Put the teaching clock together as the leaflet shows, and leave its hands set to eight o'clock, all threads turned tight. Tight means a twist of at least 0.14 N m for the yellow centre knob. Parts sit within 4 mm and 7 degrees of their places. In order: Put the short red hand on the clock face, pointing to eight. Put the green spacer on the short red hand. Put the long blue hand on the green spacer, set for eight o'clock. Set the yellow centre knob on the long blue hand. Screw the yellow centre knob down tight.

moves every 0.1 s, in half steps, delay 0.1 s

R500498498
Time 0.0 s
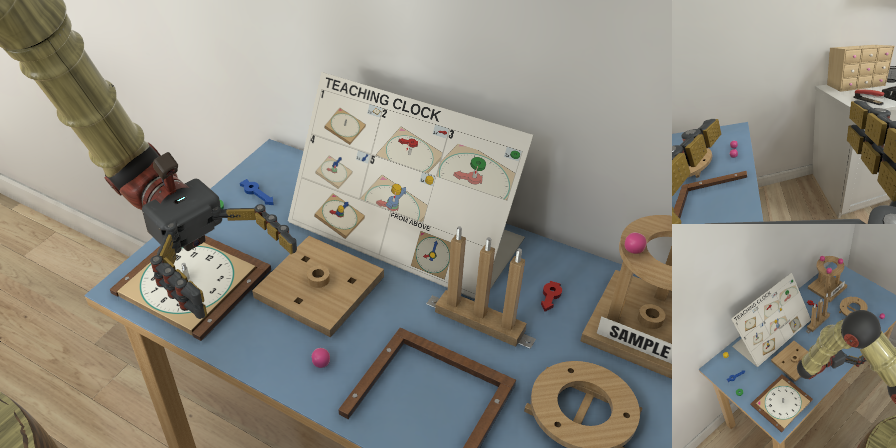C542 R463667415566507425425500434132e397566429

B502499500
B507497500
B513493500
B520489500
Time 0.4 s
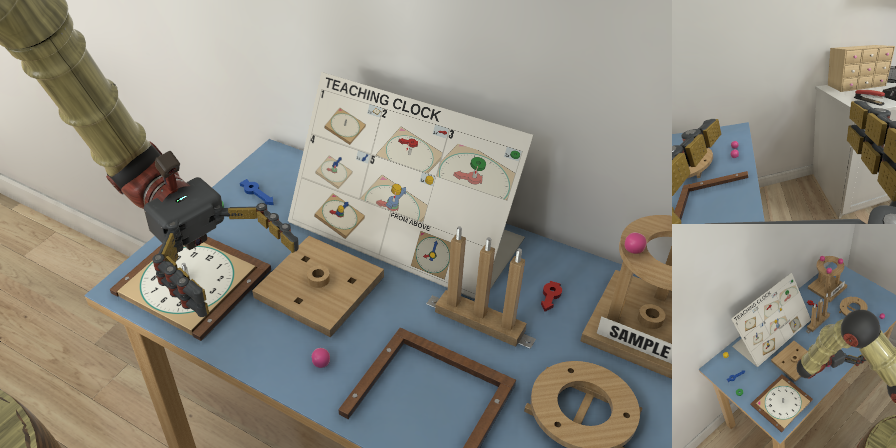C542 R464666416566507425425500434132e398566430

B526486500
R503498496 B532484499
B536482499
B539480500
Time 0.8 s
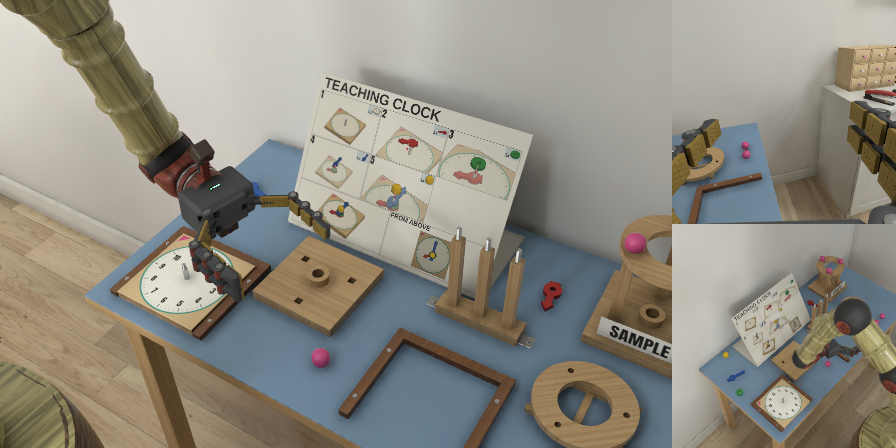C542 R477667424566507425425500434132e411567438

B541479500
B542478500
B541479499
B538480499
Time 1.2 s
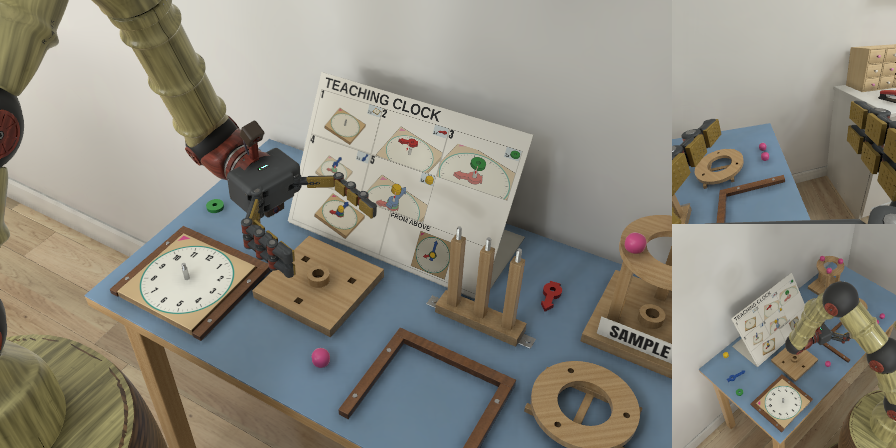C542 R492667432566507425425500434132e424566445

B535482500
B531484500
B526487500
B519490500
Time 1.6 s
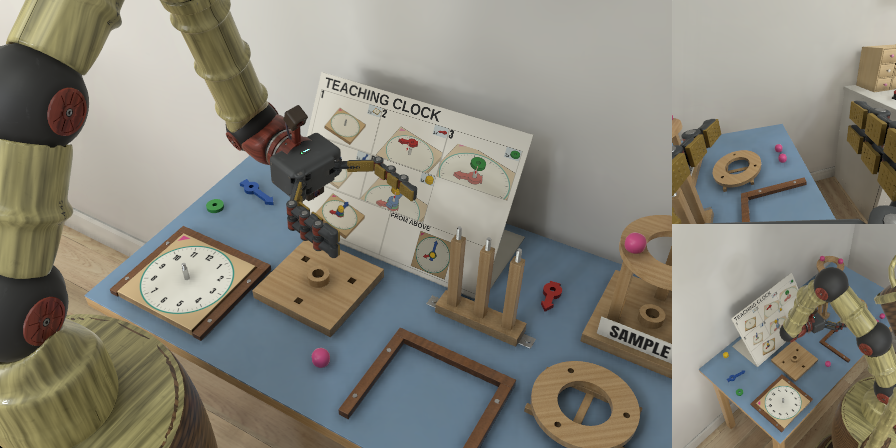C542 R506667441565507425425500434132e440566455

B512493500
hold
hold
hold
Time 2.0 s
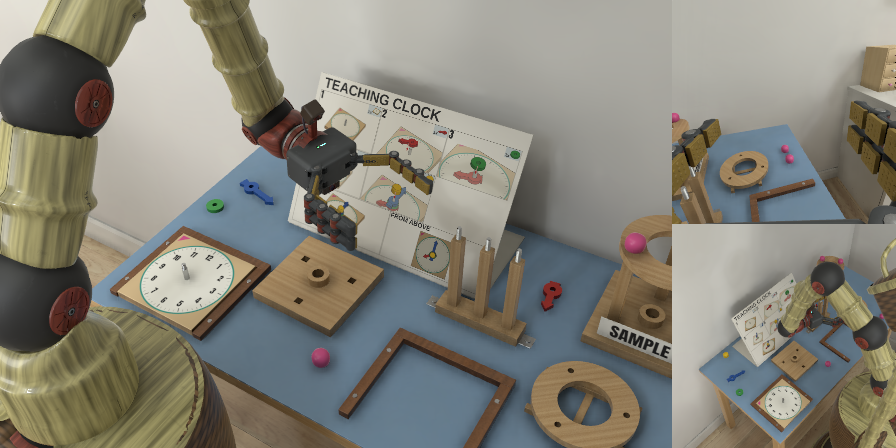C542 R509667442565507425425500434132e443566457

hold
hold
hold
hold
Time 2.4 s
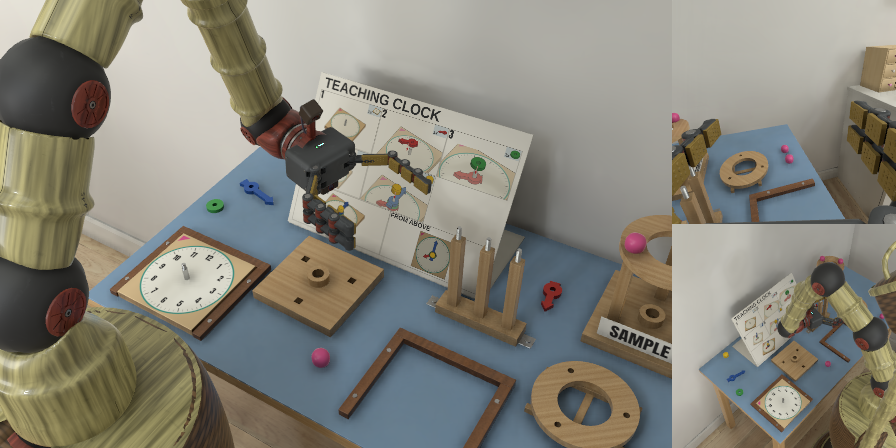C542 R509667442565507425425500434132e443566457

hold
R505516495505510505460
R511538494513520510460
R521564497522530516460
R526574500529536519500
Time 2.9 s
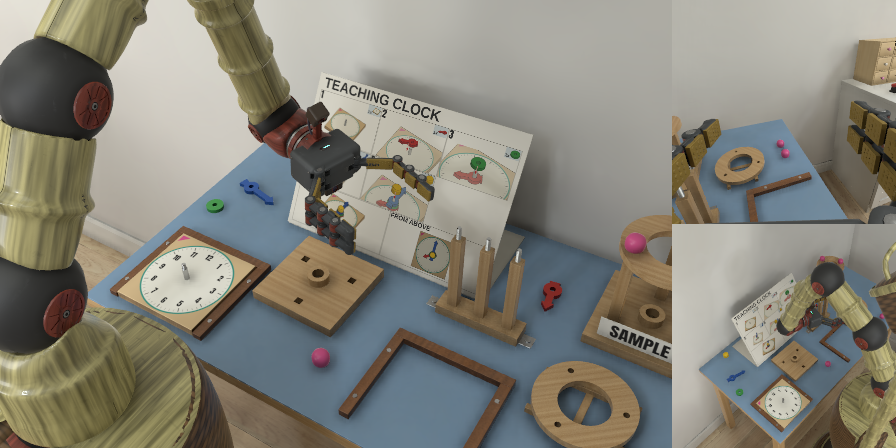C542 R510670442560512421420500440132e446568457

R529556507533538519500
R530528513536536518460
R531504521540534516460
R534498526540532514460
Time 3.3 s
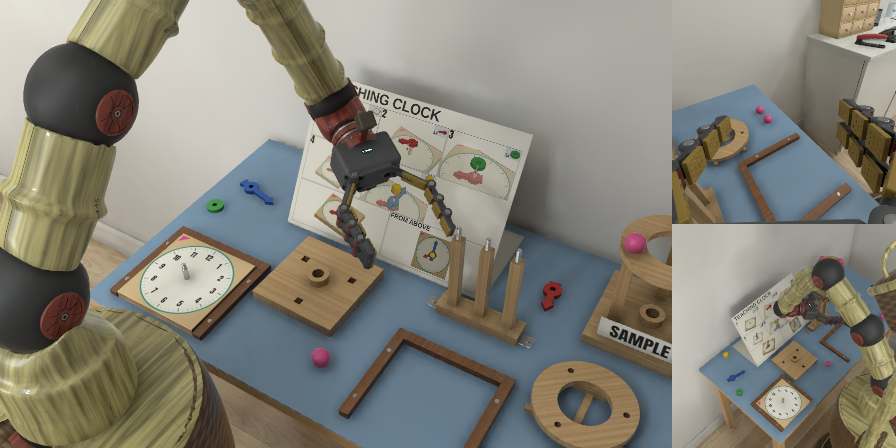C542 R517682445531539413406499465106e457571454

R543496535541532512460
R548502542543532511462
R557502549545530509500
R565502551546528505500
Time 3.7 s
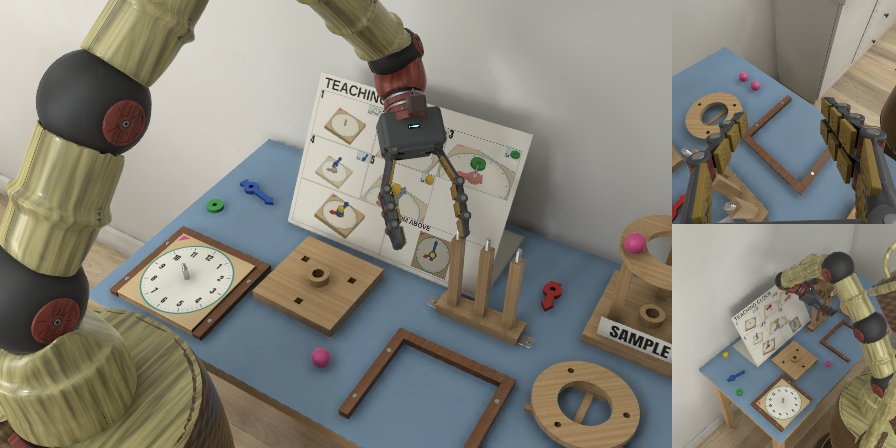C542 R526683453508565424401497488074e465570447

R579502555548528501500
R588506558551528500500
R596510557549526498500
R603516554548524493500
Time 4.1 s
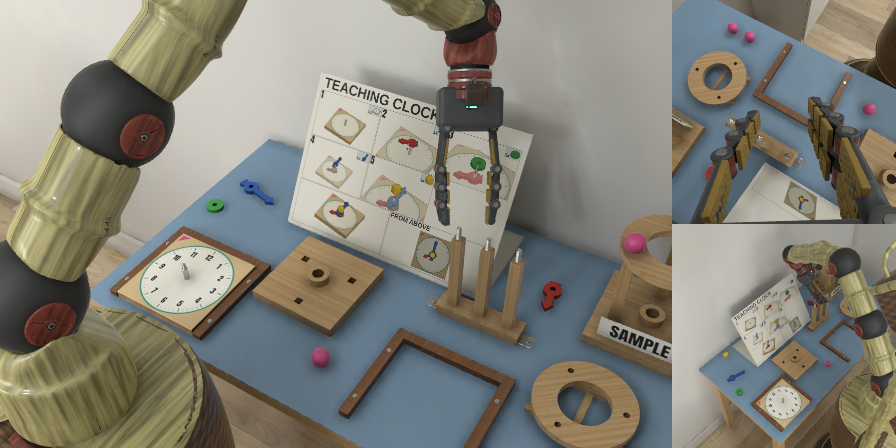C542 R543684465493587450400496507054e476575442

R604530549544522491500
R601544540542522488500
R588568530536518487500
R576586522528514488500
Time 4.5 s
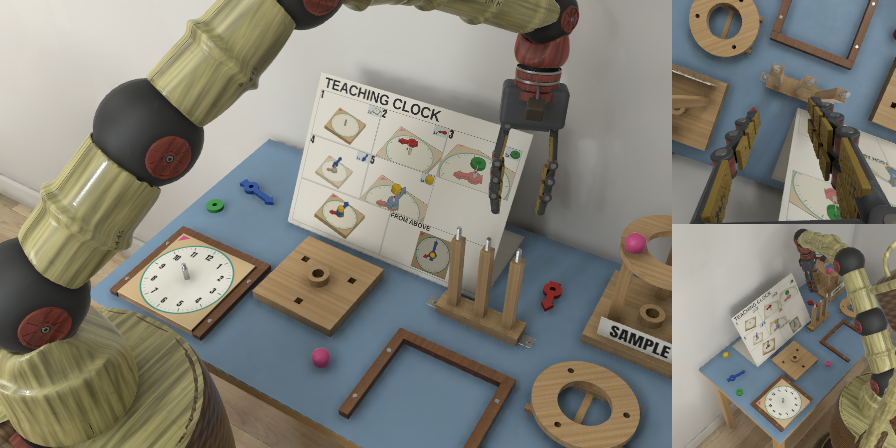C542 R562690474492597476402497521054e485583439

R560602515522510489500
R549608512518508491500
R536608506513506492500
R526602504511504494500
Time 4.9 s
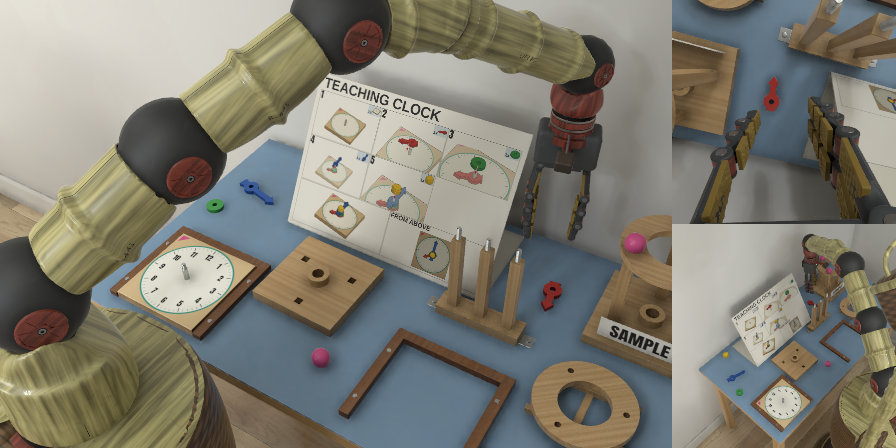C542 R578712478497600494404499529054e496599437

R516584502509504495500
R512562502507504495500
R504532501
R498510500
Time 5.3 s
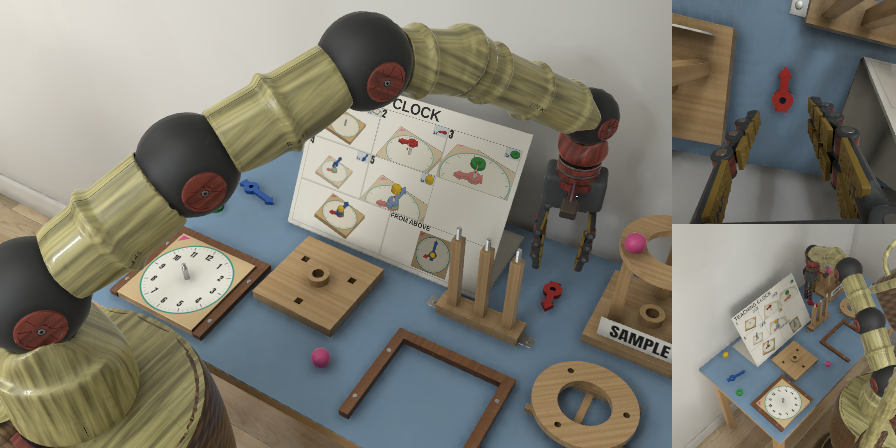C542 R582728479499600500405499532054e500608437

hold
hold
hold
hold
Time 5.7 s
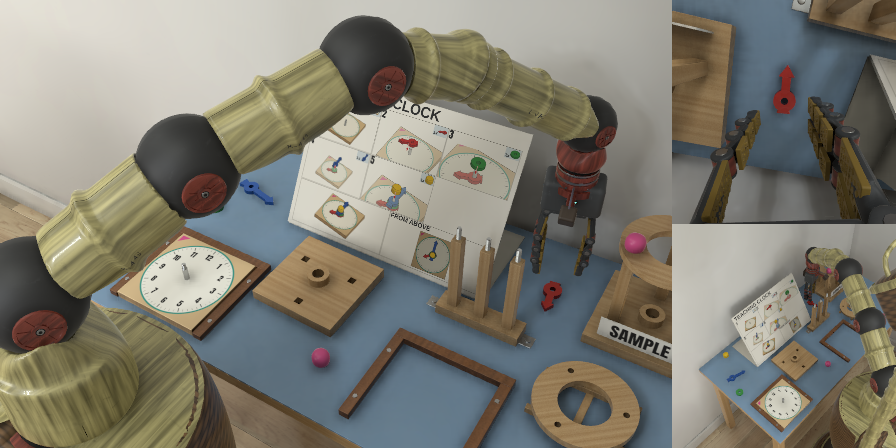C542 R582728479500600500405500532054e500608437

R496496497
R494494497
hold
hold
hold
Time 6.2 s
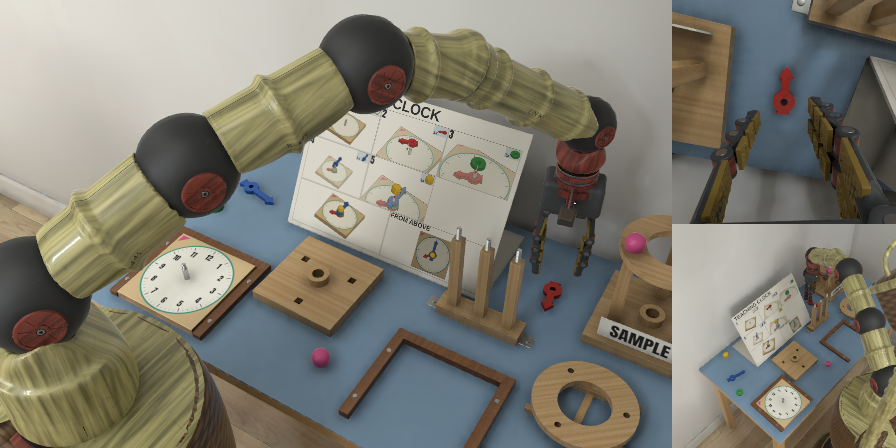C542 R582728479500600500405500532054e500607437

R498512500500498500494
R496530499500496500500
R494548497500496500500
R496552497
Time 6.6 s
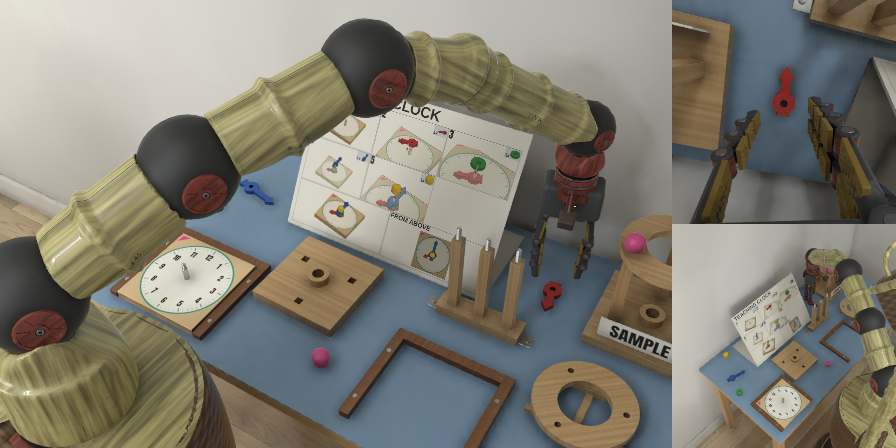C542 R582733479499600500405500530054e501611438

R498544498
R496532497500498498460
R498512500500498498460
R496500499500500500460
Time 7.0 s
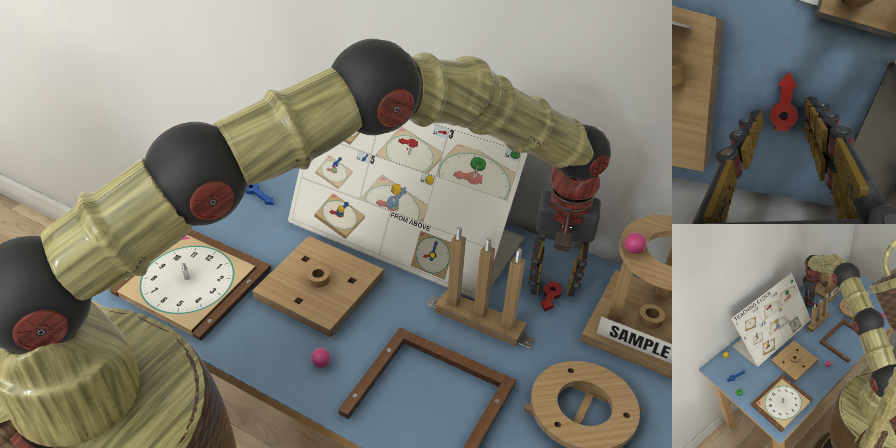C542 R582741479500600500404500530045e502616438

R498496500500500500462
hold
hold
hold
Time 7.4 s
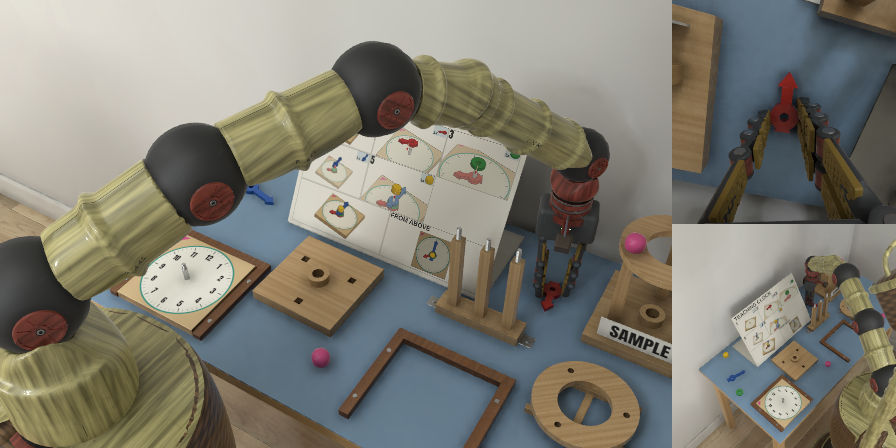C542 R582742479500600500404500529030e502616439

R496468499
R496436499502502498500
R496398501506510489500
R491382503511522479500
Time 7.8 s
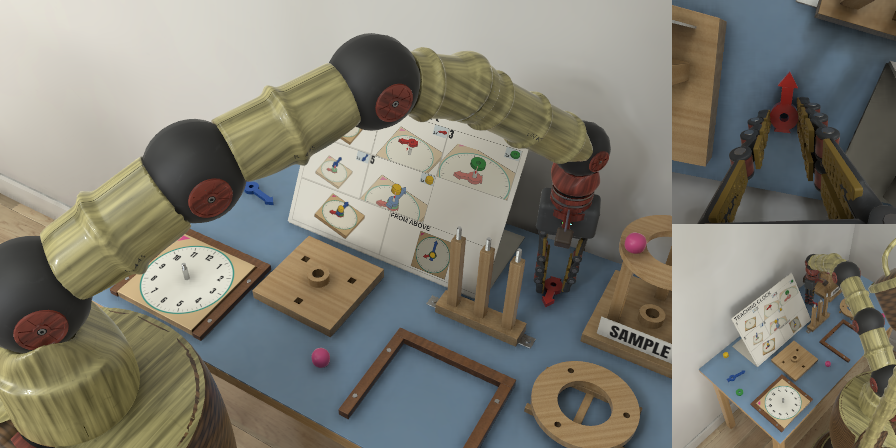C542 R582734479501600501405501530029e499606437

R487374506519528469500
R483380505524530463500
R475390506530532462500
R466394511534532465500
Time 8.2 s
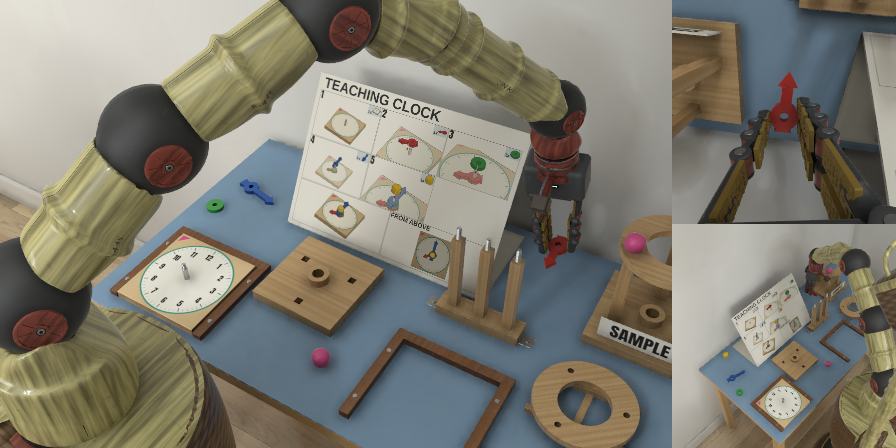C542 R580713480522597511413514547029e488585433

R445406516535532469500
R422422518536530477500
R397452522534530491500
R381478526532530505500
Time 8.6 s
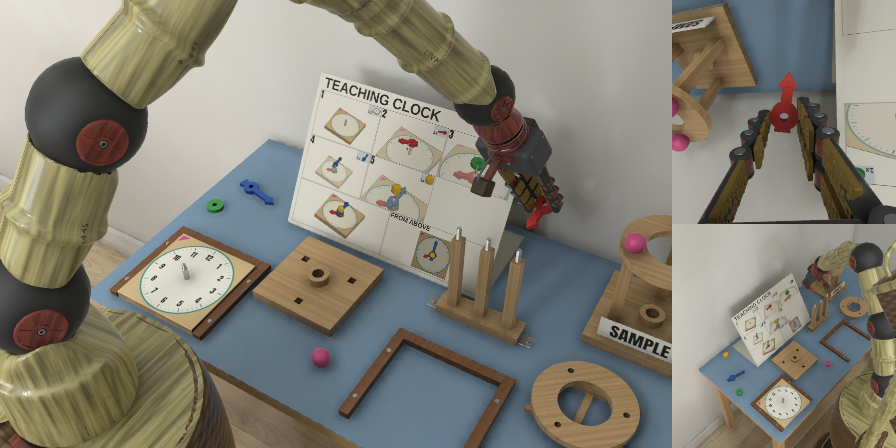C542 R567693483548583527432516572029e466561426

R372498527528532514500
R368504526525532520500
R366506526525532524500
R367508524525530524500
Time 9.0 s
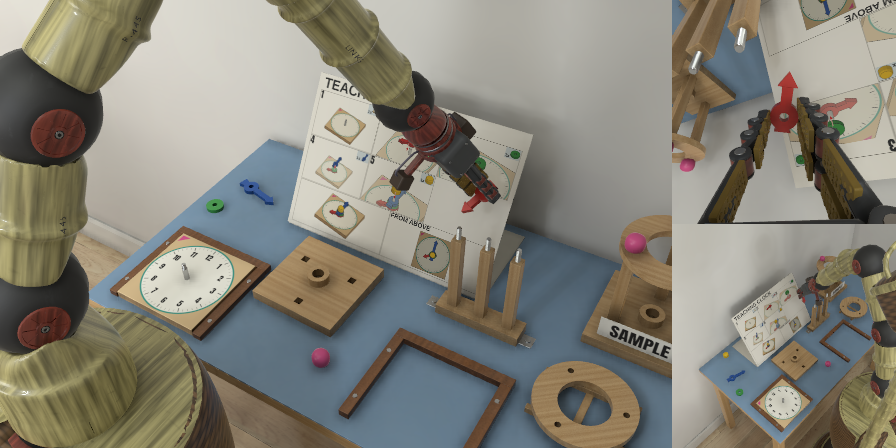C542 R544693487548582532448497585029e456556426

R367512520525530524500
R368516518525530524500
R366520514524528526500
R369524512522526528500
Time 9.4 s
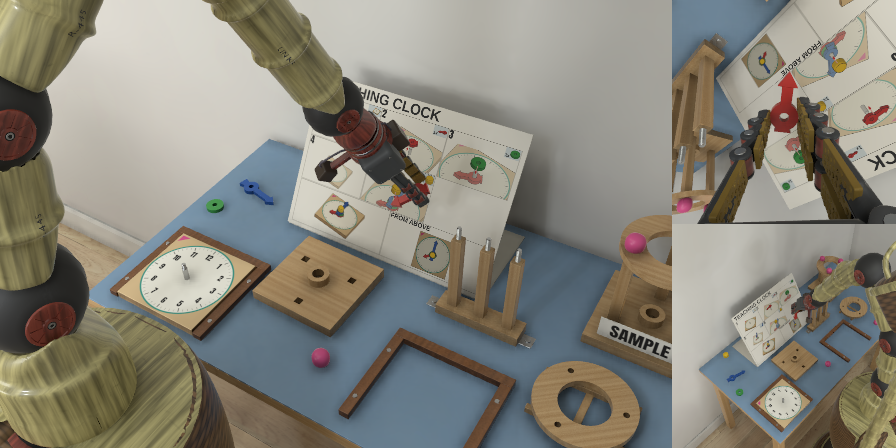C542 R517696490543583536471475592029e442554424

R369526512520524527500
R367530512518522527500
R367532512516520525500
R367532510512516524500
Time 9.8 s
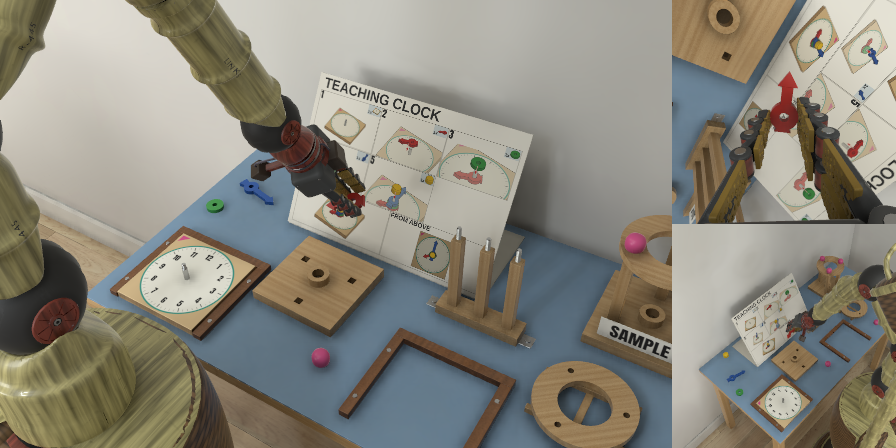C542 R491701492535584541494458591029e431554421

R367530508504512529500
R368532506493510531500
R368532504479506533500
R366534503464498535500
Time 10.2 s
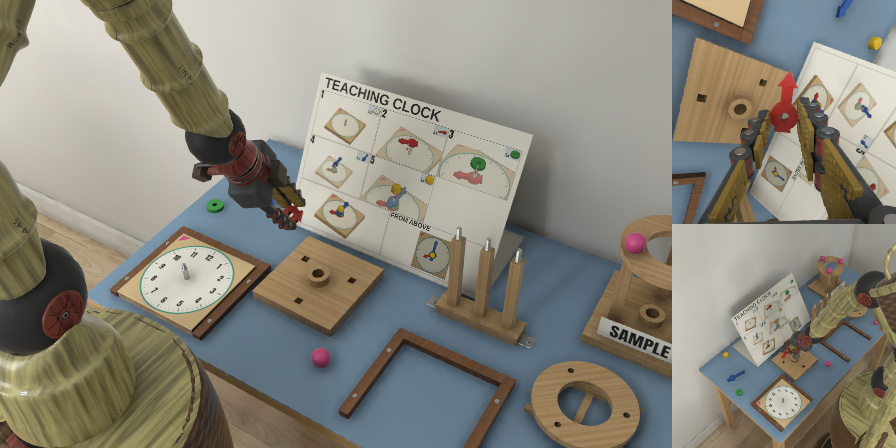C542 R465708493524588541511456589029e425554424

R364532505455486529500
R361532507452474521500
R370532502459468514500
R381536500468468511500
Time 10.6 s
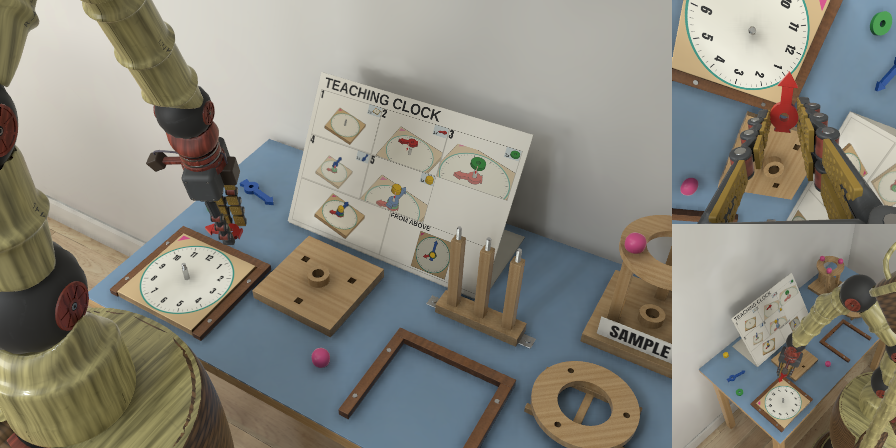C542 R438715494506599515511485598029e420555436

R411538498483474507500
R443538499493482505500
R474524498
R492508499500496502500
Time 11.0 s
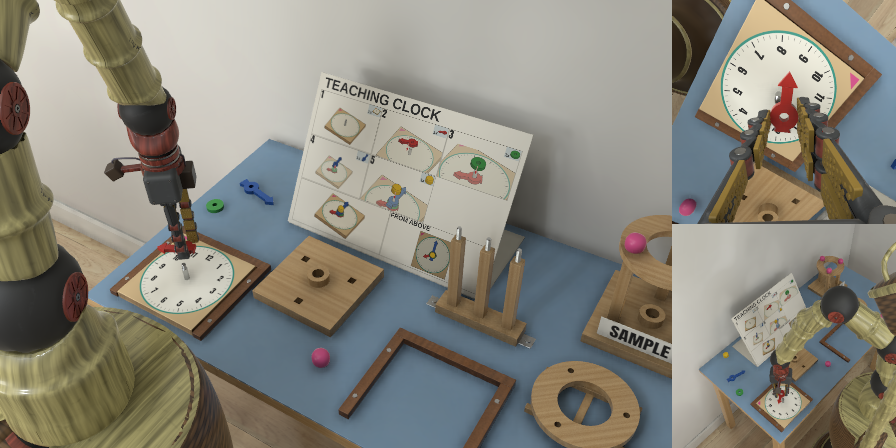C542 R419724494501600500493500600029e413561447

R500498500
hold
hold
hold
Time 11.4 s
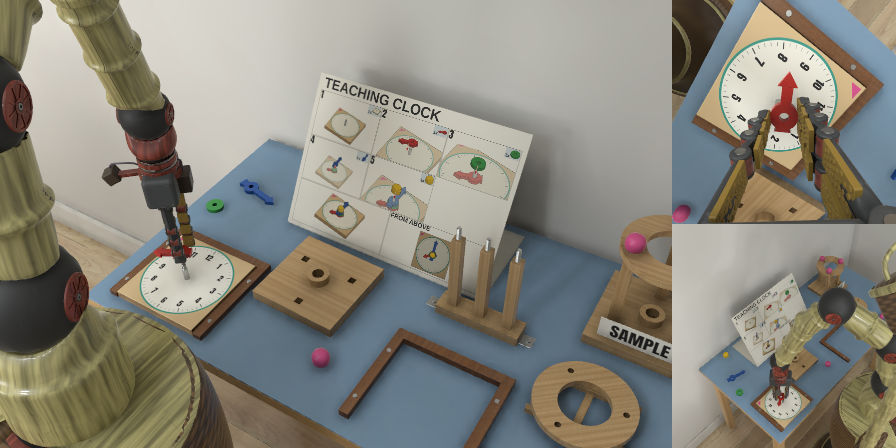C542 R418725494500600500492500600029e413562448

hold
R503496496
hold
hold
R502498498
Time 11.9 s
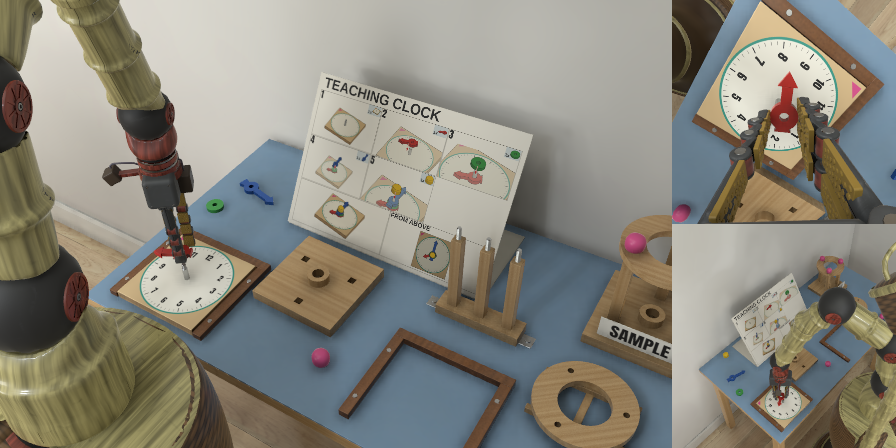C542 R418725494500600500492500600029e413562448

hold
R501504494
R500516486500498500500
R501520482
R502512488
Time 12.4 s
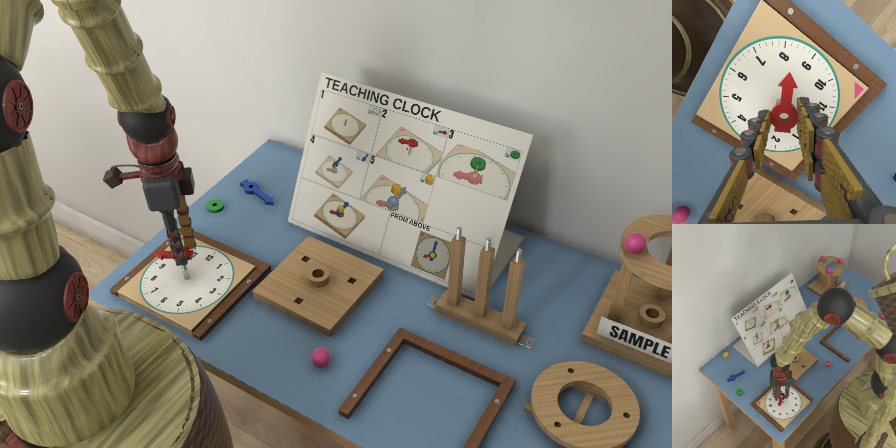C542 R418728492500600499491501600029e413564450

R503506496
R500506498
R500510498
R500512498
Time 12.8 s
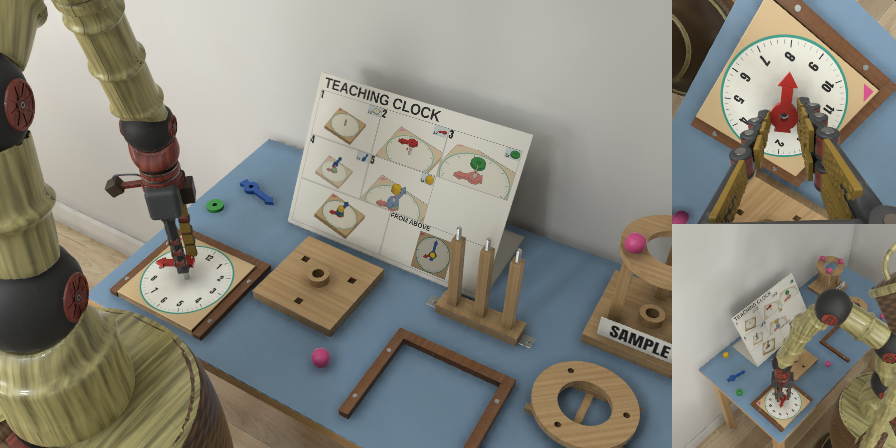C542 R418730492500600500491500600029e414565451

R500518498
R500522498
R500528498
R500528498
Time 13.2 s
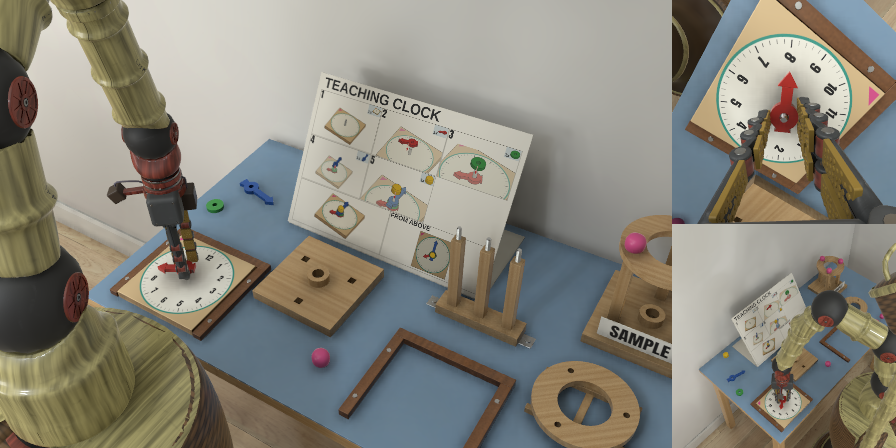C542 R418735492500600499491501600029e414569455

R500520498502500500518
R501508496
hold
hold
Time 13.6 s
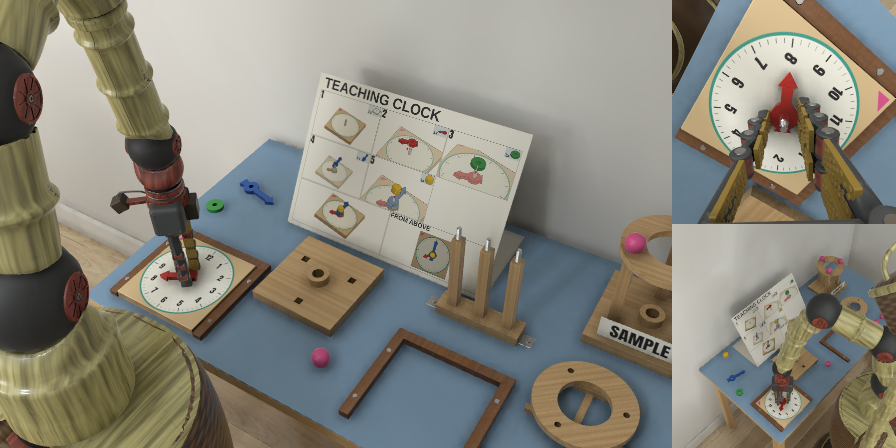C542 R418738492500600500491500600029e414571457

hold
hold
hold
hold
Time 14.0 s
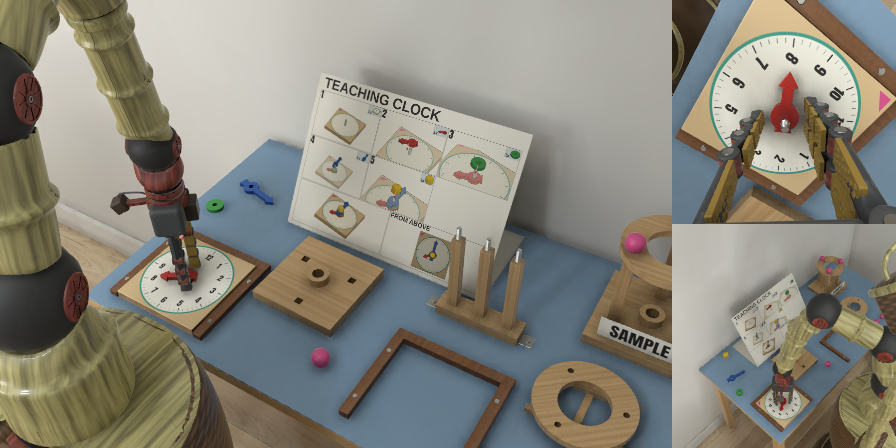C542 R418739492500600500491500600048e415571457

hold
hold
R500472498500500500504
R502446502
R503418521510502500500
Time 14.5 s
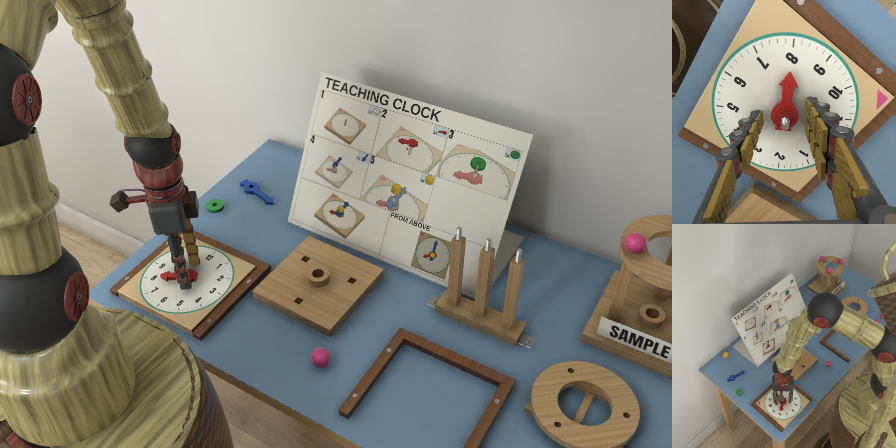C542 R418735492500600500491500600048e414570456

R506410541523504497500
R508430568541506496500
R511462587554508494500
R512486605556508494500
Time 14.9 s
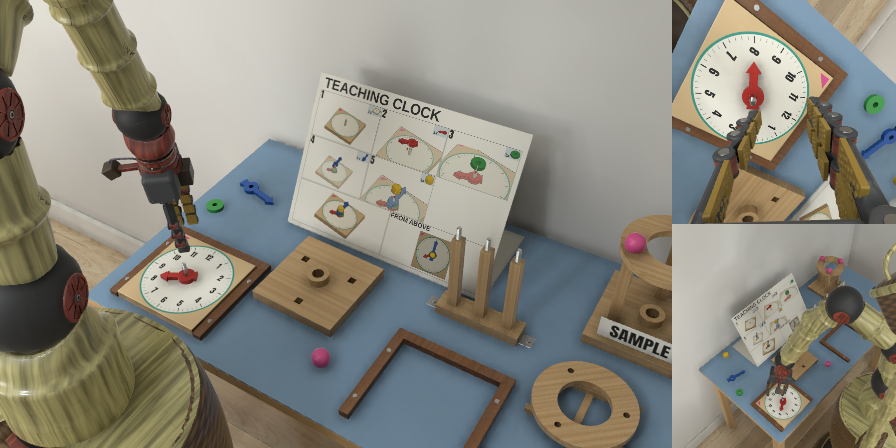C542 R419721502502598521494480598052e413559443

R512494617549508498500
R512496615526508502500
R512498603501508504500
R511498587481506505500
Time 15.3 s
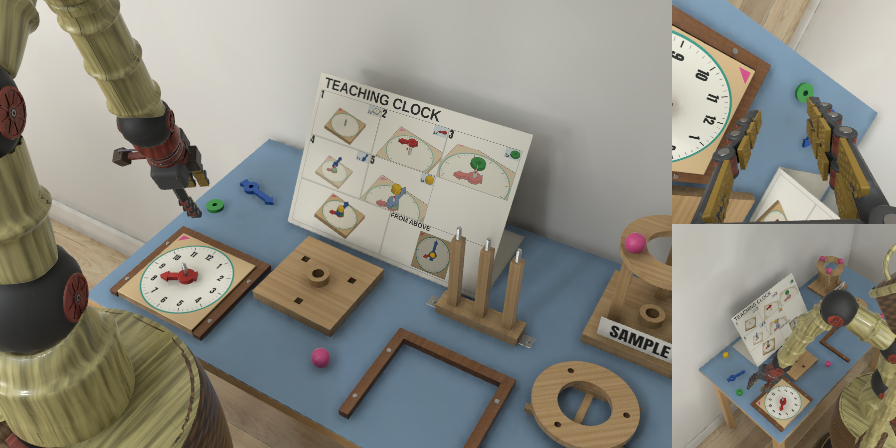C542 R422720528505590543500457590052e413565449

R508502566469506505500
R506506556463504506500
R507516548461504506500
R506538541461504506500
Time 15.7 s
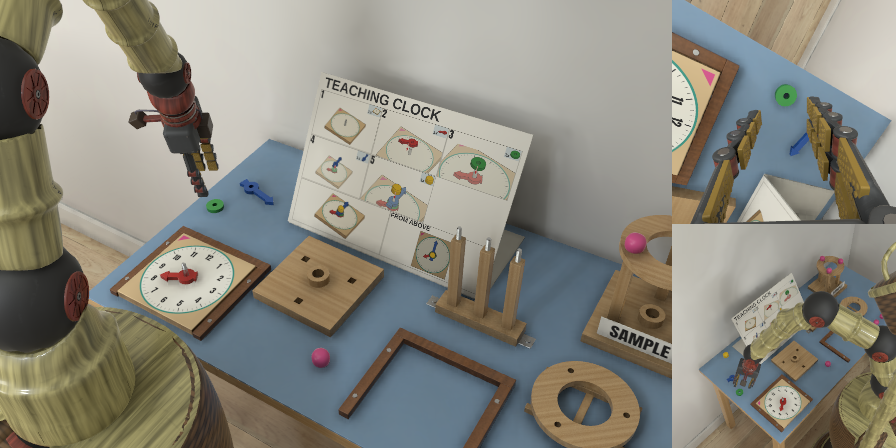C542 R423721540503598522504478597052e414569459

R505556535463506504500
R503562521475504504500
R501556508
R500532498500502500500
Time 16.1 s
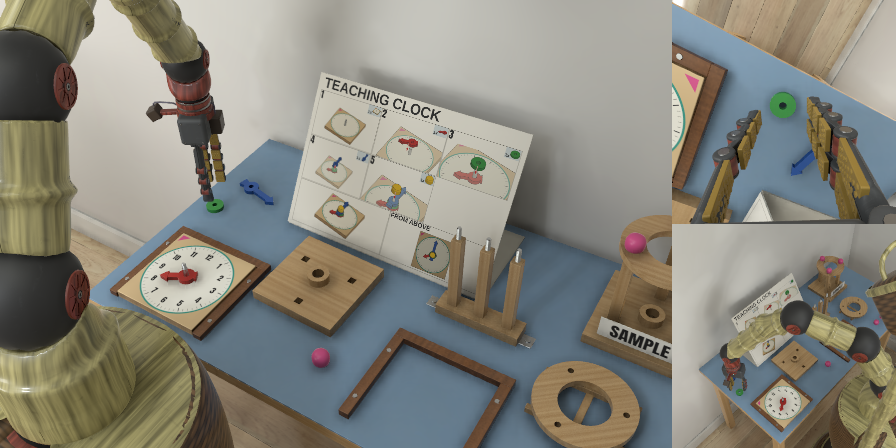C542 R424733547500600499507501600052e416584476

hold
hold
hold
R501512496
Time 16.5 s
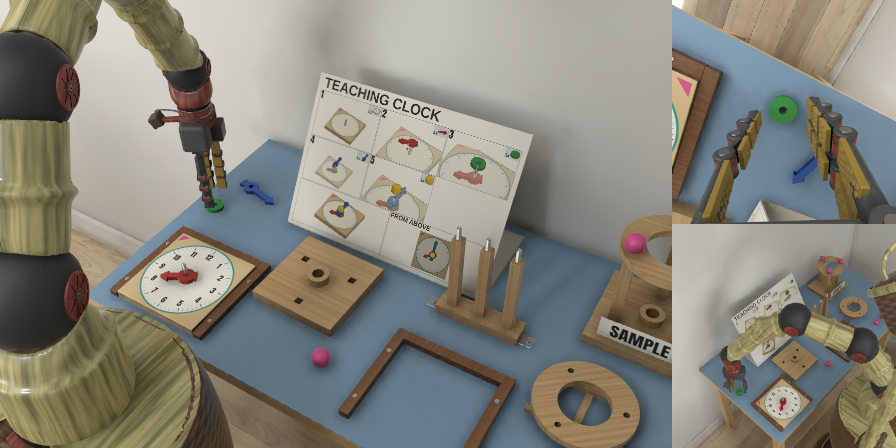C542 R424736546500600500508500600052e416587478

R501524494500500500460
R501530494500500500460
R502522498502500500460
R501512496
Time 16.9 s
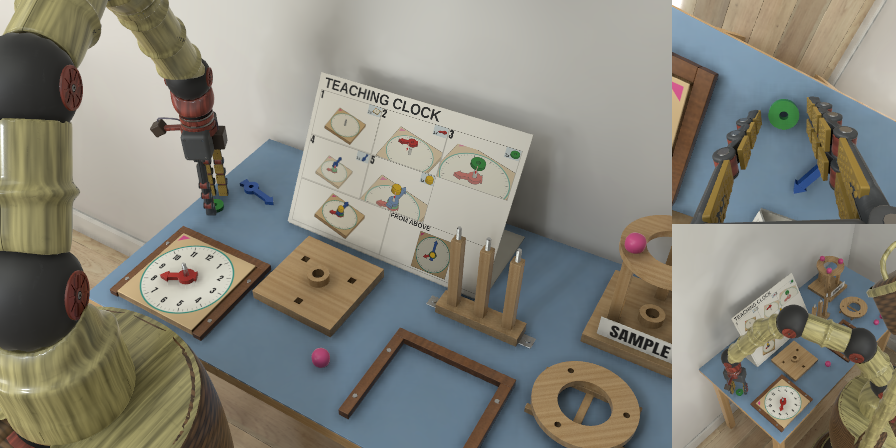C542 R424741546500600499508501600052e417590480

Re503508517
hold
R500496498500500500460
R500496498500500500463
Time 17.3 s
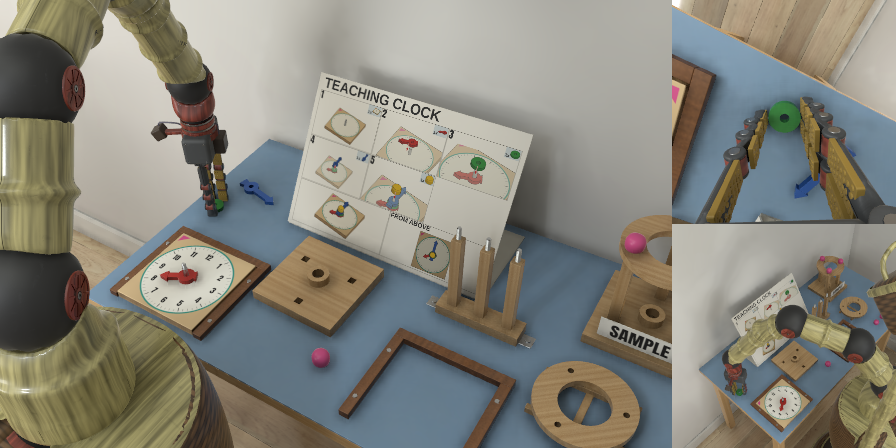C542 R424742546500600500508500600034e417591481

R500496498
hold
hold
R500470498
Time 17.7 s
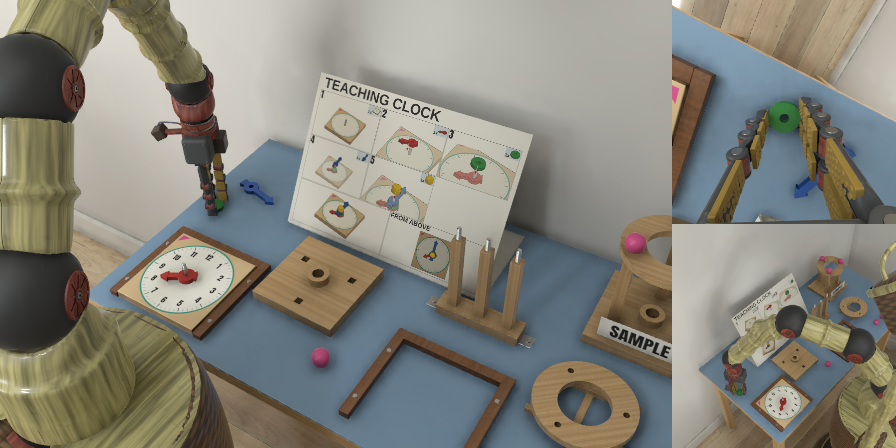C542 R424742546500600500508500600034e417591481

R501440496504502501500
R500416490518506499500
R498418475533512497500
R496432463543512497500
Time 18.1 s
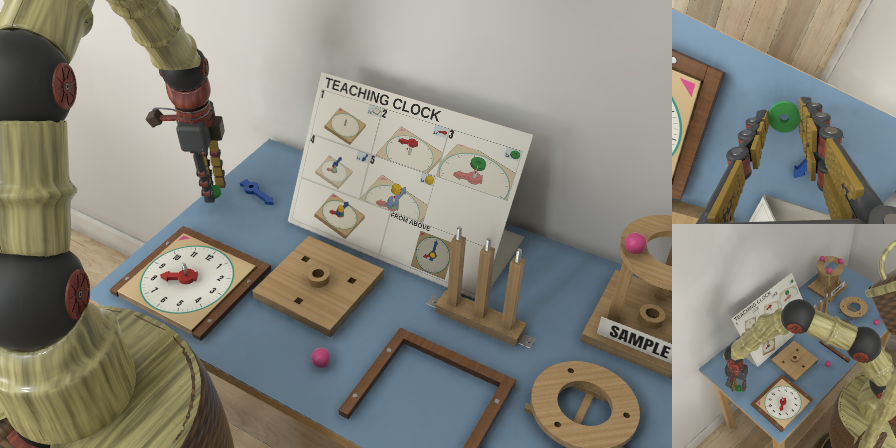C542 R424729544501599512512488598033e416578470

R495450455545512497500
R496468445543514499500
R492478434538516502500
R490488409525518506500
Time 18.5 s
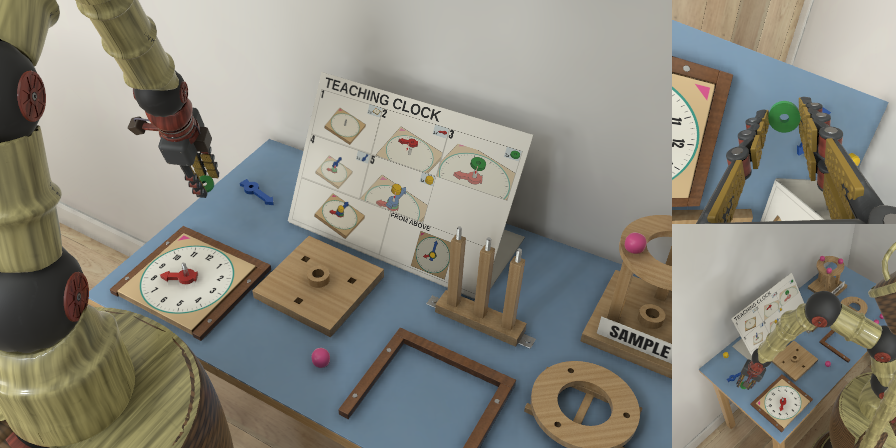C542 R423722535505592538520462590033e414568458

R487492389506522511500
R487498378474524514500
R488500381447524514500
R488506385435522514500
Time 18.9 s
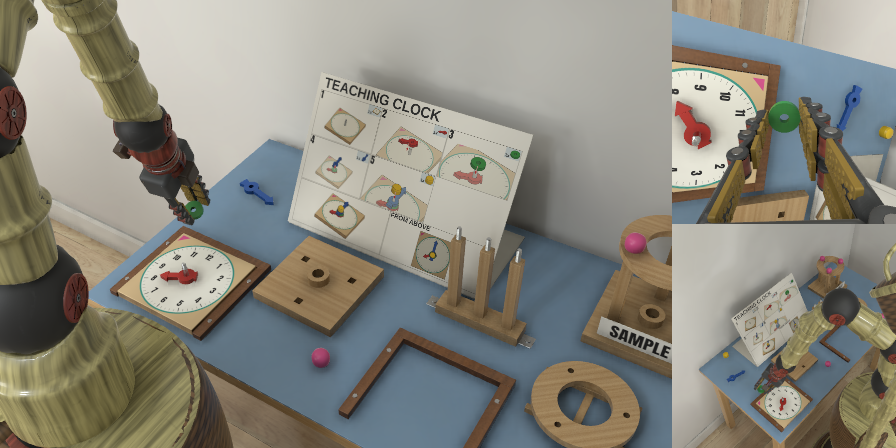C542 R420721510504595530539471588033e413561445

R486512393439520513500
R491526418459514506500
R494534448479510503500
R498526473
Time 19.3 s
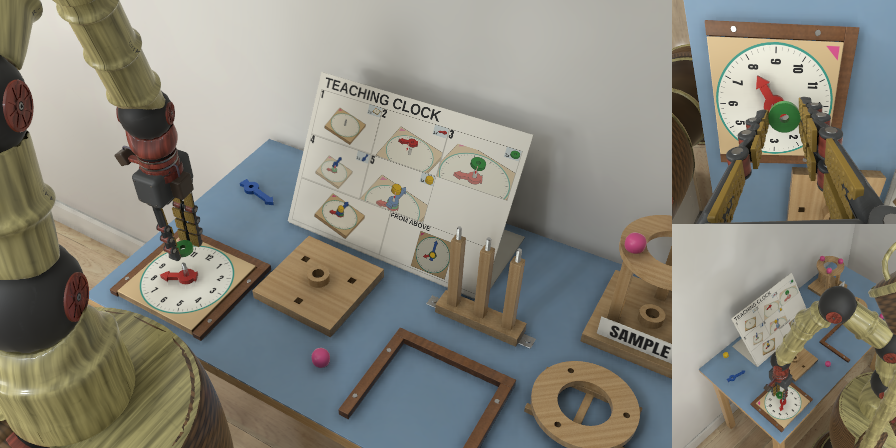C542 R418727493500600500549500587033e413562449

hold
hold
hold
R498500498
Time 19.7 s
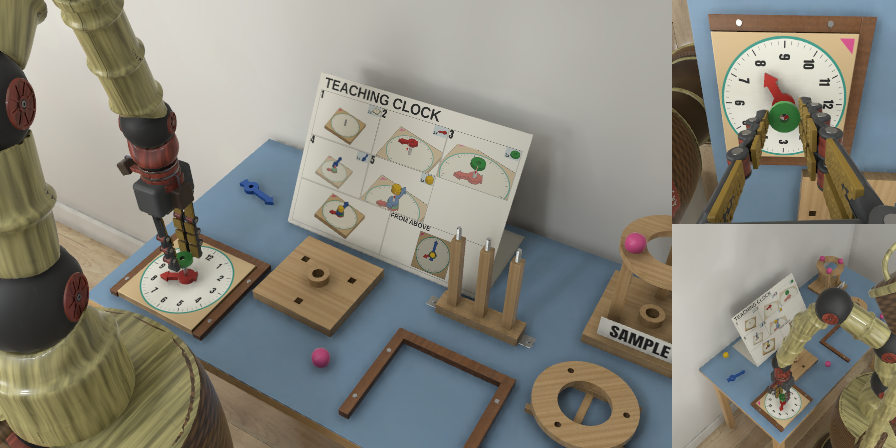C542 R418728492500600499550501587033e414563450

R498504498
R499510496
R501512496
R501514496
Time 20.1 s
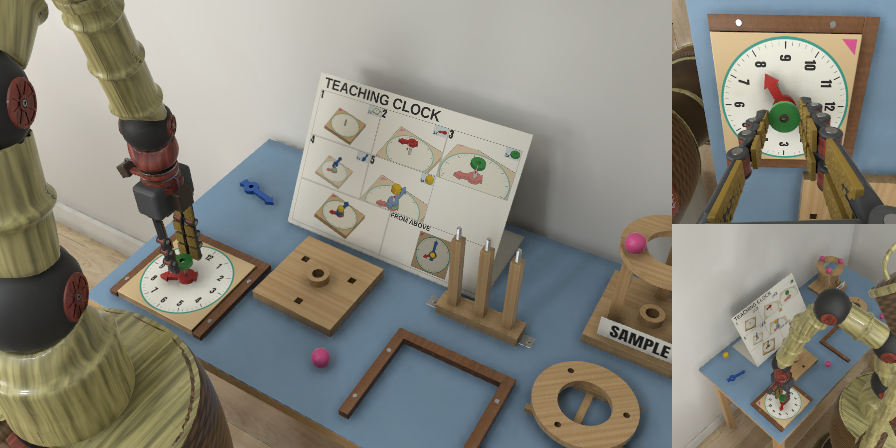C542 R418730492500600499550501587033e413564451

R500514498
R500516498
R500516500
R500518498
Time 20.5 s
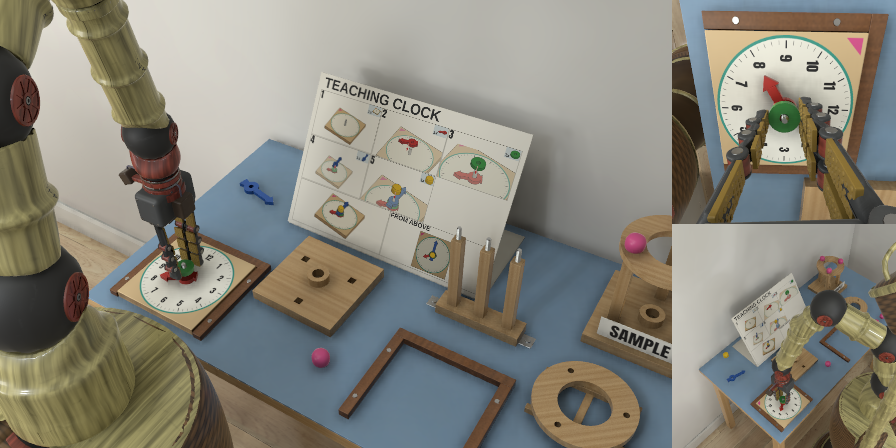C542 R418733492500600499550501587033e414567454

R500516498502500500518
R501510496
hold
hold
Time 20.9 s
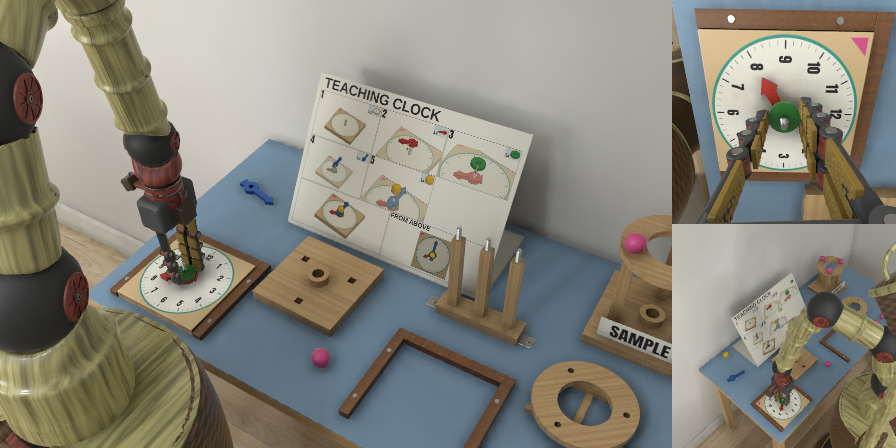C542 R418736492500600500550500587033e414569456

hold
hold
hold
hold
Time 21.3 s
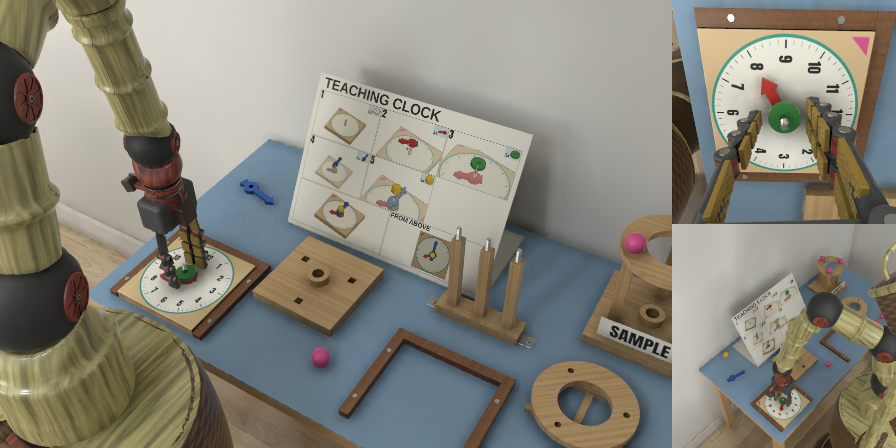C542 R418737492499600500550500587052e414569456

R500496498
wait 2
R500470498500500500496
R502442502502500498500
R510418526514504498500
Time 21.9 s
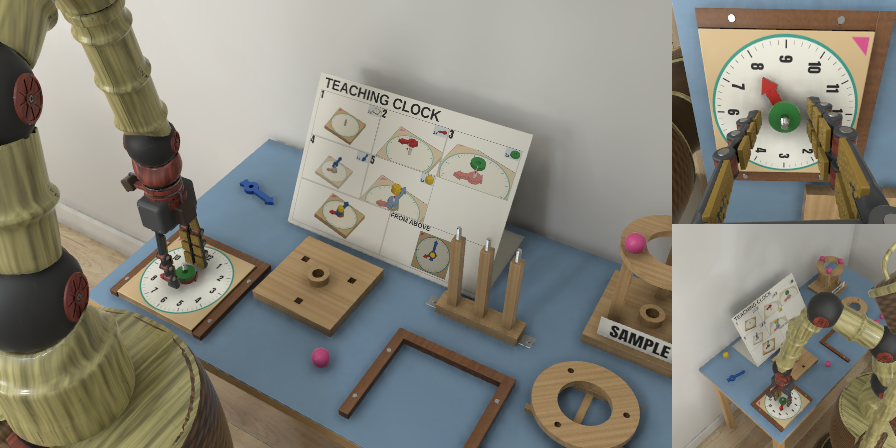C542 R418735492499600500550501587052e414568455

R520416554527510496500
R531442586545514495500
R538474605560514493500
R543494616564516494500e515528523
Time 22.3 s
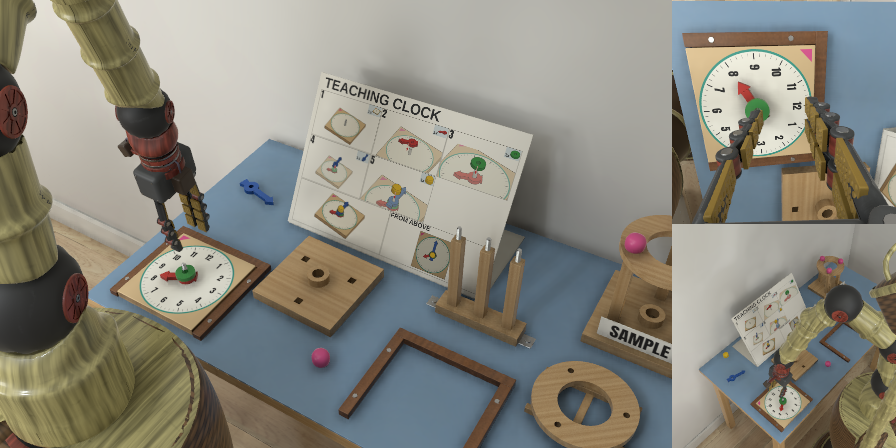C542 R421720502503598518555483582048e413559443

R544494622557516495500e517538545
R544496620536516500500
R543498616512514504500
R537496601491512507500
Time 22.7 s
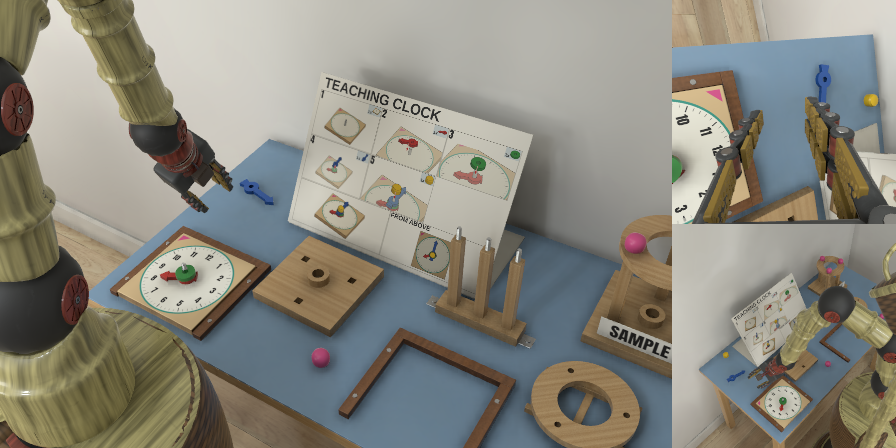C542 R431720530509585552563455563048e418567453

R534498580474510508500
R526496565466508509500
R523498558462508510500
R524504554462508510500
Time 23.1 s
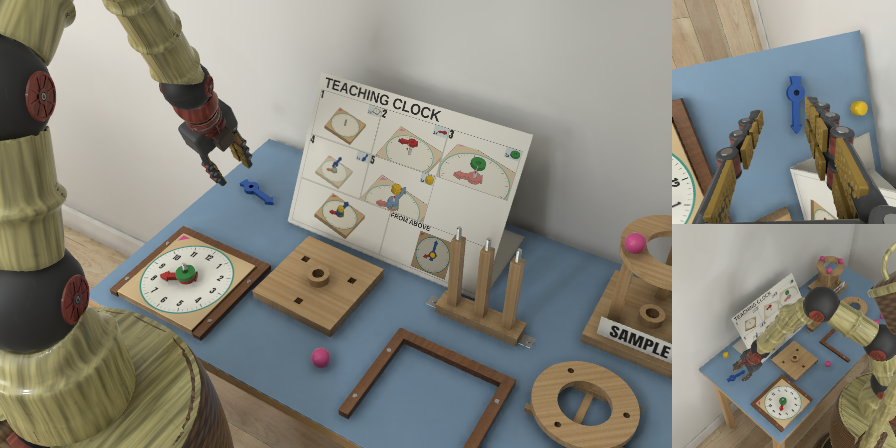C542 R436720545507593537569468565048e420570460

R522514552462506510500
R519536545462506508500
R515558537467506507500
R509568522479506505500
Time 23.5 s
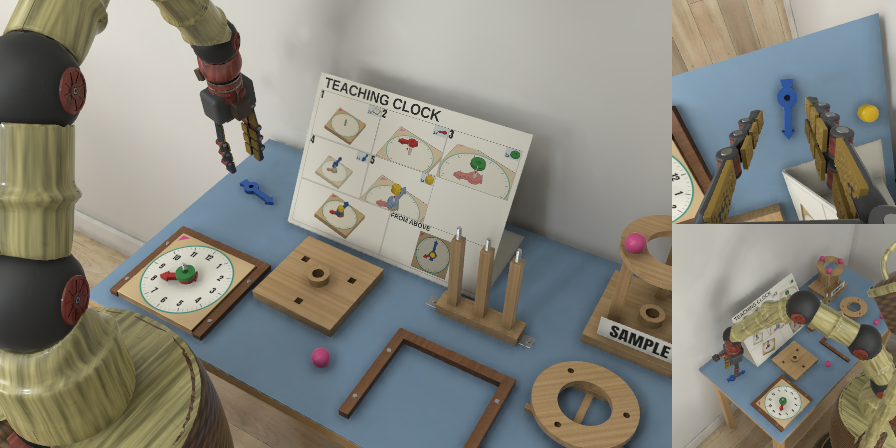C542 R441725557501600506574495567048e425588479

R505560509492504501500
R500532498
hold
R500494498
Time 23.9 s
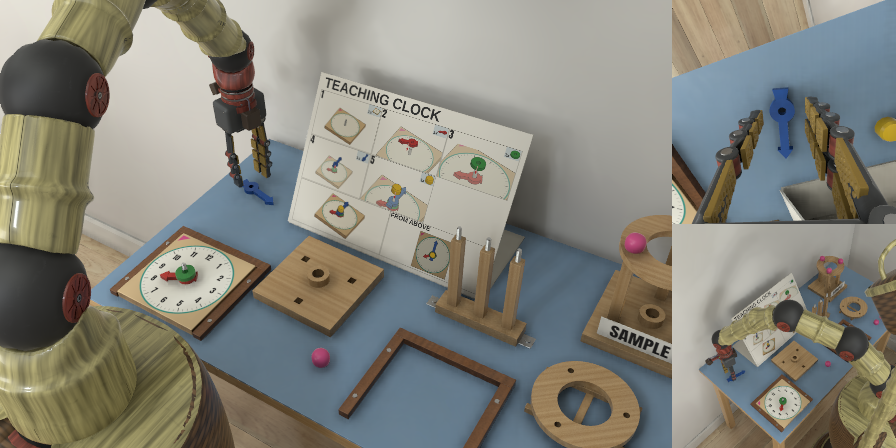C542 R442736560500600499576501565048e426595484

hold
hold
hold
R501508496500496500500
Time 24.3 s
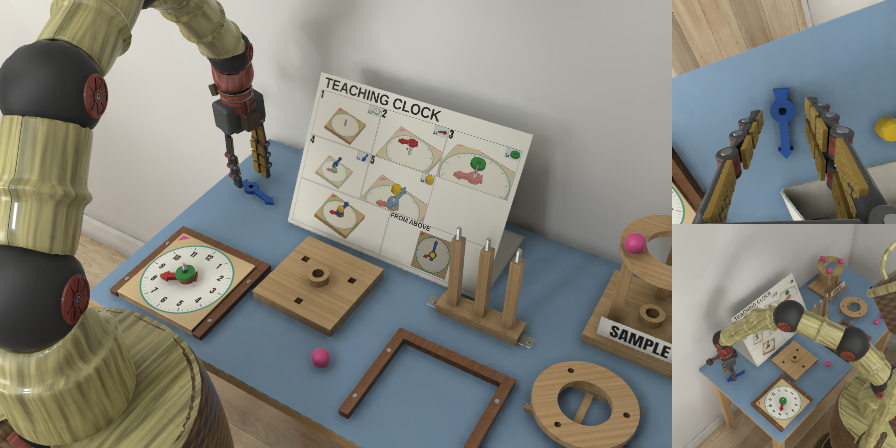C542 R442736560500600500576500565048e426595484

R499522494500494500460
R499530494500496502460
R500524498502498500460
R500514498
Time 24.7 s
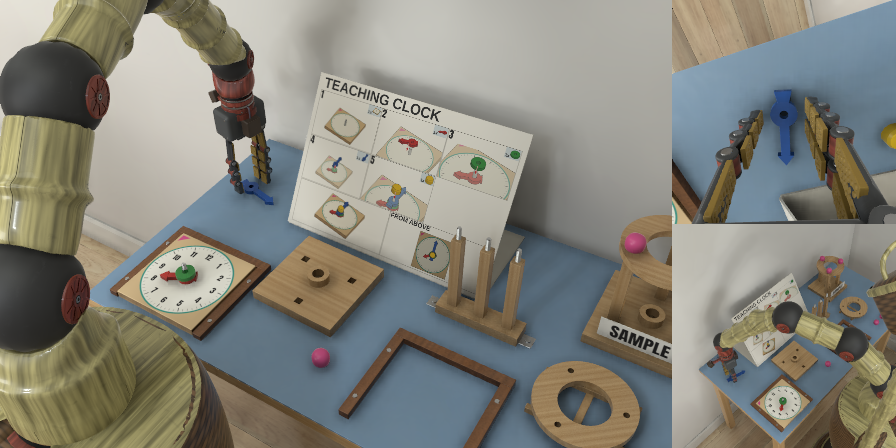C542 R442740559500600499574501567048e427598485

R499502496502500500460
R499498496500500500460
hold
hold
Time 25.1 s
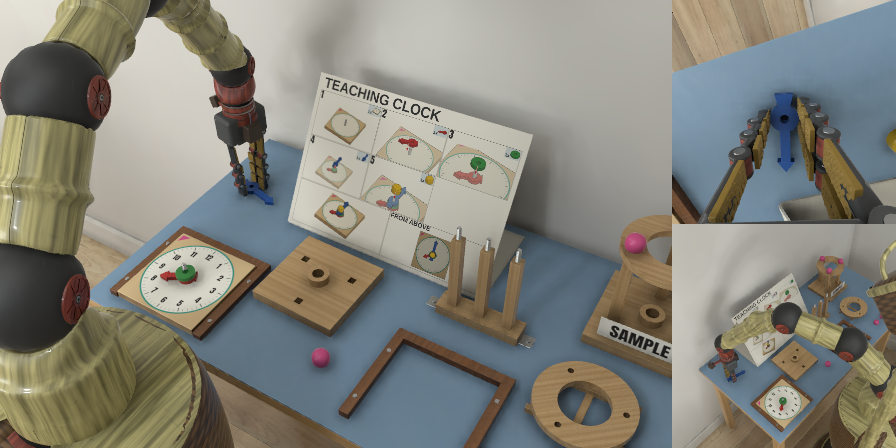C542 R442742559500600500574500567030e427599486

hold
hold
R500472498500498500500
R501444496502494500500
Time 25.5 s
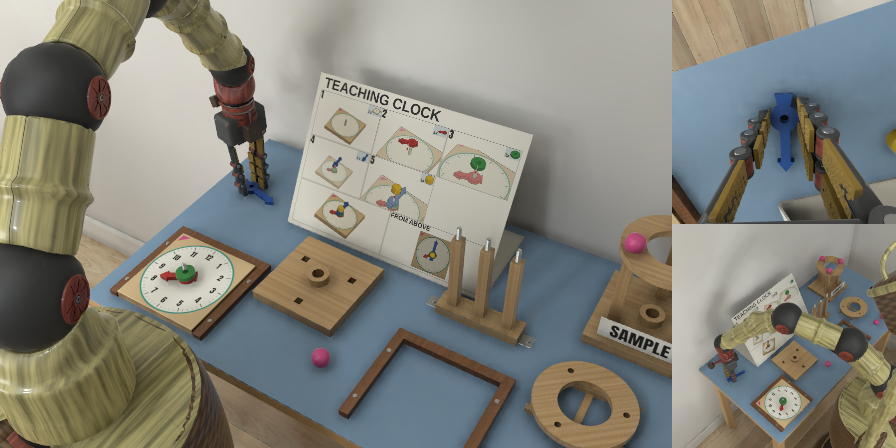C542 R442742559500600500574500567030e427599486

R497416491515480496500
R495410481525466494500
R489420468534460489500
R486442457537460485500
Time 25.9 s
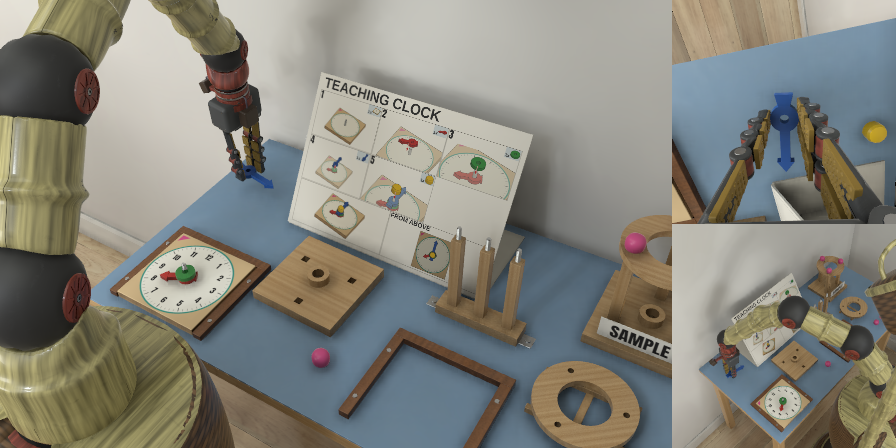C542 R441729558502600510564491576029e425586477

R482470449537462482500
R480484444538462480500
R477494438534458477500
R477494430531454472500
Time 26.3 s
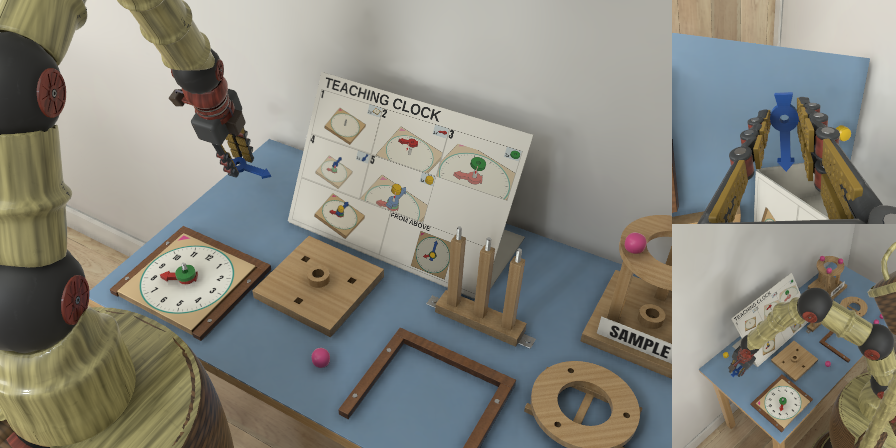C542 R437721547508591540534459585029e420571460

R470496418519446469500
R467496410506440464500
R468496406487438466500
R468498408472438471500
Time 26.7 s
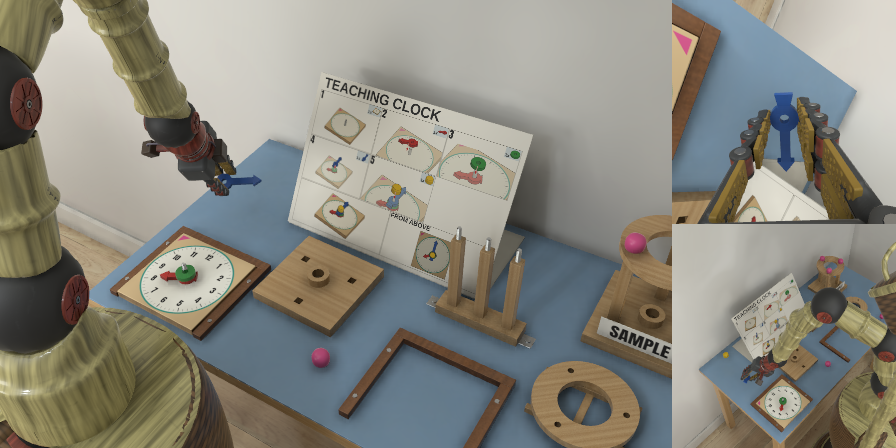C542 R431721530510584553489447584029e417566450

R469498414459442479500
R472500417452444484500
R472498417447446490500
R471498414446446496500
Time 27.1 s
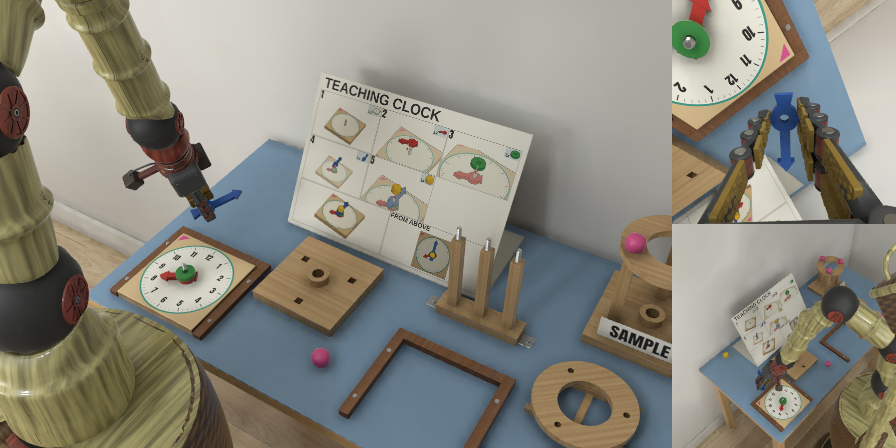C542 R425721512505595532448476582029e415560446

R469504412451448501500
R471514413461450502500
R478526432475460502500
R486532459488474502500
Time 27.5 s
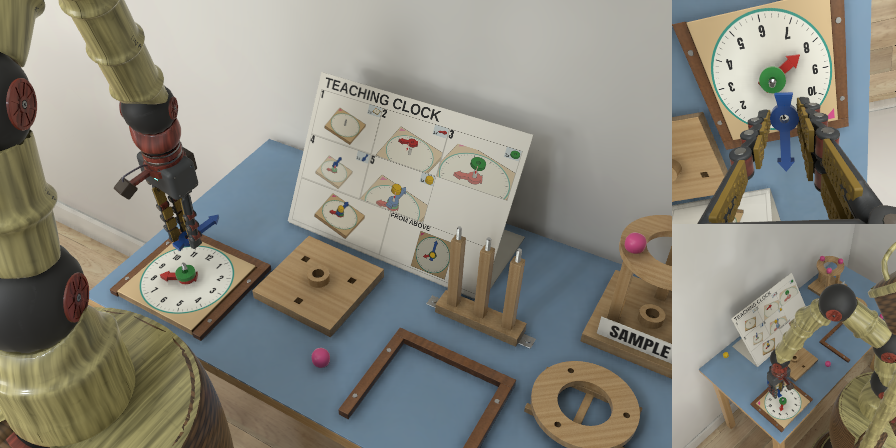C542 R419724495500600503421499561029e413560449

R495524483496488501500
hold
hold
hold
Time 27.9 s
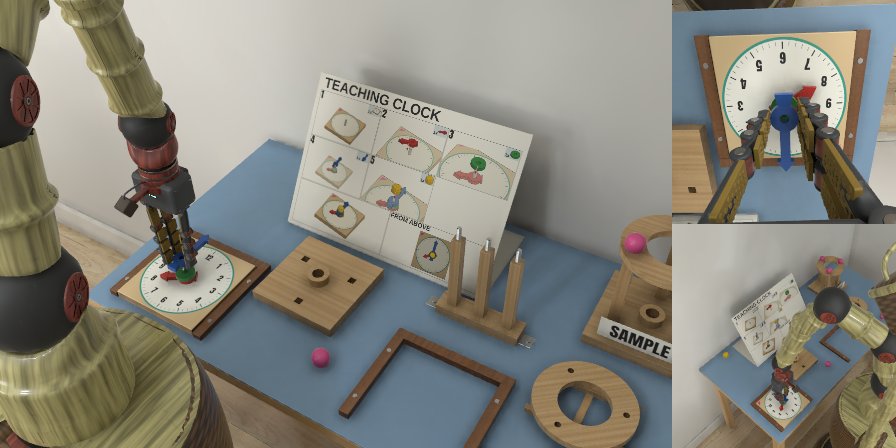C542 R418728492500600499416500554029e414562451

hold
R500500498
R500504498
R500508498
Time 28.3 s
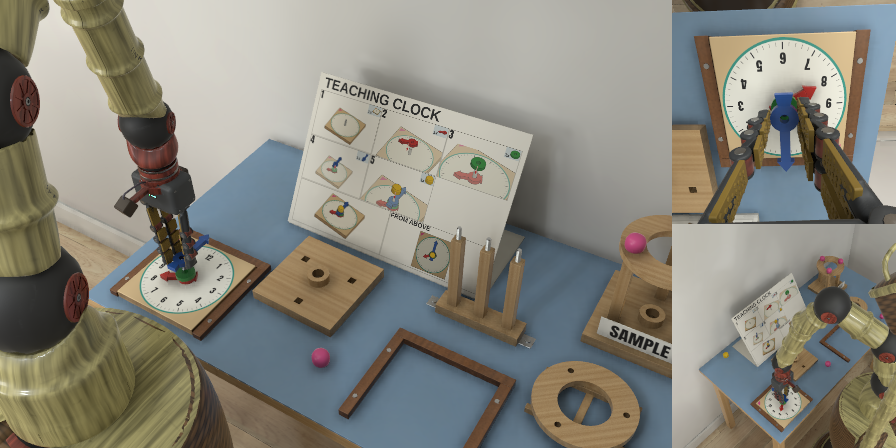C542 R418728492500600500416500554029e414563452

R500510498
R500514498
R501516496
R501518496
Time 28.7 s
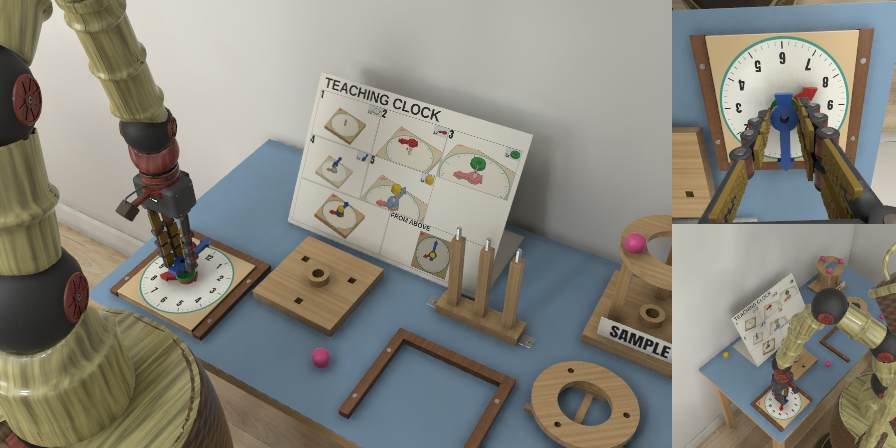C542 R418731492500600499416500554029e414565455

R500516498502500500518
R500510498
hold
hold
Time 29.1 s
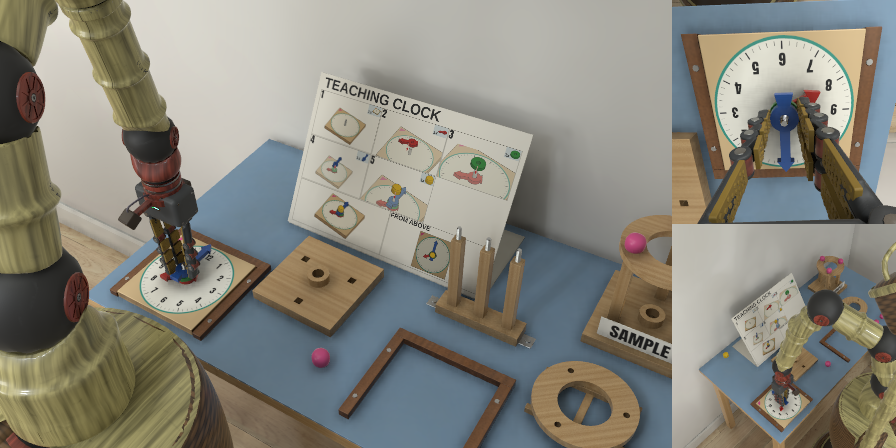C542 R418734492500600500416500554029e414567456

hold
hold
hold
hold
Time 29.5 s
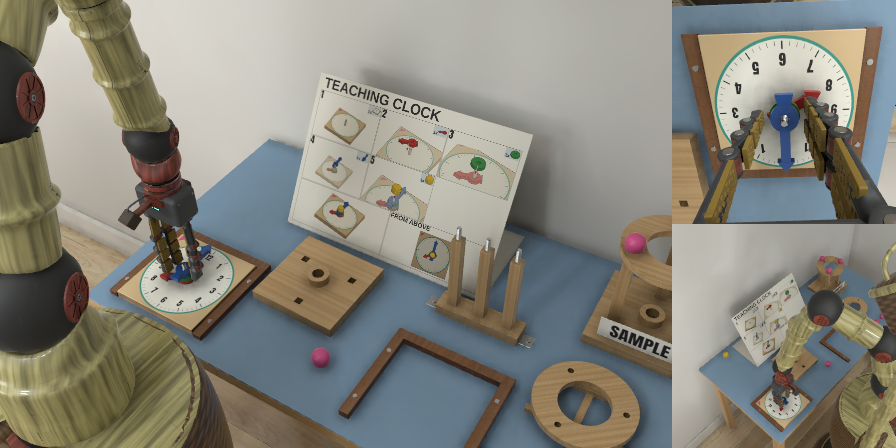C542 R418734492500600500416500554048e414567456

hold
hold
R500470498
R505442505502502498500
R521424534512510498500
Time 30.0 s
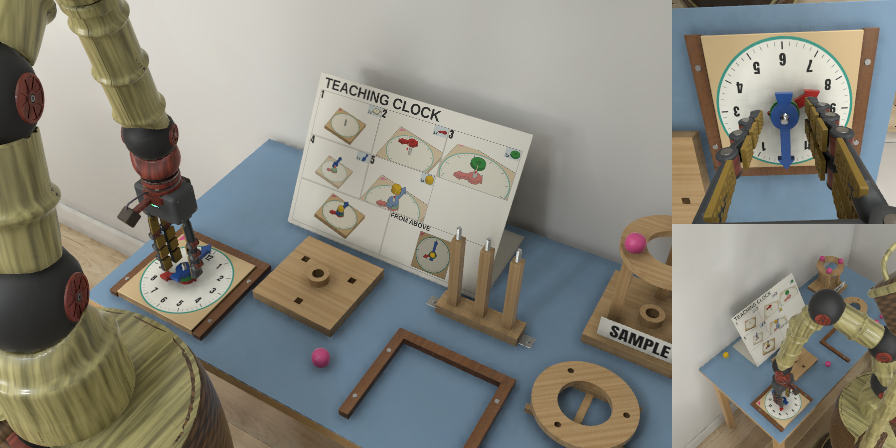C542 R418731492500600500416500555048e414566455

R540428565525518498500
R556450594541526496500
R564474609552532494500
R561490605553534496500
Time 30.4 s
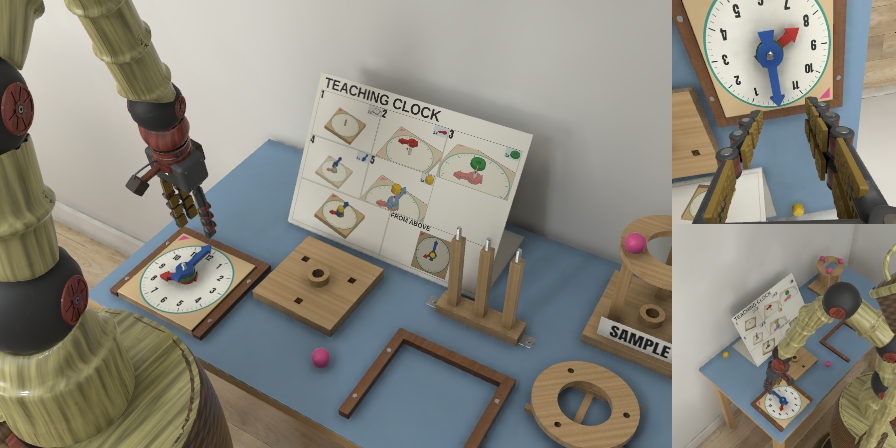C542 R428719510505597526427486567048e417559446

R558492598553532498500e522528528
R562492599546530501500e526530539
R567494604534532505500e530538551
R570496608519534511500
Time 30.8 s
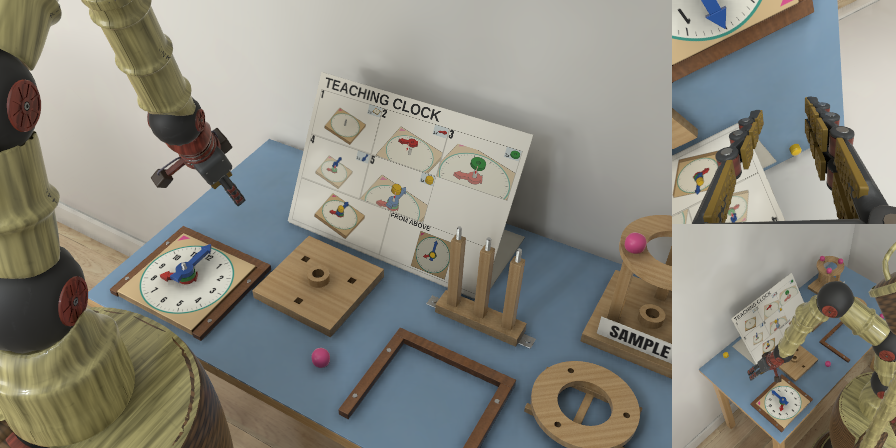C542 R439718528512586550441466573048e420563450

R569498604504534515500
R562498593489530517500
R554500579479526517500
R548500568473522518500
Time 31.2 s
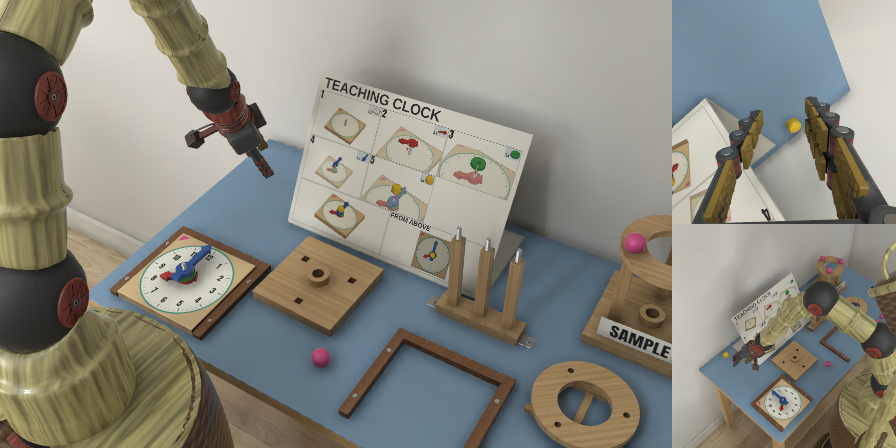C542 R452719549514588546463462585048e426570460

R547500562469518515500
R545500562469516515500
R545504560470516513500
R546520558472516512500
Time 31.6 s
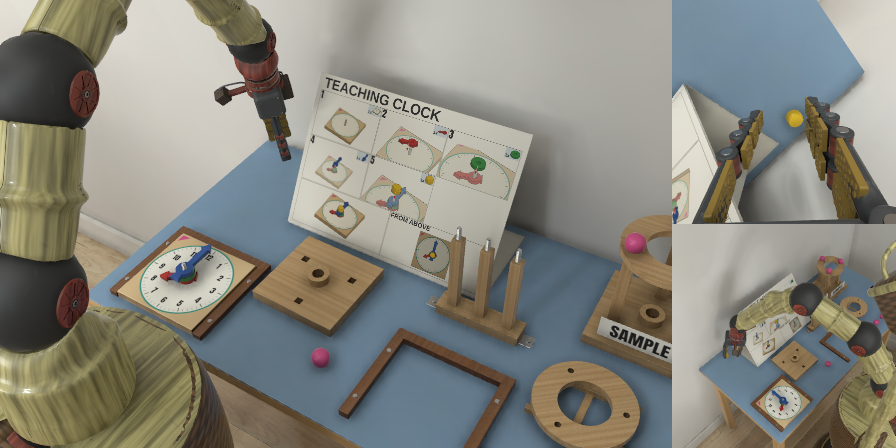C542 R463720565506598521480481596048e434583475

R544540555474512510500
R534558542481506507500
R521560523491502503500
R509544505
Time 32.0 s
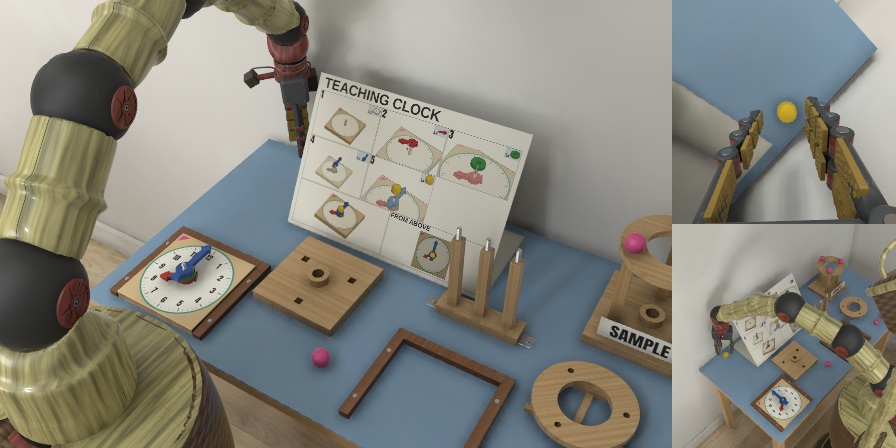C542 R470731574501600505486495599048e440603487

hold
hold
hold
hold
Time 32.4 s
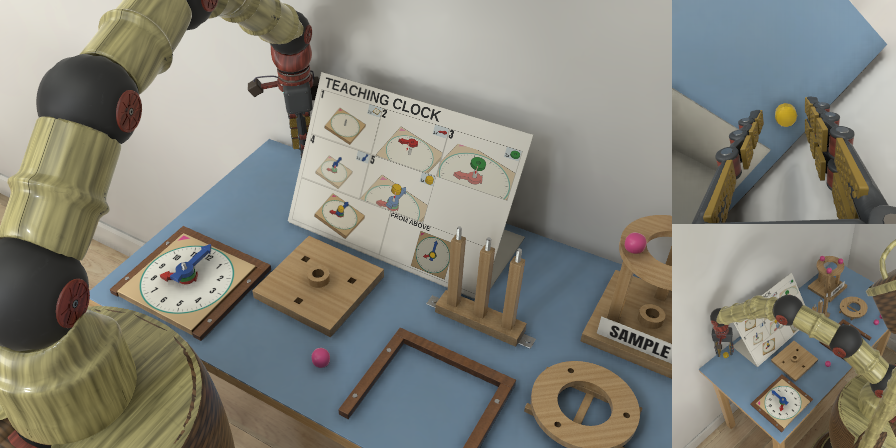C542 R470733574502600506486494599048e440605487

hold
R504500501500490500500
R508504501500480498500
R512508504500472498500
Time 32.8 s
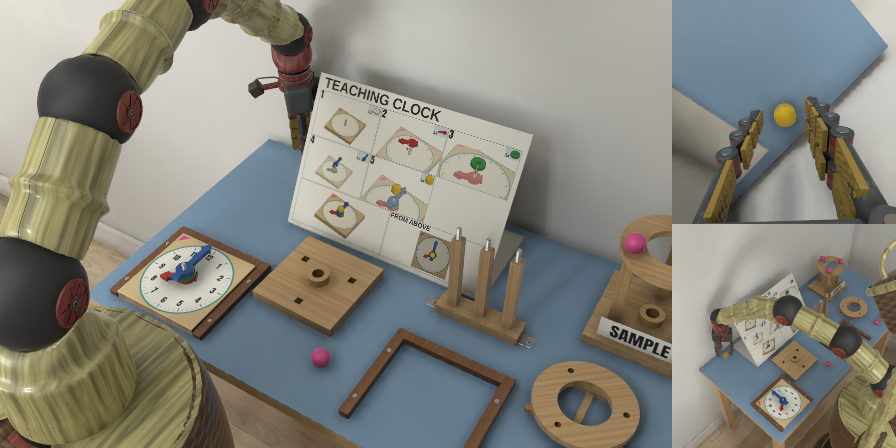C542 R470734575502600506482494598048e440605487

R512508504500470498500
R512514502498472498500
R510524500498478498500
R506528499500488500500
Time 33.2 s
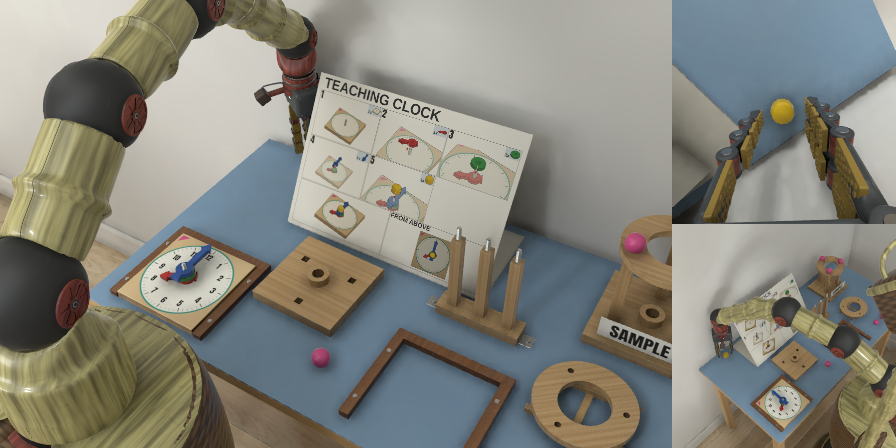C542 R473738576502600506461496592048e442610489

R502526498
R500514498
R498502498
hold
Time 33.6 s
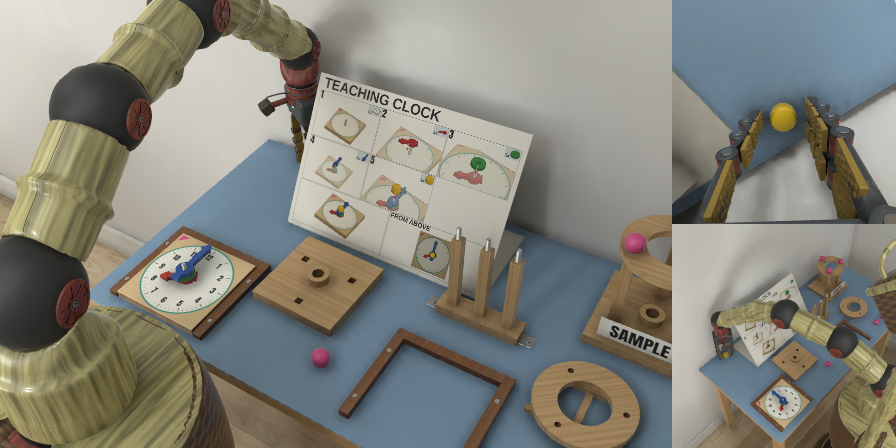C542 R473742576502600506459495591048e443613490

R501496496500500500460
R500496498500500500460
R500496498500500500460
hold
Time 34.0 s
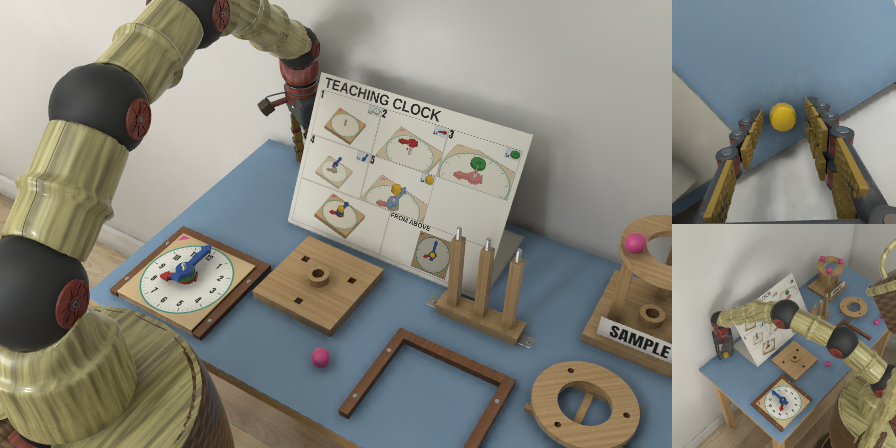C542 R473742576502600506459495591048e442613490

hold
R501496496502500500460
R501496496502500500461
hold
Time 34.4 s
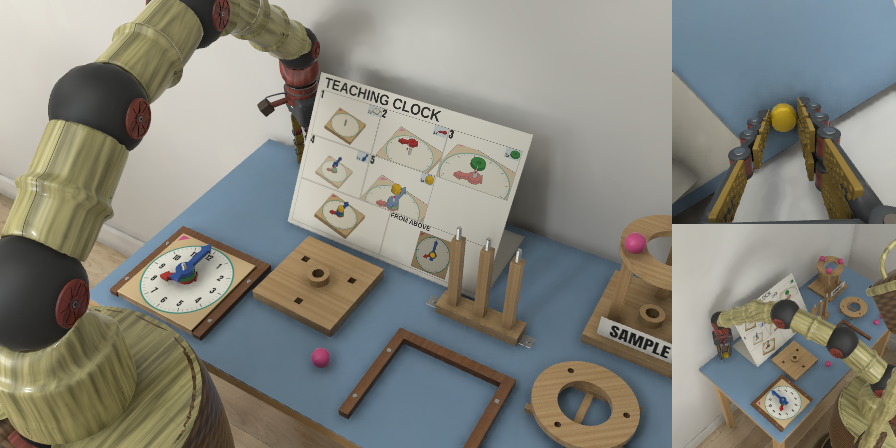C542 R473742576502600506459495591029e442613490

hold
hold
hold
hold
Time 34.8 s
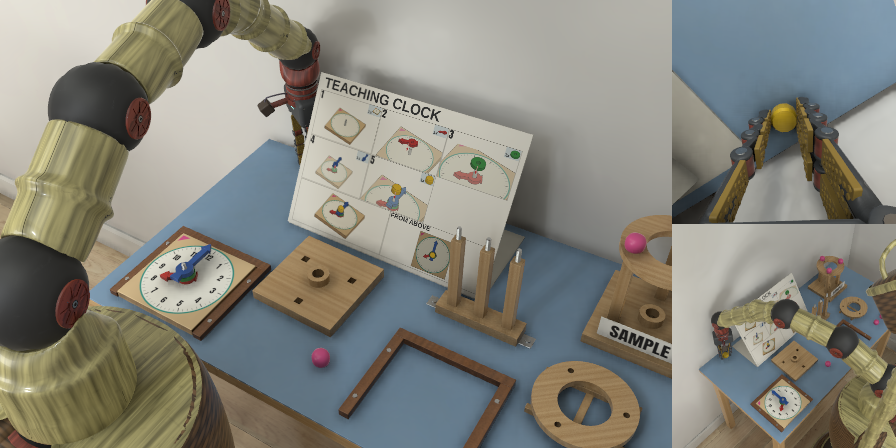C542 R473742576502600507459495591028e443613490

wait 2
R500496498
R500492498
R496470499500498500500
R492444501500490498500
R486420500505470495500
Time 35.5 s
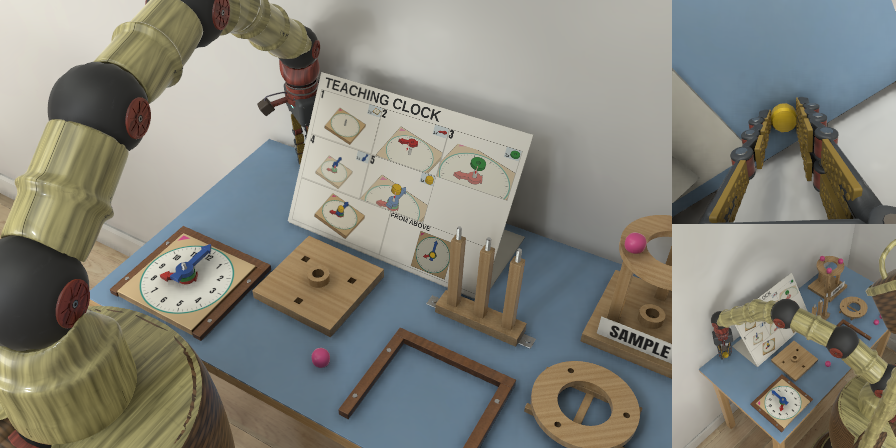C542 R473740576502600506459495591028e442612489

R477416492511450492500
R469420481518436487500
R460432470521432481500
R456450461522434477500
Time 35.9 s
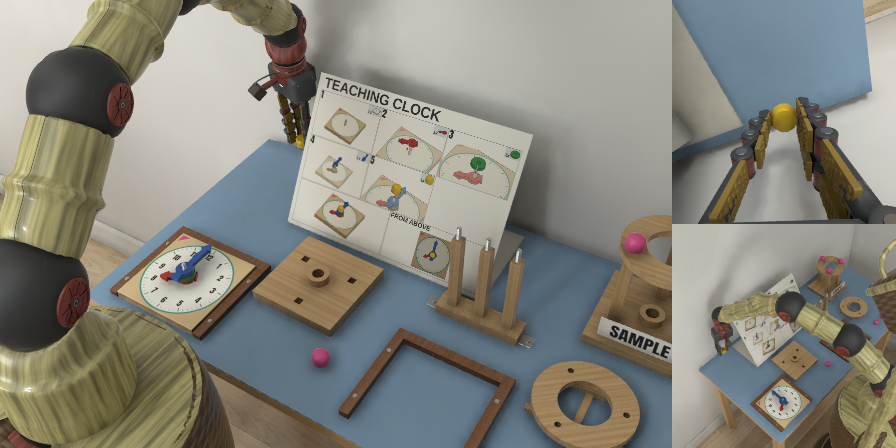C542 R469725575505599516433492573028e438595483

R454464456522434475500
R455478452520434473500
R457484453519436471500
R460488455514444472500
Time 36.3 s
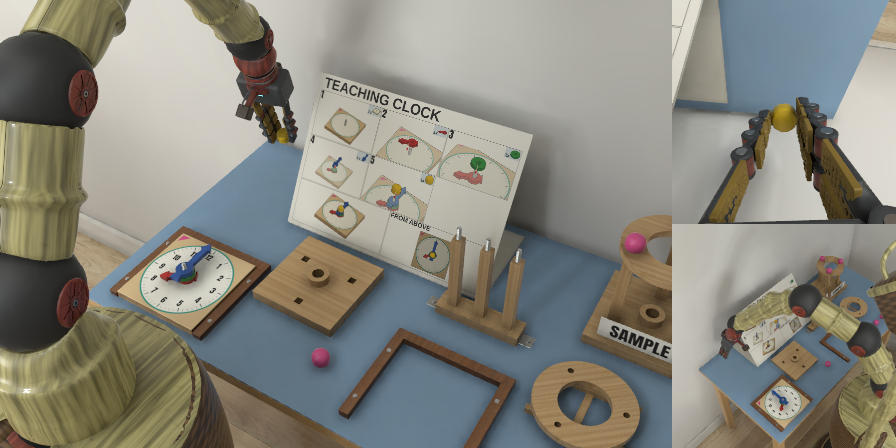C542 R458717566511592538404500528028e429577468

R468490461510452473500
R472492461508454473500
R466492456507446469500
R461490451506440464500
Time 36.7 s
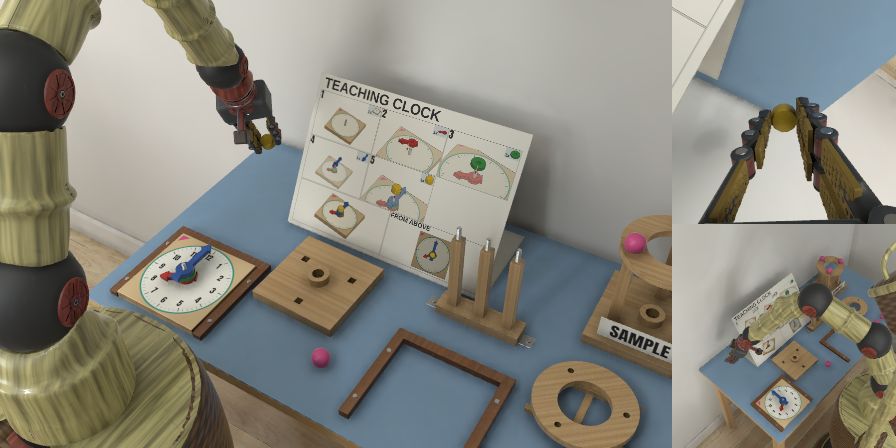C542 R452716559514587548401517497028e426573463

R460490447500438462500
R460494443496436461500
R462496444492436462500
R465498442488436462500
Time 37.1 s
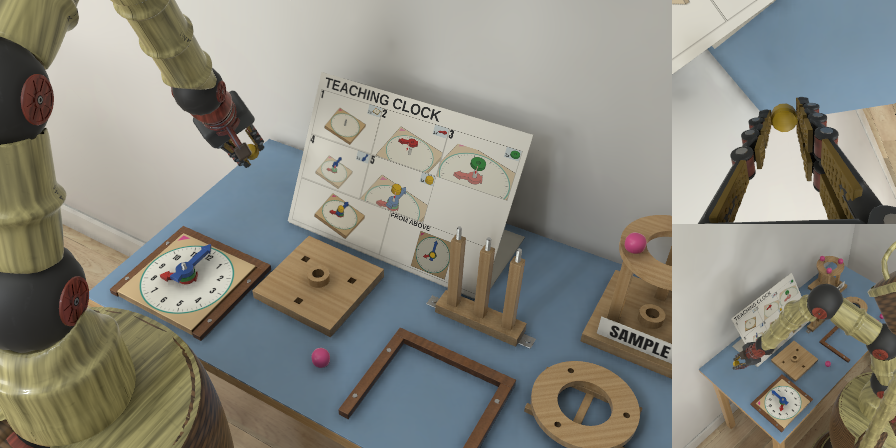C542 R443714547513582555424544452028e421568454

R468498442483436463500
R469500439481436465500
R471500439477436468500
R471502439474436472500
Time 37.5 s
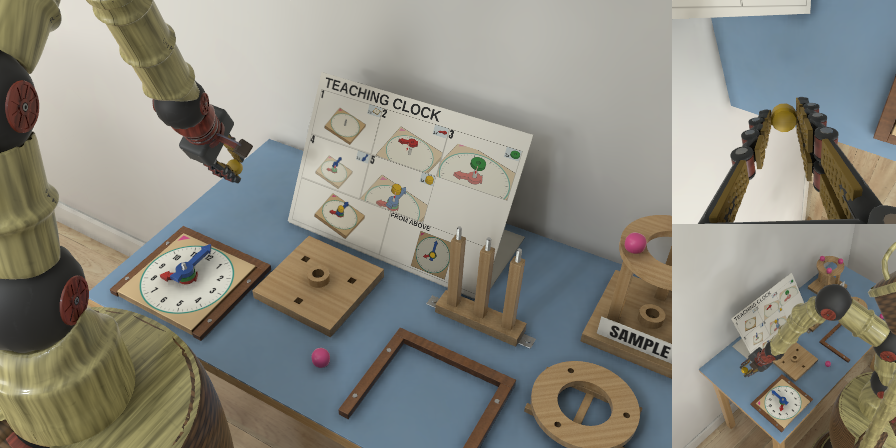C542 R437715535511585551466552421028e418564448

R471504439469436475500
R473506441469440479500
R477504452474450484500e497480522
R482504461479460489500e498492512
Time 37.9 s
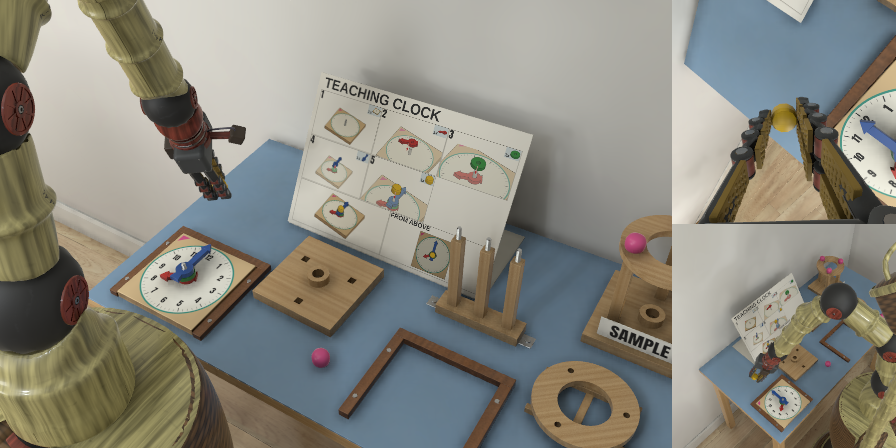C542 R431716523507593537513536408028e417560449

R483504463481464493500
R484502461479460493500
R479504450473450494500
R475506437469440493500
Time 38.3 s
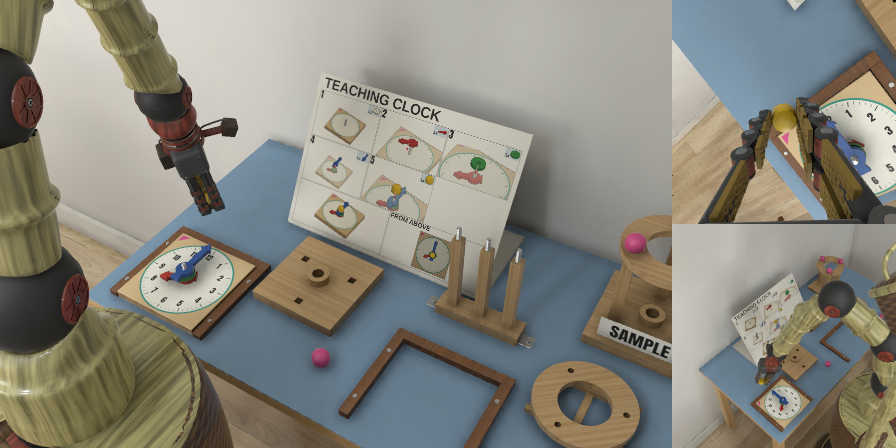C542 R428717516505597525540521411028e416559449

R471508429468434495500
R469512424472432498500
R470520422478432501500
R473528429484438501500
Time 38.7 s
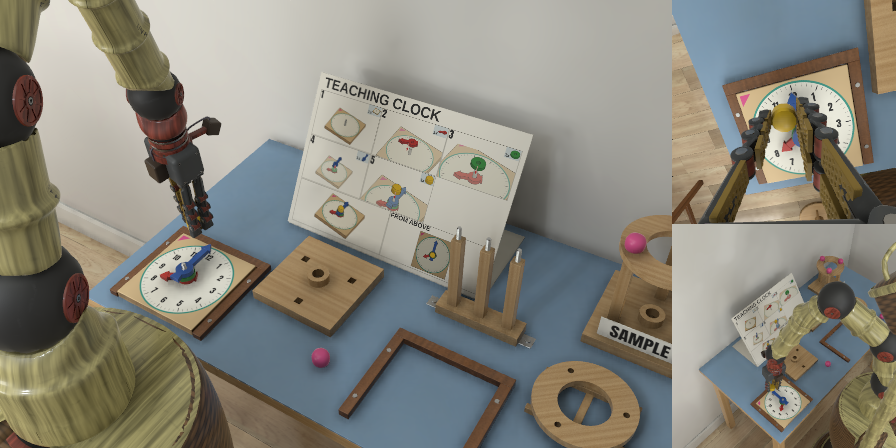C542 R422720501501600505577503437028e414559449

R479534450492454501500
R488534470496470501500
R496518487
R501502496
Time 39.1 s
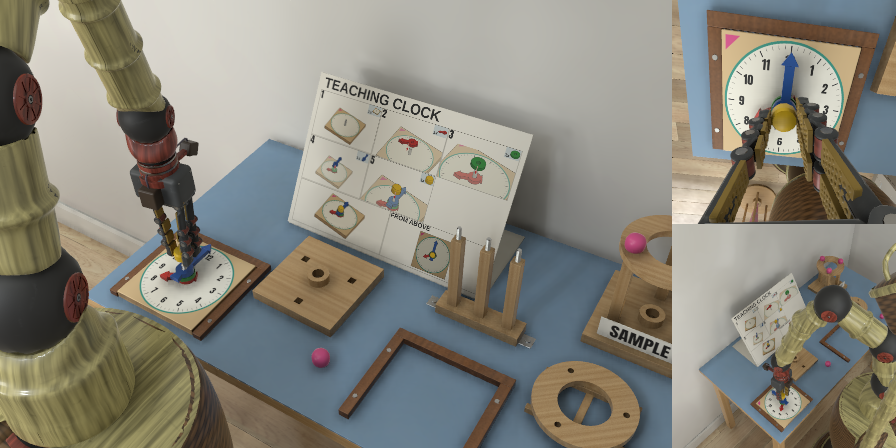C542 R418727492500600499593500462028e414562453

hold
hold
hold
R498502498
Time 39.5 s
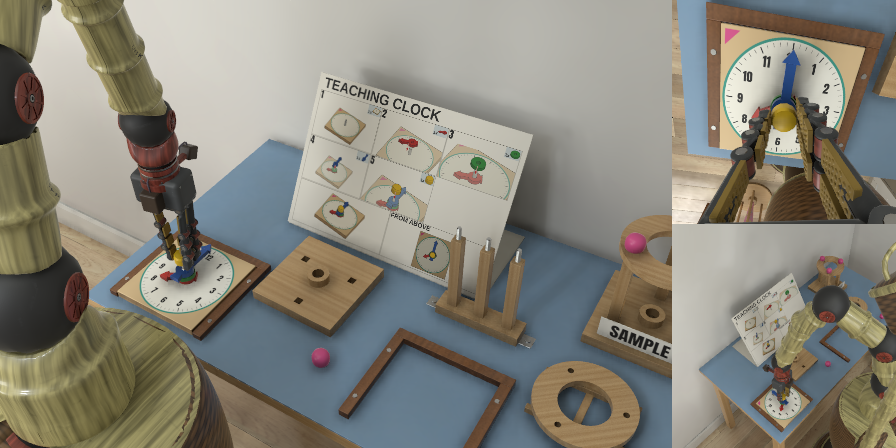C542 R418727492500600500593500462028e414562452

R499506496
R499510494
R501510496
R501508496
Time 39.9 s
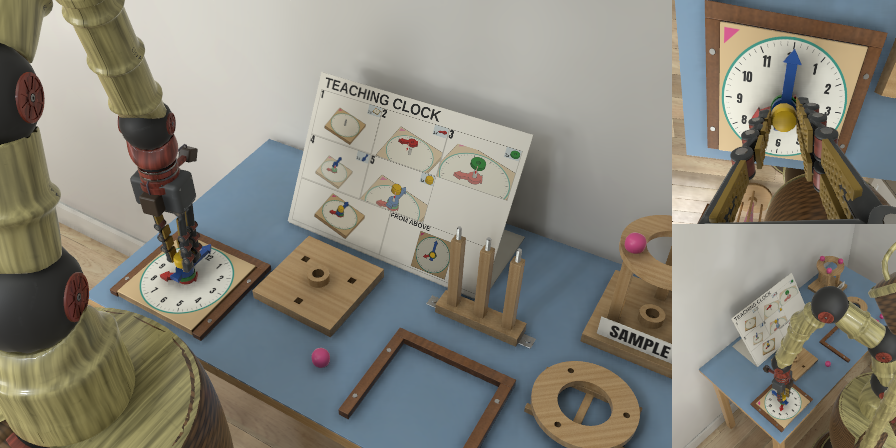C542 R418729492500600500593500462028e414563454

R500504498
R500500498
hold
hold
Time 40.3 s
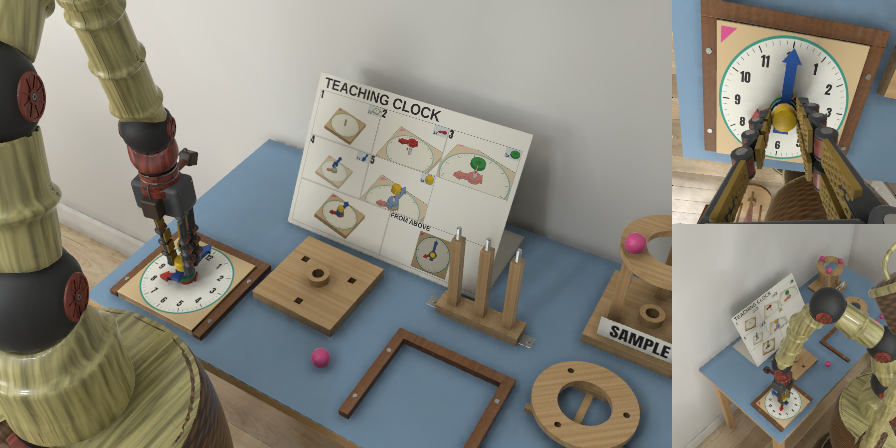C542 R418730492500600499593500462028e414564455

R500500498502546500500
R500500498502592500500
R500500498500614500500
R500500498500616500500
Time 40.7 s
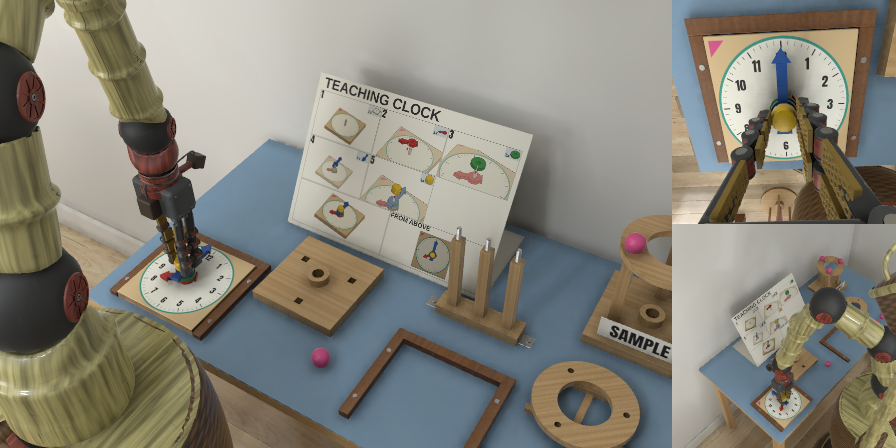C542 R418730492500600500570500429028e414564455

R500500498500618500500
R500500498500618500500
R500500498500618500500
R500500498500618498500
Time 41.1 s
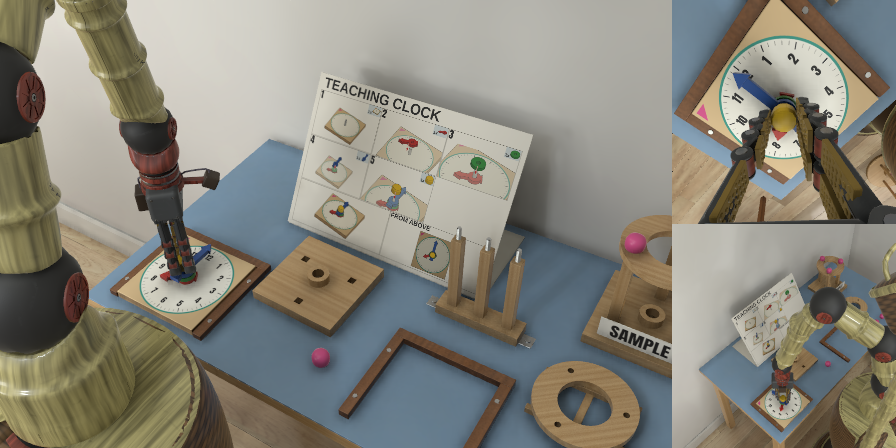C542 R418730492500600500496500400028e414564455

R500500498500620500500
R500500498500618500500
R500500498500618500500
R500500498500618500500
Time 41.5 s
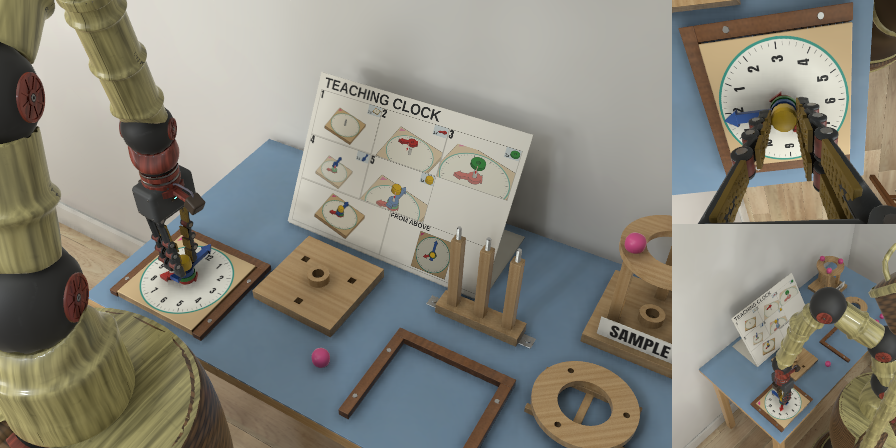C542 R418730492500600500423500436028e414564455

R500500498500618500500
R500500498500618500500
R500500498500618500500
R500500498500618500500
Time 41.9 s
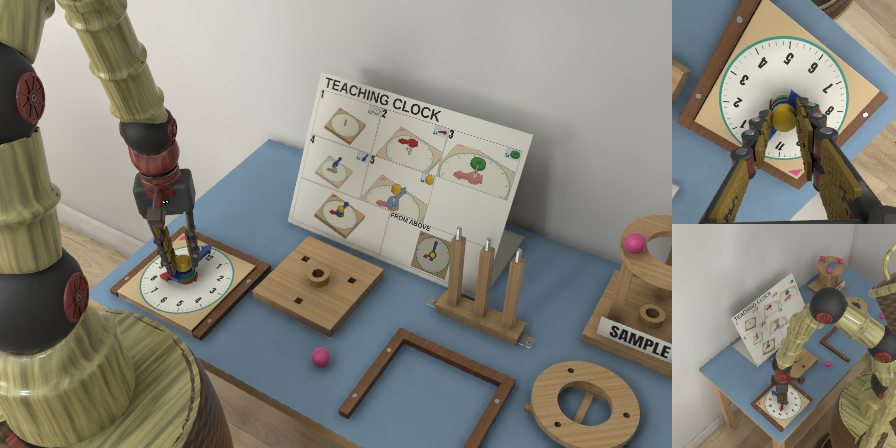C542 R418730492500600500400500503028e414564454

R500500498500618498500
R500500498500618498500
R500500498500618500500
R500500498500620500500
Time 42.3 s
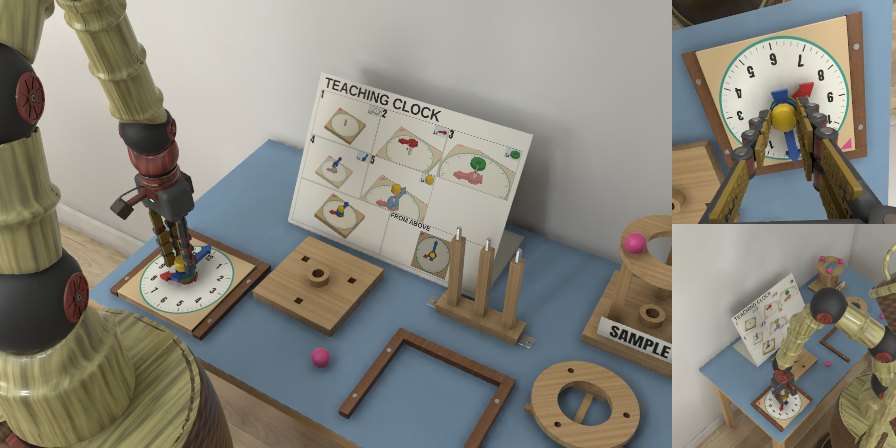C542 R418731492500600500443500582028e414564454

R500500498500618500500
R500500498500618500500
R500500498500618500500
R500500498500618500500
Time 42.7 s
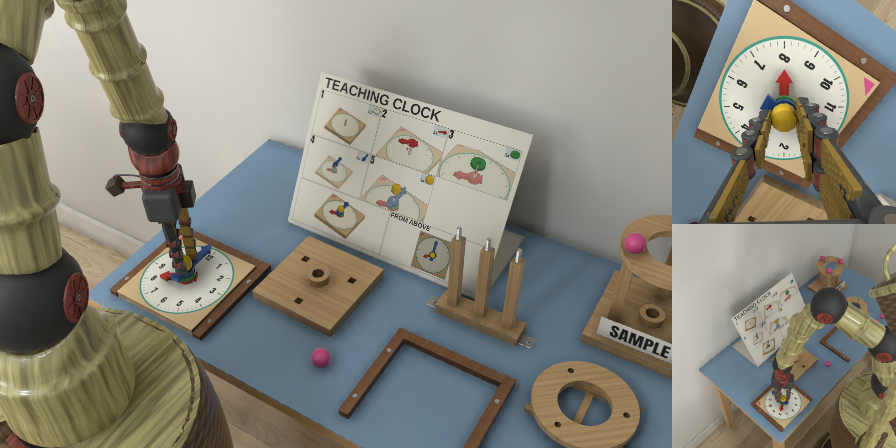C542 R418731492500600500512500599028e414564454

R500500498500618500500
R500500498498618500500e500502514
R500500498498618500500
R500500498500612500510
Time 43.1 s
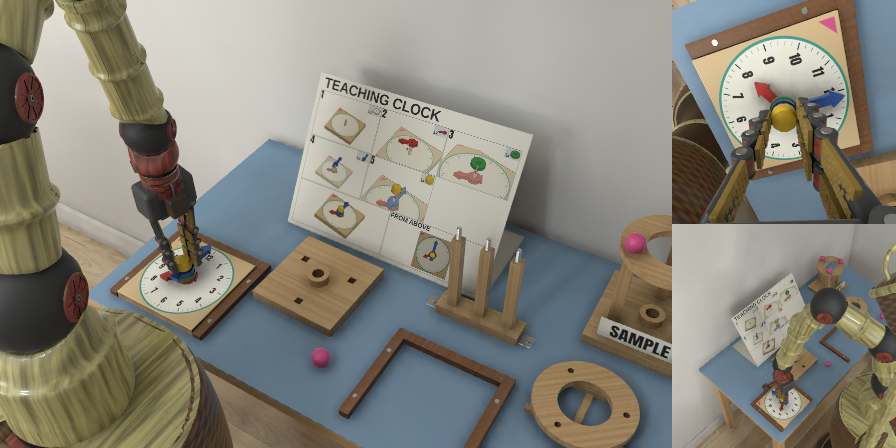C542 R418731492500600500587500549028e414564455

R500500498500574500500
R500500498500532500500
hold
R500500498500490500500
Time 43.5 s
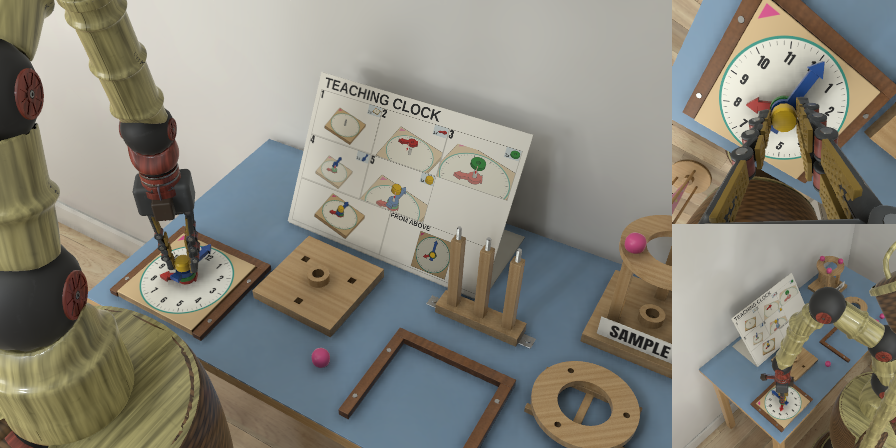C542 R418731492500600500600500508028e414564455

R500498498500452500500
R500494498500412500500
R500494498500390500500
R500496498500386502500
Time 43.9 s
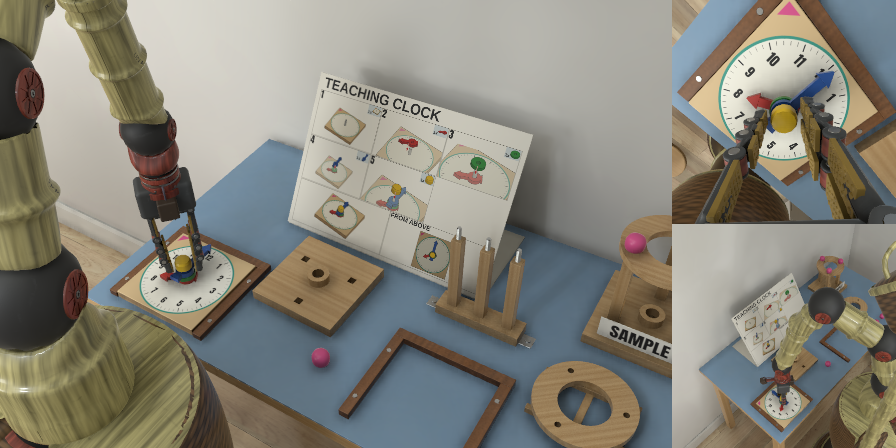C542 R418731492500600500588500547038e414564455

R500498498500388502500
R500498498500388502500
R500496498502386500500
R500496498502386500500
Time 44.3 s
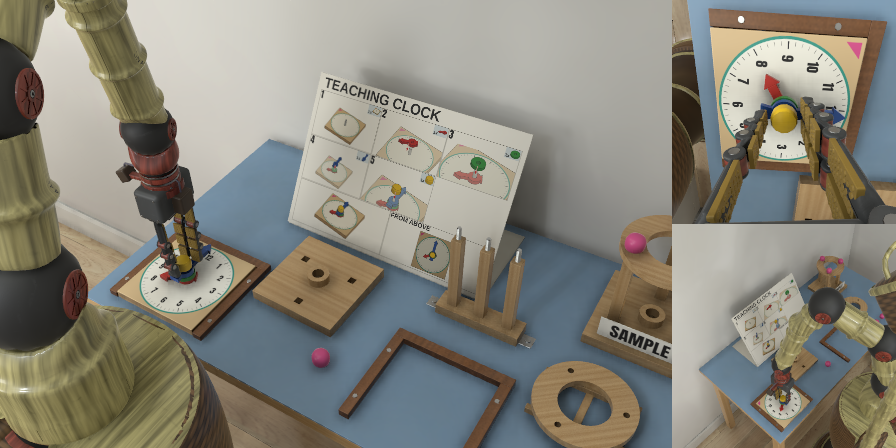C542 R418731492500600499527501596038e414564455

R501496496500388500500
R501498496500388500500
R500498498500386502500
R500498498500386502500
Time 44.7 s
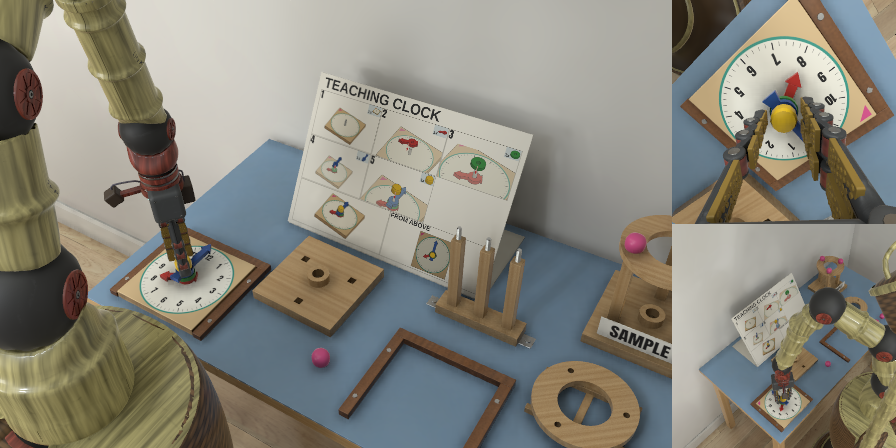C542 R418731492500600500458500591038e414564455

R502496498500388500500
R501496496500388500500
R501496496500386500500
R500498498500386500500
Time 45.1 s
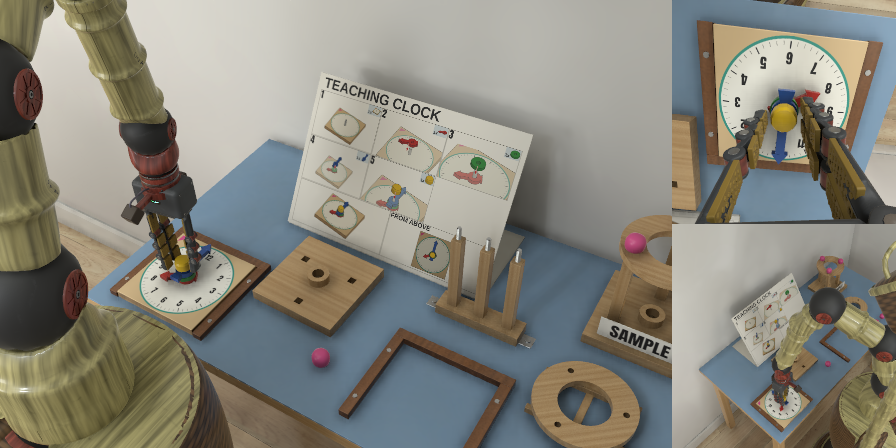C542 R418731492500600500403500523038e414564455

R500498498500388500500
R500498498500388502500
R500496498500386502500
R500496498502386500500
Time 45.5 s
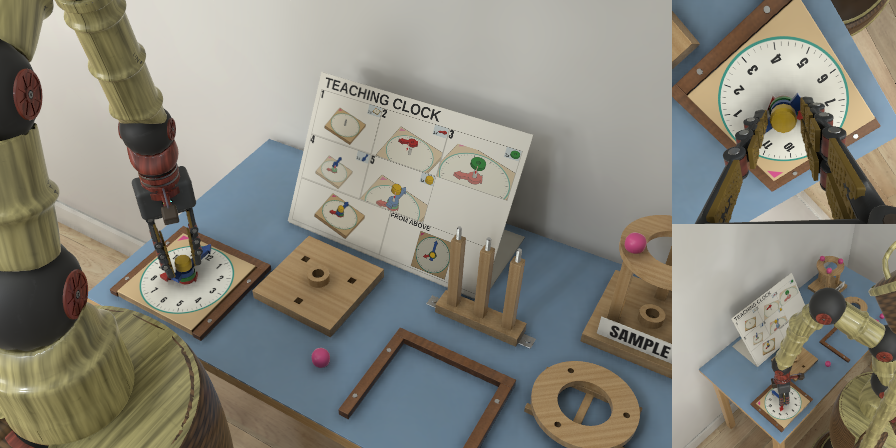C542 R418731492500600499411500455038e414564455

R500496498502388500500
R500498498500388500500
R502496498500388500500
R500498498500386502500
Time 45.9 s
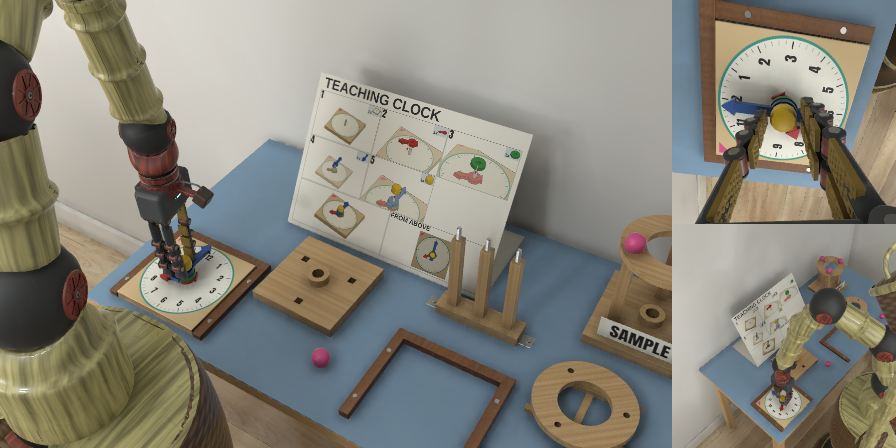C542 R418731492500600500481500402038e414564455

R500496498500386502500
R500496498502394500500
R500496498502432500500
hold
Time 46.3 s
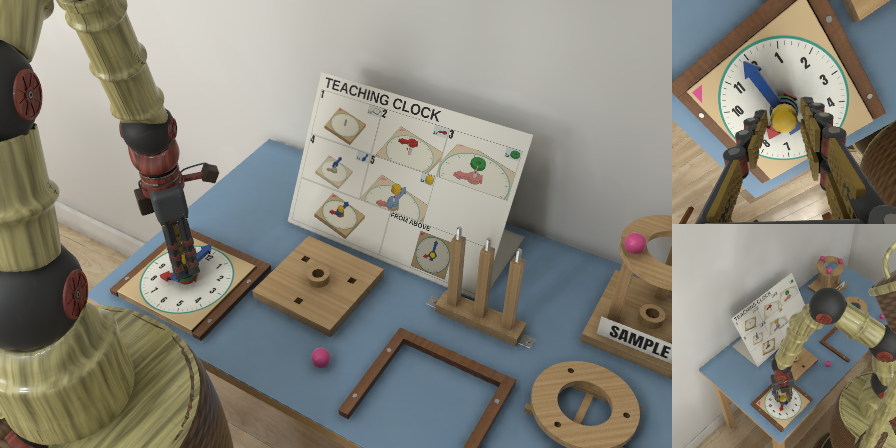C542 R418731492500600500554500416038e414564454

R500498498500496500500
hold
R500496498
hold
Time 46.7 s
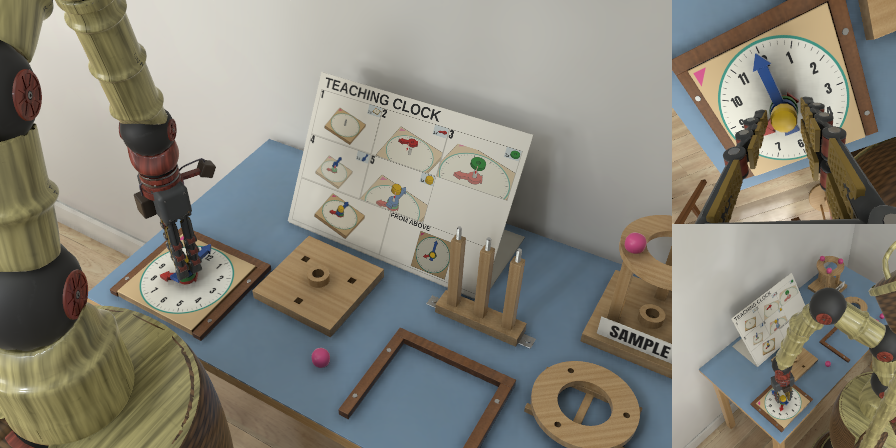C542 R418731492500600500558500419038e414564455

hold
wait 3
R501494496500502500486
hold
R502494498500504500500
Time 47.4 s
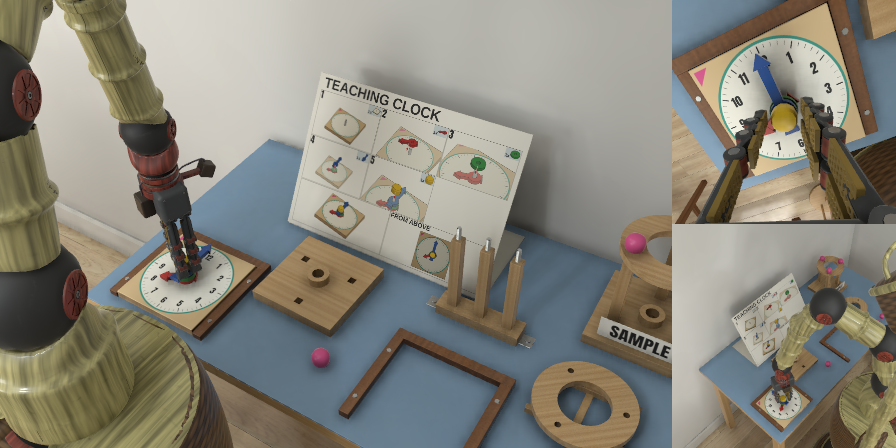C542 R418731492500600500557500418038e414564454

R502496498500514500500
R500498498500550500500
R500498498500588500500
R500498498500608500500
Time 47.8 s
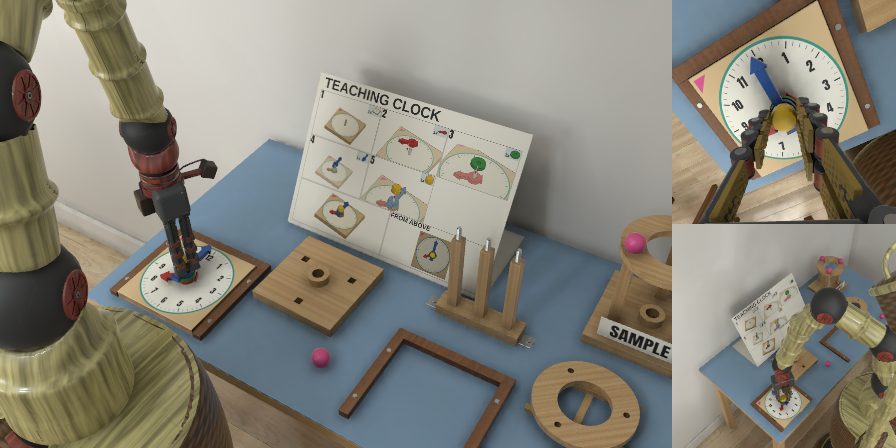C542 R418730492500600500537500407028e414564454

R500498498500612500500
R498498498500612500493
R498498498500612500504
R500498498500612498500
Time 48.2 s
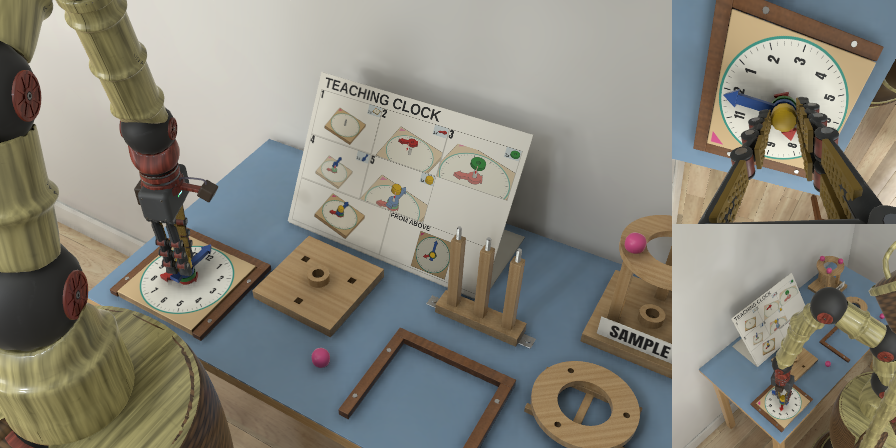C542 R418730492500600500459500409028e414564454

R500498498500612500500
R500498498500612500500
R500498498500614500500
R500498498500614500500
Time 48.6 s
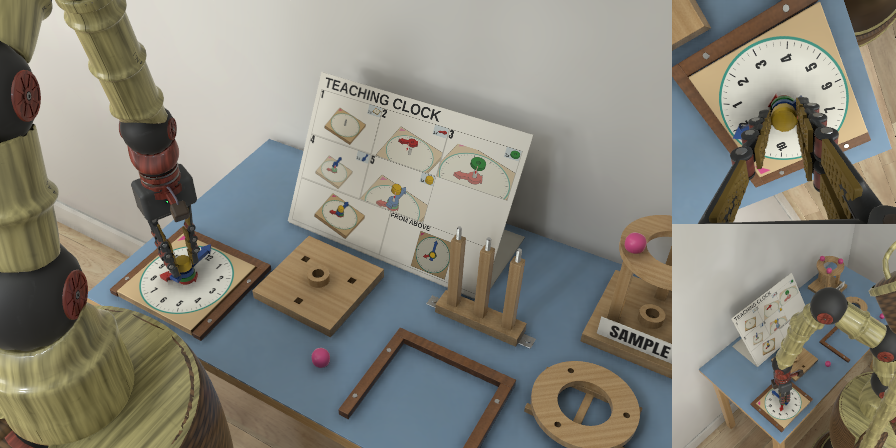C542 R418730492500600500406500465028e414564454

R500498498500612500500
R500498498500612500500
R500498498500612498500
R500498498500612498500
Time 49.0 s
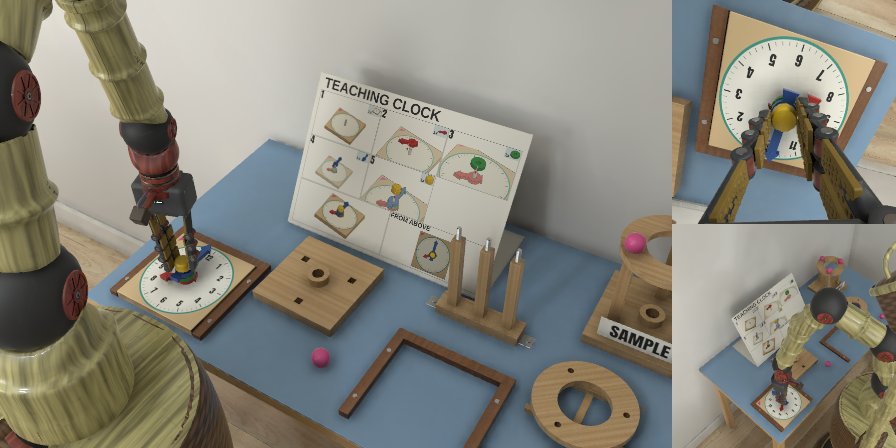C542 R418730492499600500410500544028e414564454

R500498498500612500500
R500498498500612500500
R500498498500612500500
R500498498500612500500
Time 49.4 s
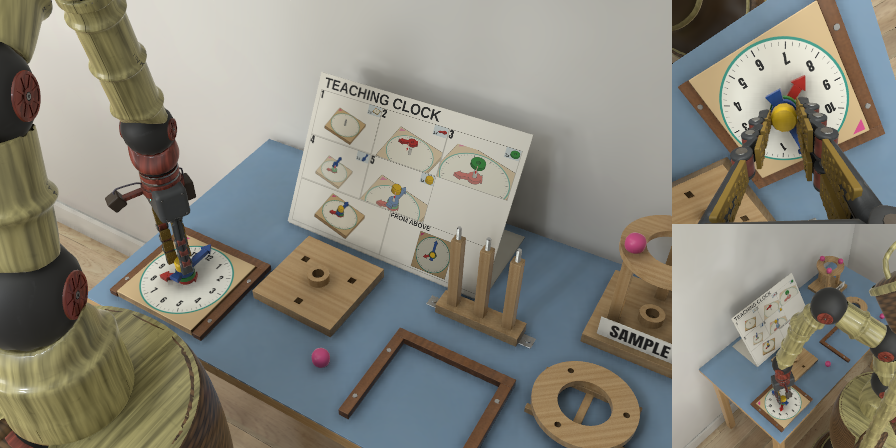C542 R418730492500600500468500595028e414564454

R500498498500612500500
R500498498500612498500
R500498498498614500500
R500498498500614500500
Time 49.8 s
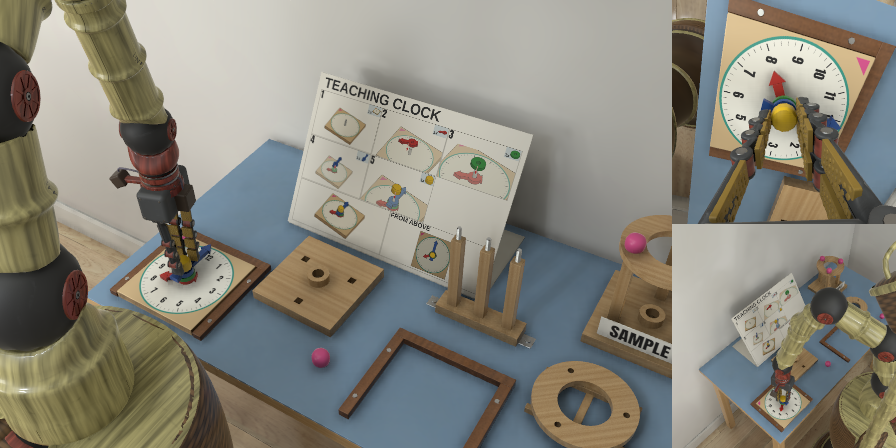C542 R418731492500600500537500593028e414564454

R500498498500612500500
R500498498500612500500
R500498498500606500510
R500498498500570500500
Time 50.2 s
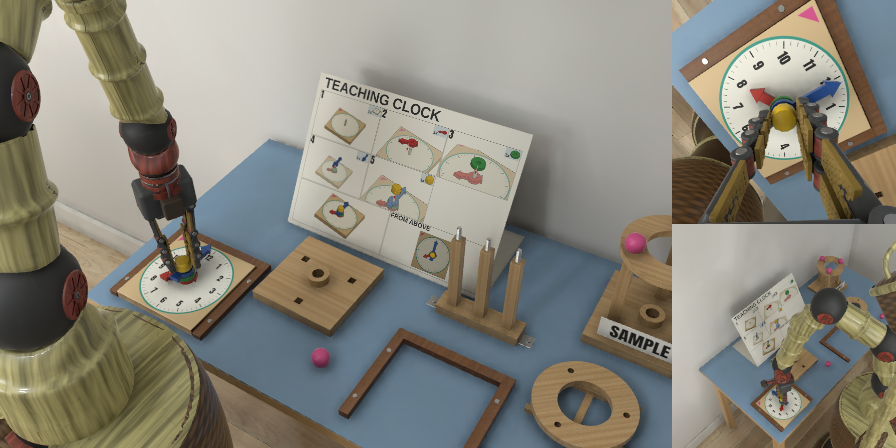C542 R418731492500600500596500529028e414564454

R500498498500530500500
hold
R501498496500490500500
R503496496500452500500
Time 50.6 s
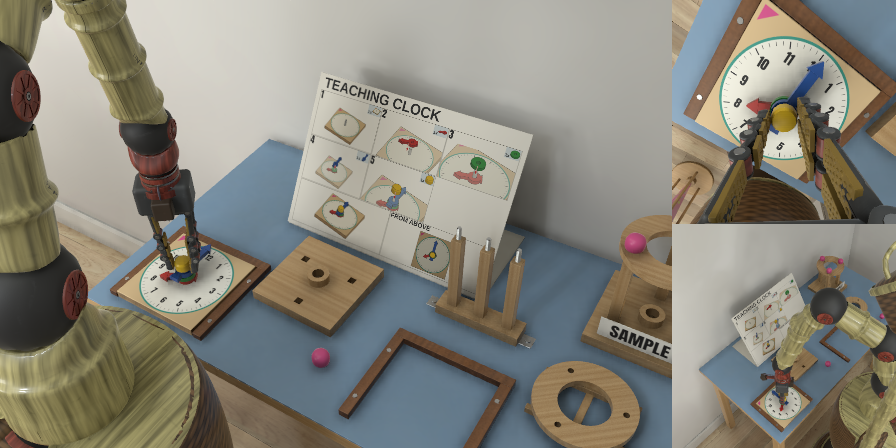C542 R418731492500600500600500508037e414564454

R500496498500414500500
R500496498500394500500
R500498498500390500500
R500498498500390500500
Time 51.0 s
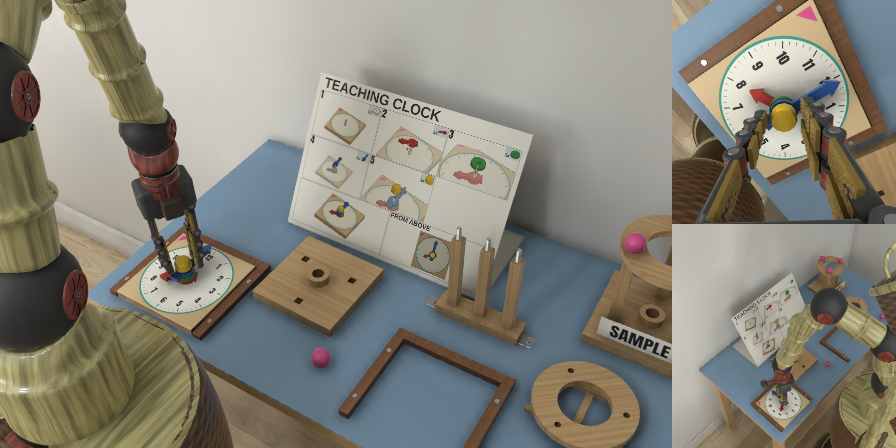C542 R418731492500600500584500555038e414564454

R500496498500390502500
R501496496500390502500
R501496496500390500500
R501498496500390500500
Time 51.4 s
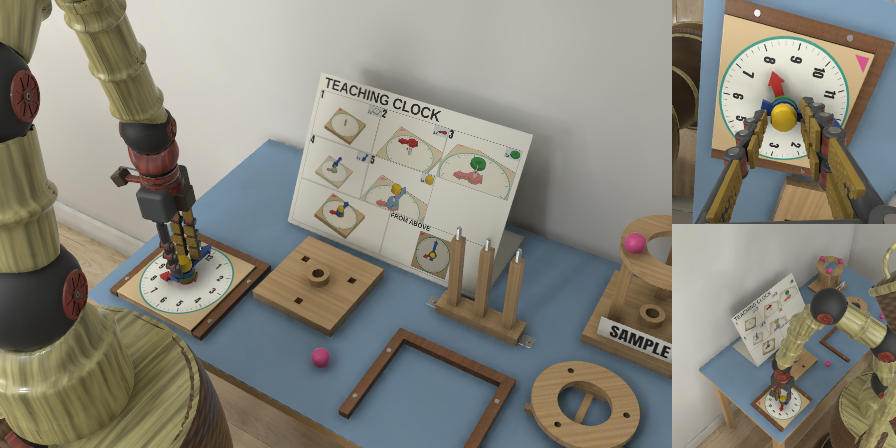C542 R418731492500600500521500598038e414564454

R500498498500390502500
R502498498500390502500
R502496498502390500500
R500496498502390500500
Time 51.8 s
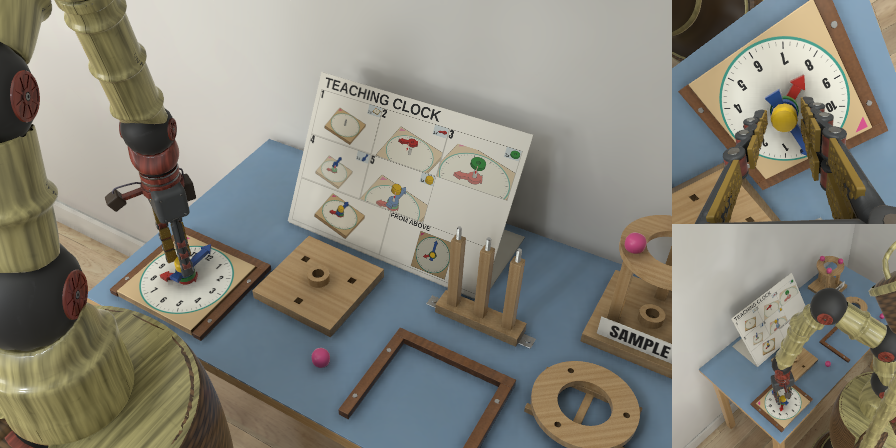C542 R418731492500600499437500578038e414564454

R498496498500390500500
R500496498500390500500
R500498498500390500500
R500498498500390502500
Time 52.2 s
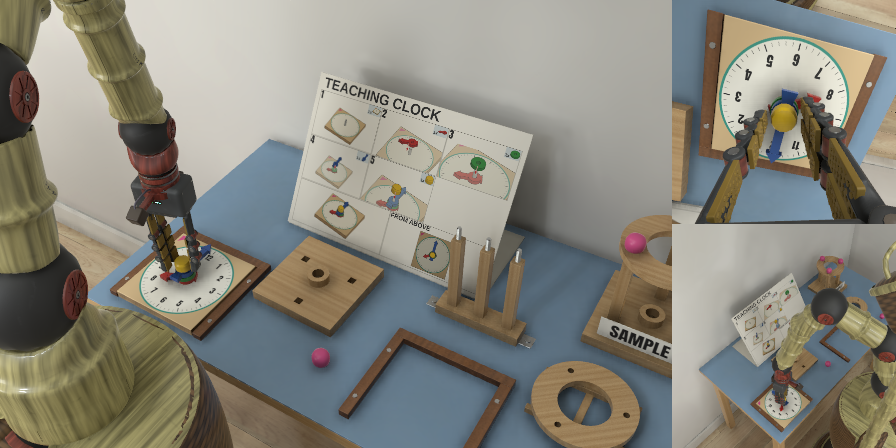C542 R418731492500600500401500511038e414564453

R500496498500390502500
R502496498500390500500
R501496496502390500500
R500498498502390500500
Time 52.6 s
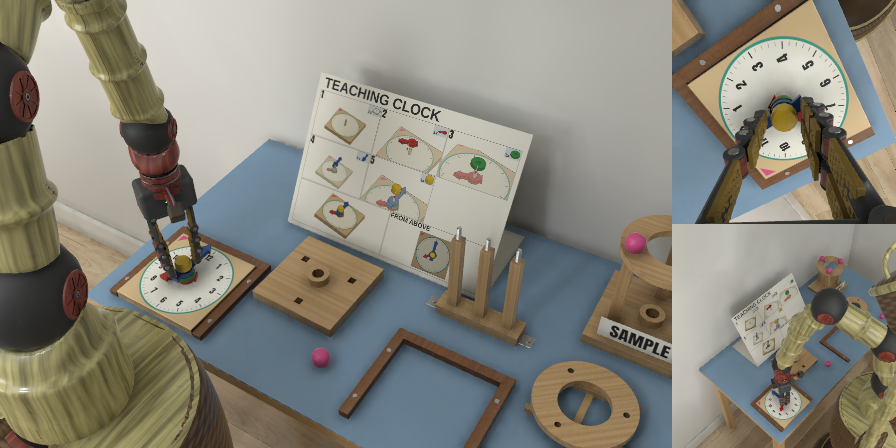C542 R418731492500600499416500446038e414564453

R500496498500390500500
R500496498500390500500
R500496498500396500500
R500498498500432500500
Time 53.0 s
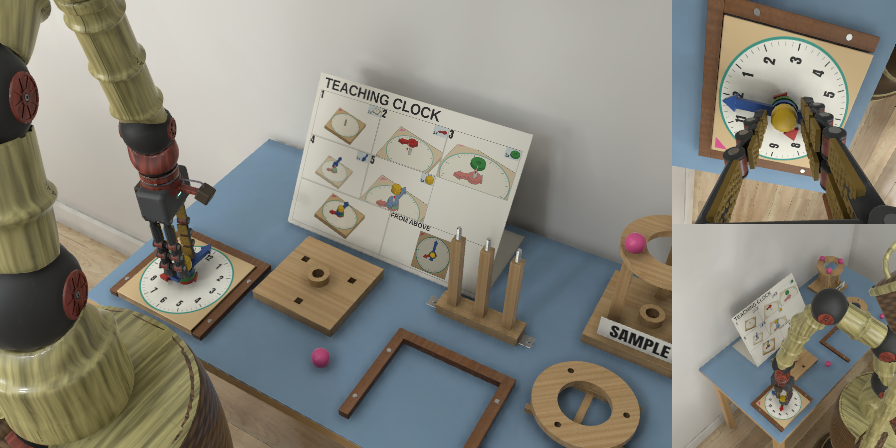C542 R418731492500600500479500402038e414564453

hold
hold
hold
R501496496500498500485
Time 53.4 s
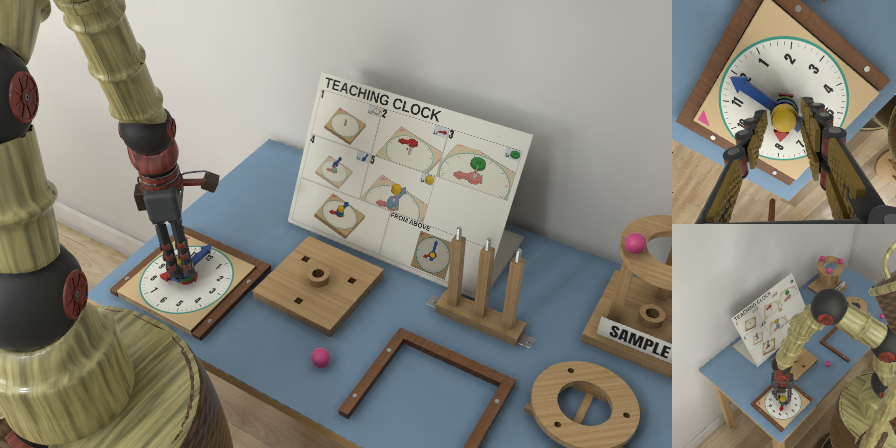C542 R418731492500600500509500400038e414565453

hold
hold
R500498498502508500500
R500498498502546500500
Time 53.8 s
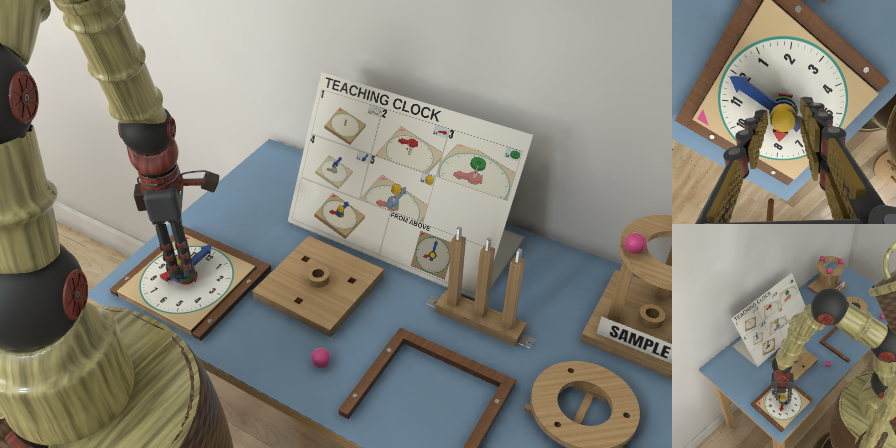C542 R418731492500600500508500400032e414564453

R500498498500584500500
R500498498500606500500
R500498498500610500500
R500498498500610500493
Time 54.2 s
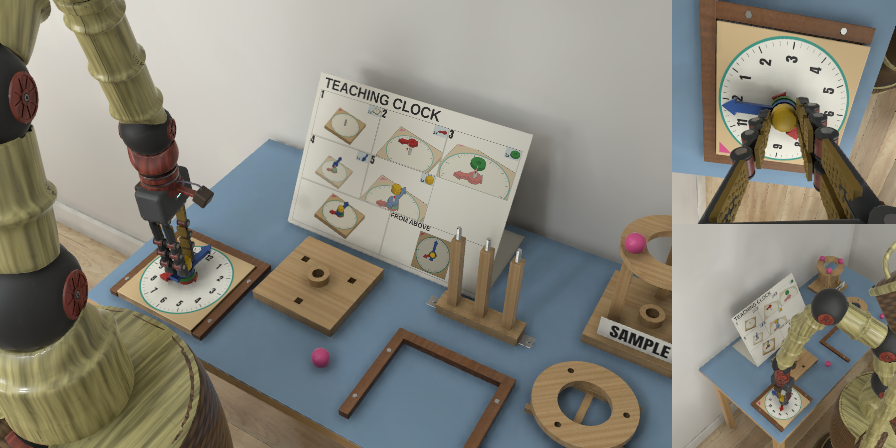C542 R418731492500600500444500417028e414565453

R500498498500610500504
R500498498500612500500
R500498498500612500500
R500498498500610500500
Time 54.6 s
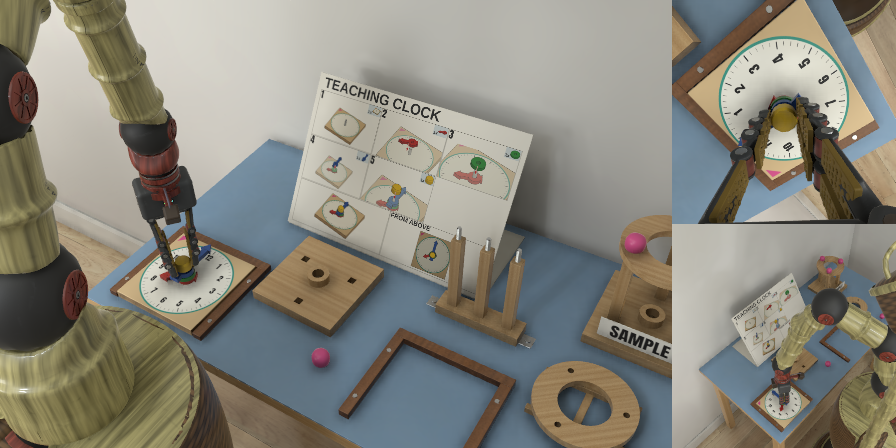C542 R418731492500600500402500481028e414565453

R500498498500610500500
R500498498500610500500
R500498498500610498500
R500498498500610498500
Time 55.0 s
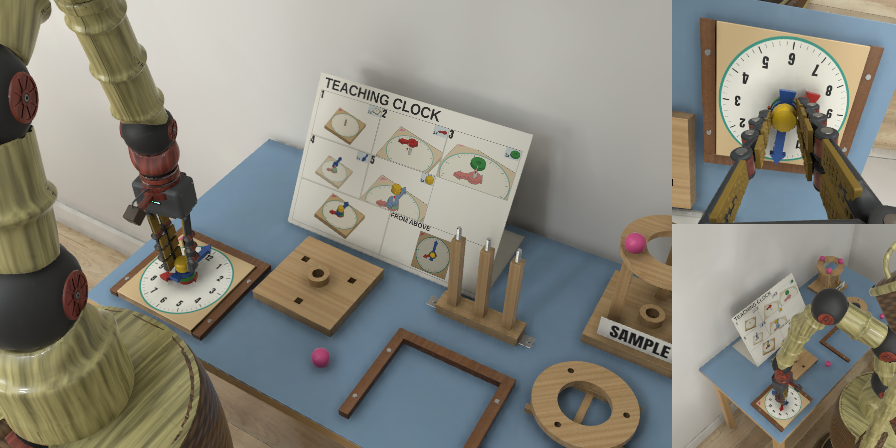C542 R418731492500600500417500556028e414565453

R500498498500610500500
R500498498500610500500
R500498498500610500500
R500498498500612498500
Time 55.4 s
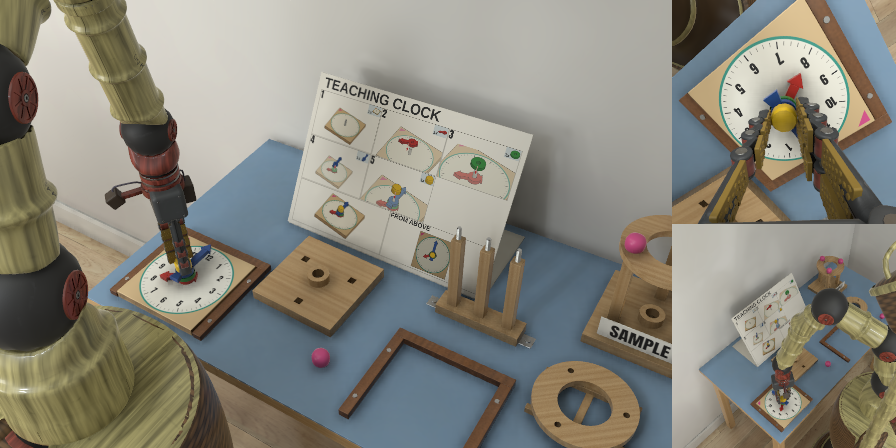C542 R418731492500600500471500596028e414565453

R500498498500612498500
R500498498500610500500
R500498498500610500500
R500498498500610500500
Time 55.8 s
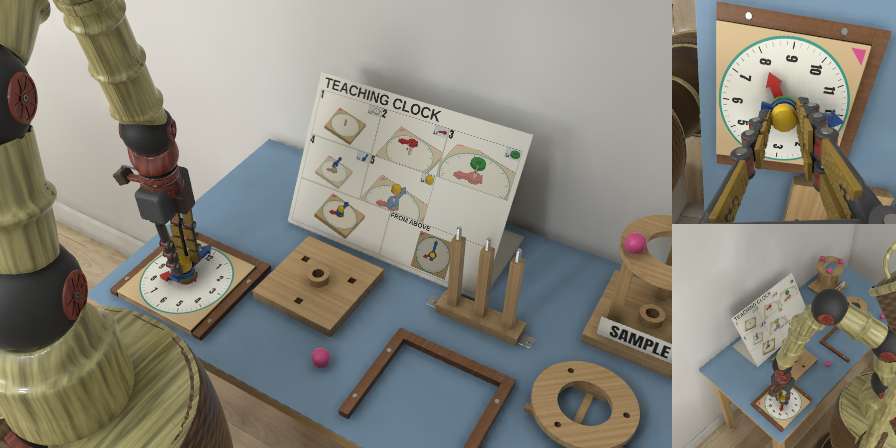C542 R418731492500600500547500588028e414565453

R500498498500610500500
R500498498500610500500
R500498498500604500510
R500498498500570500509
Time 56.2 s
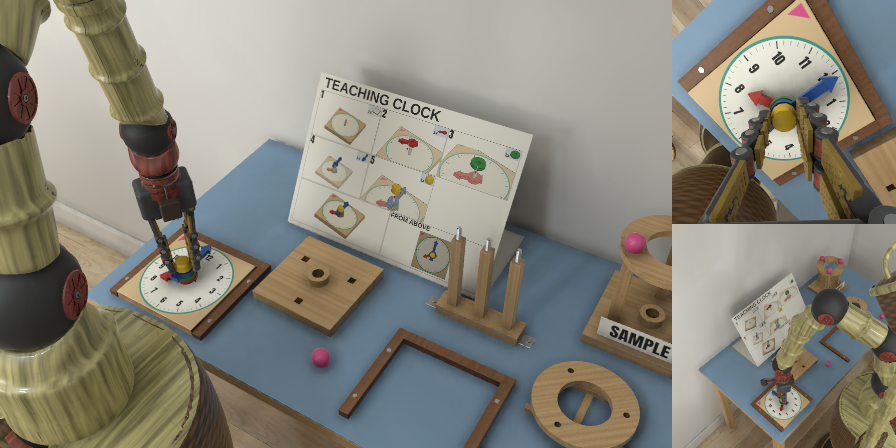C542 R418731492500600500598500521028e414565453

R500498498500530500500
hold
R500496498500490500500
R500496498500452500500
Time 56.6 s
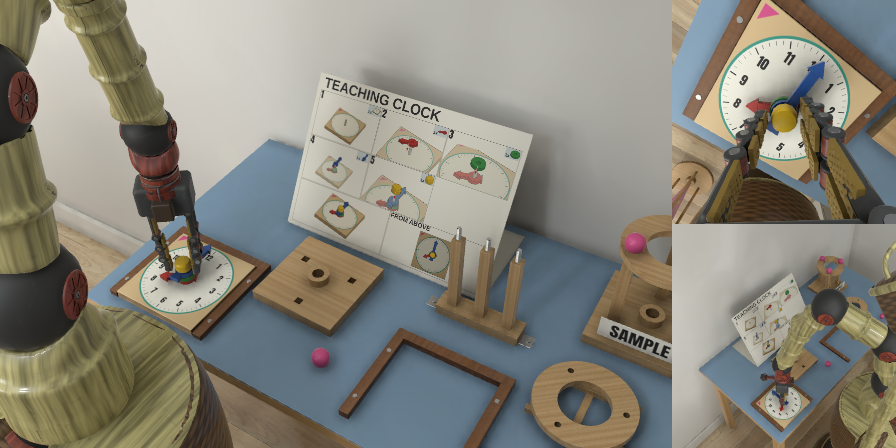C542 R418731492500600500600500508037e414565453

R500496498500414500500
R500496498500394500500
R500496498500390500500
R500496498500390500500
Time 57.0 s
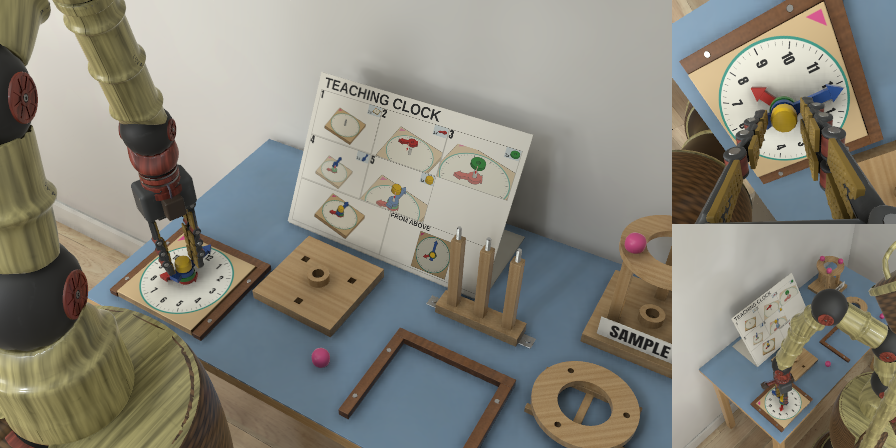C542 R418731492500600500571500570037e413565453

R501496496500390502500
R501496496500390502500
R500498498500390502500
R500498498502390500500
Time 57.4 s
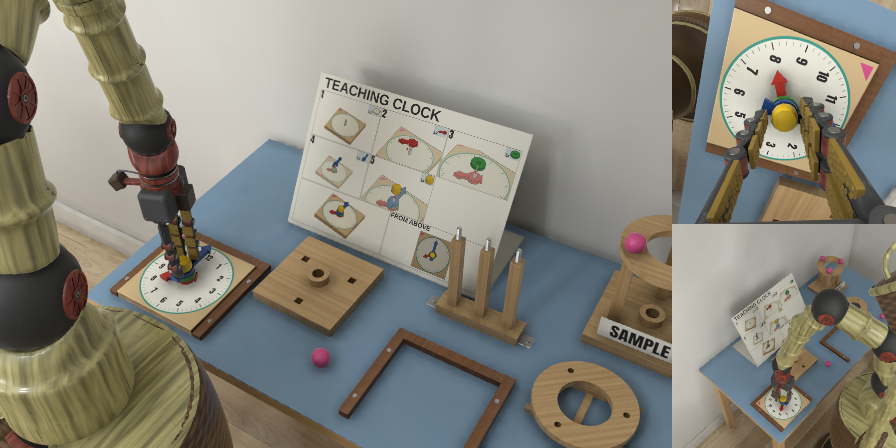C542 R418731492500600499501501600037e414565453

R500498498502390500500
R500496498500390500500
R500496498500390500500
R500496498500390502500
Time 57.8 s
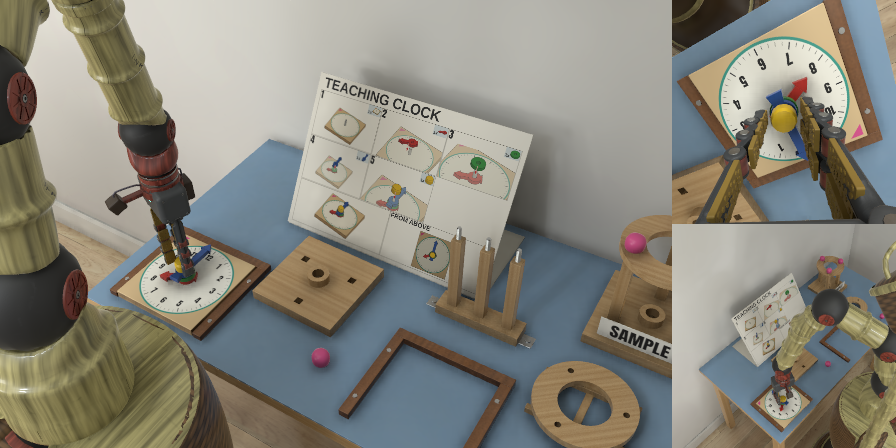C542 R418731492500600500437500578037e413565453

R503498496500390502500
R502498498500390500500
R500498498500390500500
R500496498500390500500
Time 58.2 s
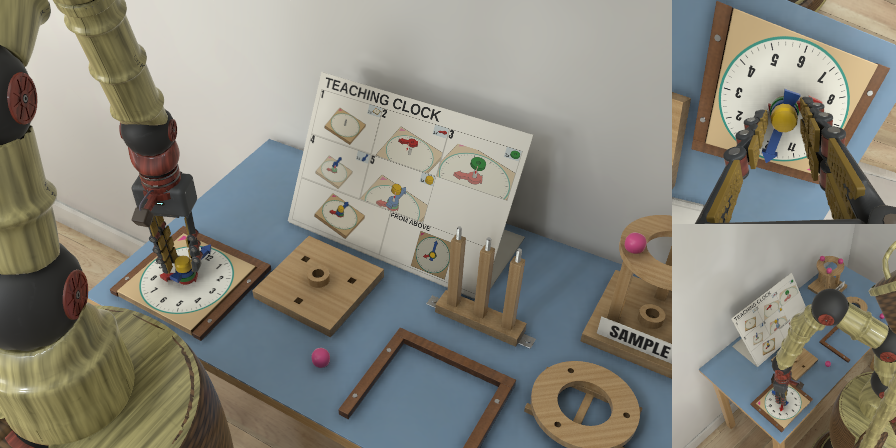C542 R418731492500600500400500501037e414565453

R500496498500390500500
R500496498502390500500
R500498498502390502500
R501498496500390502500
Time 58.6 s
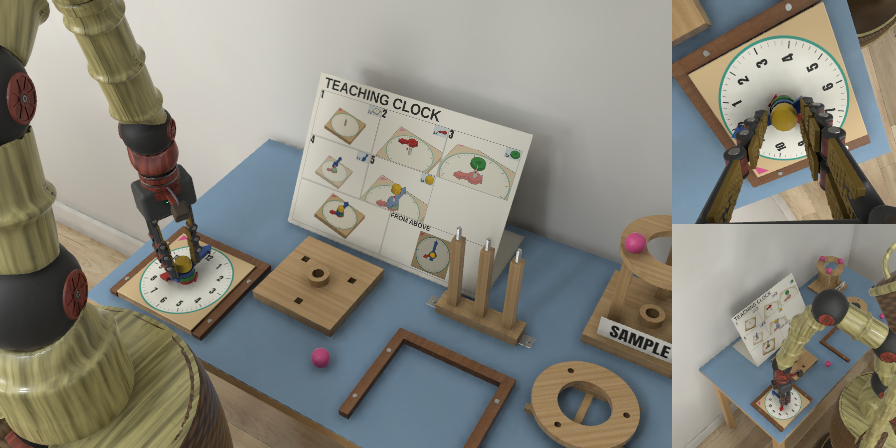C542 R418731492500600500428500430037e414565453

R501498496500390500500
R500496498500390500500
R500496498500396500500
R500496498500432500500
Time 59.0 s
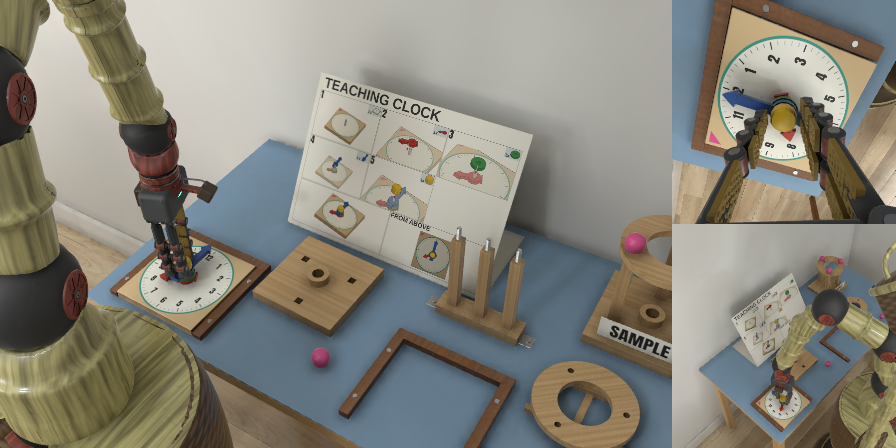C542 R418731492500600499497499400037e414565453

hold
hold
hold
R500498498502496500486
R500498498502490500500
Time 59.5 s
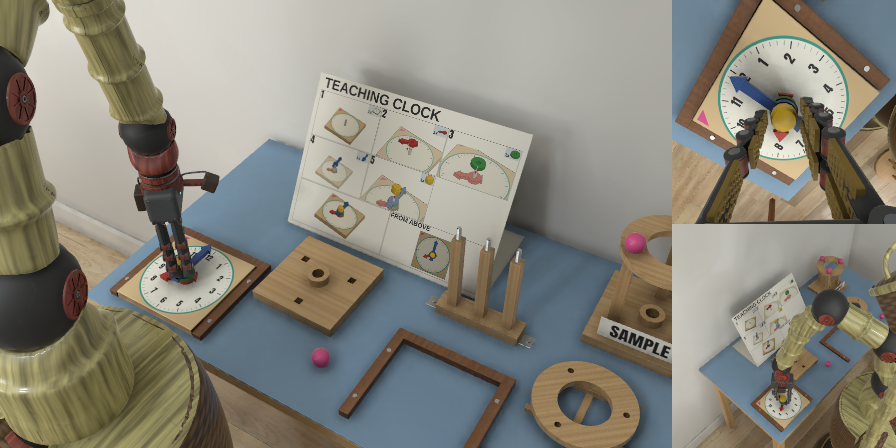C542 R418731492500600499509499400037e413565453

R500498498500490500500
R500496498500500500500
R500496498500542500500
R501498496500584500500
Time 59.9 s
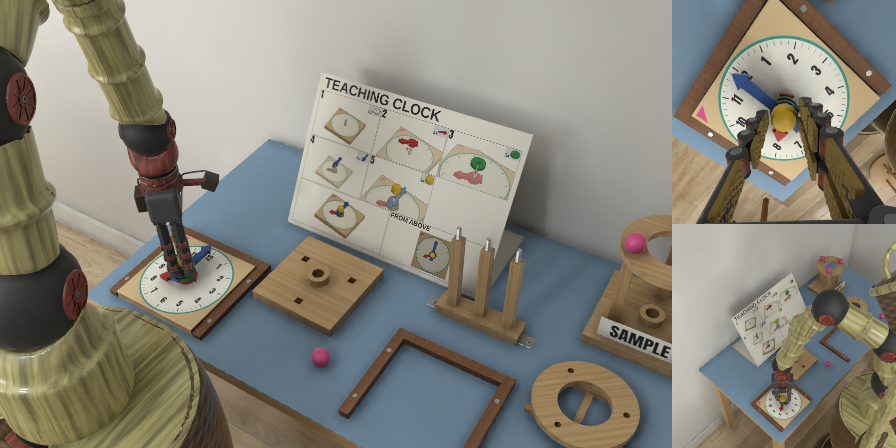C542 R418731492500600500513500401031e413565453

R501498496500606500500
R501498496500612500500
R501498496500612500493
R501498496500612500504
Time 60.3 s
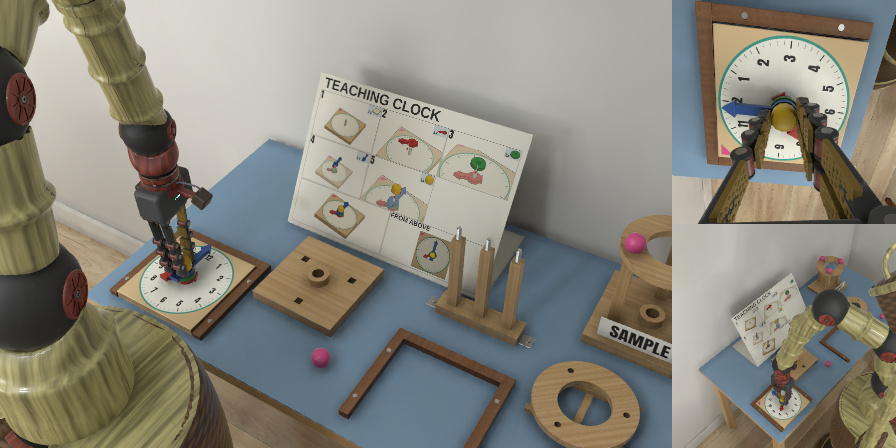C542 R418731492500600500440500420028e414565452

R501498496500612500500
R501498496500612500500
R501498496500612500500
R501498496500612500500
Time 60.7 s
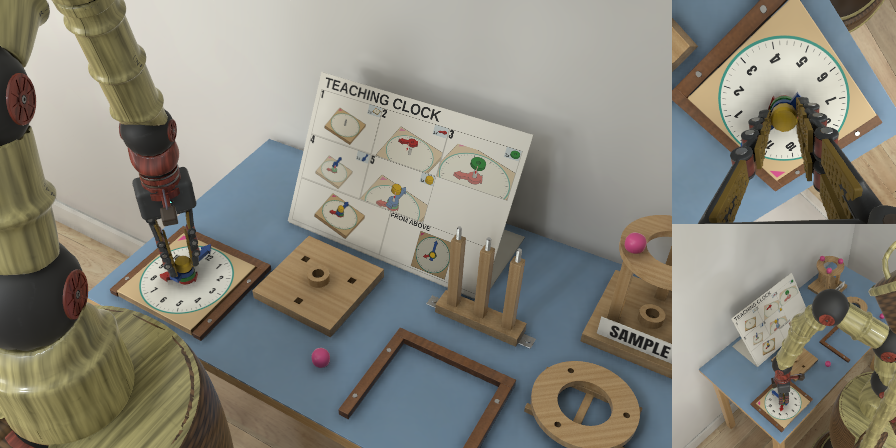C542 R418731492500600500401500486028e414565452

R500498498498612500500
R500498498498612500500
R500498498500612500500
R500498498500612498500
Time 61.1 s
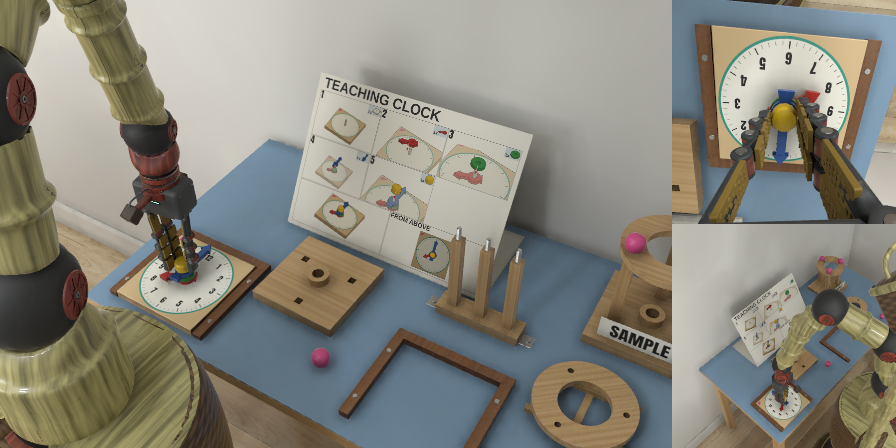C542 R418731492499600499421500561028e414565453

R500498498500612498500
R500498498500612498500
R500498498500612500500
R500498498500612500500
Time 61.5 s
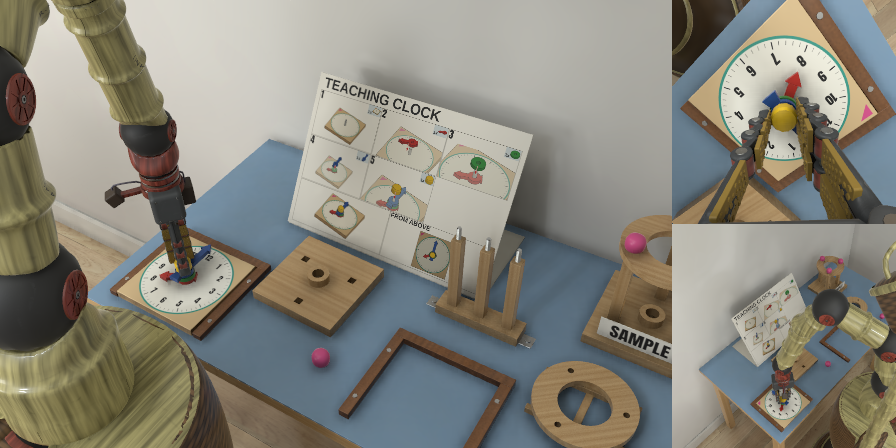C542 R418731492500600500489500599028e414565453

R500498498500612500500
R500498498500610500500
R500498498500612500500
R500498498500612498500
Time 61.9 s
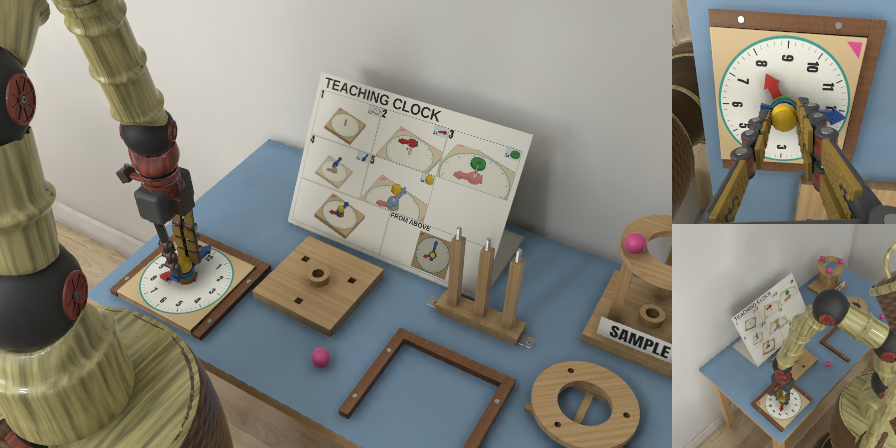C542 R418731492499600500563500578028e414565453

R500498498500612498500
R500498498500604500510
R500498498500570500509
R500498498500530500500
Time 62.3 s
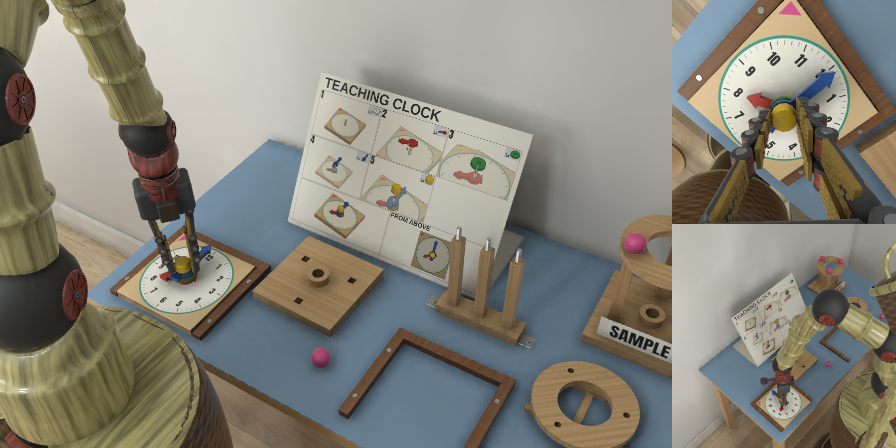C542 R418731492500600500599500514028e414565453

hold
R500496498500490500500
R500496498500452500500
R500496498500412500500
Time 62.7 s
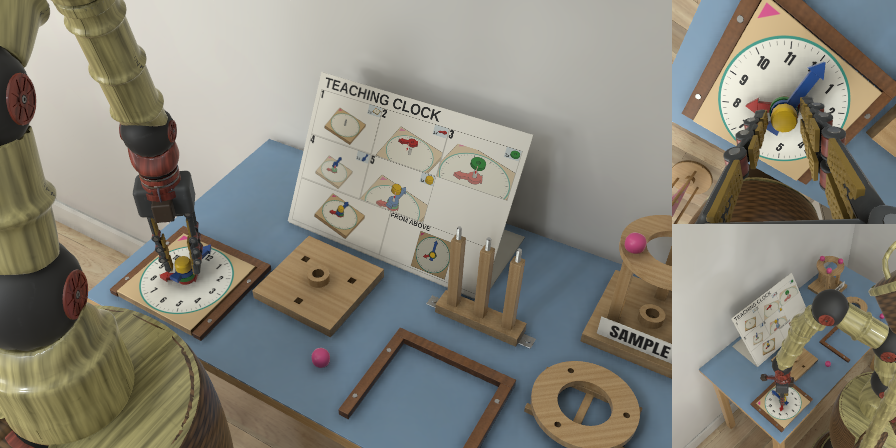C542 R418731492500600500599500513037e414565453

R500496498500392500500
R500496498500388500500
R500498498500386502500
R500498498500386502500
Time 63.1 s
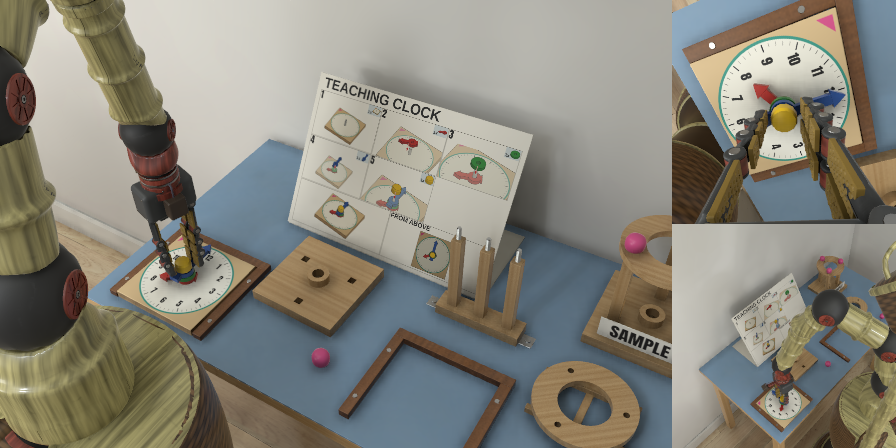C542 R418731492500600500563500578037e413565453

R500498498502386502500
R500496498502388500500
R501496496500388500500
R500496498500386500500
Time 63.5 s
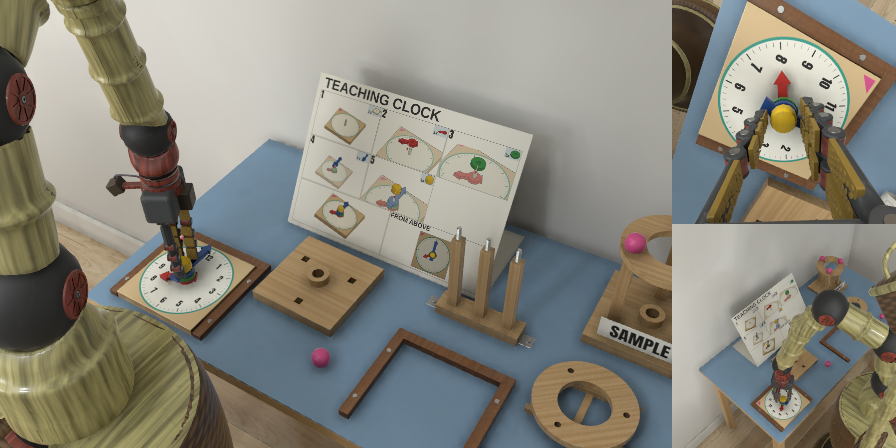C542 R418731492500600500487500599037e413565452

R500496498500386502500
R502496498500388500500
R502496498500388500500
R500498498500386500500
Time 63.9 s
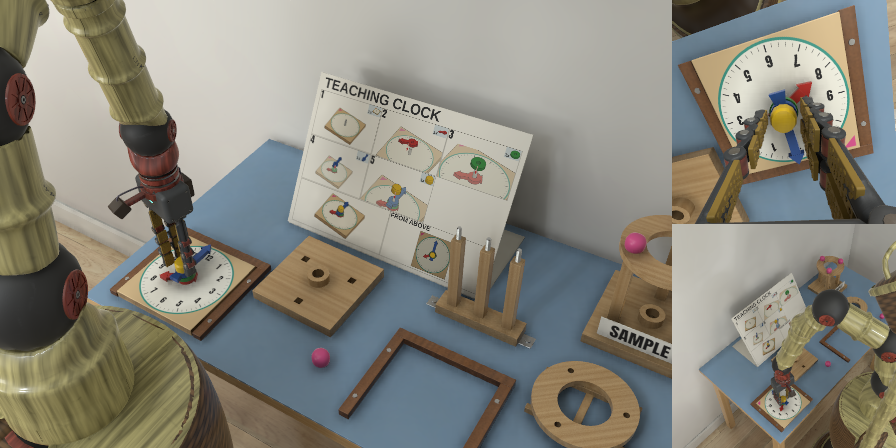C542 R418731492500600500420500560037e413565452

R500498498500386502500
R500498498500388502500
R500496498502388500500
R500496498502386500500
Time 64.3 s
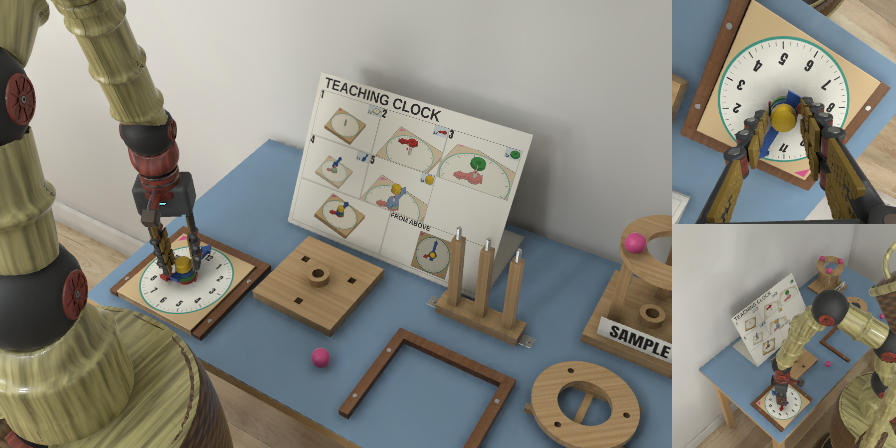C542 R418731492500600499401500483037e413566452

R500496498500386500500
R500498498500388500500
R500498498500388500500
R501496496500388502500
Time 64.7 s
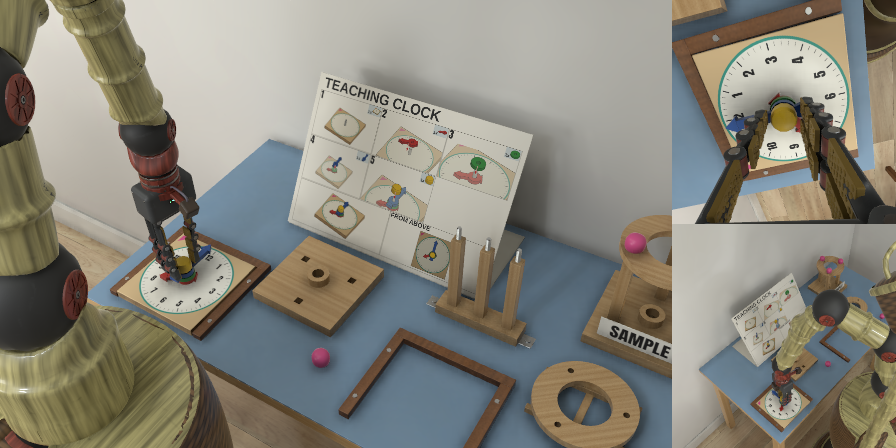C542 R418731492500600500436500423037e413566452

R500496498500386502500
R500496498502386500500
R500498498502386500500
R500496498500394500500
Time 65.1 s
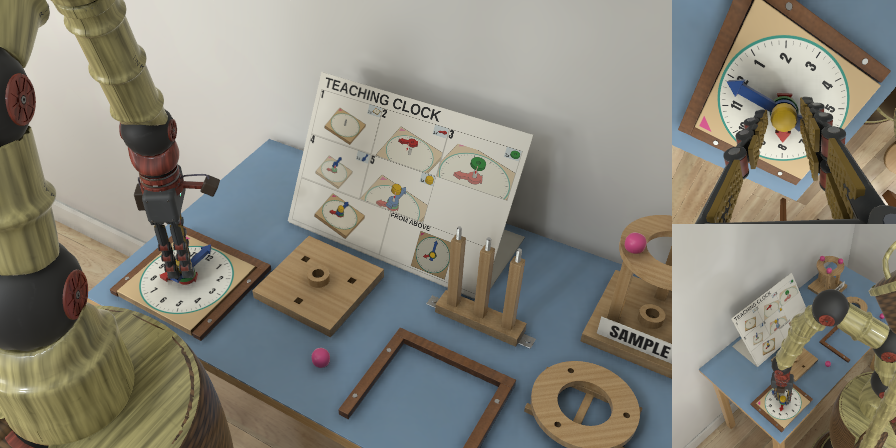C542 R418731492500600500521500402037e413565452

R500498498500432500500
hold
hold
hold
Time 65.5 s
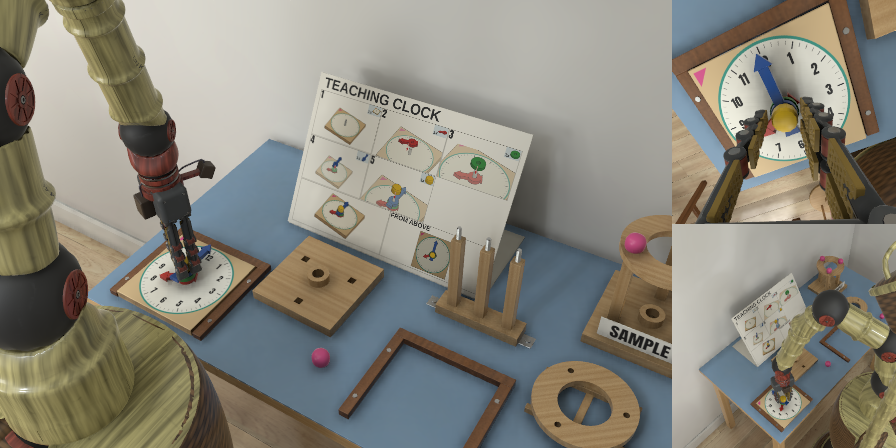C542 R418731492500600500558500418037e413566452

R501494496500494500482
R503494496500488500500
R503494496500490500500
R500496498500500500500
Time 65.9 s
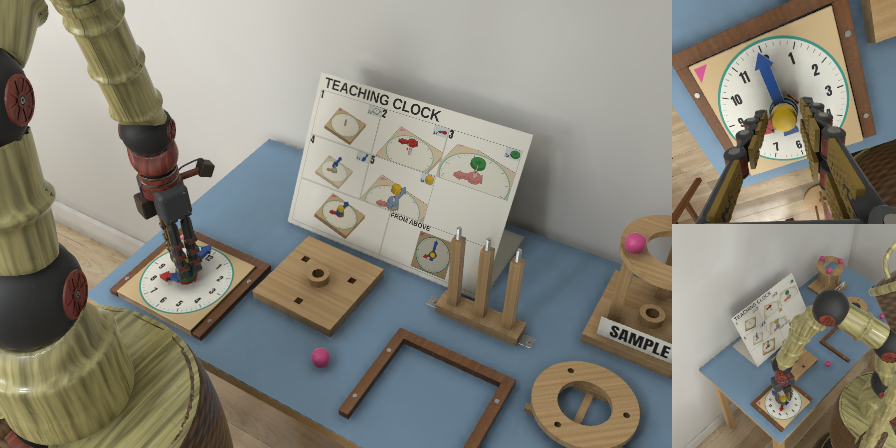C542 R418731492500600500562500421036e413565452

R500498498500538500500
R500498498500580500500
R500498498500602500500
R500498498500606500500
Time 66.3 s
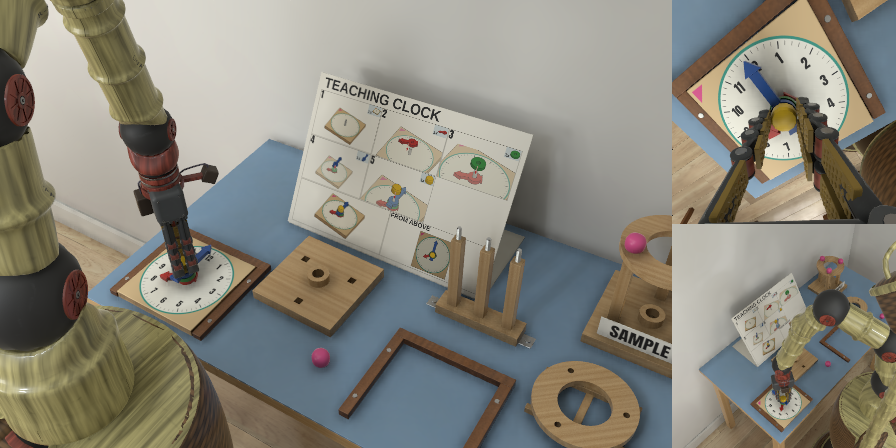C542 R418731492500600500522500402028e414565452

R500498498500608500500
R500498498500608500500
R500498498500606498500
R500498498500606498500
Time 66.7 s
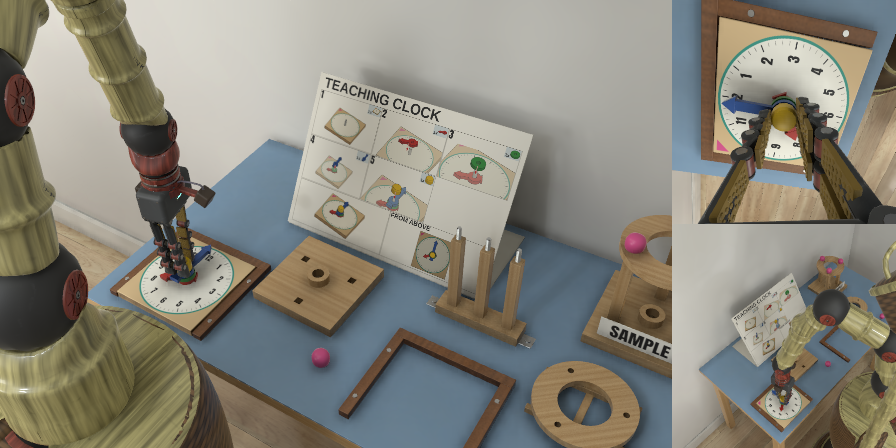C542 R418731492500600500448500414028e414565452

R500498498500606500500
R500498498500608500500
R500498498500608500500
R500498498500606500500
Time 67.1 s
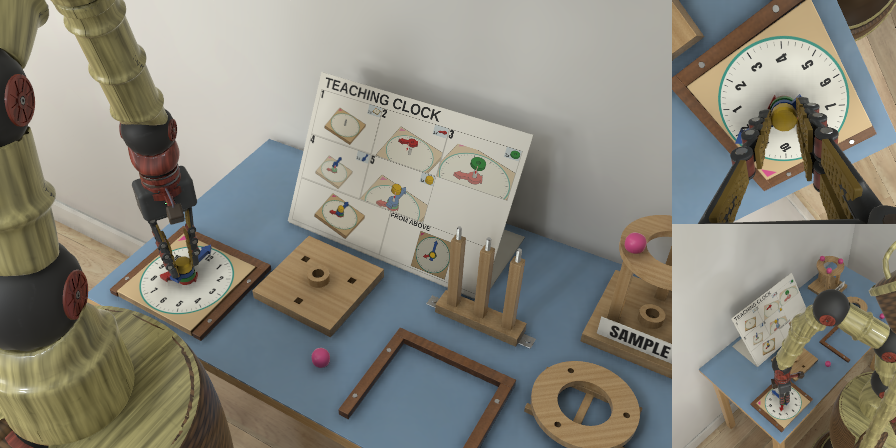C542 R418731492500600499406500465028e414565452

R500498498500606498500
R500498498500606498500
R500498498500608498500
R500498498500608500500
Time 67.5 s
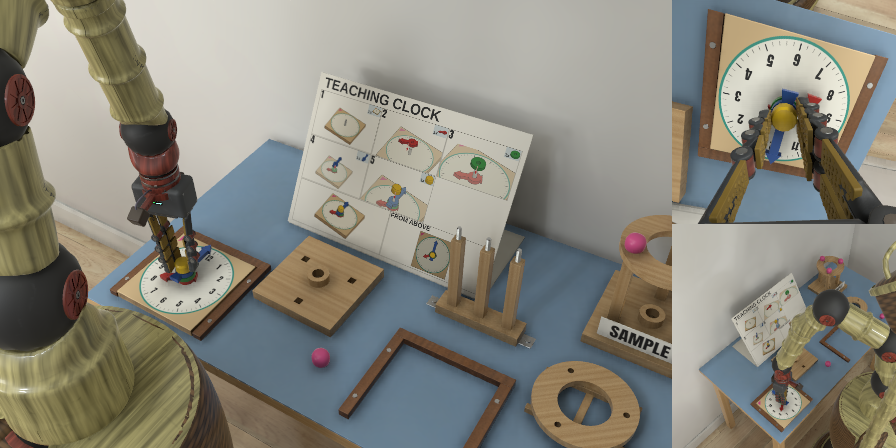C542 R418731492500600499412500547028e414565452

R500498498500606498500
R500498498500606498500
R500498498500606498500
R500498498500608500500
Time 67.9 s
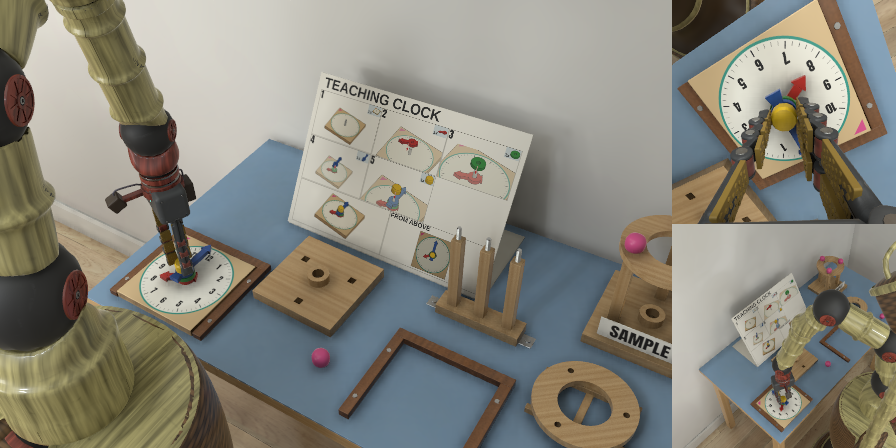C542 R418731492500600500469500595028e414565452

R500498498500606500500
R500498498500604500500
R500498498500590500500
R500498498500576500500
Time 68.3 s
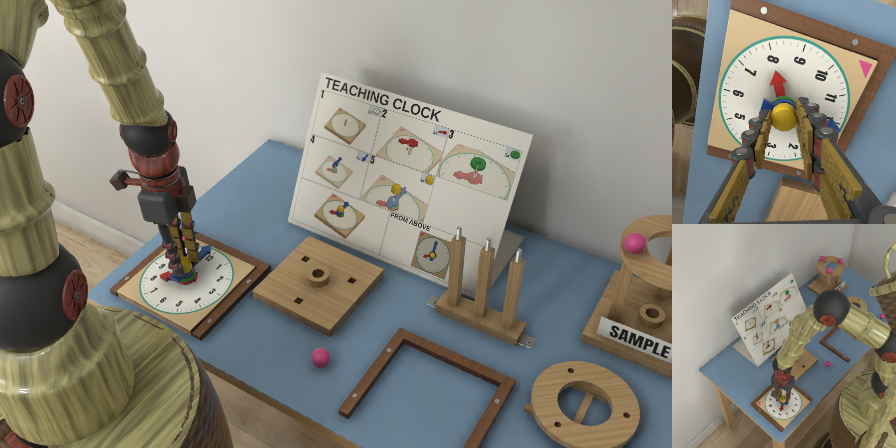C542 R418731492499600500532500595028e414566452

R500498498500568500500
R500498498500566500500
R500498498500566500500
R500498498498566500500
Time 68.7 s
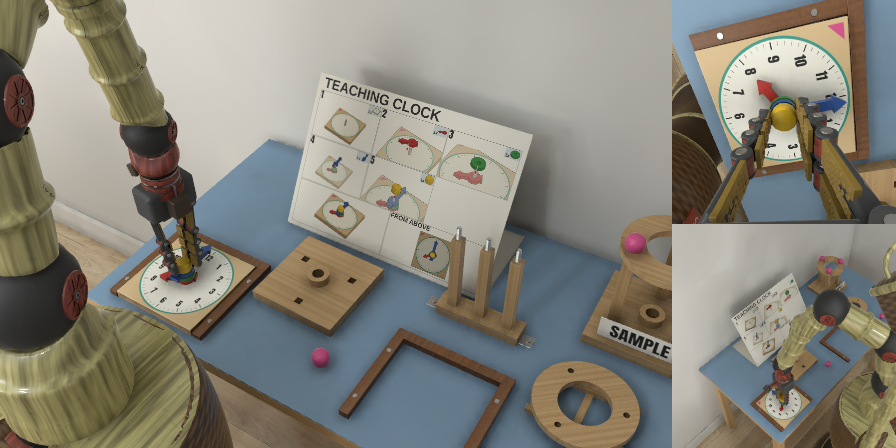C542 R418731492499600500577500564028e414565452

R500498498498568500500
R500498498500564498500
R500498498502542498500
hold
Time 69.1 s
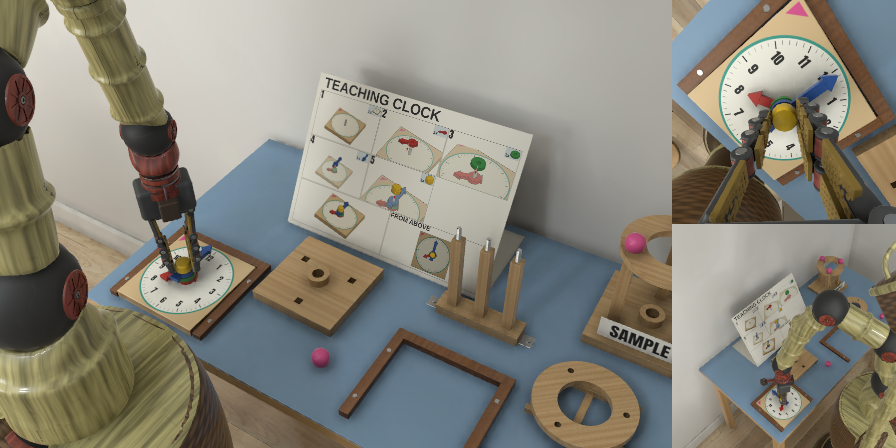C542 R418731492500600500596500529028e413566452

R500498498500504500500
Re504498513
hold
hold
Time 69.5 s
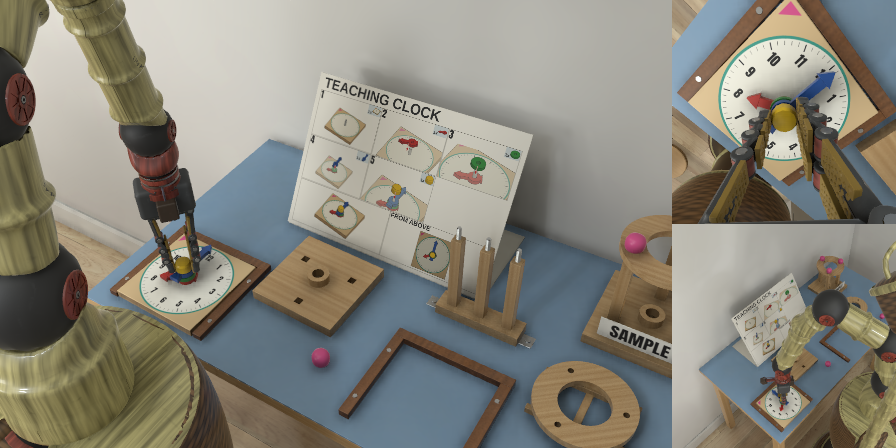C542 R418731492500600500596500528028e413565453

R500496498500502500518
hold
hold
hold
R501498496
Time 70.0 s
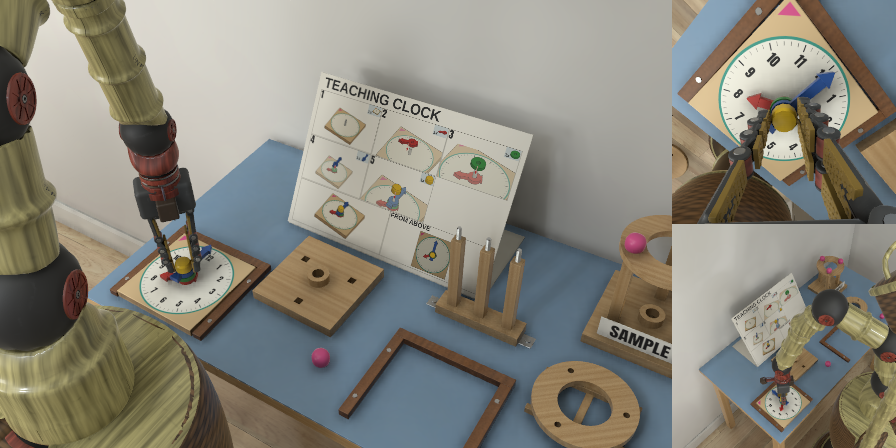C542 R418731492500600500596500527037e414565453

hold
R501494496
R500474498500498500500
R500452498504494501534
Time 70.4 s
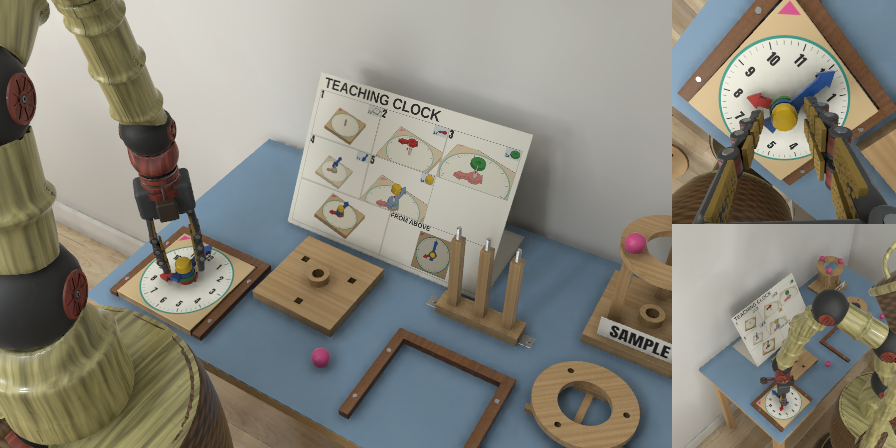C542 R418730491500600499596500528046e413564452

R500438498514492498500
R501438496525494496500
R501448496533496495500
R501458494537496496500
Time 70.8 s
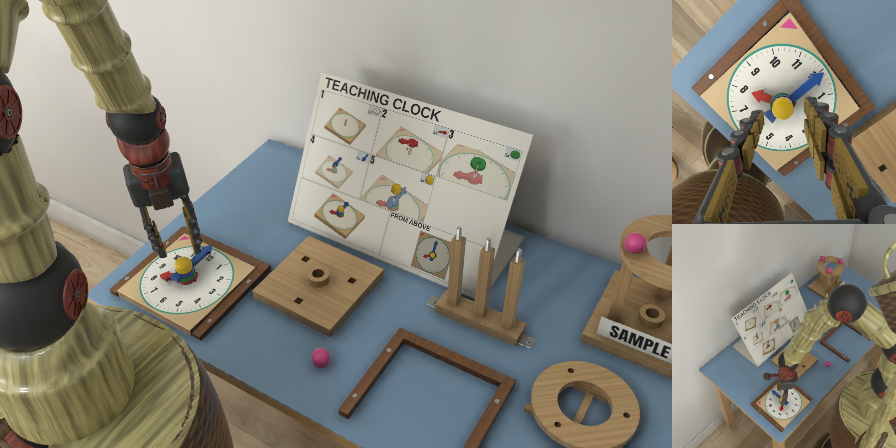C542 R418718491502599515595493531049e411555437

R501466492537496496500
R500466490537496496500
R496466485537496496500
R497464481537496496500
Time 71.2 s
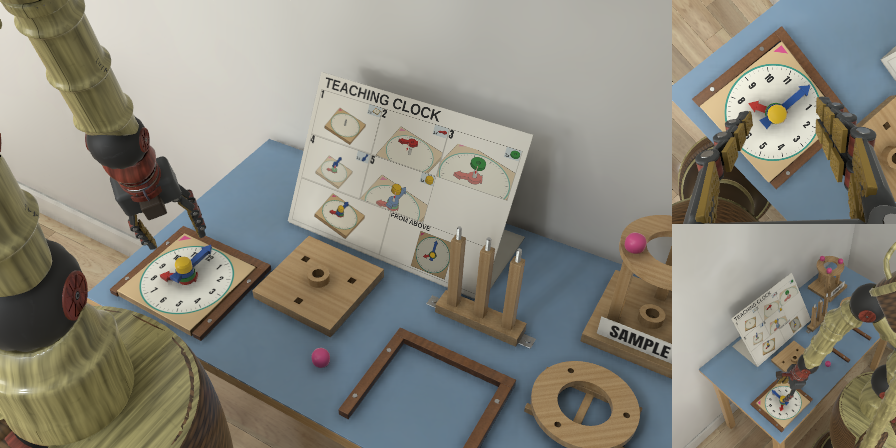C542 R417712490504591541593482531080e410552423

R498464475529498494500
R498468475521498495500
R499480484510498498500
R499492492504498499500
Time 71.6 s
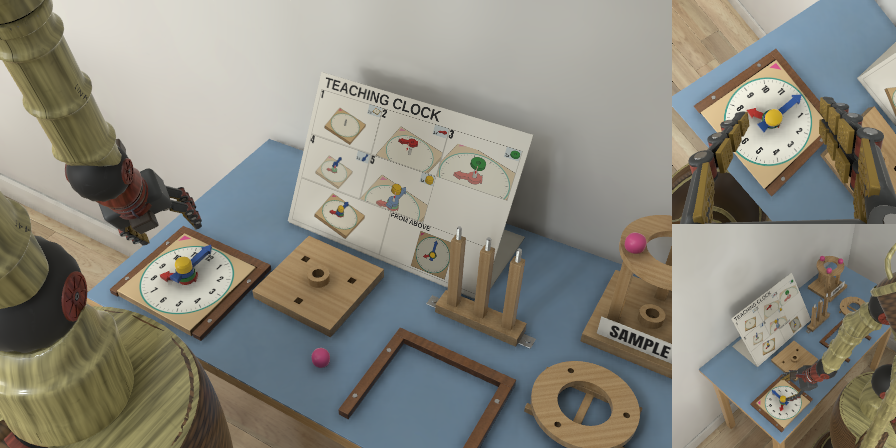C542 R417706486507583555592474529080e409550414

Re498504490
hold
hold
hold
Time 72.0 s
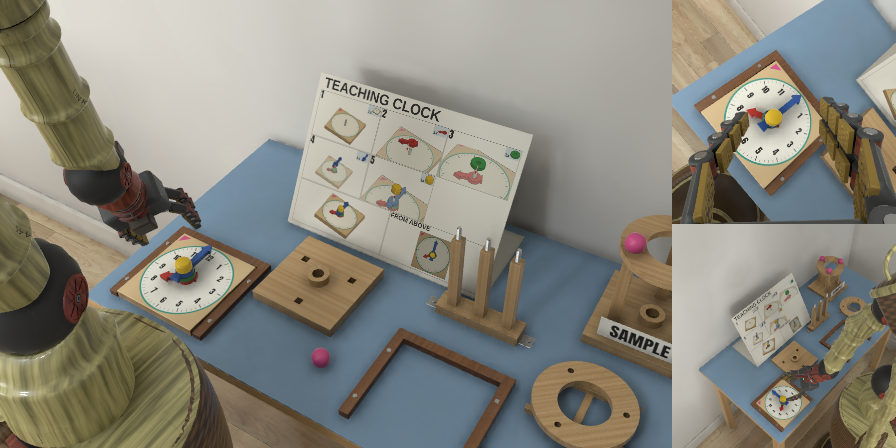C542 R417706485507583555592473529080e408551411

hold
hold
R502498498
hold
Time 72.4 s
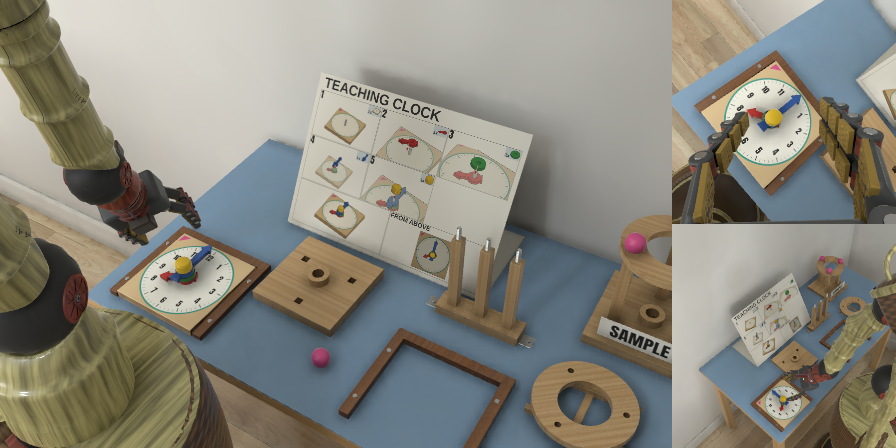C542 R417706485506583555592473529080e408551411

R500498498
hold
hold
hold
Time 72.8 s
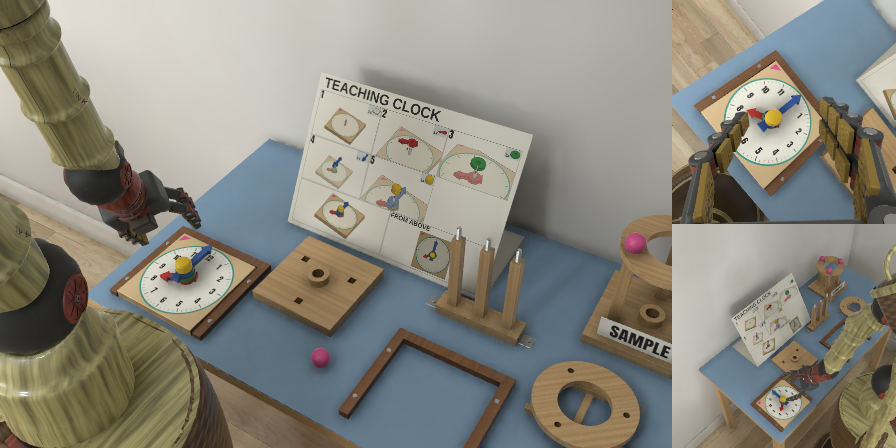C542 R417706486506583555592473529080e408551412

hold
hold
hold
hold
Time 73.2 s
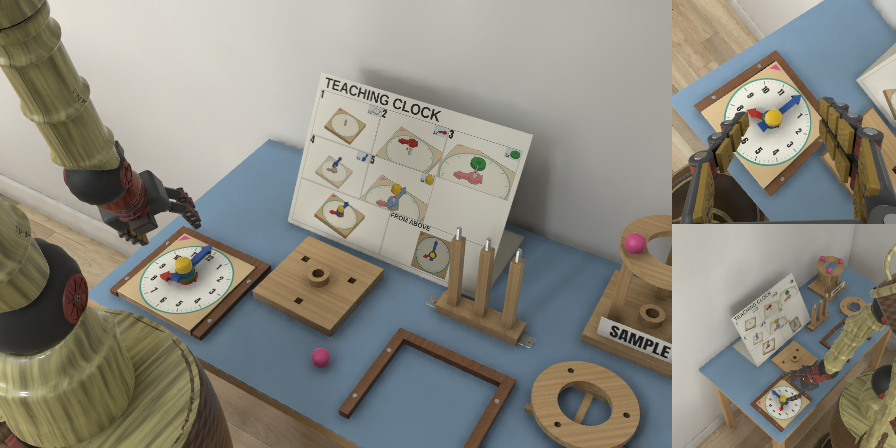C542 R417706485506583555592473529080e408551412

done
